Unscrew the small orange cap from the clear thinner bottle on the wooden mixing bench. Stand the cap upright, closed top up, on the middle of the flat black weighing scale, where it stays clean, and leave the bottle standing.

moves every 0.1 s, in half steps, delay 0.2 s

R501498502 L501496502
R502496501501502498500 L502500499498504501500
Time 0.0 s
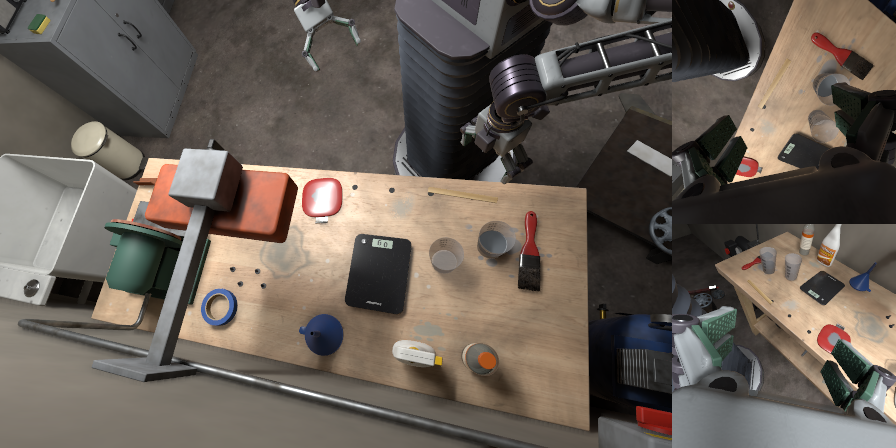C568 R459682427538565434408515463112e445708543 L545690349500600501556500417112e644622361

R501496498503504497500 L503504490495510503500
R502494494504506495500 L505508483493518504500
R505494491506508493495 L506510477492524506500
R505492489507510489500 L506514471489528509500
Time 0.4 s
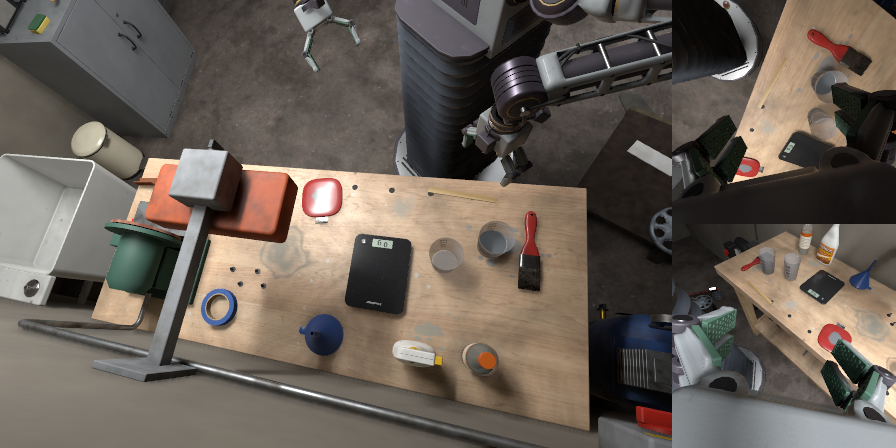C568 R459682427537566434408517465112e444708542 L545691347499600498552499415112e645622362

R504490485510512488500 L508516465485532508497
R504492485510514488500 L508518465483534508500
R504492485509514490496 L508518465483534508496
R504492487509512490500 L508518465482534505500
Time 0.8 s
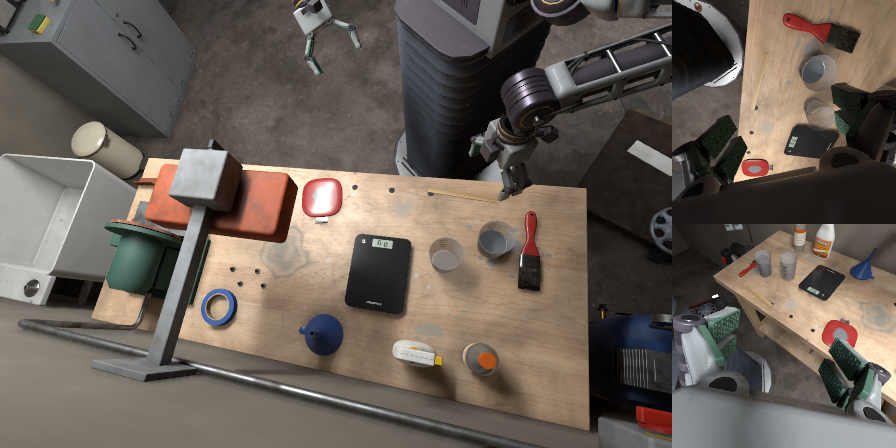C568 R460681423537567436407526474107e443707538 L546694340492599491532494405110e647620366

R504490487509512490500 L506516462482534505500
R502490486511514491500 L506516462482532505500
R502492484511514491496 L508516463480532505500
R505490483511514489500 L508518465479534502500
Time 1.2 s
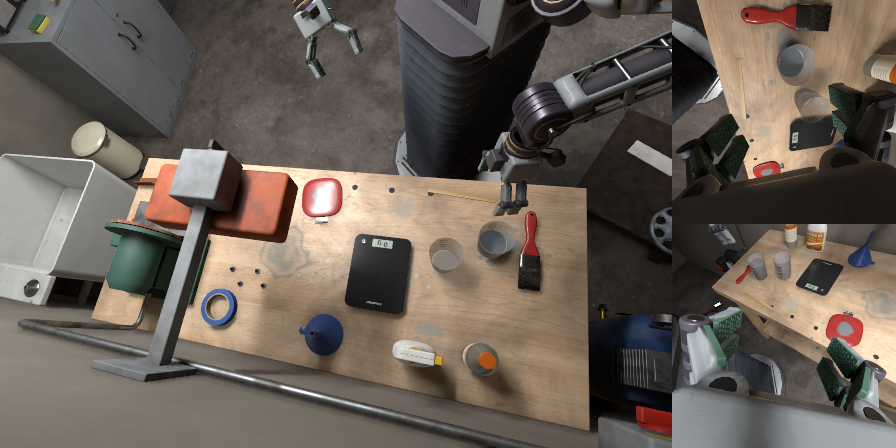C568 R461680420536569437407535485103e440706533 L547699332484597482508484402108e650619370

R506492485511514491500 L508518465479532502497
R504492487508514492500 L508518465479530502500
R504492487508512492496 L508516465479532502500
R504490487509514490500 L508516463477532500500
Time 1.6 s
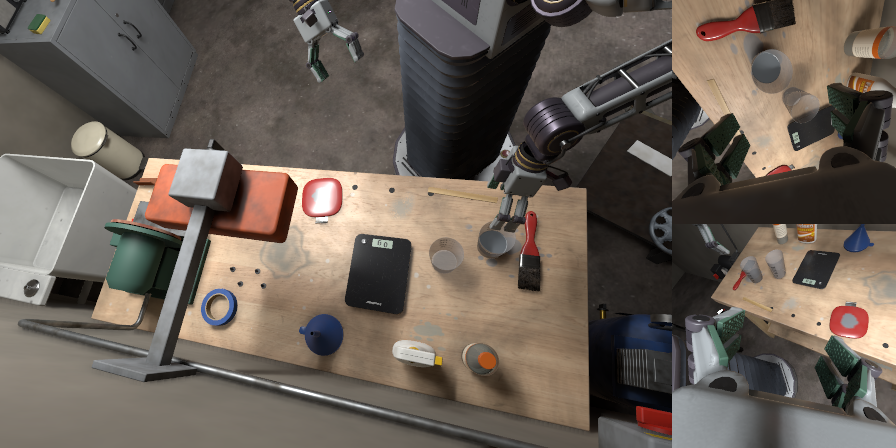C568 R461678415535572439409542498099e438704526 L549704323477593473485469406105e651618373

R504490485511516489500 L508516463477530500500
R504492485511514491500 L508518465478530498500
R502492484510514492496 L508518465476530497497
R504490487510514492500 L506516464476528497500
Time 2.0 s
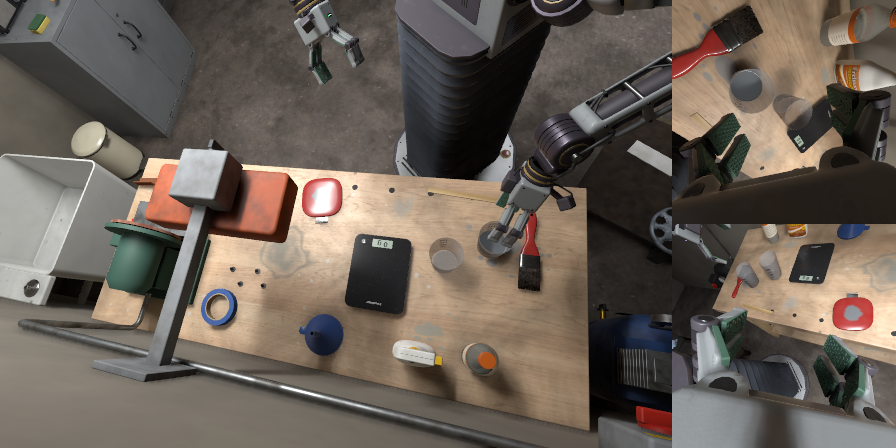C568 R462677411534574442413549511095e437702521 L550708315469588465464455418105e652618375

R504490487510514492497e498494468 L508516465474528497496
R504490487510514492500 L508518465474528497500
R504492485511516491500 L508516465474528495500
R504492485511516491500 L508516465472526494500
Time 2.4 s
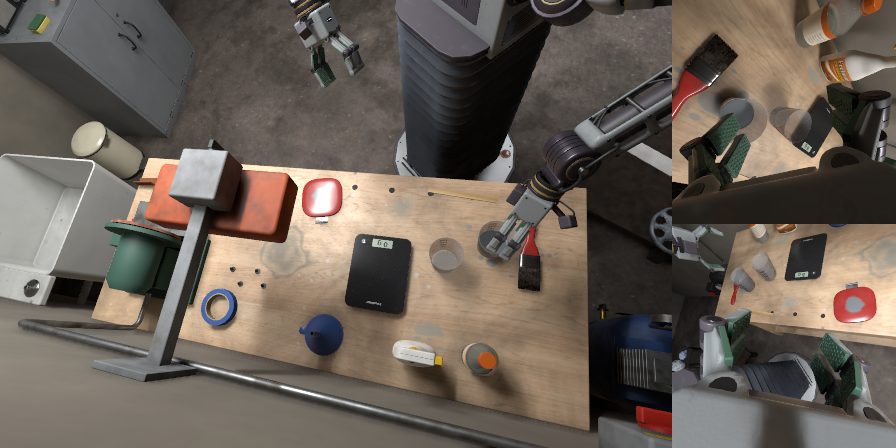C568 R463676408532576444418552524088e436699514 L551713306463582457447443437104e651617374

R504492485510514492496 L508516465472526494500
R504490487510514494500 L506516464472526494500
R504492487508514494500 L506516464471524492497
R504492487508516492500 L506518464471522492500
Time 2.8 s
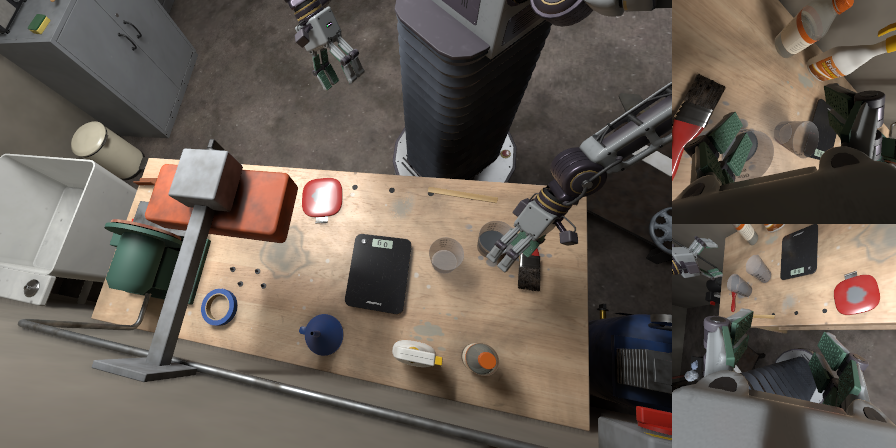C568 R463675404531579447425554537084e435697508 L553717298456575450434435462101e651619372

R504492485510518492496e494480476 L506516464471522492500
R504490485512516493500e490474476 L506516464471522492500
R504490487510516494500 L503518466469522491500
R504492487510516494500e493476479 L504518464470522490500
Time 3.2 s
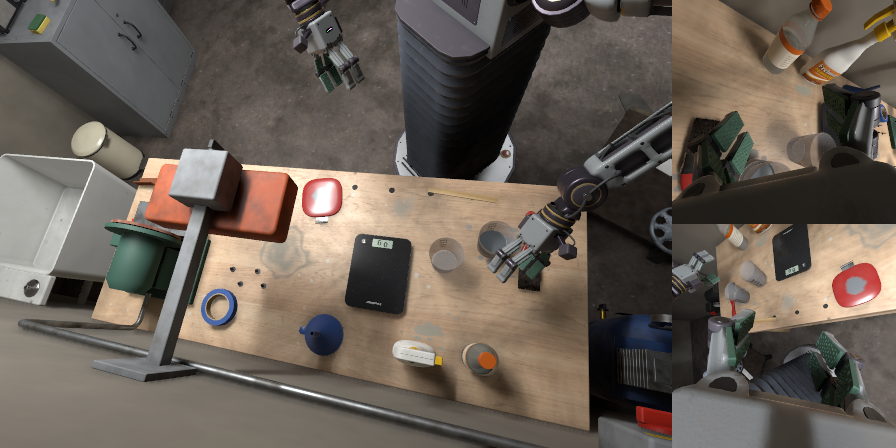C568 R464673400529582450433554550080e434694503 L554722290451566443426434488098e653627369

R504494487510514494496e487466488 L503516466470520490500
R504492487510514494500e487464486 L503516466470518490500
R504492487510516494500e495474480 L501516467470516490500
R504492485510516494500 L500516469470516490500
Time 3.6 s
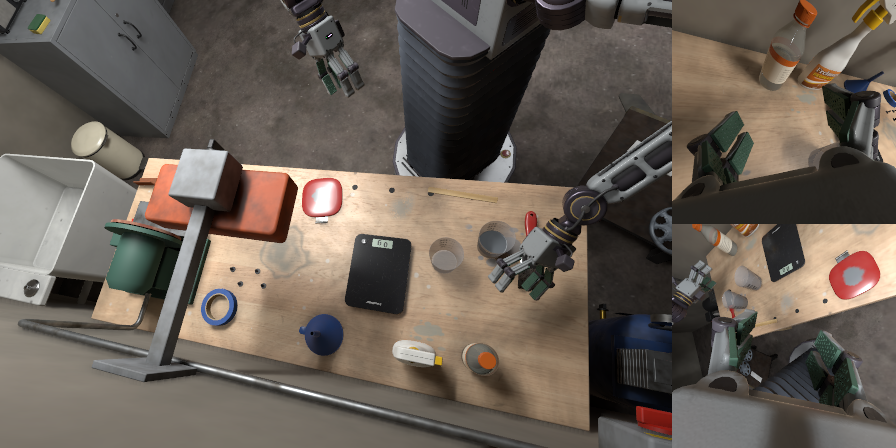C568 R465672396527584453441553562076e432688499 L554726281446556437421440514098e654638368

R504492487508514494500 L500516469472514490500
R503494488507514496496 L500516471472514490500
R503494490507514496500e496476484 L497514472472514490500e491546487
R505494491507514496500e490466491 L495514472472512490500e484534481
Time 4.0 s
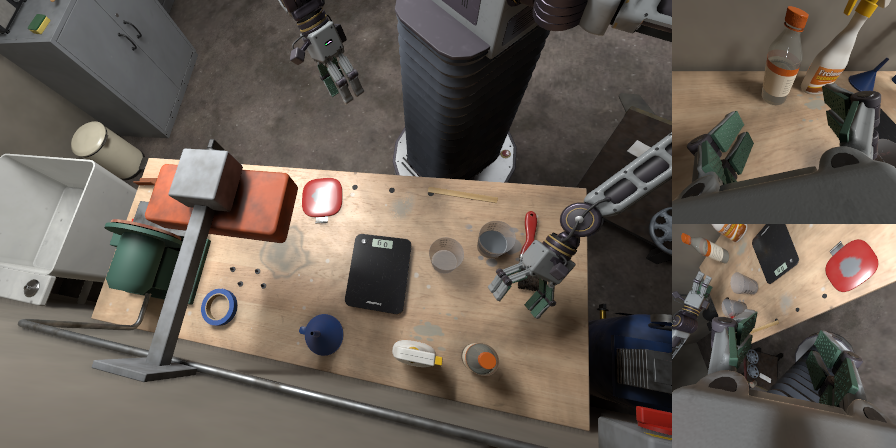C568 R465671392525586457451550571074e432683495 L554731274443547433420452535098e655650367

R503492488507514496500e493468488 L495514474472510488500e481530478
R502492486509514496500 L493514471470510488500e478528475
R504492487509514496495 L491514471470510488500e472518467
R504492485509516496500 L490516468468510487500e461500454
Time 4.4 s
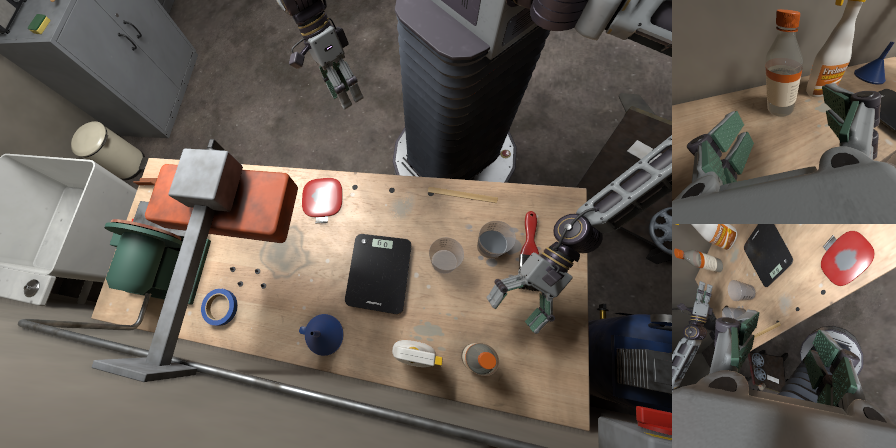C568 R466671389523588460461547579072e430678493 L553735267440537429420468551098e653659364

R506496487507516496500 L487516472468510487500e449486442
R503494488507514498500e503478482 L484514475470508488500e446482439
R502496492507512498500e500476485 L484510481476506489500e449488451
R502494494505510497500 L487504488481504493500e458494464
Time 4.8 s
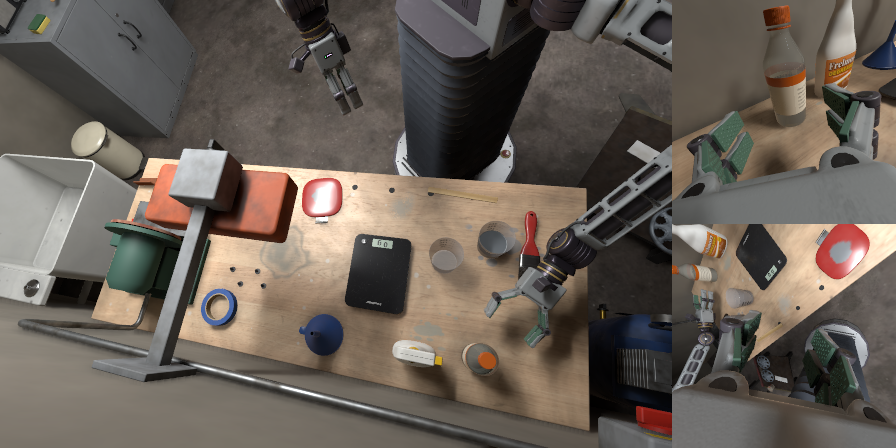C568 R467670385521590463471542586067e432674487 L551739260437526427422488562098e646660356

R502496499502506499497 L493502494489502495500e471496476
R501494502500502500497
hold
L501496504
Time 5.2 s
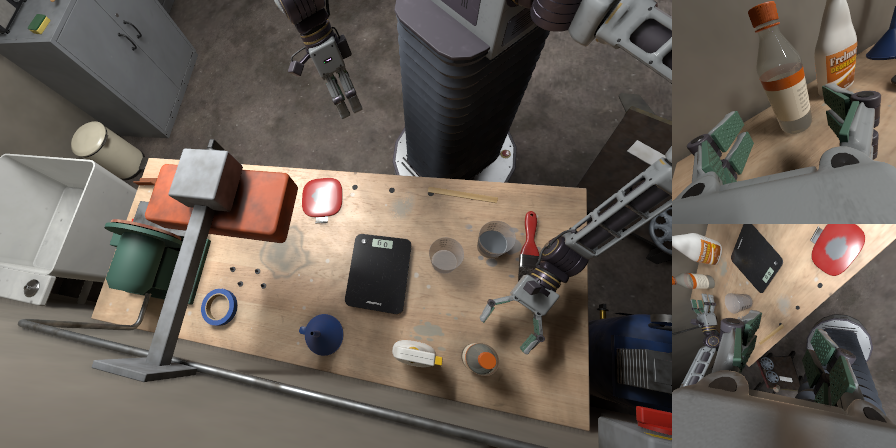C568 R467670383520592465477539589064e432671485 L548741256437521426424500565098e639658349

hold
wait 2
R501498502 L501496502498500499500
hold
R503496505
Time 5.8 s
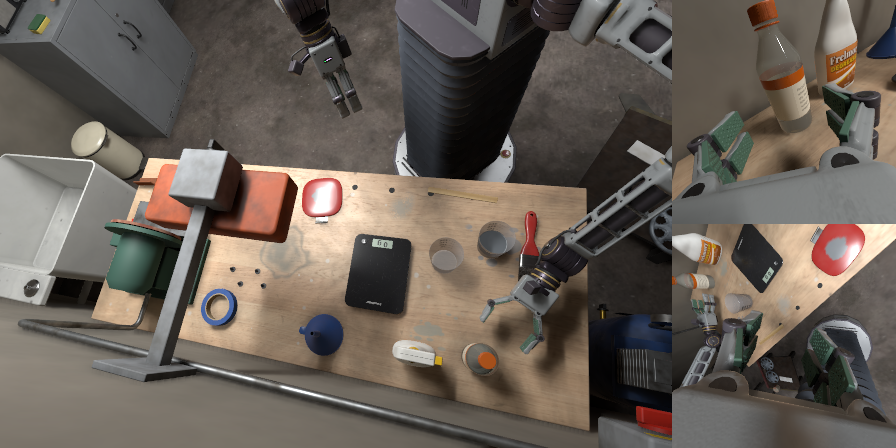C568 R467669383520591465477539589064e432671485 L548741257437521426424500565098e638658349

R502494507
hold
hold
hold
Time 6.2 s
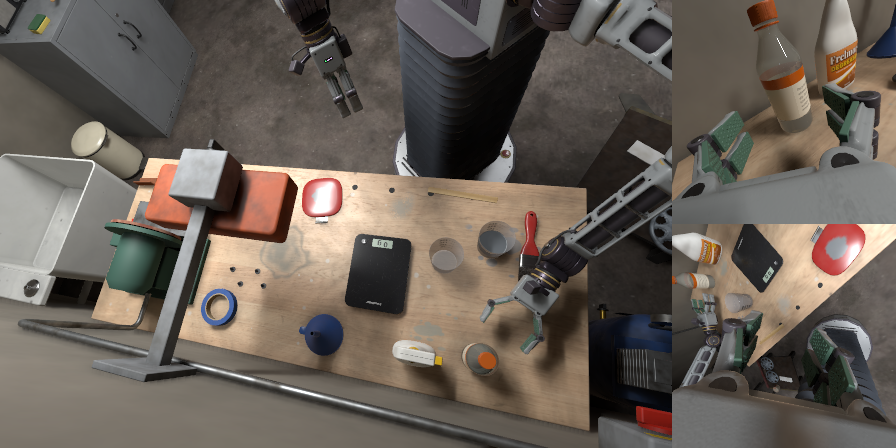C568 R467669384520591465477539589064e432671485 L548741257437521425424500565098e638658348

R502498501502504501500 L488494490
R503496497502506499500 L473494478
R502496494504508499500e501482488 L460496466
R502496492504510499497 L453500460
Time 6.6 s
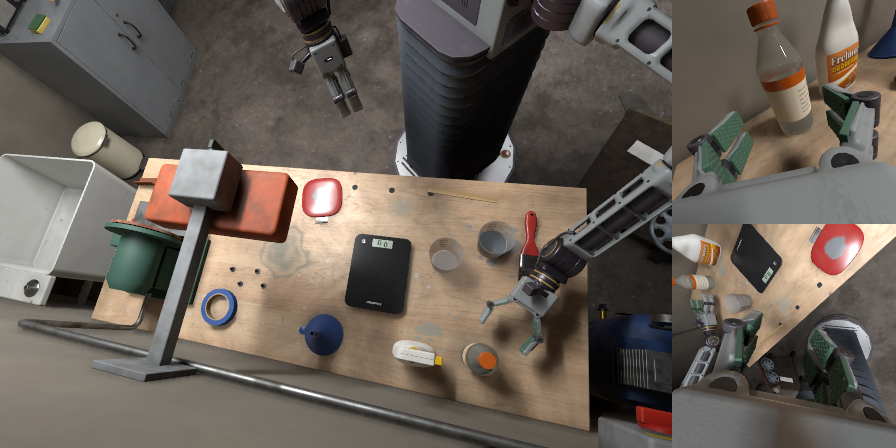C568 R467669383520592465478538590064e432670485 L547741255437521425424500565098e637658348

R502494492504510499500 L450502455
R504494493505510497500e508494488 L454504456e435512465
R504494493507512498500e504476487 L463504463e447518475
R504494493507512498500e502470486 L470508467502500501493e451520480
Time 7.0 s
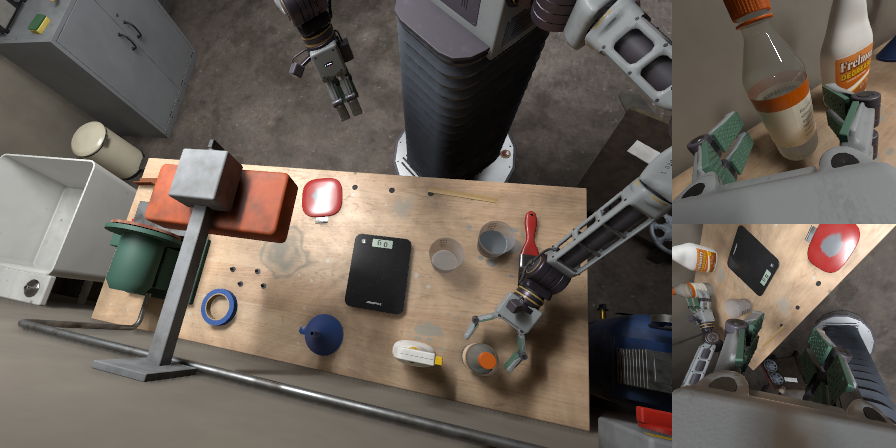C568 R468669381518593467485535592061e432668483 L537742246436521426424500565098e626658340

R505492491506512500500 L472504474e455518481
R503496488506512500500 L483502487500500500461
R503496488507514498500 L497496497
R503494490507514498500
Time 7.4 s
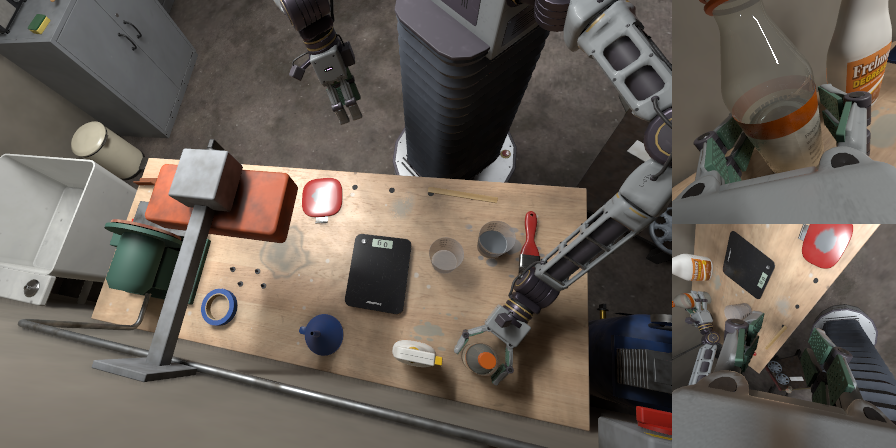C568 R468668378517594471494531595061e433663480 L531744239436521426424499565089e618661336

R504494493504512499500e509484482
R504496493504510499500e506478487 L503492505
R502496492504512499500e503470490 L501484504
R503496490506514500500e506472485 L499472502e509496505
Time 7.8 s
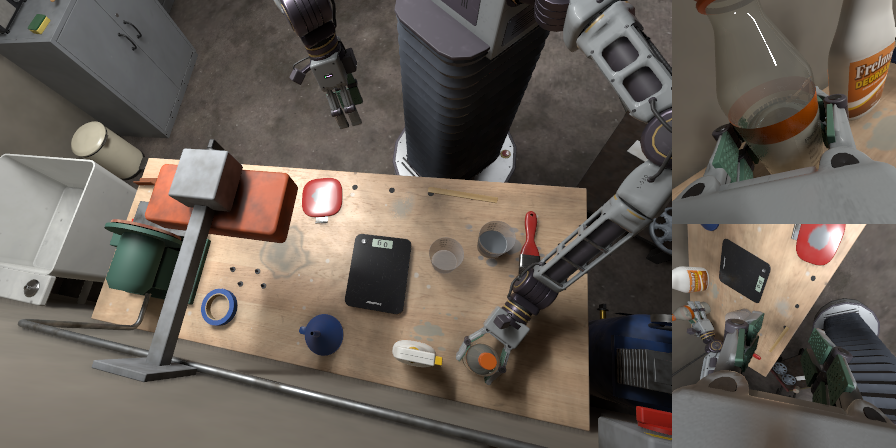C568 R469668375515595474503526597061e435660477 L531744239436521426424500565067e616661336

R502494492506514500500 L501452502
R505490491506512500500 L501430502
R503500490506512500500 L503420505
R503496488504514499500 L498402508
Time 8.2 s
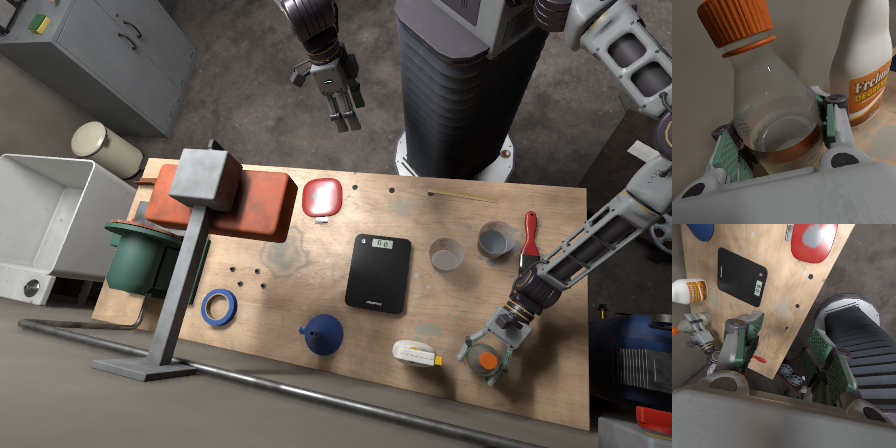C568 R469667373513596477513521597061e436655474 L531737239436521426424500565068e620659337

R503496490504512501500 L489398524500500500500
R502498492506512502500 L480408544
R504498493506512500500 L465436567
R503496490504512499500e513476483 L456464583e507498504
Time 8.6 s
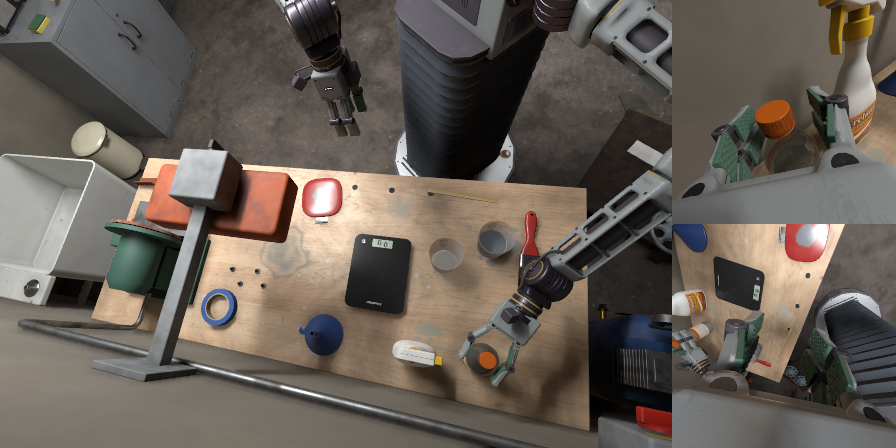C568 R470667370511597480522517596061e438652471 L529718242437521426424500565068e630655343

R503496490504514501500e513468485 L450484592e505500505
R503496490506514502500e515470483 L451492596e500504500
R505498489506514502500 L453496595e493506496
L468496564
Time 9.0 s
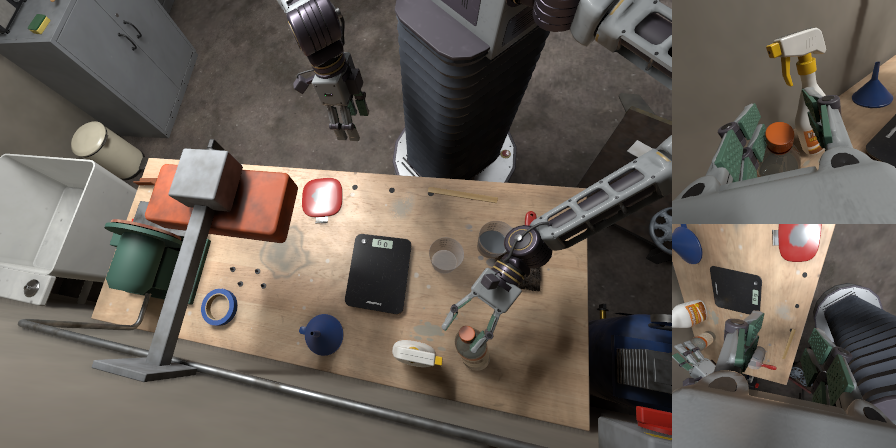C568 R470667367509598484531513594061e440648468 L520712259437521426424500565058e636654346

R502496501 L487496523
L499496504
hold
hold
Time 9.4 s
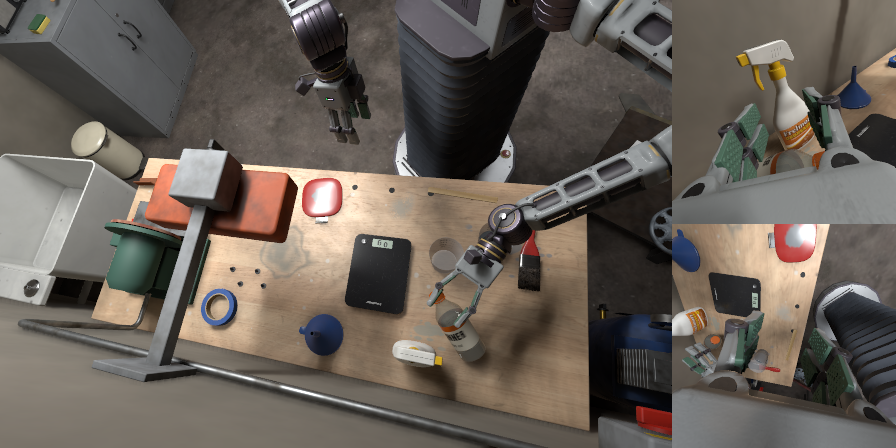C568 R471667365508599485536511593061e442645466 L515712269437521426424500565058e635654346

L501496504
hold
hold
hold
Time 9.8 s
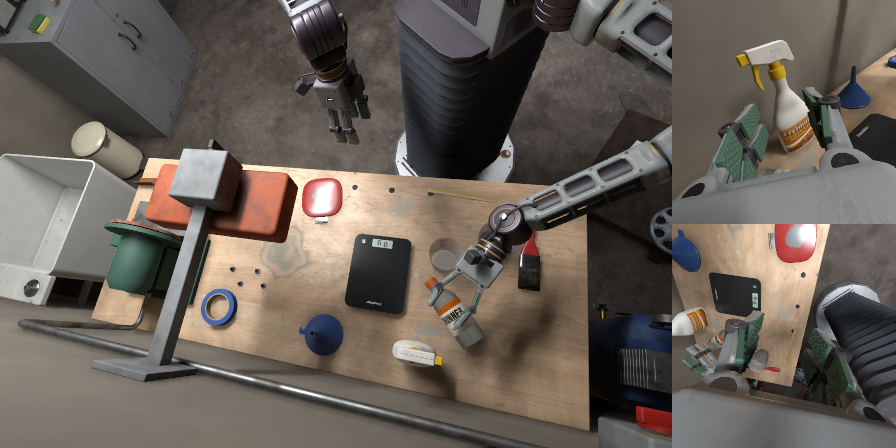C568 R470667365508599485536511593061e442645466 L515712269436521426424500565058e635654346

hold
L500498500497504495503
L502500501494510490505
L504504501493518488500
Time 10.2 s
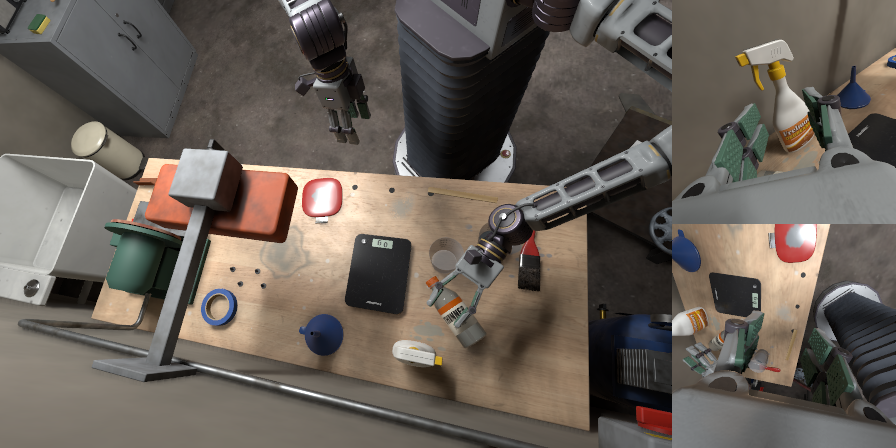C568 R470667365508599485536511593061e442645466 L515712269436521426424500565058e635654346

L504506501492522483504
L504510499489524478500
L506510500488526476504
L506512500490528476500
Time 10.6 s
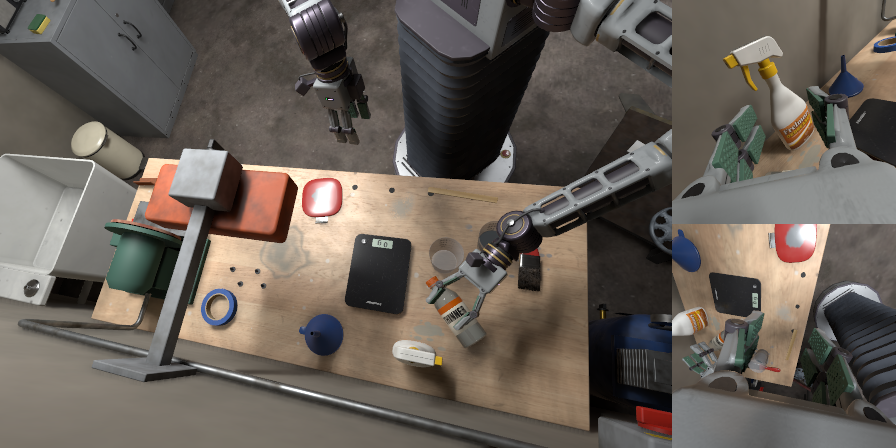C568 R470667365508599485536511593061e442645466 L515714269429525434434512574067e637654347

L506510502490528476504
L506510502490526475500
L506510502491526473504
L504510501491526473500
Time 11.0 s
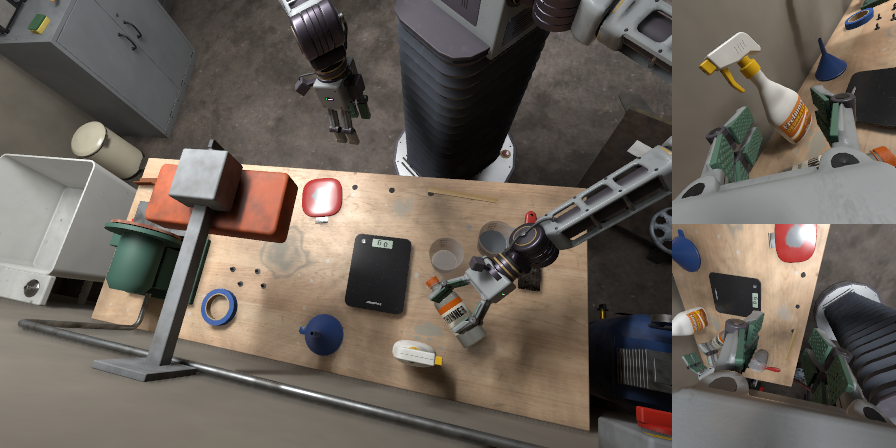C568 R470667365508599485536511593061e442645466 L516717268422533447454528584076e638654348

L504508501490526475504
L503510503491526473500
L503508503491524473504
L505510504491524471500
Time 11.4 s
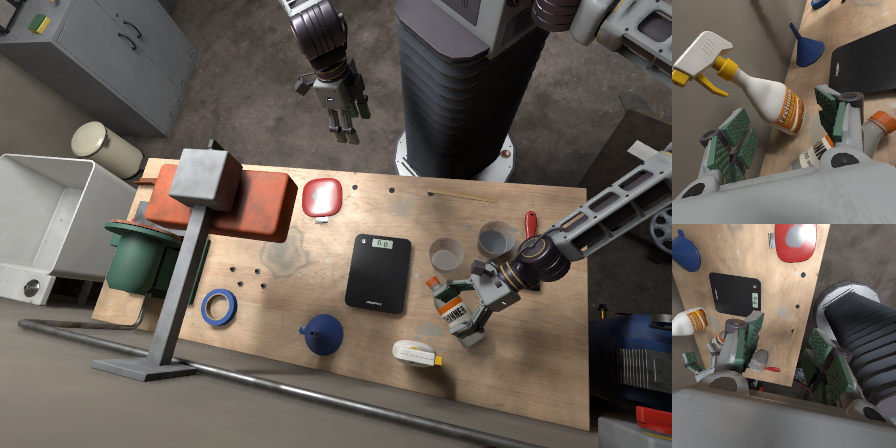C568 R470667365508599485536511593061e442645466 L517721267421545459478541589084e638654348

L505510504491524471504
L506510502491522471500
L506510502491522471504
L506510502494522469500
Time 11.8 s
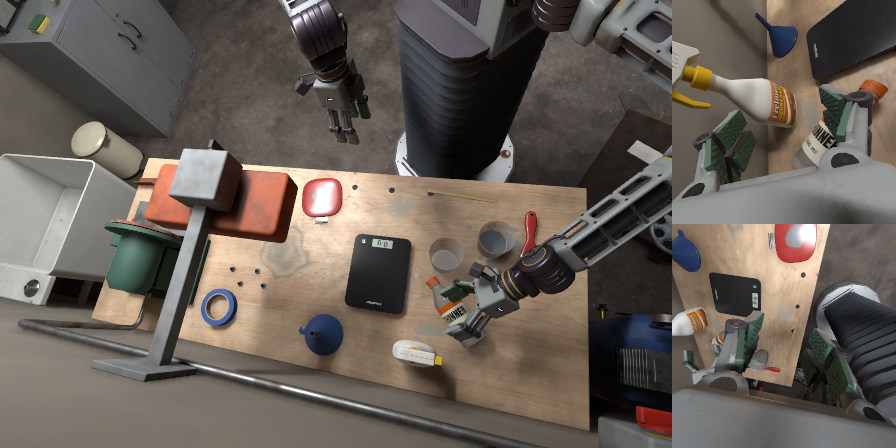C568 R470667365508599485536511593061e442645466 L518724267426560470504549587092e635654346

L506510502494522469504
L506510502494520469500
L506508502492520469500
L503508503494520467500
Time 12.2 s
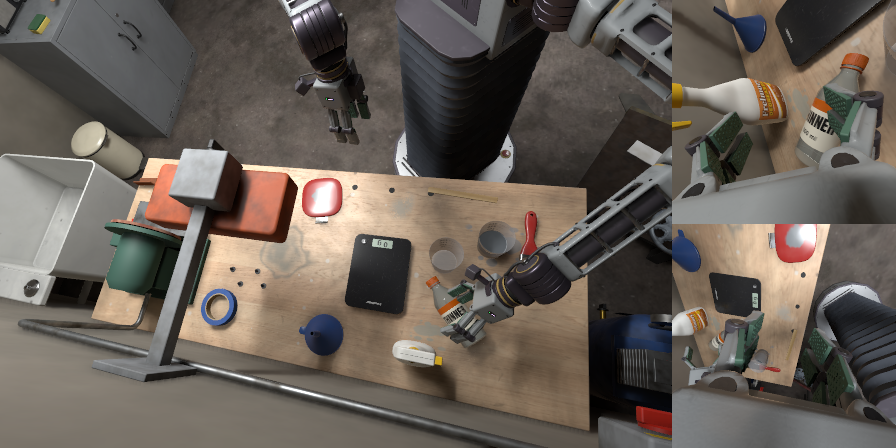C568 R470667365508599485536511593061e442645466 L520727267436574478529549582100e631654343

L506510502495520465500
L506510502494518467500
L506508502494518467503
L508508502495516465500
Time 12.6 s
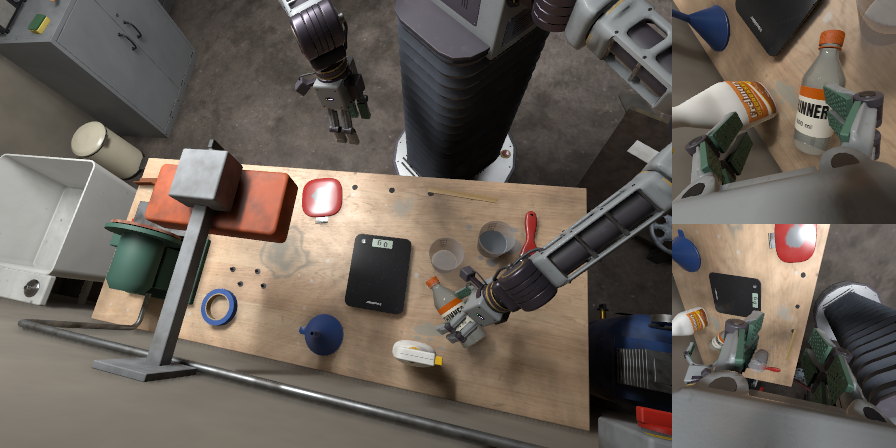C568 R470667365508599485536511593061e442645466 L521730267453586483552543574100e625654339

L508508502495516465500
L506508502495516465500
L506508502496514463500e444496478
L505508504496514463500e440494477
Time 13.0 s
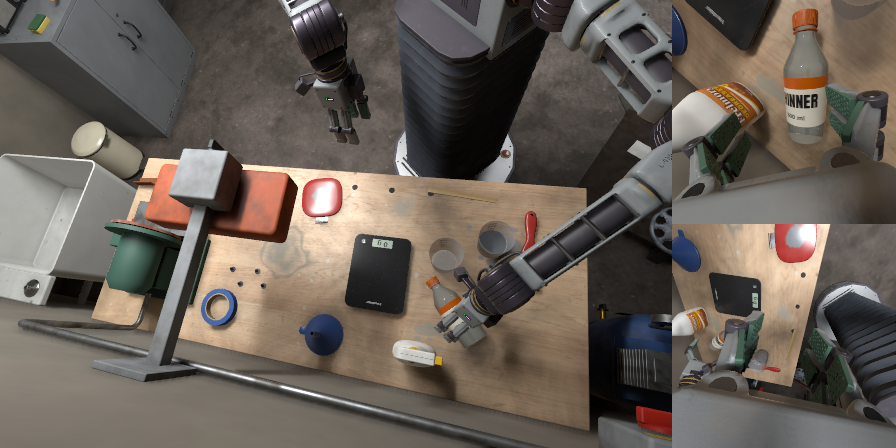C568 R470667365508599485536511593061e442645466 L522733266473595485570530565103e618655336

L506506502497512464500
L506506502496510468500
L506504502495510472500
L505502504498506479500
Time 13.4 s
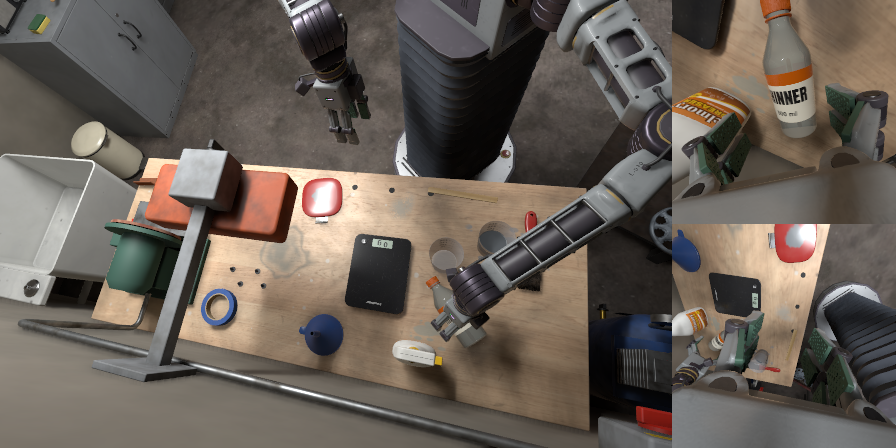C568 R470667365508599485536511593061e442646466 L523735266497599484581511557103e607654332

L503500503498504485500
L501498502498502491500
hold
hold
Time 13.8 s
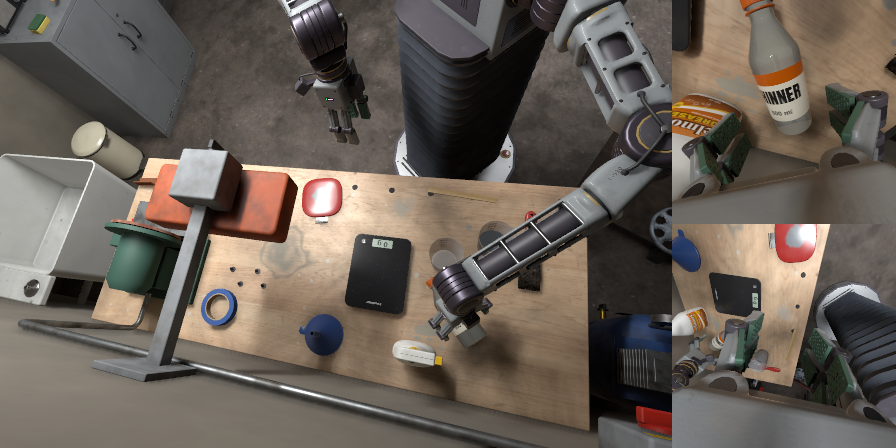C568 R470667365508599485536511593061e442645466 L524736266510598482585500553103e601654330

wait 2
L500494506
L500492506
hold
L501494504
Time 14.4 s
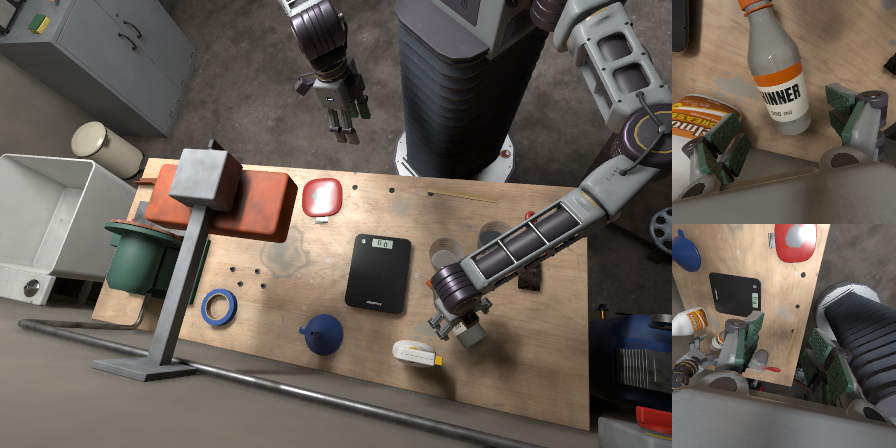C568 R470667365508599485536511593061e442645466 L524736266511598483585500553103e600654330

hold
hold
L500526506500502500500
L500558508500504500500
L500574508
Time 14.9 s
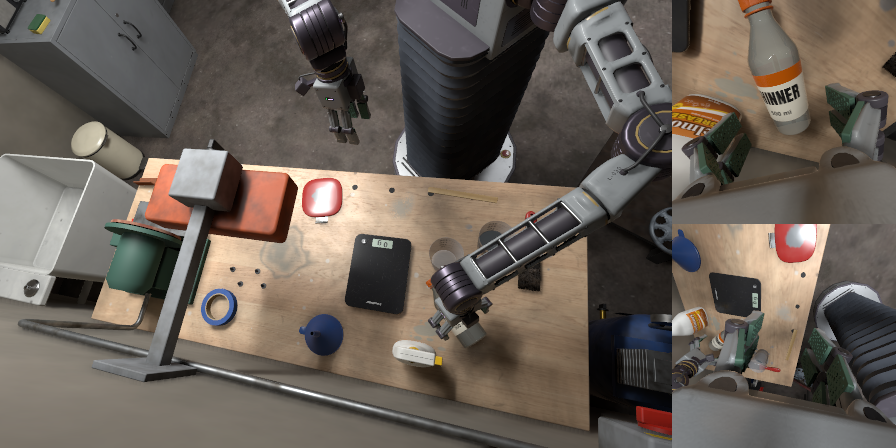C568 R470667365508599485536511593061e442645466 L524736266511598482585500553103e600654330

L498568506500502500500
L501552504
L501532504
L501512504
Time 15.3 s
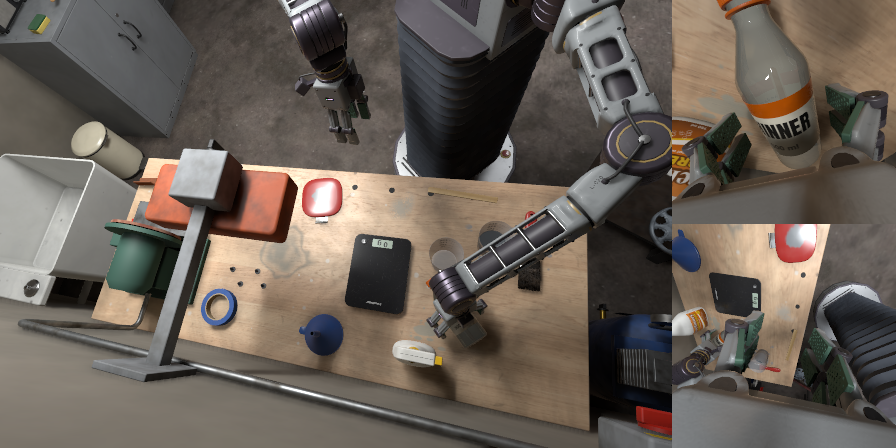C568 R470667365508599485536511593061e442645466 L523752267511598483586499551103e596657330

hold
hold
L501496502500500500460
L501496502500500500460
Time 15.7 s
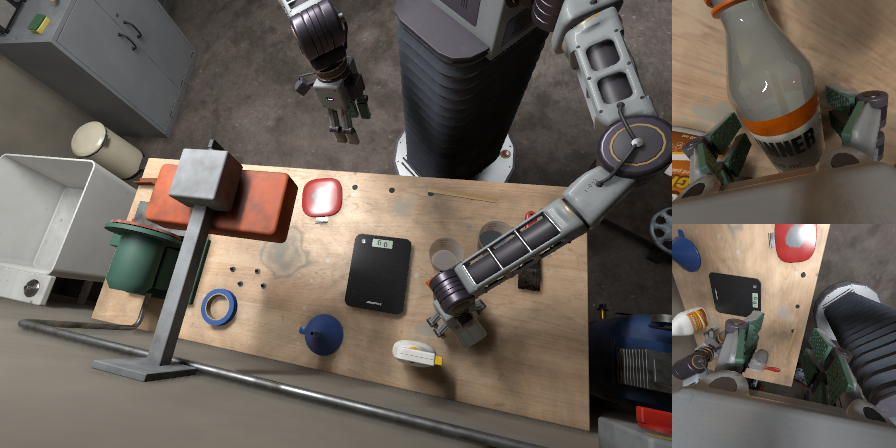C568 R471667365508599485536511593061e442645466 L524755267511598483586500551103e595659330

L501496502500500500460
L501496504499500502474
hold
L501496504500500500500
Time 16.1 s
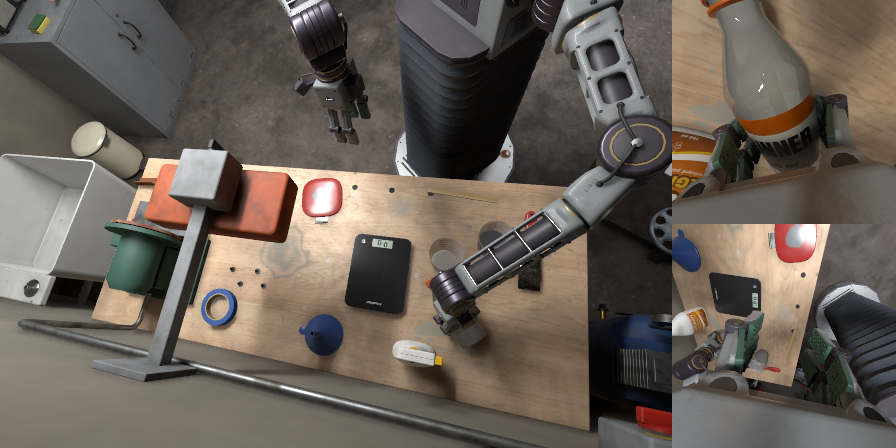C568 R470667365508599485536511593061e442645466 L524755267511598483586500551067e595659330

hold
hold
L499492502
L499482502499500502500
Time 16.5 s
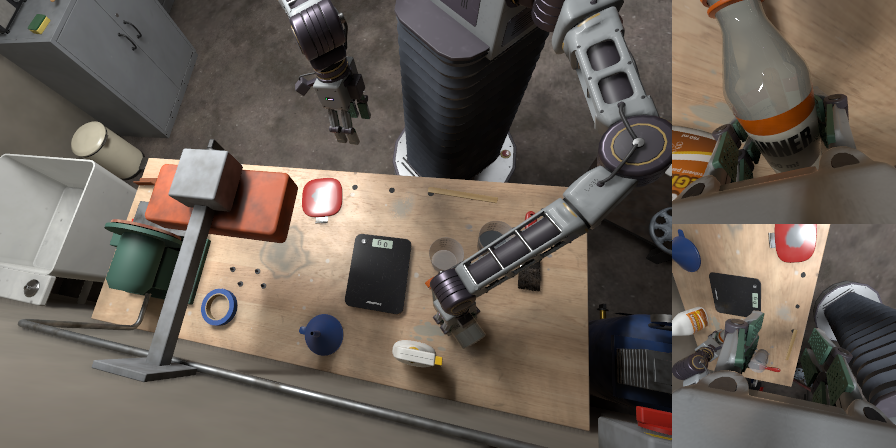C568 R470667365508599485536511593061e442645466 L524755267510598483586500551067e595659330

L499468502498500508500
L501458504498500514500
L501452504499498520500
L501448504501494527500
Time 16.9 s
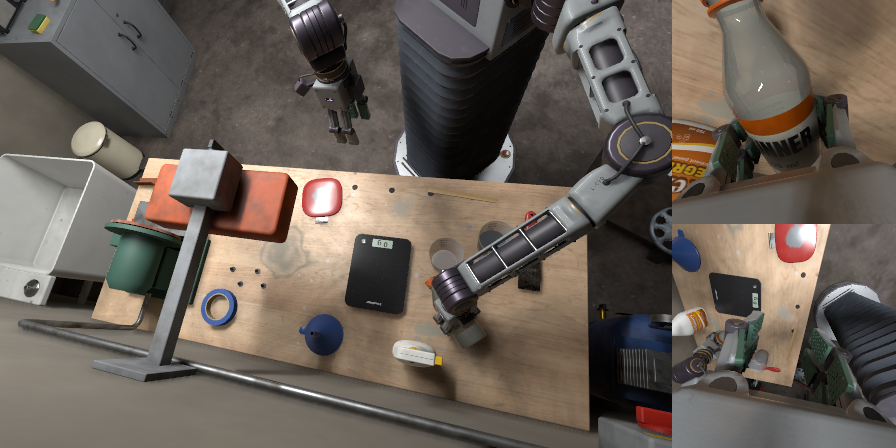C568 R470667365508599485536511593061e442645466 L523752267507598482586503551067e597658330

L499448502501490534500
L499448502501490535500
L497448503500490537500
L497446503500488537500
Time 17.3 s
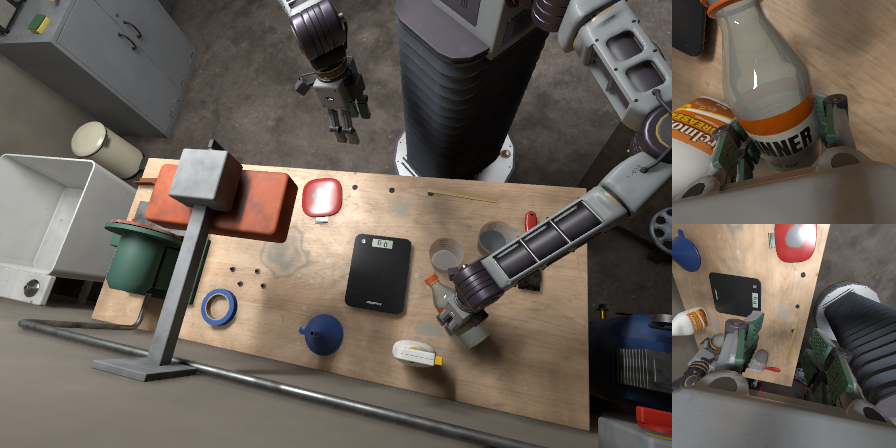C568 R471667365508599485536511593061e442645466 L523742267487597481581521555067e609656333

L497446503500488537500
L498446508501488535500
L495446511500488537500
L492446514500490537500
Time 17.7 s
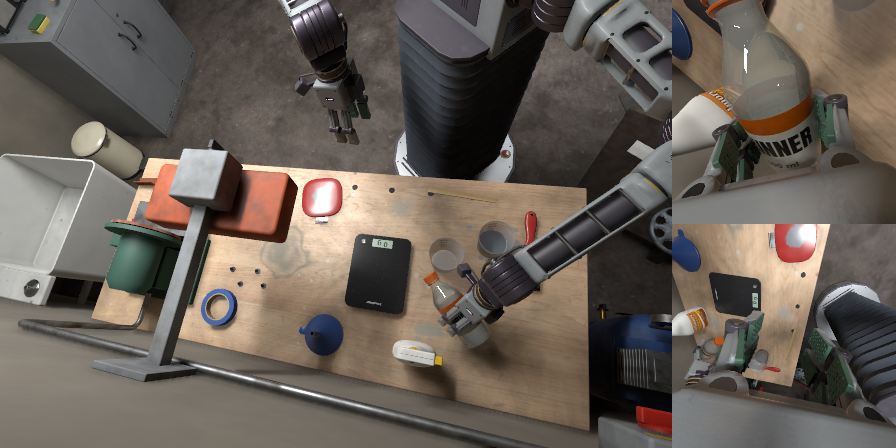C568 R470667365508599485536511593061e442646466 L522732267463591479567541562067e621655337

L491448518503490536500
L486450527503490536500
L480452534504490537500
L476458541506492537500e525506521
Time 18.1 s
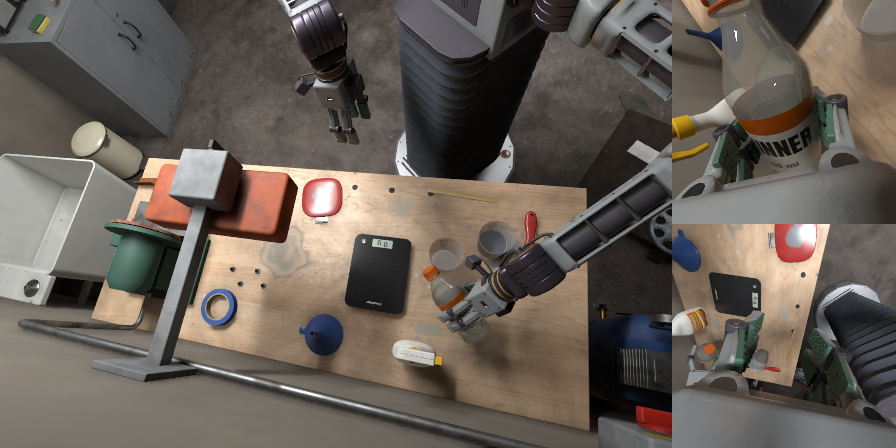C568 R471667365508599485536511593061e442646466 L520722270443578476549556567067e631653343

L472464550508492538500e523508521
L468472557509492536500e518510517
L464478563511492534500
L462488568516492533500
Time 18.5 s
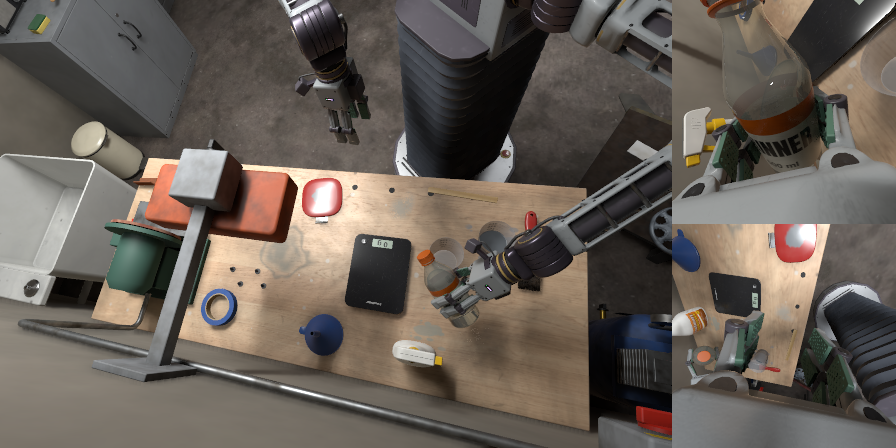C568 R470667365508599485536511593061e442646466 L515715279425561475527563573067e638654348

L462494570518492532500
L461494572519490530500
L461494574519490528500
L458494578521488529500
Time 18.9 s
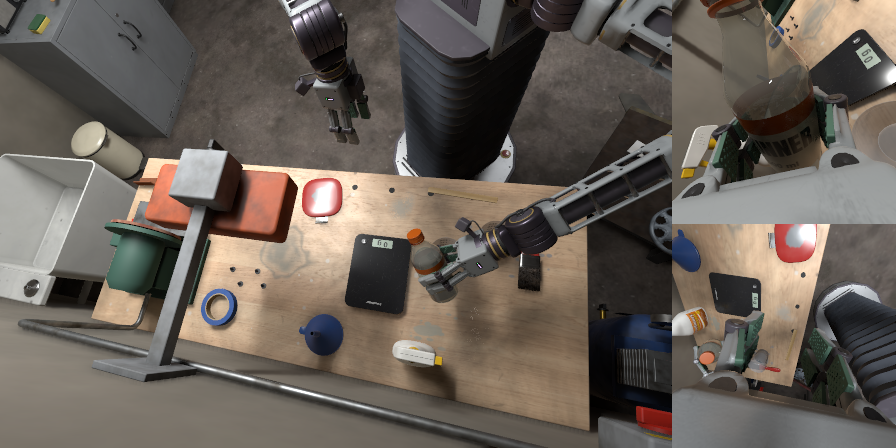C568 R470667365508599485536511593061e442646466 L507713292414544476507558581067e641655351

L456492577524488527500
R502496501502504501500 L455492581524488525500
R502498494504510501500 L454492583525488523500
R503498488506516502500 L451492586525486521500
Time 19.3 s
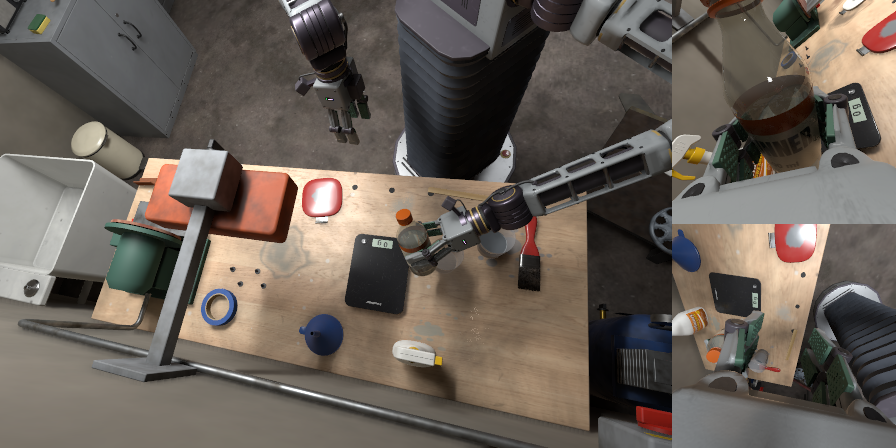C568 R470667365508599485536511593061e442645466 L498713307409530473488543589067e640656350

R504498485508518502500 L451494586528486520500
R505500481510520503500e533474472 L450494590528486518500
R506502479510524503500e538466467 L449494594527486516500
R503500480510526503500e540470468 L447494595523486513500e413504453
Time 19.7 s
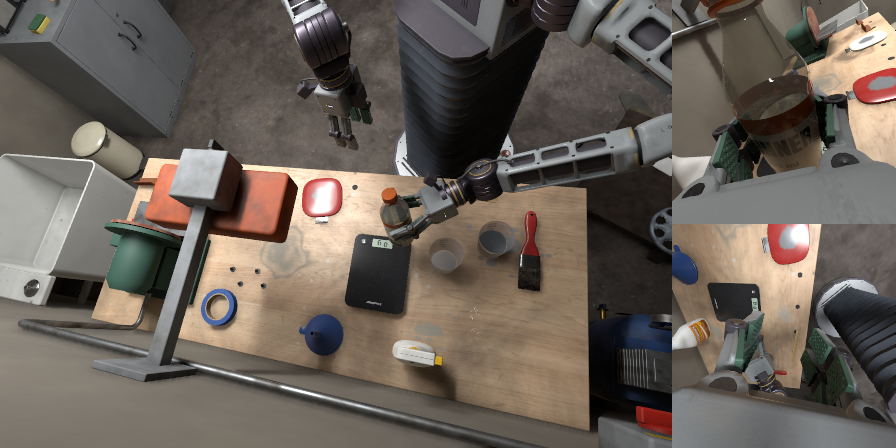C568 R471668362506599490546506588061e446643462 L487713324408522468473522594067e633656344

R505504483510524503500e541474470 L447498593523488508500e403504454
R505502483507522504500e541472472 L452492582515494504500e408500464
R504504485505520504500e539482473 L461496572510500501500
R503502490503516503500 L473494553504504501500
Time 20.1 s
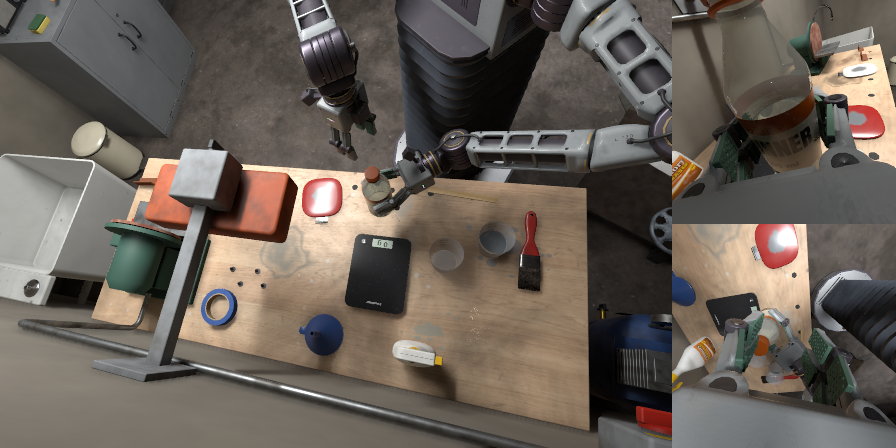C568 R472669357503600497561501579061e453637456 L476713343409520463463502593067e616657335

R503502497503510503500 L484496537500506500500
R504498501 L492496521
R501496502
hold
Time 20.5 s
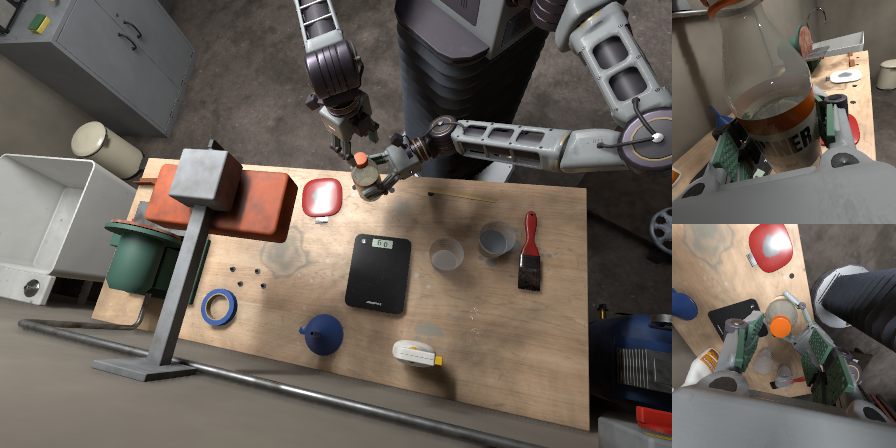C568 R472670354500600500569500572061e459634452 L470713353408521466465500594067e604657331

hold
hold
hold
hold
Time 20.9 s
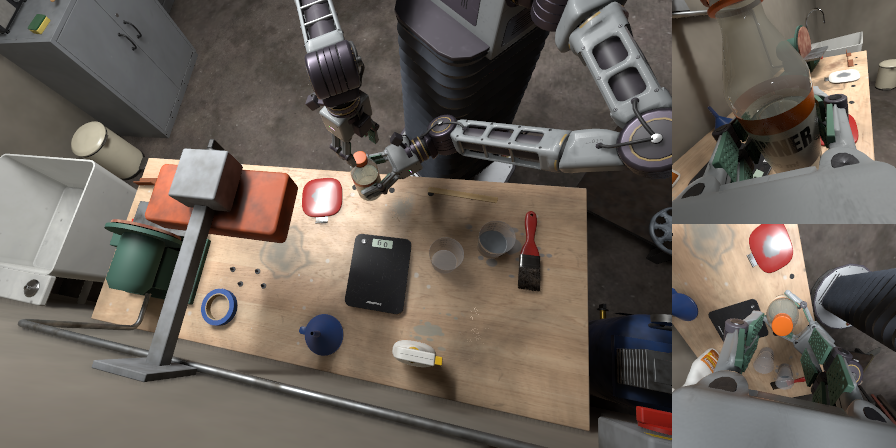C568 R472670354500600500569500572061e459634452 L470713353408521466465500594067e604657331

R502496507 L501494504
hold
hold
hold
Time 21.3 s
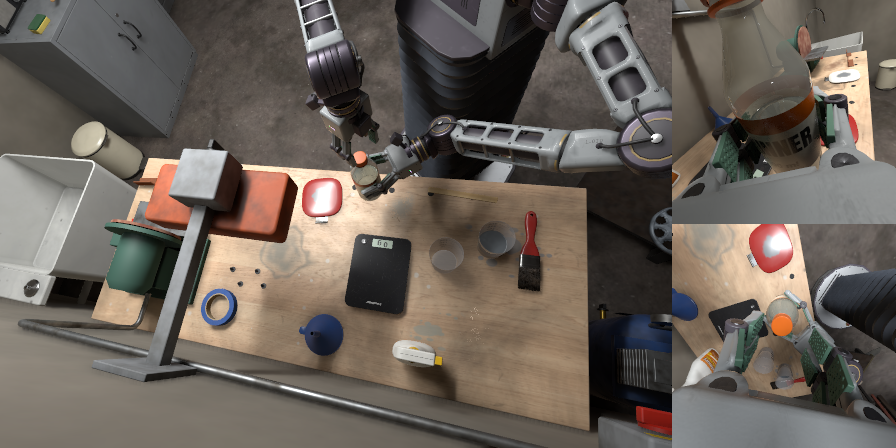C568 R472670354500600500569500573061e459634452 L470713353408521466465500594067e604657331

R499520502
R498542499
R498552499
R499546502
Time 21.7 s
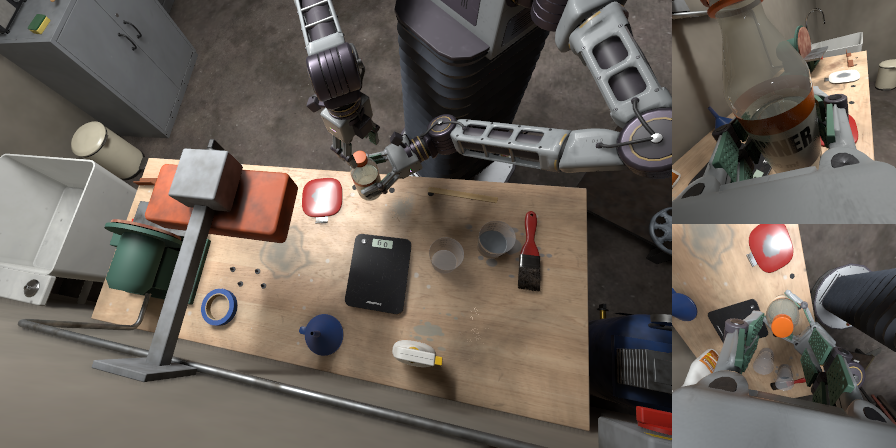C568 R472673354500600500569500573061e459635452 L470712353408521466465500594067e604657331

R501532504
R501516504
hold
hold
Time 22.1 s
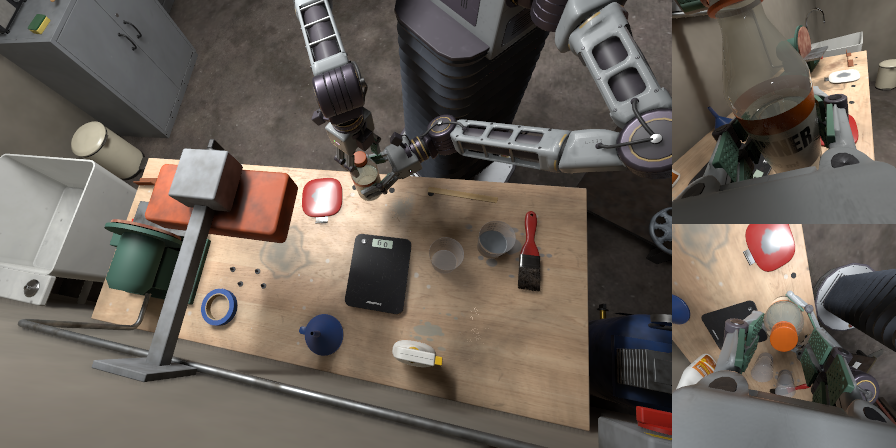C568 R472682353500600500569500573061e457640452 L470713353408521466465500594067e604657331

R501496504500500500460 L501496502
R501496504500500500460
R501498504500500500460
R501498504498500499460
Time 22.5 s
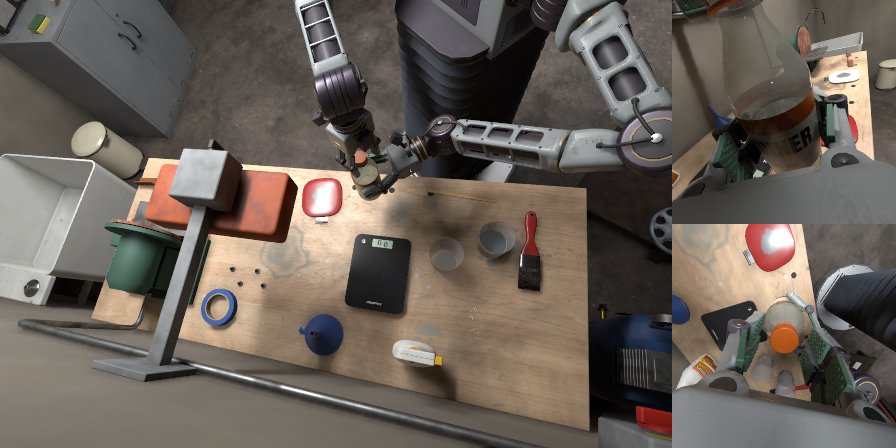C568 R472682353500600500569500573051e457640452 L470713353408521466465500594067e604657331

R501496504500500500490
R501496504500500500490
R503496505500496500490
R501496504500484500500
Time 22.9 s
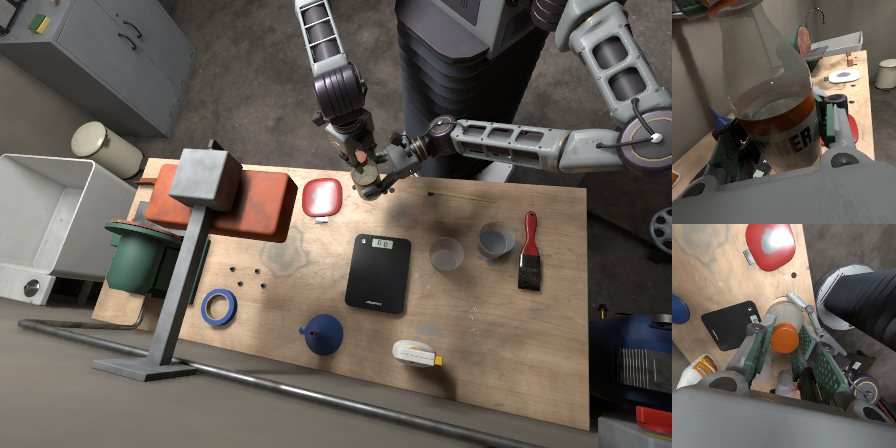C568 R472682353500600500569500573031e457640452 L470713353408521466465500594067e604657331

R501492504500468500500
R500492506500442500500 L499496504501504502500
R500494506500422500500
R501494504498414499500
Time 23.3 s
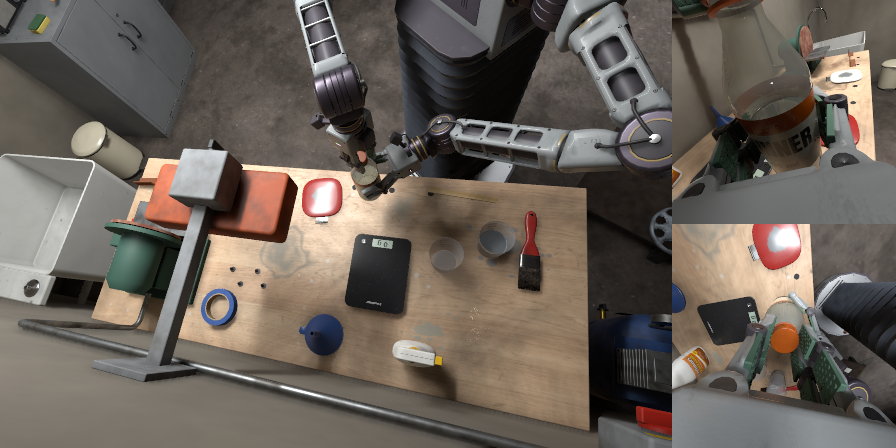C568 R472682353500600500557500582031e457640452 L470712353409521465464500593067e603657331

R501494504498416499500
R501494504500416500500
R501494504500414500500
R501494504498416499500
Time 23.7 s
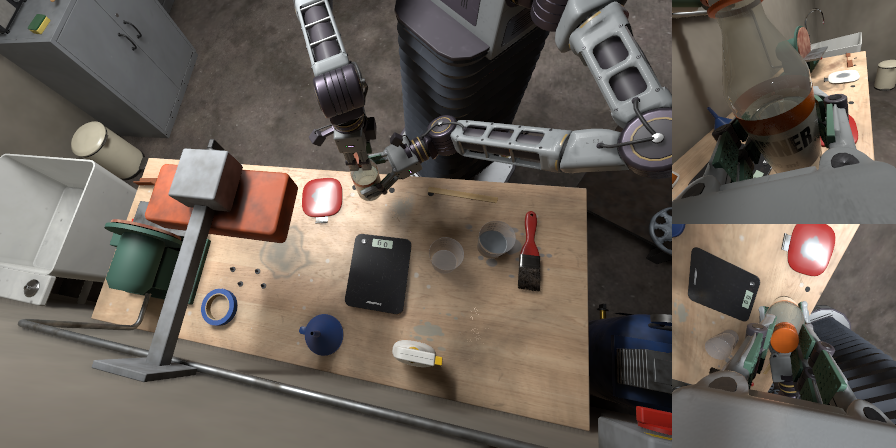C568 R472682353500600500498500600031e457640452 L470712353408521467466500594067e604657331

R501494504499416498500
R501494504499416498500
R501494502498416499500
R501494502498416499500
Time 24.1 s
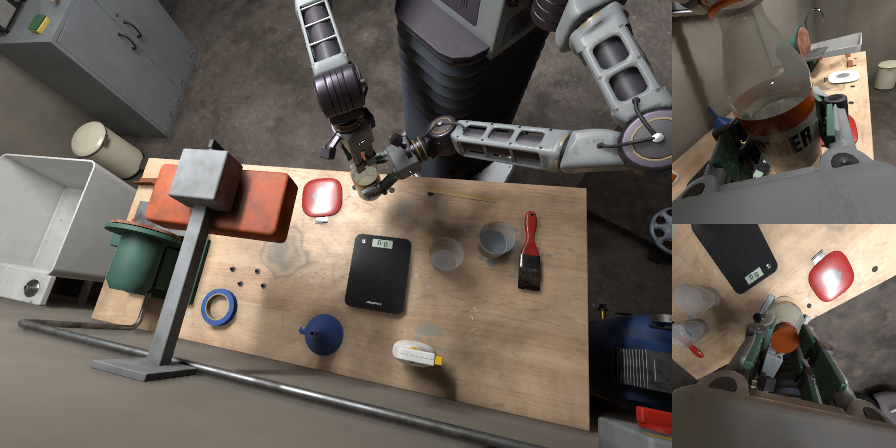C568 R472682353500600500440500580031e457640452 L470713353408521467466499594067e604657331

R501494502499416498500
R503494503499414498500
R503494503498416499500 L500496506
R503496503498416499500
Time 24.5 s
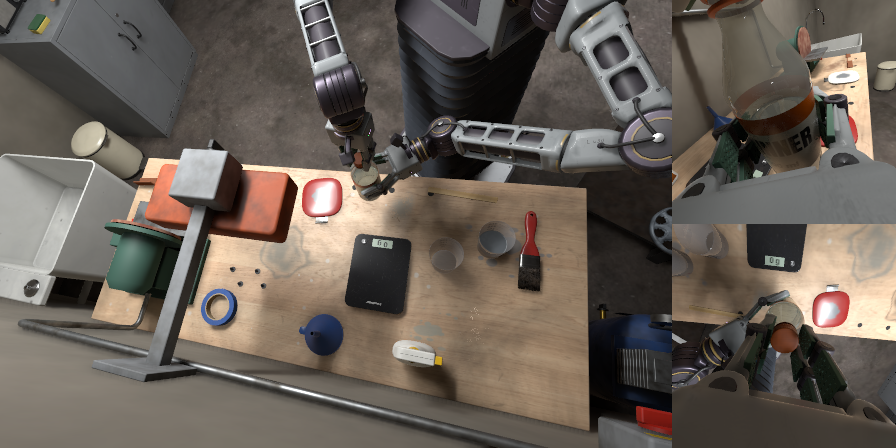C568 R472682353500600501405500530031e457640452 L470713353408521467466499594067e605657331

R503496503499416498500
R503496503499414498500
R503496503501414498500
R503496503501414498500
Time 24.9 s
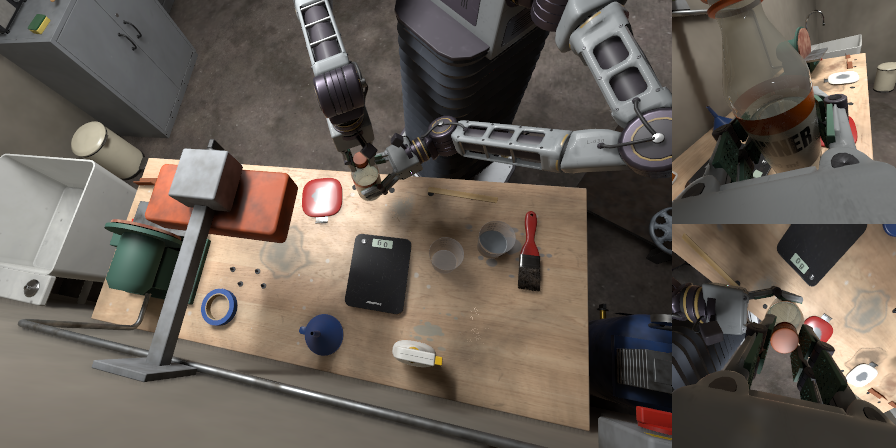C568 R472682353499600500405499469031e457640452 L470713353408521467466498594067e605657331

R505496504499416498500
R505496504499416498500
R505496504501416498500
R505496504501414498500
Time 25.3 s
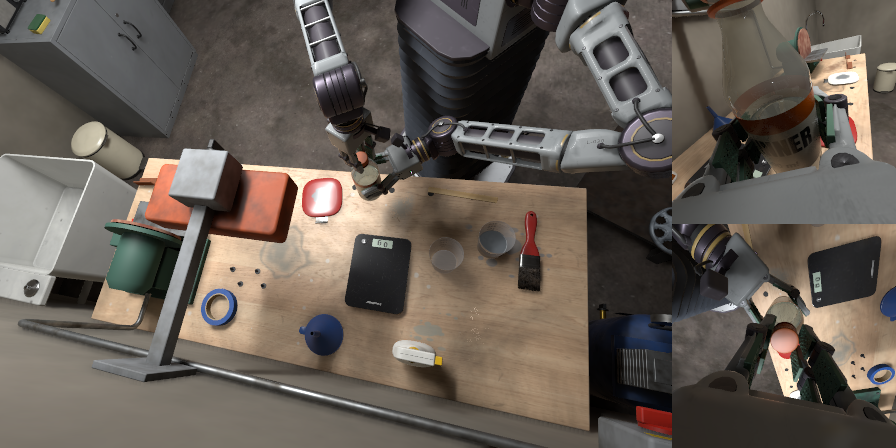C568 R471682353499600500441500419031e457640452 L471713353408520467466498594067e605657331

R505496504501416498500
R505496505501416498500
R505496505500416500500
R505496505500414500500
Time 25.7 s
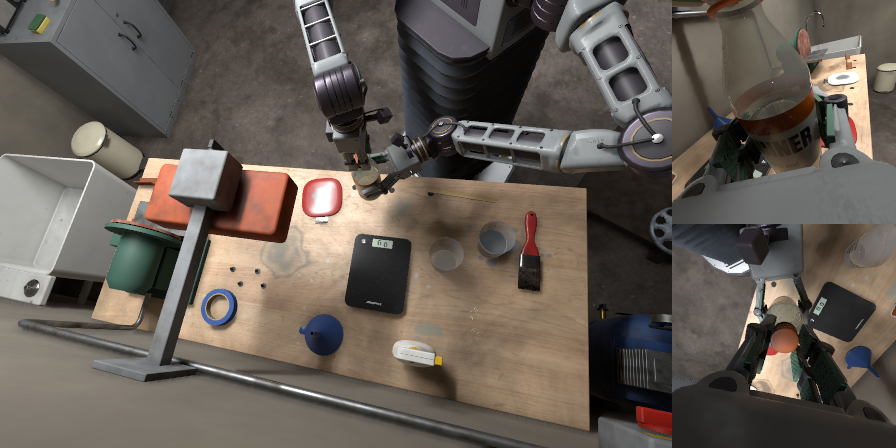C568 R471682353499600500499500400031e457640452 L471713353408520467466498594067e605658331

R503496505501414498500 L499494502499500498500
R503498505501414498500 L499496502
R505498505500416500500
R505498505500416500500
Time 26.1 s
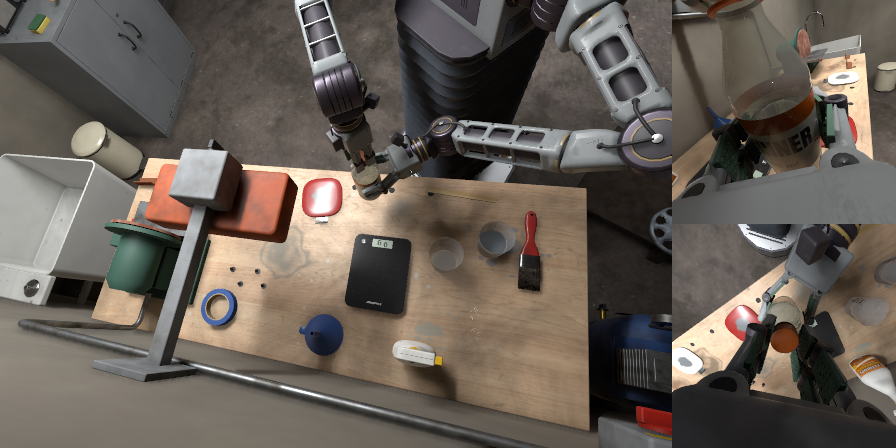C568 R471682353500600500558500419031e457640452 L471713353408520467466499594067e604658331

R503494505500430500500
R503490505500450500500
R503490505500472500500
hold
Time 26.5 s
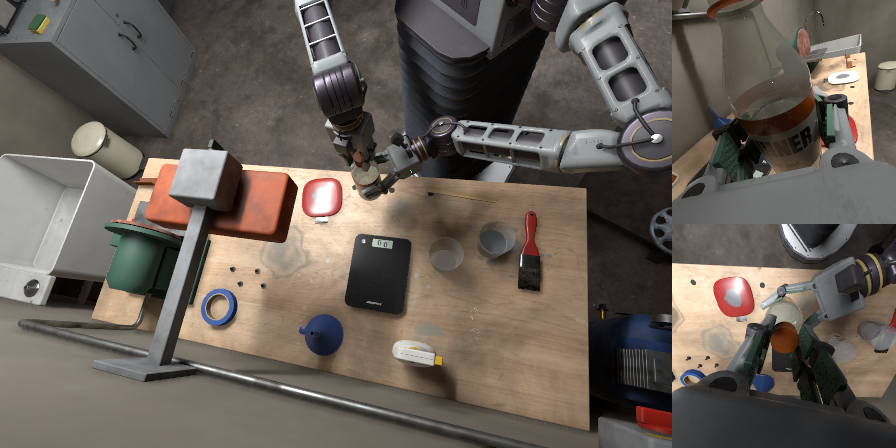C568 R472681353500600500592500461031e457640452 L471713353408520467466500594067e604658331

R501496504
hold
hold
R501500504
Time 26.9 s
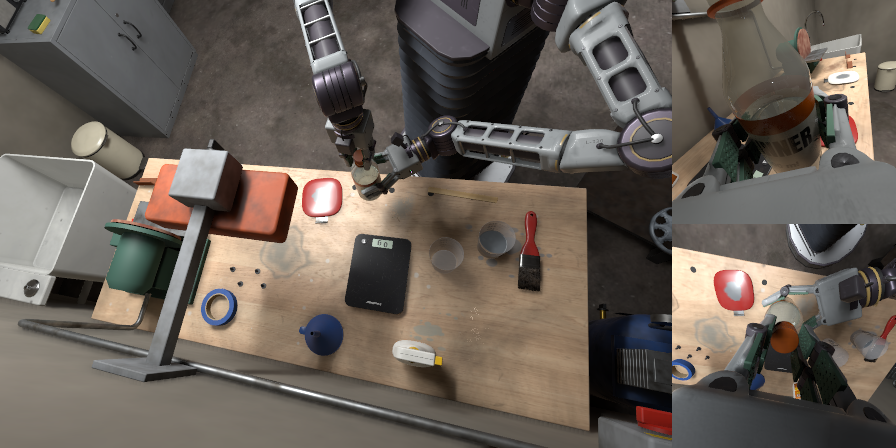C568 R472681353500600500595500469031e458639452 L470713353408520467466500594067e604657331

R501502504500500500523
hold
hold
R500498506
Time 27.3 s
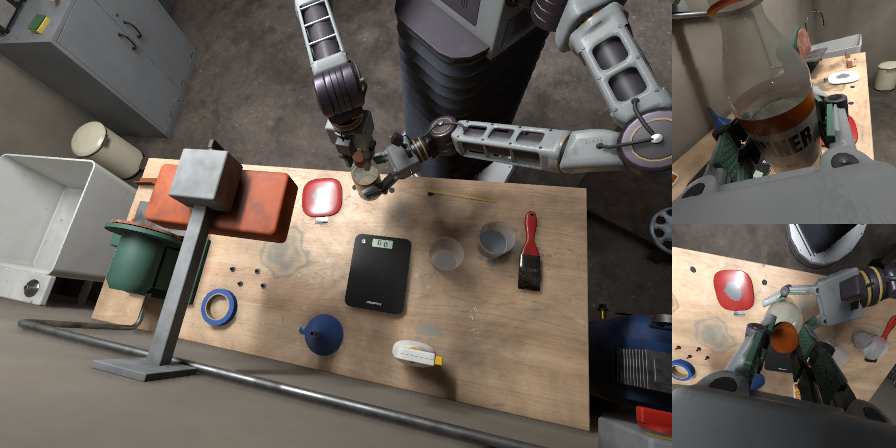C568 R472681353500600500595500469036e458640452 L470713353408520467466500594067e604657331

hold
R501498504
R501496504500500500503
R503484505
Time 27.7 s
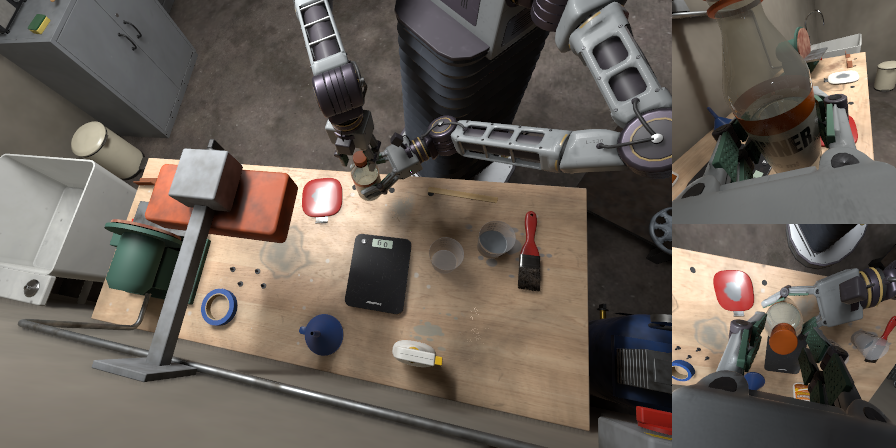C568 R472681353500600500595500469054e457640452 L470713353408521467466500594067e604657331

R503466505498500501506 L501494502
R503442511493500502500e499484504 L507494491500498500500
R504424522487500503507 L514494479500496500500
R506428537482500503500 L522496467498496499500
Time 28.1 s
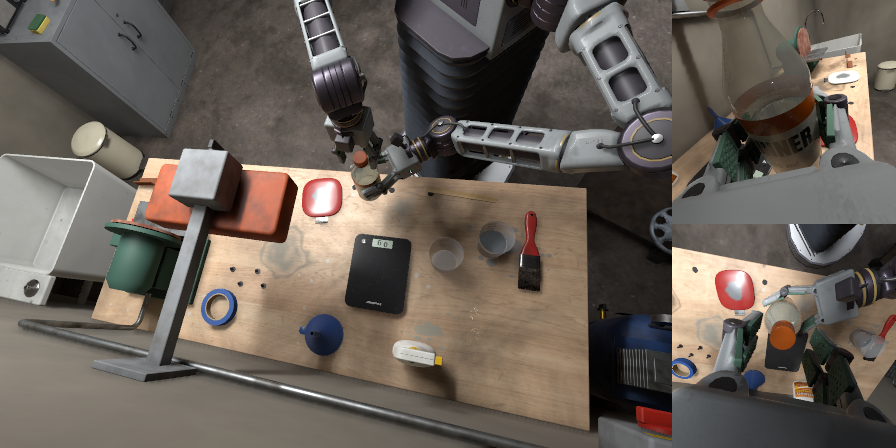C568 R472677353500600499595500469063e458638452 L470713353408521467466500594067e604657331

R511444549480500505500 L525494461498494499500
R512454555478500504507 L527496456500494500500
R515462560478500504500 L529496448500492500500
R515474566478500504500 L536496437500492500500
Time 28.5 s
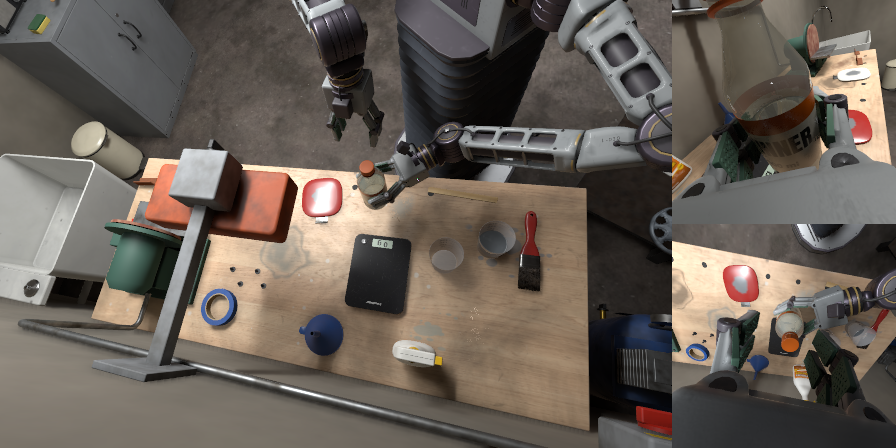C568 R474664361496599486595499469073e449634461 L475712345409521463462500593067e611657333

R518480571478500504500 L540496432500492500500
R519480576478500504500 L541494428500492500500
R519478580476500504500 L544494425498490499500
R517478581476498506503 L548494418500488500500
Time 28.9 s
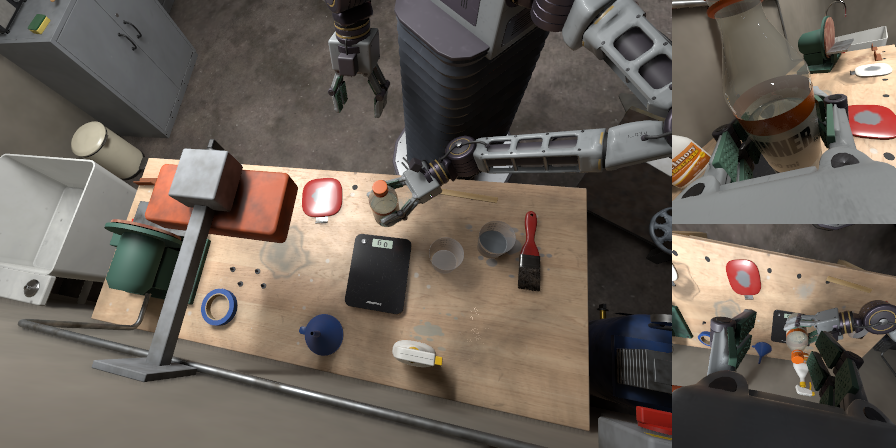C568 R477659374492595469595497469077e437634475 L482713331412521458457500590067e622657338

R517478580476498506500 L549494412500488500500
R516482569481500503500 L551494406500488500500
R514486556485500502500 L553496405498486499500e531502523
R507490533491500502500 L556496403500486500500e526506520
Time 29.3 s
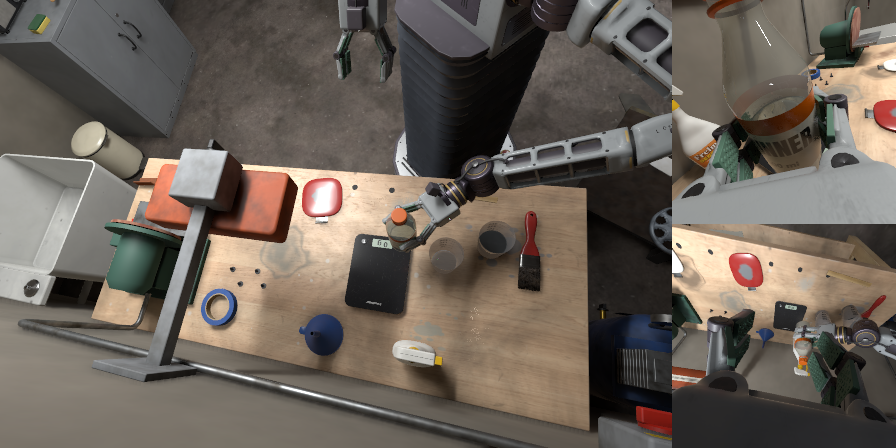C568 R480654391489587452595496470080e428635492 L492712312415521452450500587067e631656343

R505496514 L553494405500488500500e520504516
L553494407500488500500
L553494407498488499500
L552494409498488499500
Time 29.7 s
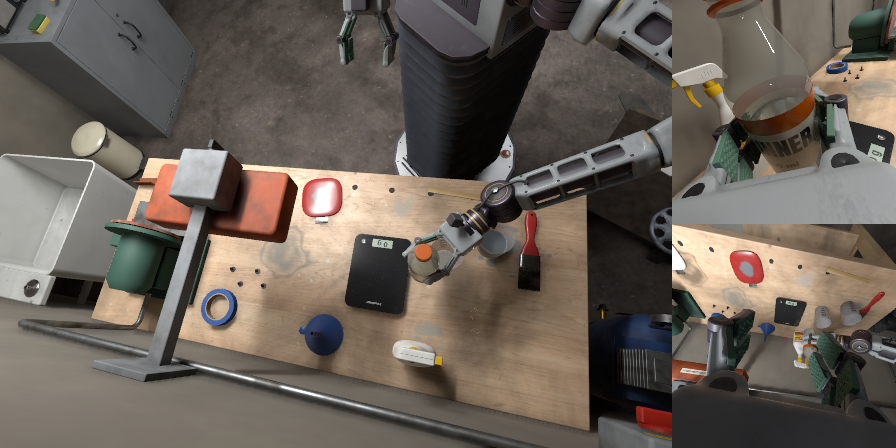C568 R481653396488584447595495470080e426636499 L504712291420521444443500582067e638657348

L555492407500486500500
L555492407500486500500
L553494407500488500500e493508496
L553494407498488499500
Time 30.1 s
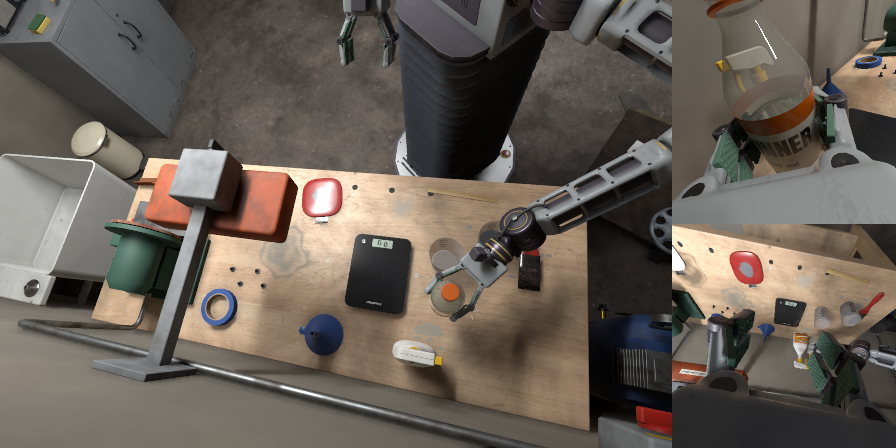C568 R481653396488584447595495470080e426636499 L515712271425521437436500577067e640657350

L552496409498488499500
L550514416500488500500
L544536425500488500500
L531564448500488500500
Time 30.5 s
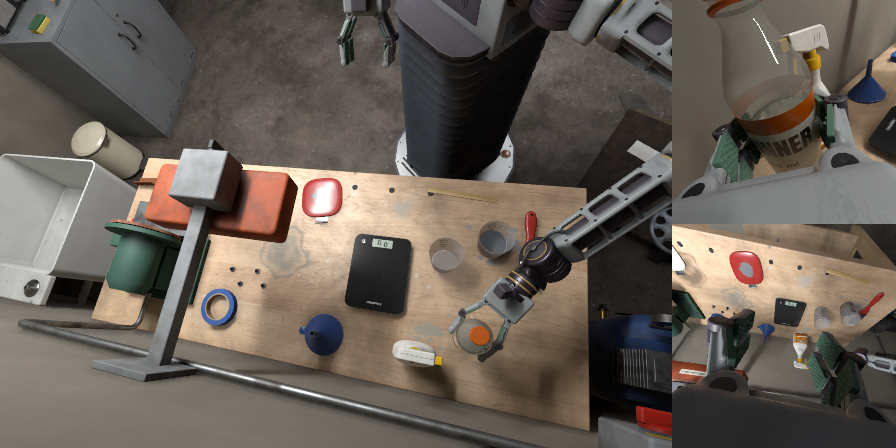C568 R482653396488584447595495470080e426636499 L526713250431521431430500571067e638658349

L516584473498490499500
L508590492498492499500
L501580502e438512470
L500562506e453518481
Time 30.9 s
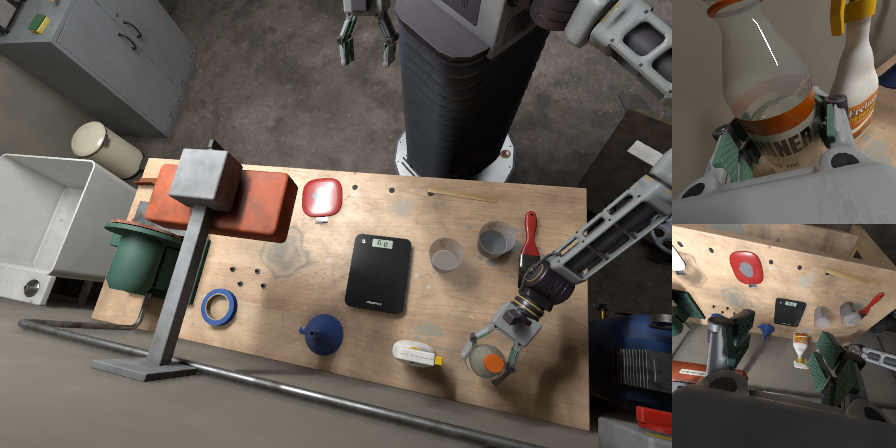C568 R481653396488584447595495470080e426636499 L532728240436521426425500566067e629657342

L502548509e463520484
L502536507e468518487
R501498504 L500524506e477512492
L499504502
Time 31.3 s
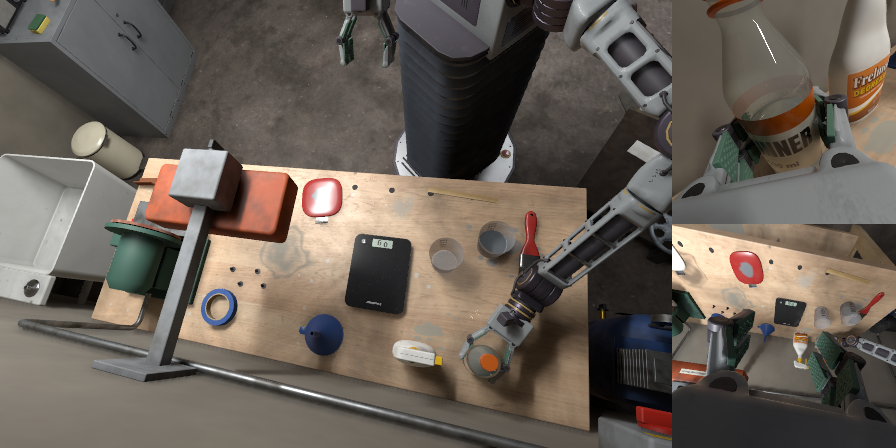C568 R481653396488584447595495470080e426636499 L532741240437521425424500565067e620659337

hold
hold
hold
hold
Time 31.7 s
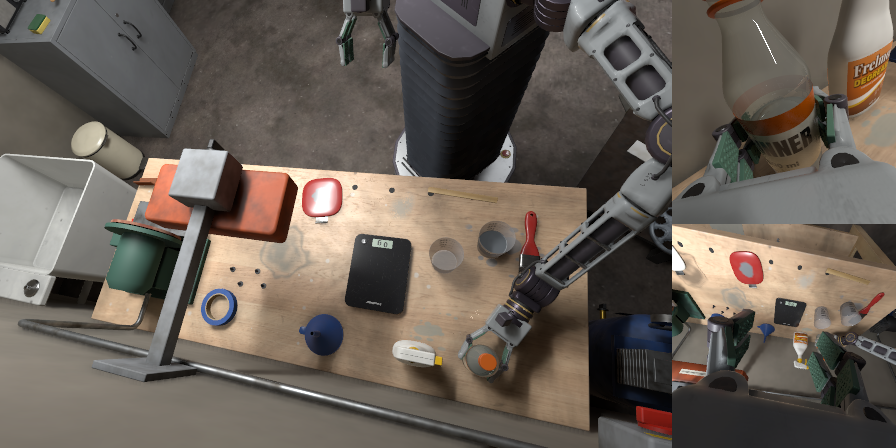C568 R481653396488584447595495470080e426636499 L532744240437521425424500565067e618661336

L501498504
L501500504500500500530
hold
hold
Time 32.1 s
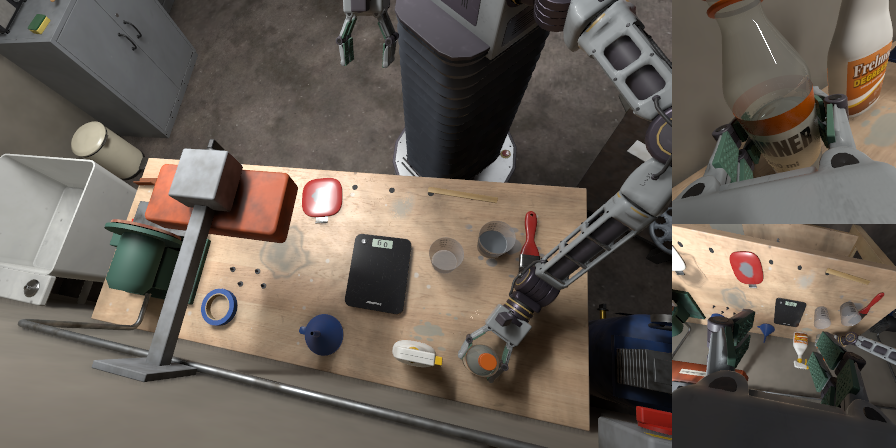C568 R481653396488584447595495470080e426636499 L532744240437521425424500565067e618661336

hold
hold
hold
L501494504
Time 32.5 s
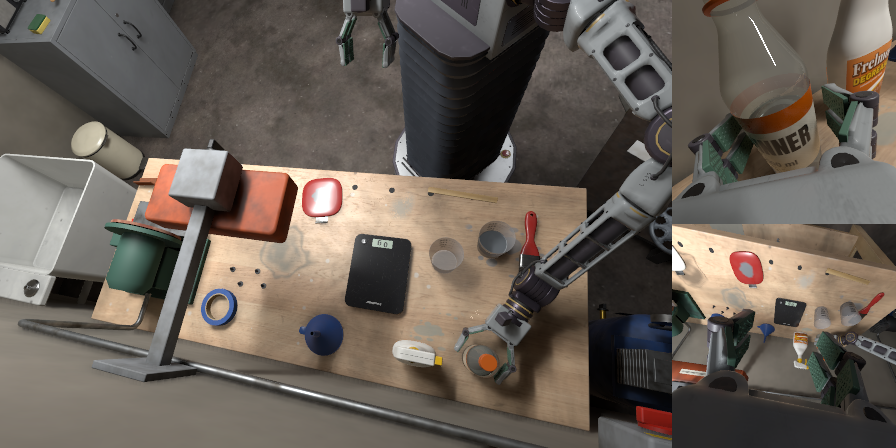C568 R481653396488584447595495470080e426636499 L532744240437521425424500565097e618661336

L506486510
L512476516
L519462522502500499500
L522454527507500496500
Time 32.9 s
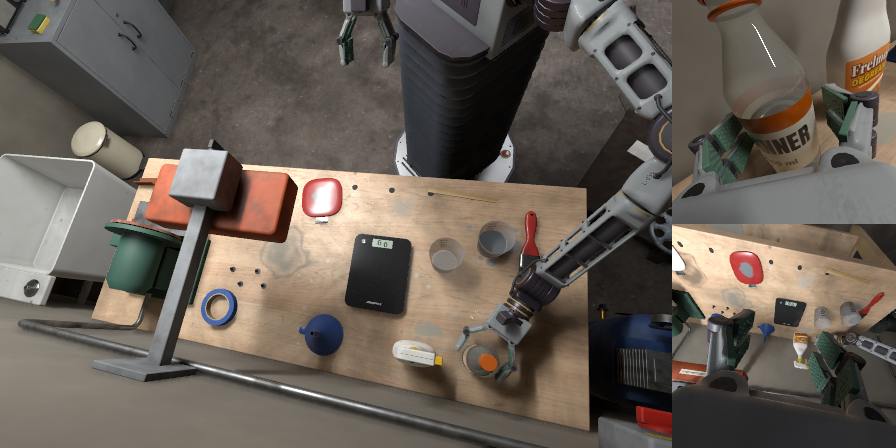C568 R481653396488584447595495470080e426636499 L533743241437521425424500565097e619660337

L519456522510500492500
L514464516511500489500
L509470513511500489500
L509470513511500489500
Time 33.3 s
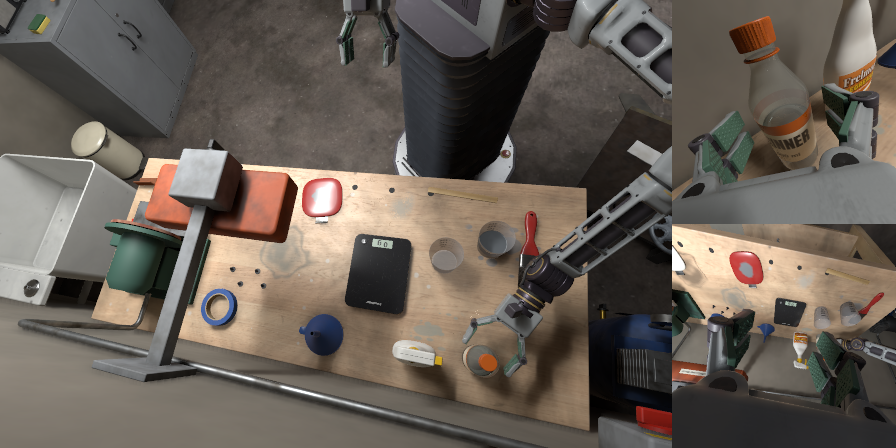C568 R482653396488584447595495470080e426636499 L537735245438528426423500564097e629657342

L509470513511500491500
L508472510510502492500
L504476509508502492500
L502478507508500494500
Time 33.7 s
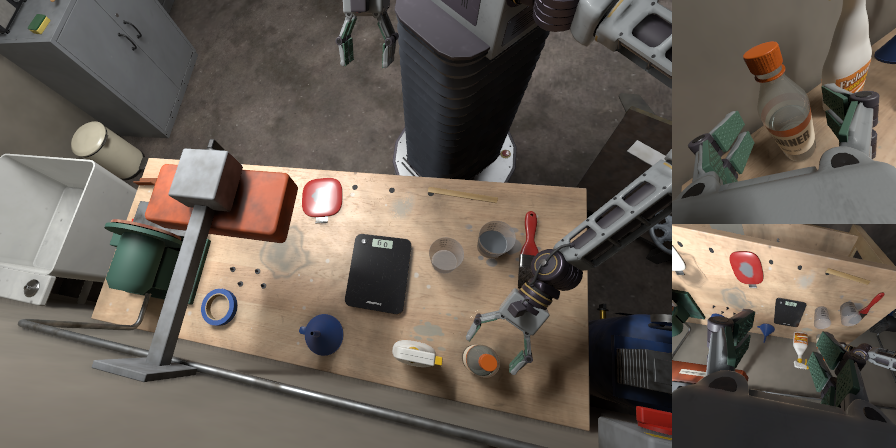C568 R481653396488584447595495470080e426636499 L538730247441539429423500564097e636654346

L504478507508500494500
L502476507508500494500
L505478505506500493500
L505478505506500493500
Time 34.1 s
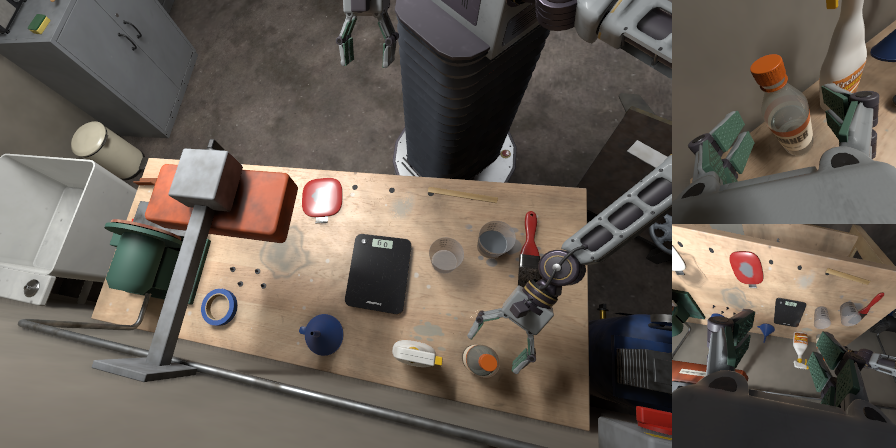C568 R481653396488584447595495470080e426636499 L539726248442546432424500565097e637651348

L503478505508500494500
L502478507508500494500
L500478506508500494500e489474495
L501476504508500494500e489478495
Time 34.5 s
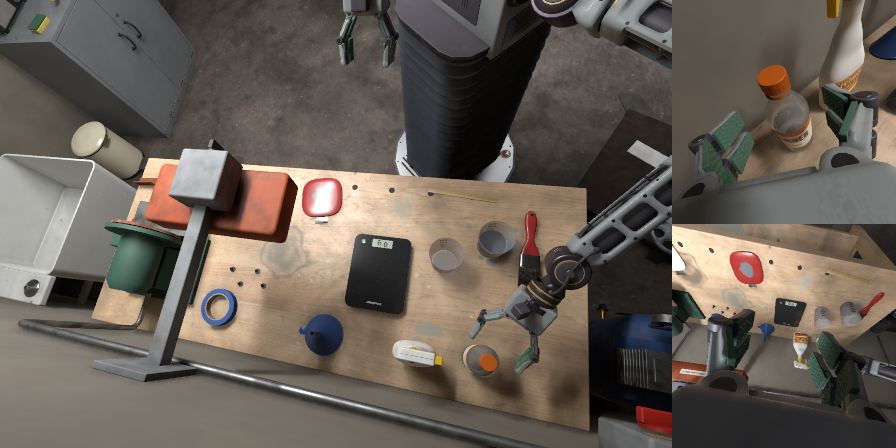C568 R481653396488584447595495470080e426636499 L540722249445552435424500565097e637644348

L501476504508500494500
L503478505508500492500
L503478505507500491500
L500478506508500494500
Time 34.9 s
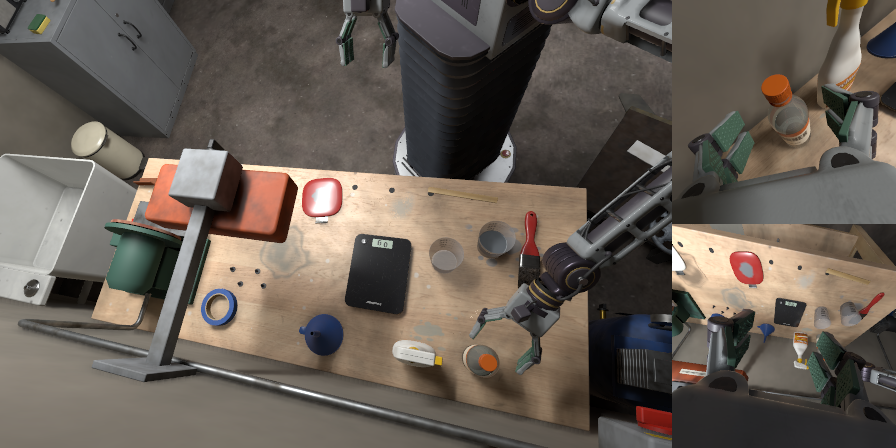C568 R481653396488584447595495470080e426636499 L540718249447558438424500565097e635638347

L497474503508500492500e485484494
L496468501511500491500e491494495
L496466501513500489500e495508495
L496466499513500489500
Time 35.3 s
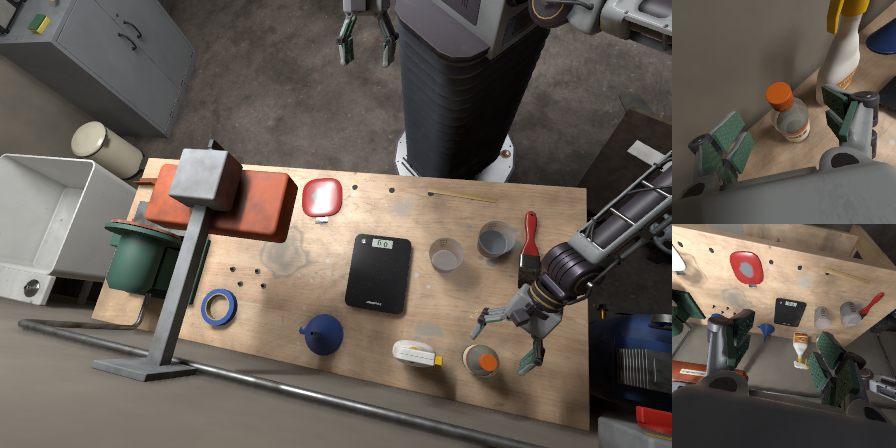C568 R481653396488584447595495470080e426636499 L539713249451565442424500565097e632632347

L493464496514500487464
L488464492516500486500
L483460485519500484500
L481468485516500486500
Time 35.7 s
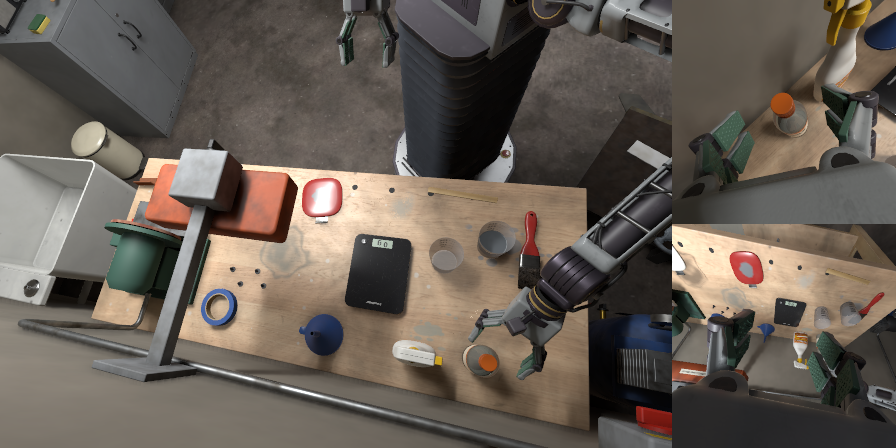C568 R481653396488584447595495470080e426636499 L538707247457575449424500565092e632633346

L487478486511500489500
L496488493508498494500
L502492501
hold
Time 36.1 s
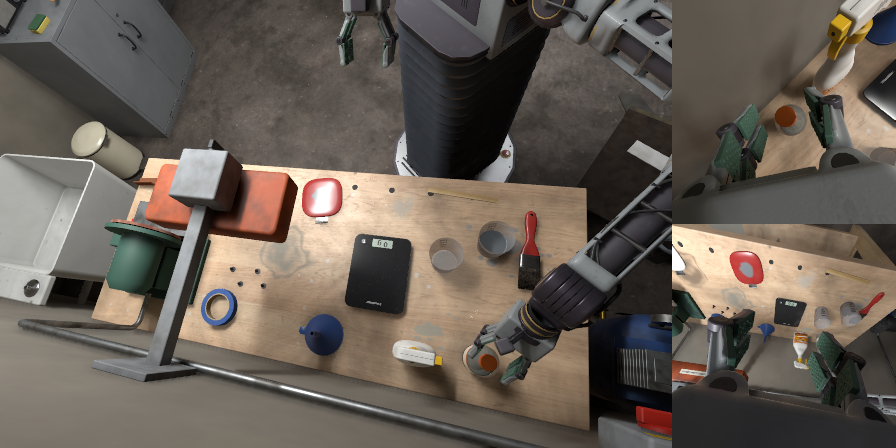C568 R481653396488584447595495470080e426636499 L534701244464584458424500565061e627648341

hold
hold
hold
L496512493500490500500
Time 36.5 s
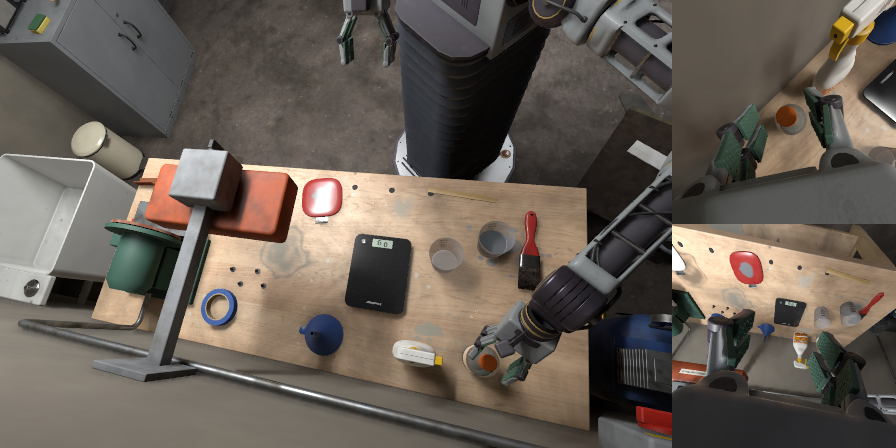C568 R482653396488584447595495470080e426636499 L535701244465584459424500565061e626651340

L492528485500478500500
L490538485500472500500
L492532485498474499500
L495522495498484499500
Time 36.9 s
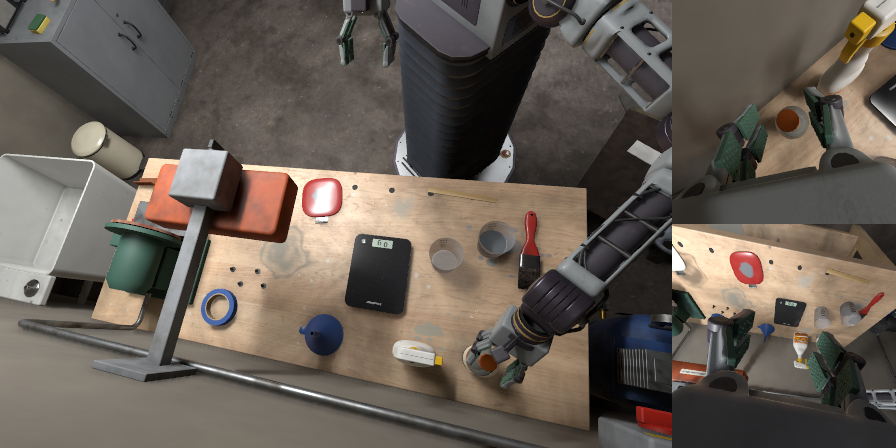C568 R481653396488584447595495470080e426636499 L533705241469584456418499557061e623657339

L498510501
hold
hold
hold
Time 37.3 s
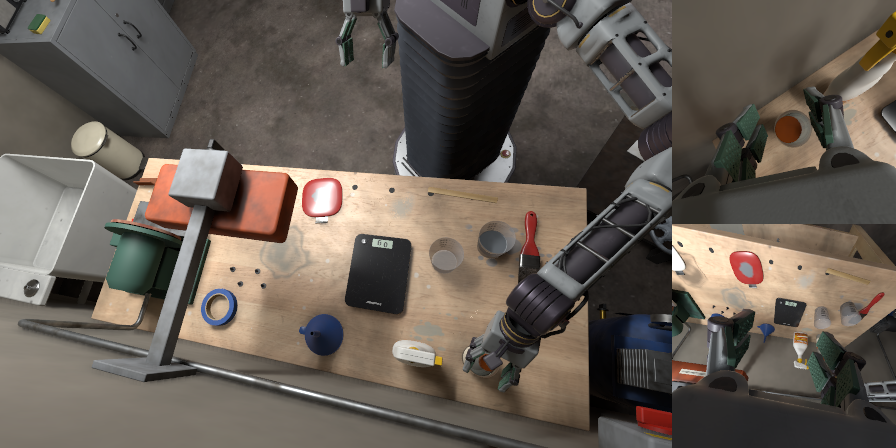C568 R481653396488584447595495470080e426636499 L532710239474584453413500549061e620664338

L501496502500500500460
L501496502500500500460
L501496502500500500460
L503496505498500499460
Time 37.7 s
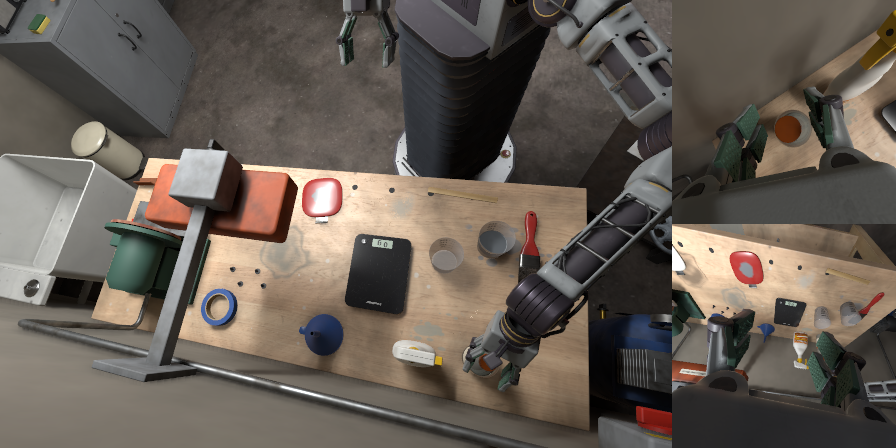C568 R481653396488584447595495470080e426636499 L532710239474584453413500549058e620664338

L503496505498500501467
hold
L501492504500500500500
L501488502
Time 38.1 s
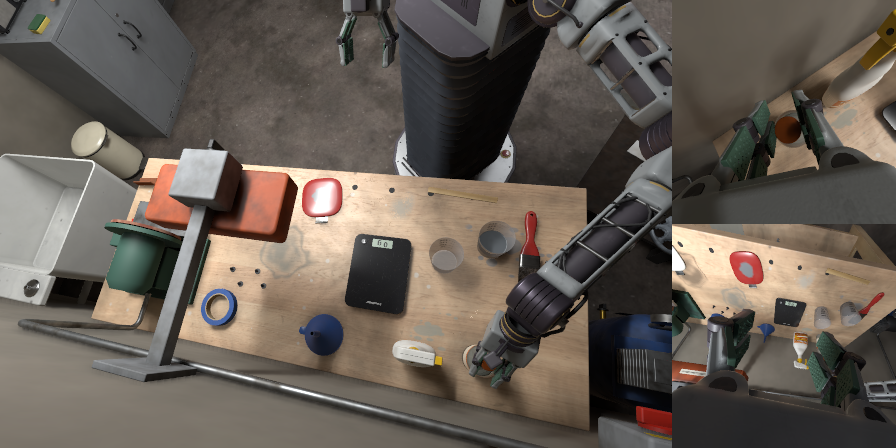C568 R481653396488584447595495470080e426636499 L532710239473584452413500549033e620664338

L501482502
L503478505
L503478505
hold
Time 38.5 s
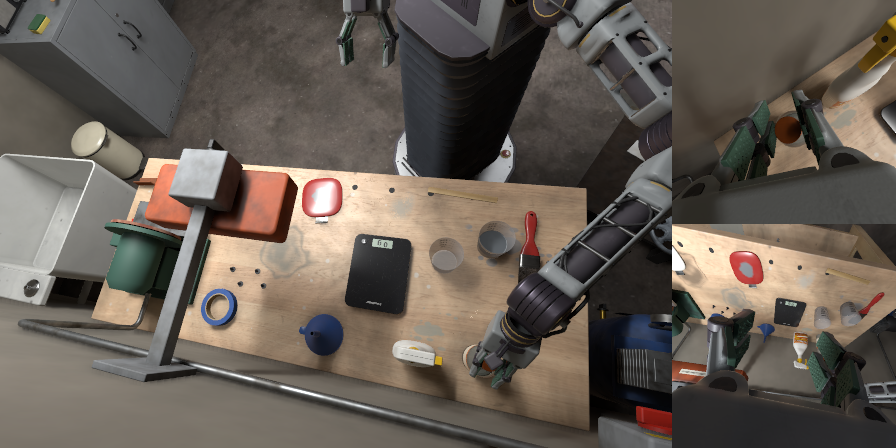C568 R481653396488584447595495470080e426636499 L532708239474584452413500549033e620664338

L501492504
hold
hold
L500482508
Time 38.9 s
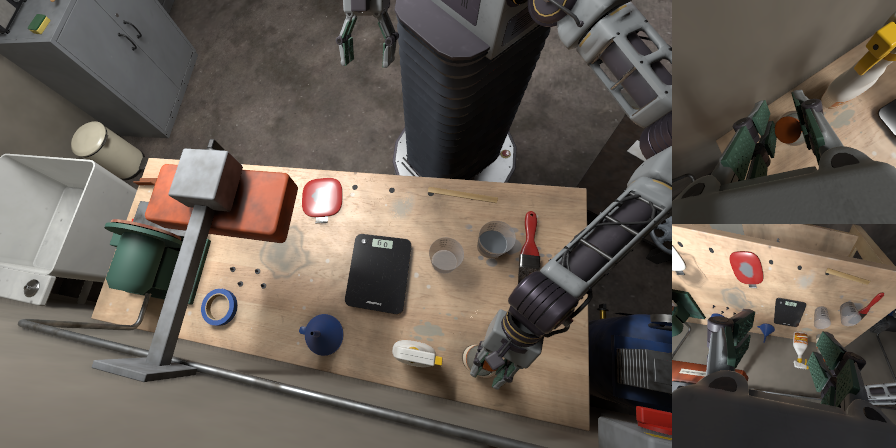C568 R481653396488584447595495470080e426636499 L532706239474584452413500549033e620663338

L495468517
L487462538
L479470561
L467482582500502500500
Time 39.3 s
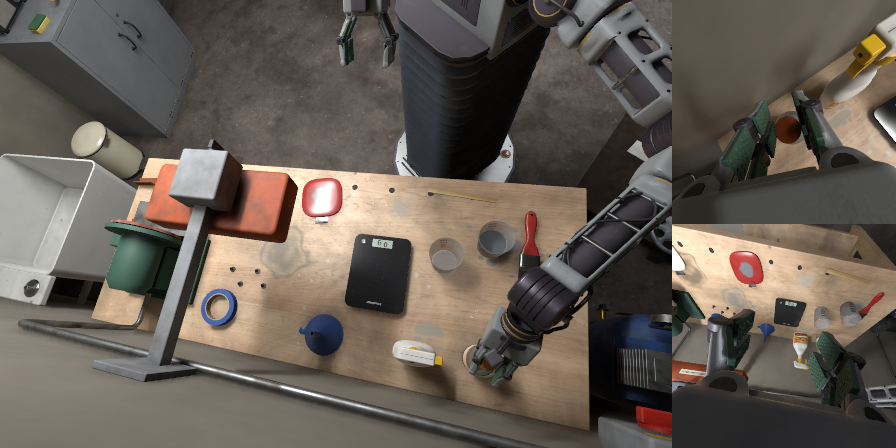C568 R481653396488584447595495470080e426636499 L531703241474584452413500549033e620662338

L455496594502504501500
L447512593502506501500
L443526588502506501500
L436538580500506500500
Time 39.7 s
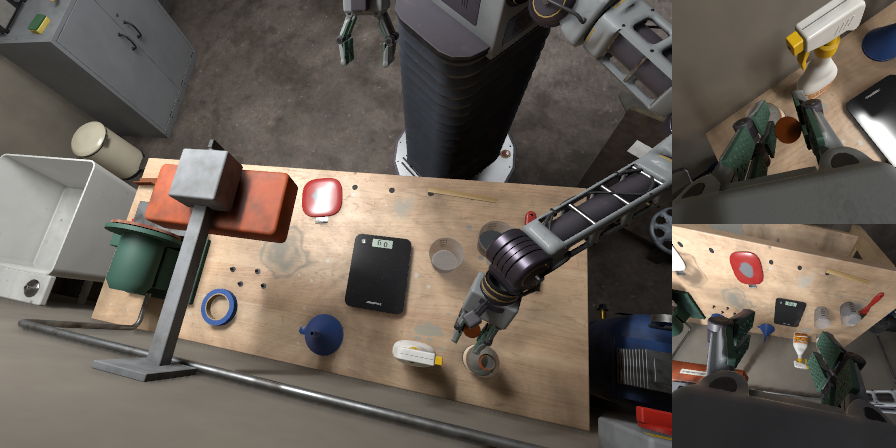C568 R481653396488584447595495470080e426636499 L523701258473584452413500550033e624655339

L434542575500506500500
L433544571500506500500
L431546570
L429548568499504502500
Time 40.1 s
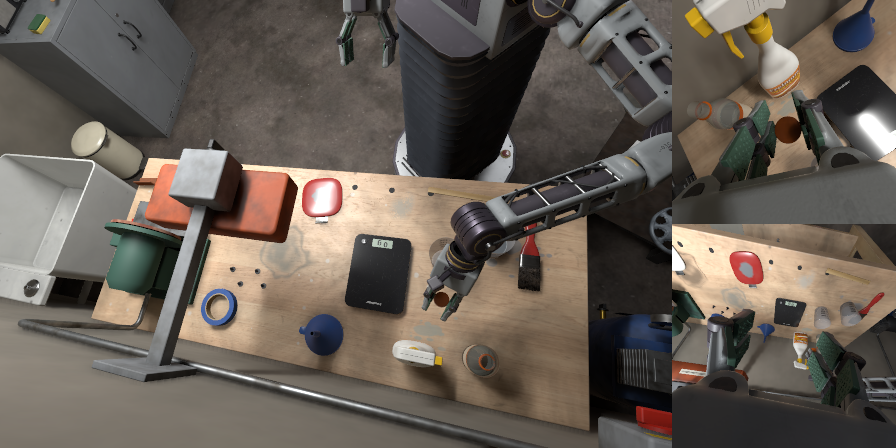C568 R481653396488584447595495470080e426636499 L509709274471584454416500554033e621663338

L429548563499506502500
L427550563500506500500
L425550560500506500500
L425552552
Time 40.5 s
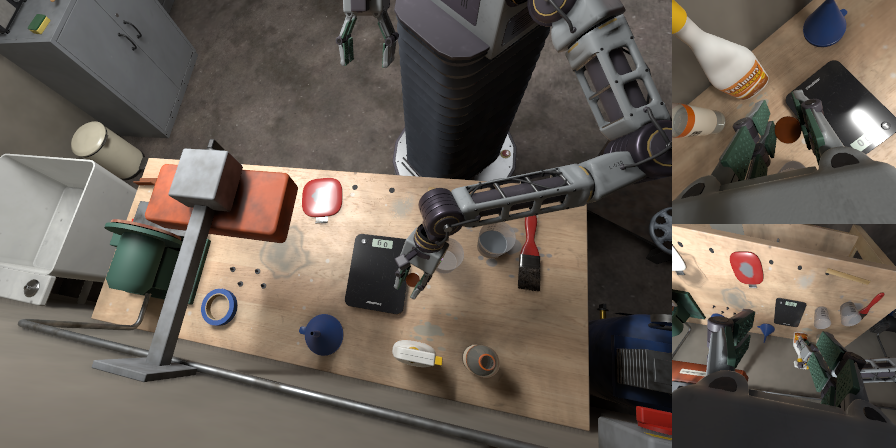C568 R481653396488584447595495470080e426636499 L494720287469584455418500557033e611678337

L427556546500504500500
L438556537500506500500
L455556527
L475550516499502502500
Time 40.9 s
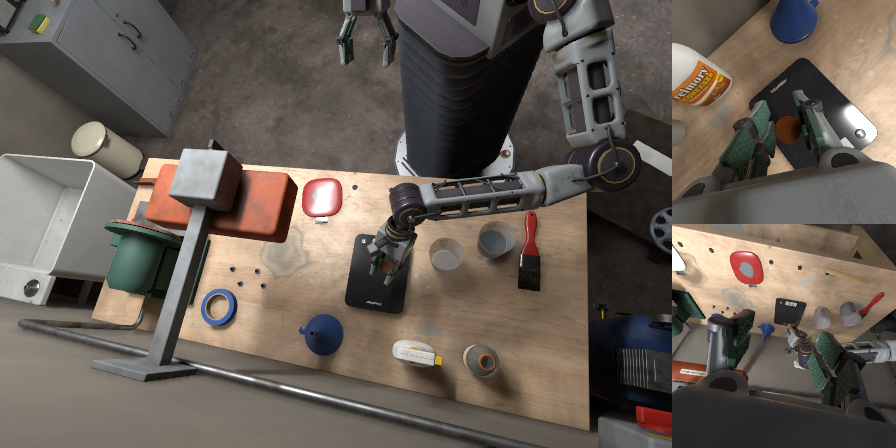C568 R481653396488584447595495470080e426636499 L477733298468584457420500559033e597691339

L489540509498502501500
L496530505
L501520504
L501508502
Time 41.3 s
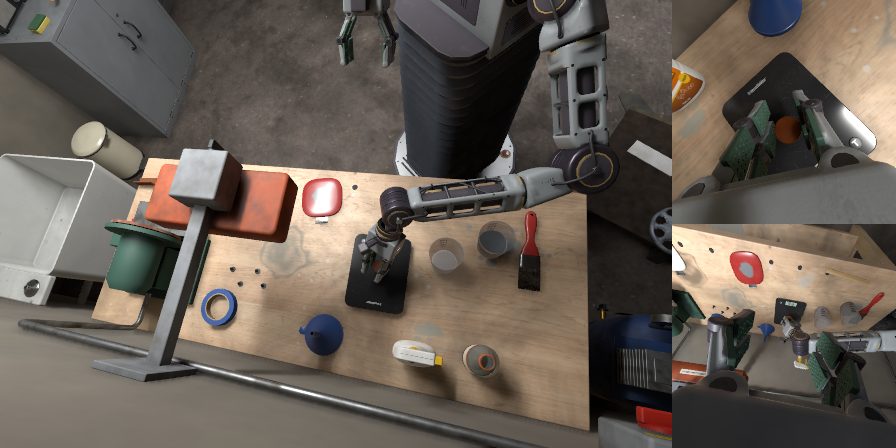C568 R481653396488584447595495470080e426636498 L472743300467584457421500561033e591697341

hold
hold
hold
hold
hold
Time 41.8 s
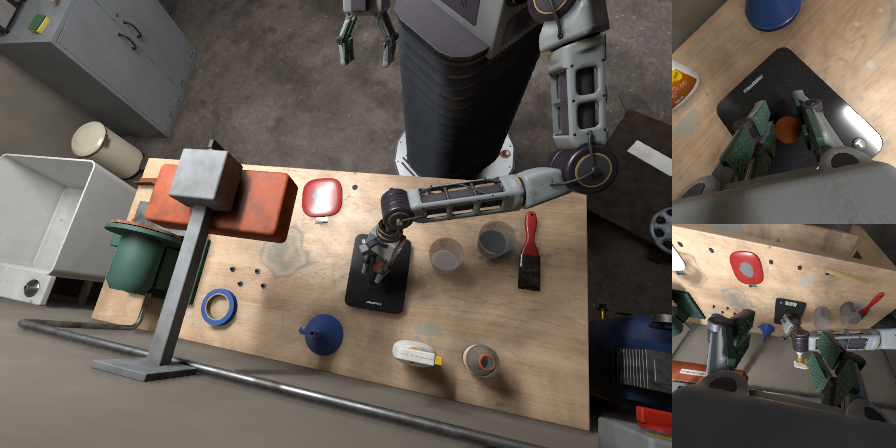C568 R481653396488584447595495470080e426636498 L472745300467584457421500561033e591698341

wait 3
L500498500
L499502498
L499504498
L499504498
L499506498
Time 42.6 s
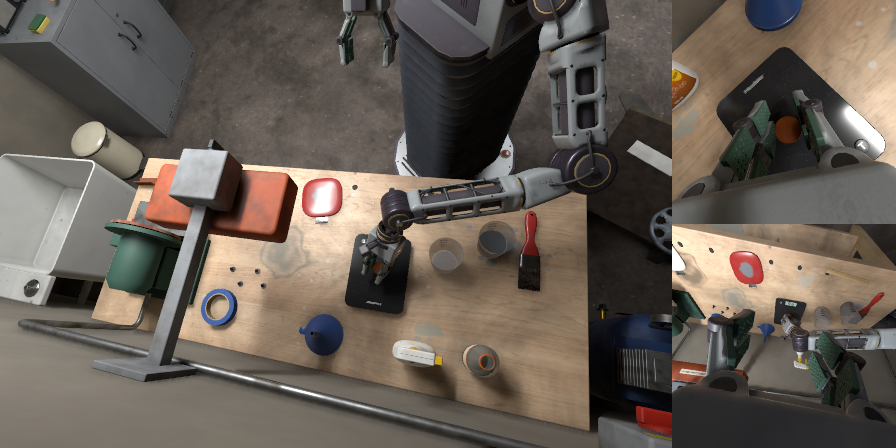C568 R481653396488584447595495470080e426636498 L472746299467584457421500561033e591698342

L499506498
L499506498
L501504498
L502504501
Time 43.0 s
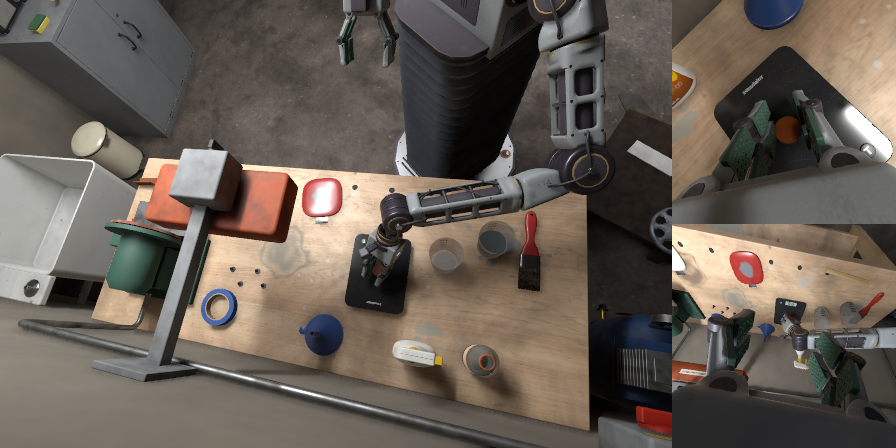C568 R481653396488584447595495470080e426636498 L471748298467584457421500561033e590698342

L501504502
L501502502
L501496502
hold
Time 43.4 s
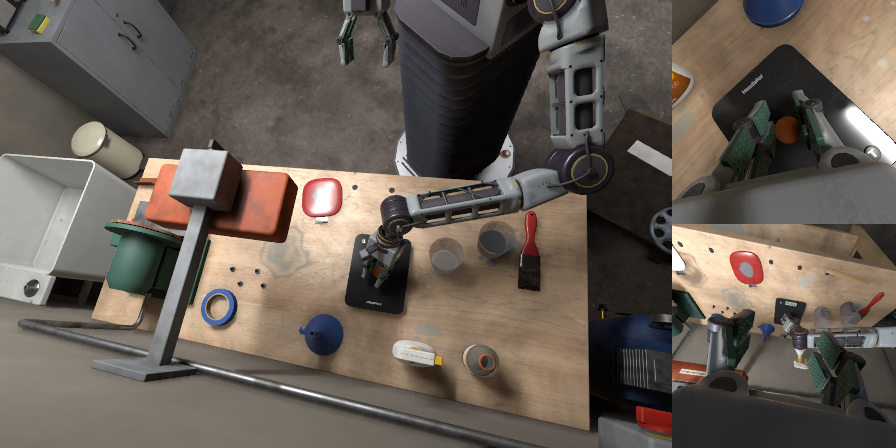C568 R481653396488584447595495470080e426636498 L471750298467584457421500561033e590699342

hold
hold
hold
hold
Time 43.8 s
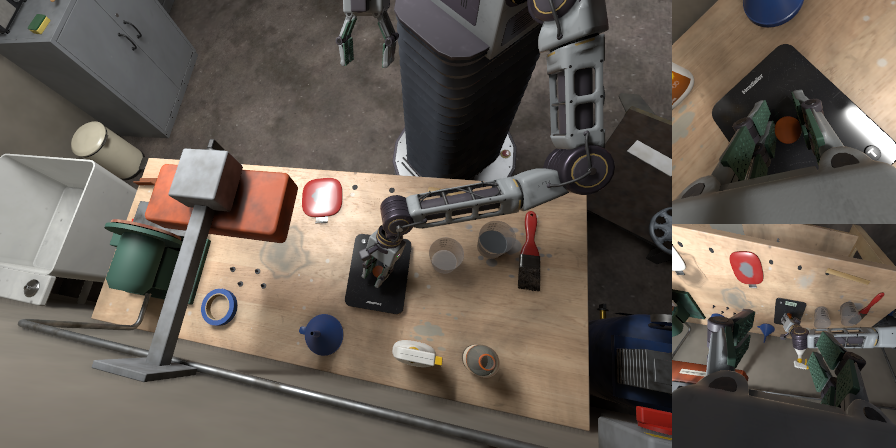C568 R481653396488584447595495470080e426636498 L471750298467584457421500561033e590699342

L501496502500500500523
hold
hold
hold
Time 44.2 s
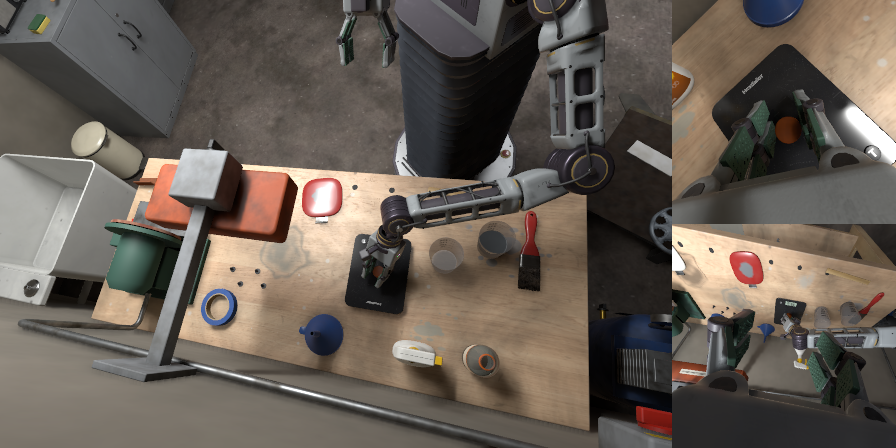C568 R481653396488584447595495470080e426636498 L471750298467584457421500561041e590699342

hold
hold
L501494504500500500504
L502480507
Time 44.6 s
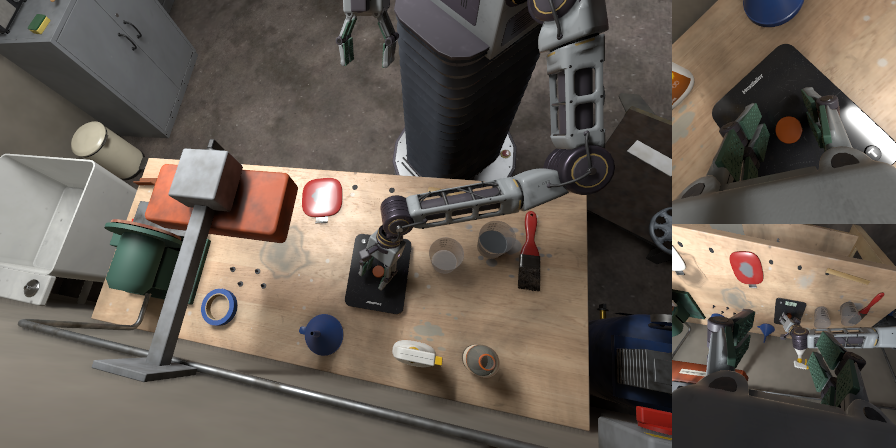C568 R481653396488584447595495470080e426636498 L472750298467584457421500561056e590699342

L504460509500500500510
L508438515
L515422521500500500512
L523414529
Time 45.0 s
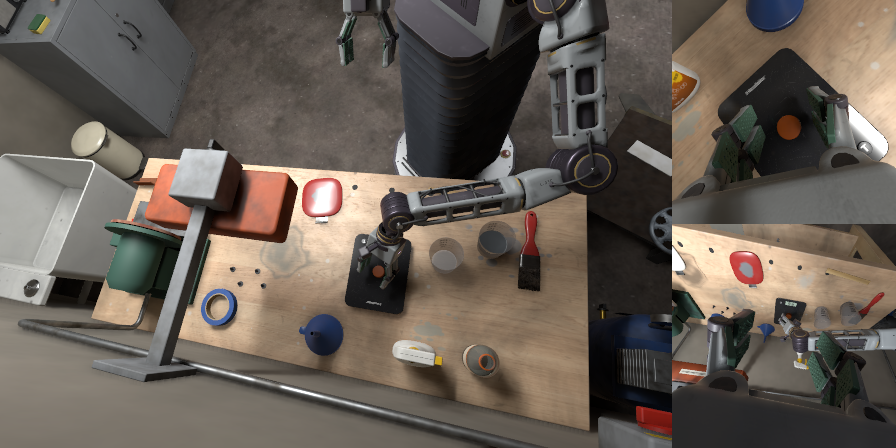C568 R481653396488584447595495470080e426636498 L472745299467584457421500561069e591697341

L527414537500500500504
L530420541
L530430541
L527446537
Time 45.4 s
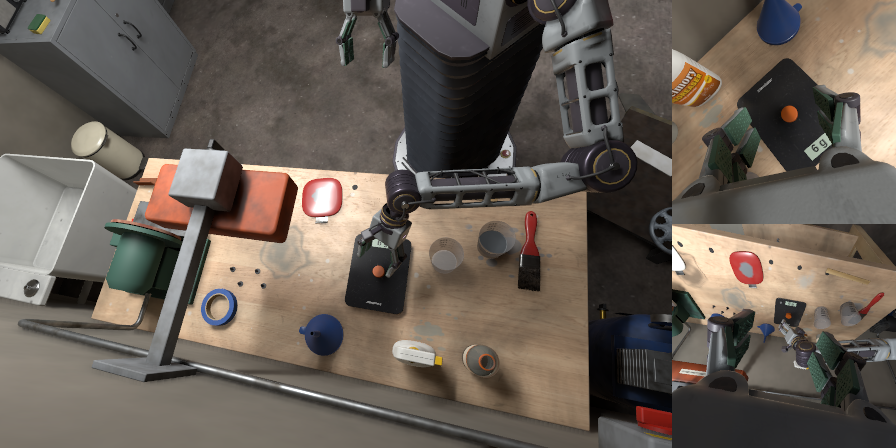C568 R481653396488584447595495470080e426636498 L477727305466583457421500561081e596691339

L521460529
L512478518
L504490507
hold
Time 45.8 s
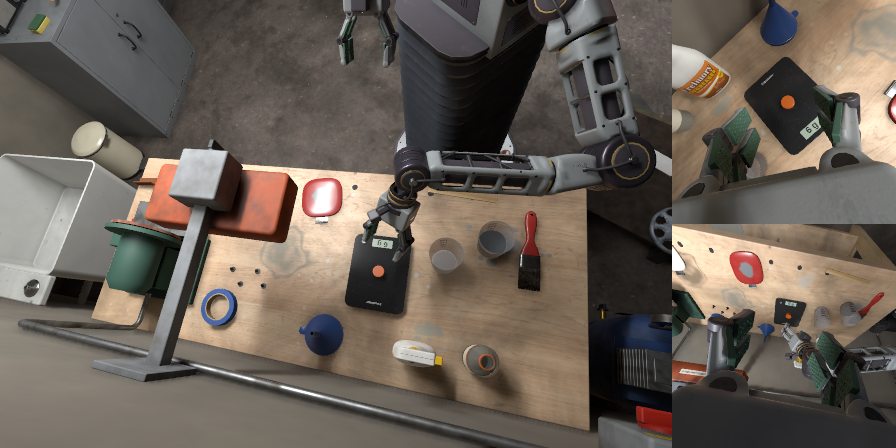C568 R481653396488584447595495470080e426636498 L482717312466584457421500561081e600686337

hold
hold
hold
hold
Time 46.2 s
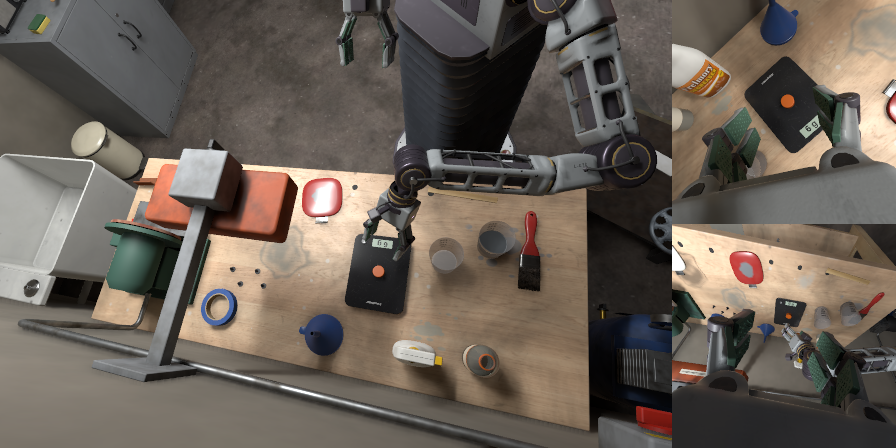C568 R481653396488584447595495470080e426636498 L482717312467584457421500561081e601686337

hold
hold
hold
hold
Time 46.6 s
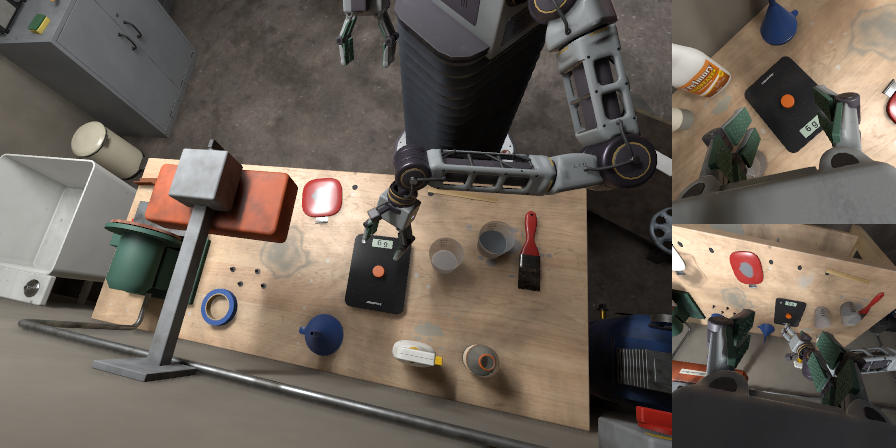C568 R481653396488584447595495470080e426636498 L482717312467584457421500561081e601686337

hold
hold
hold
hold
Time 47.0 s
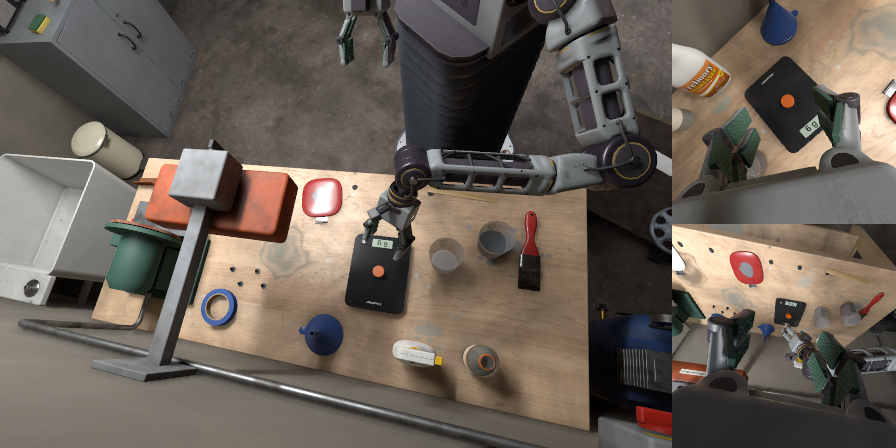C568 R481653396488584447595495470080e426636498 L482717312467584457421500561081e601686337

done
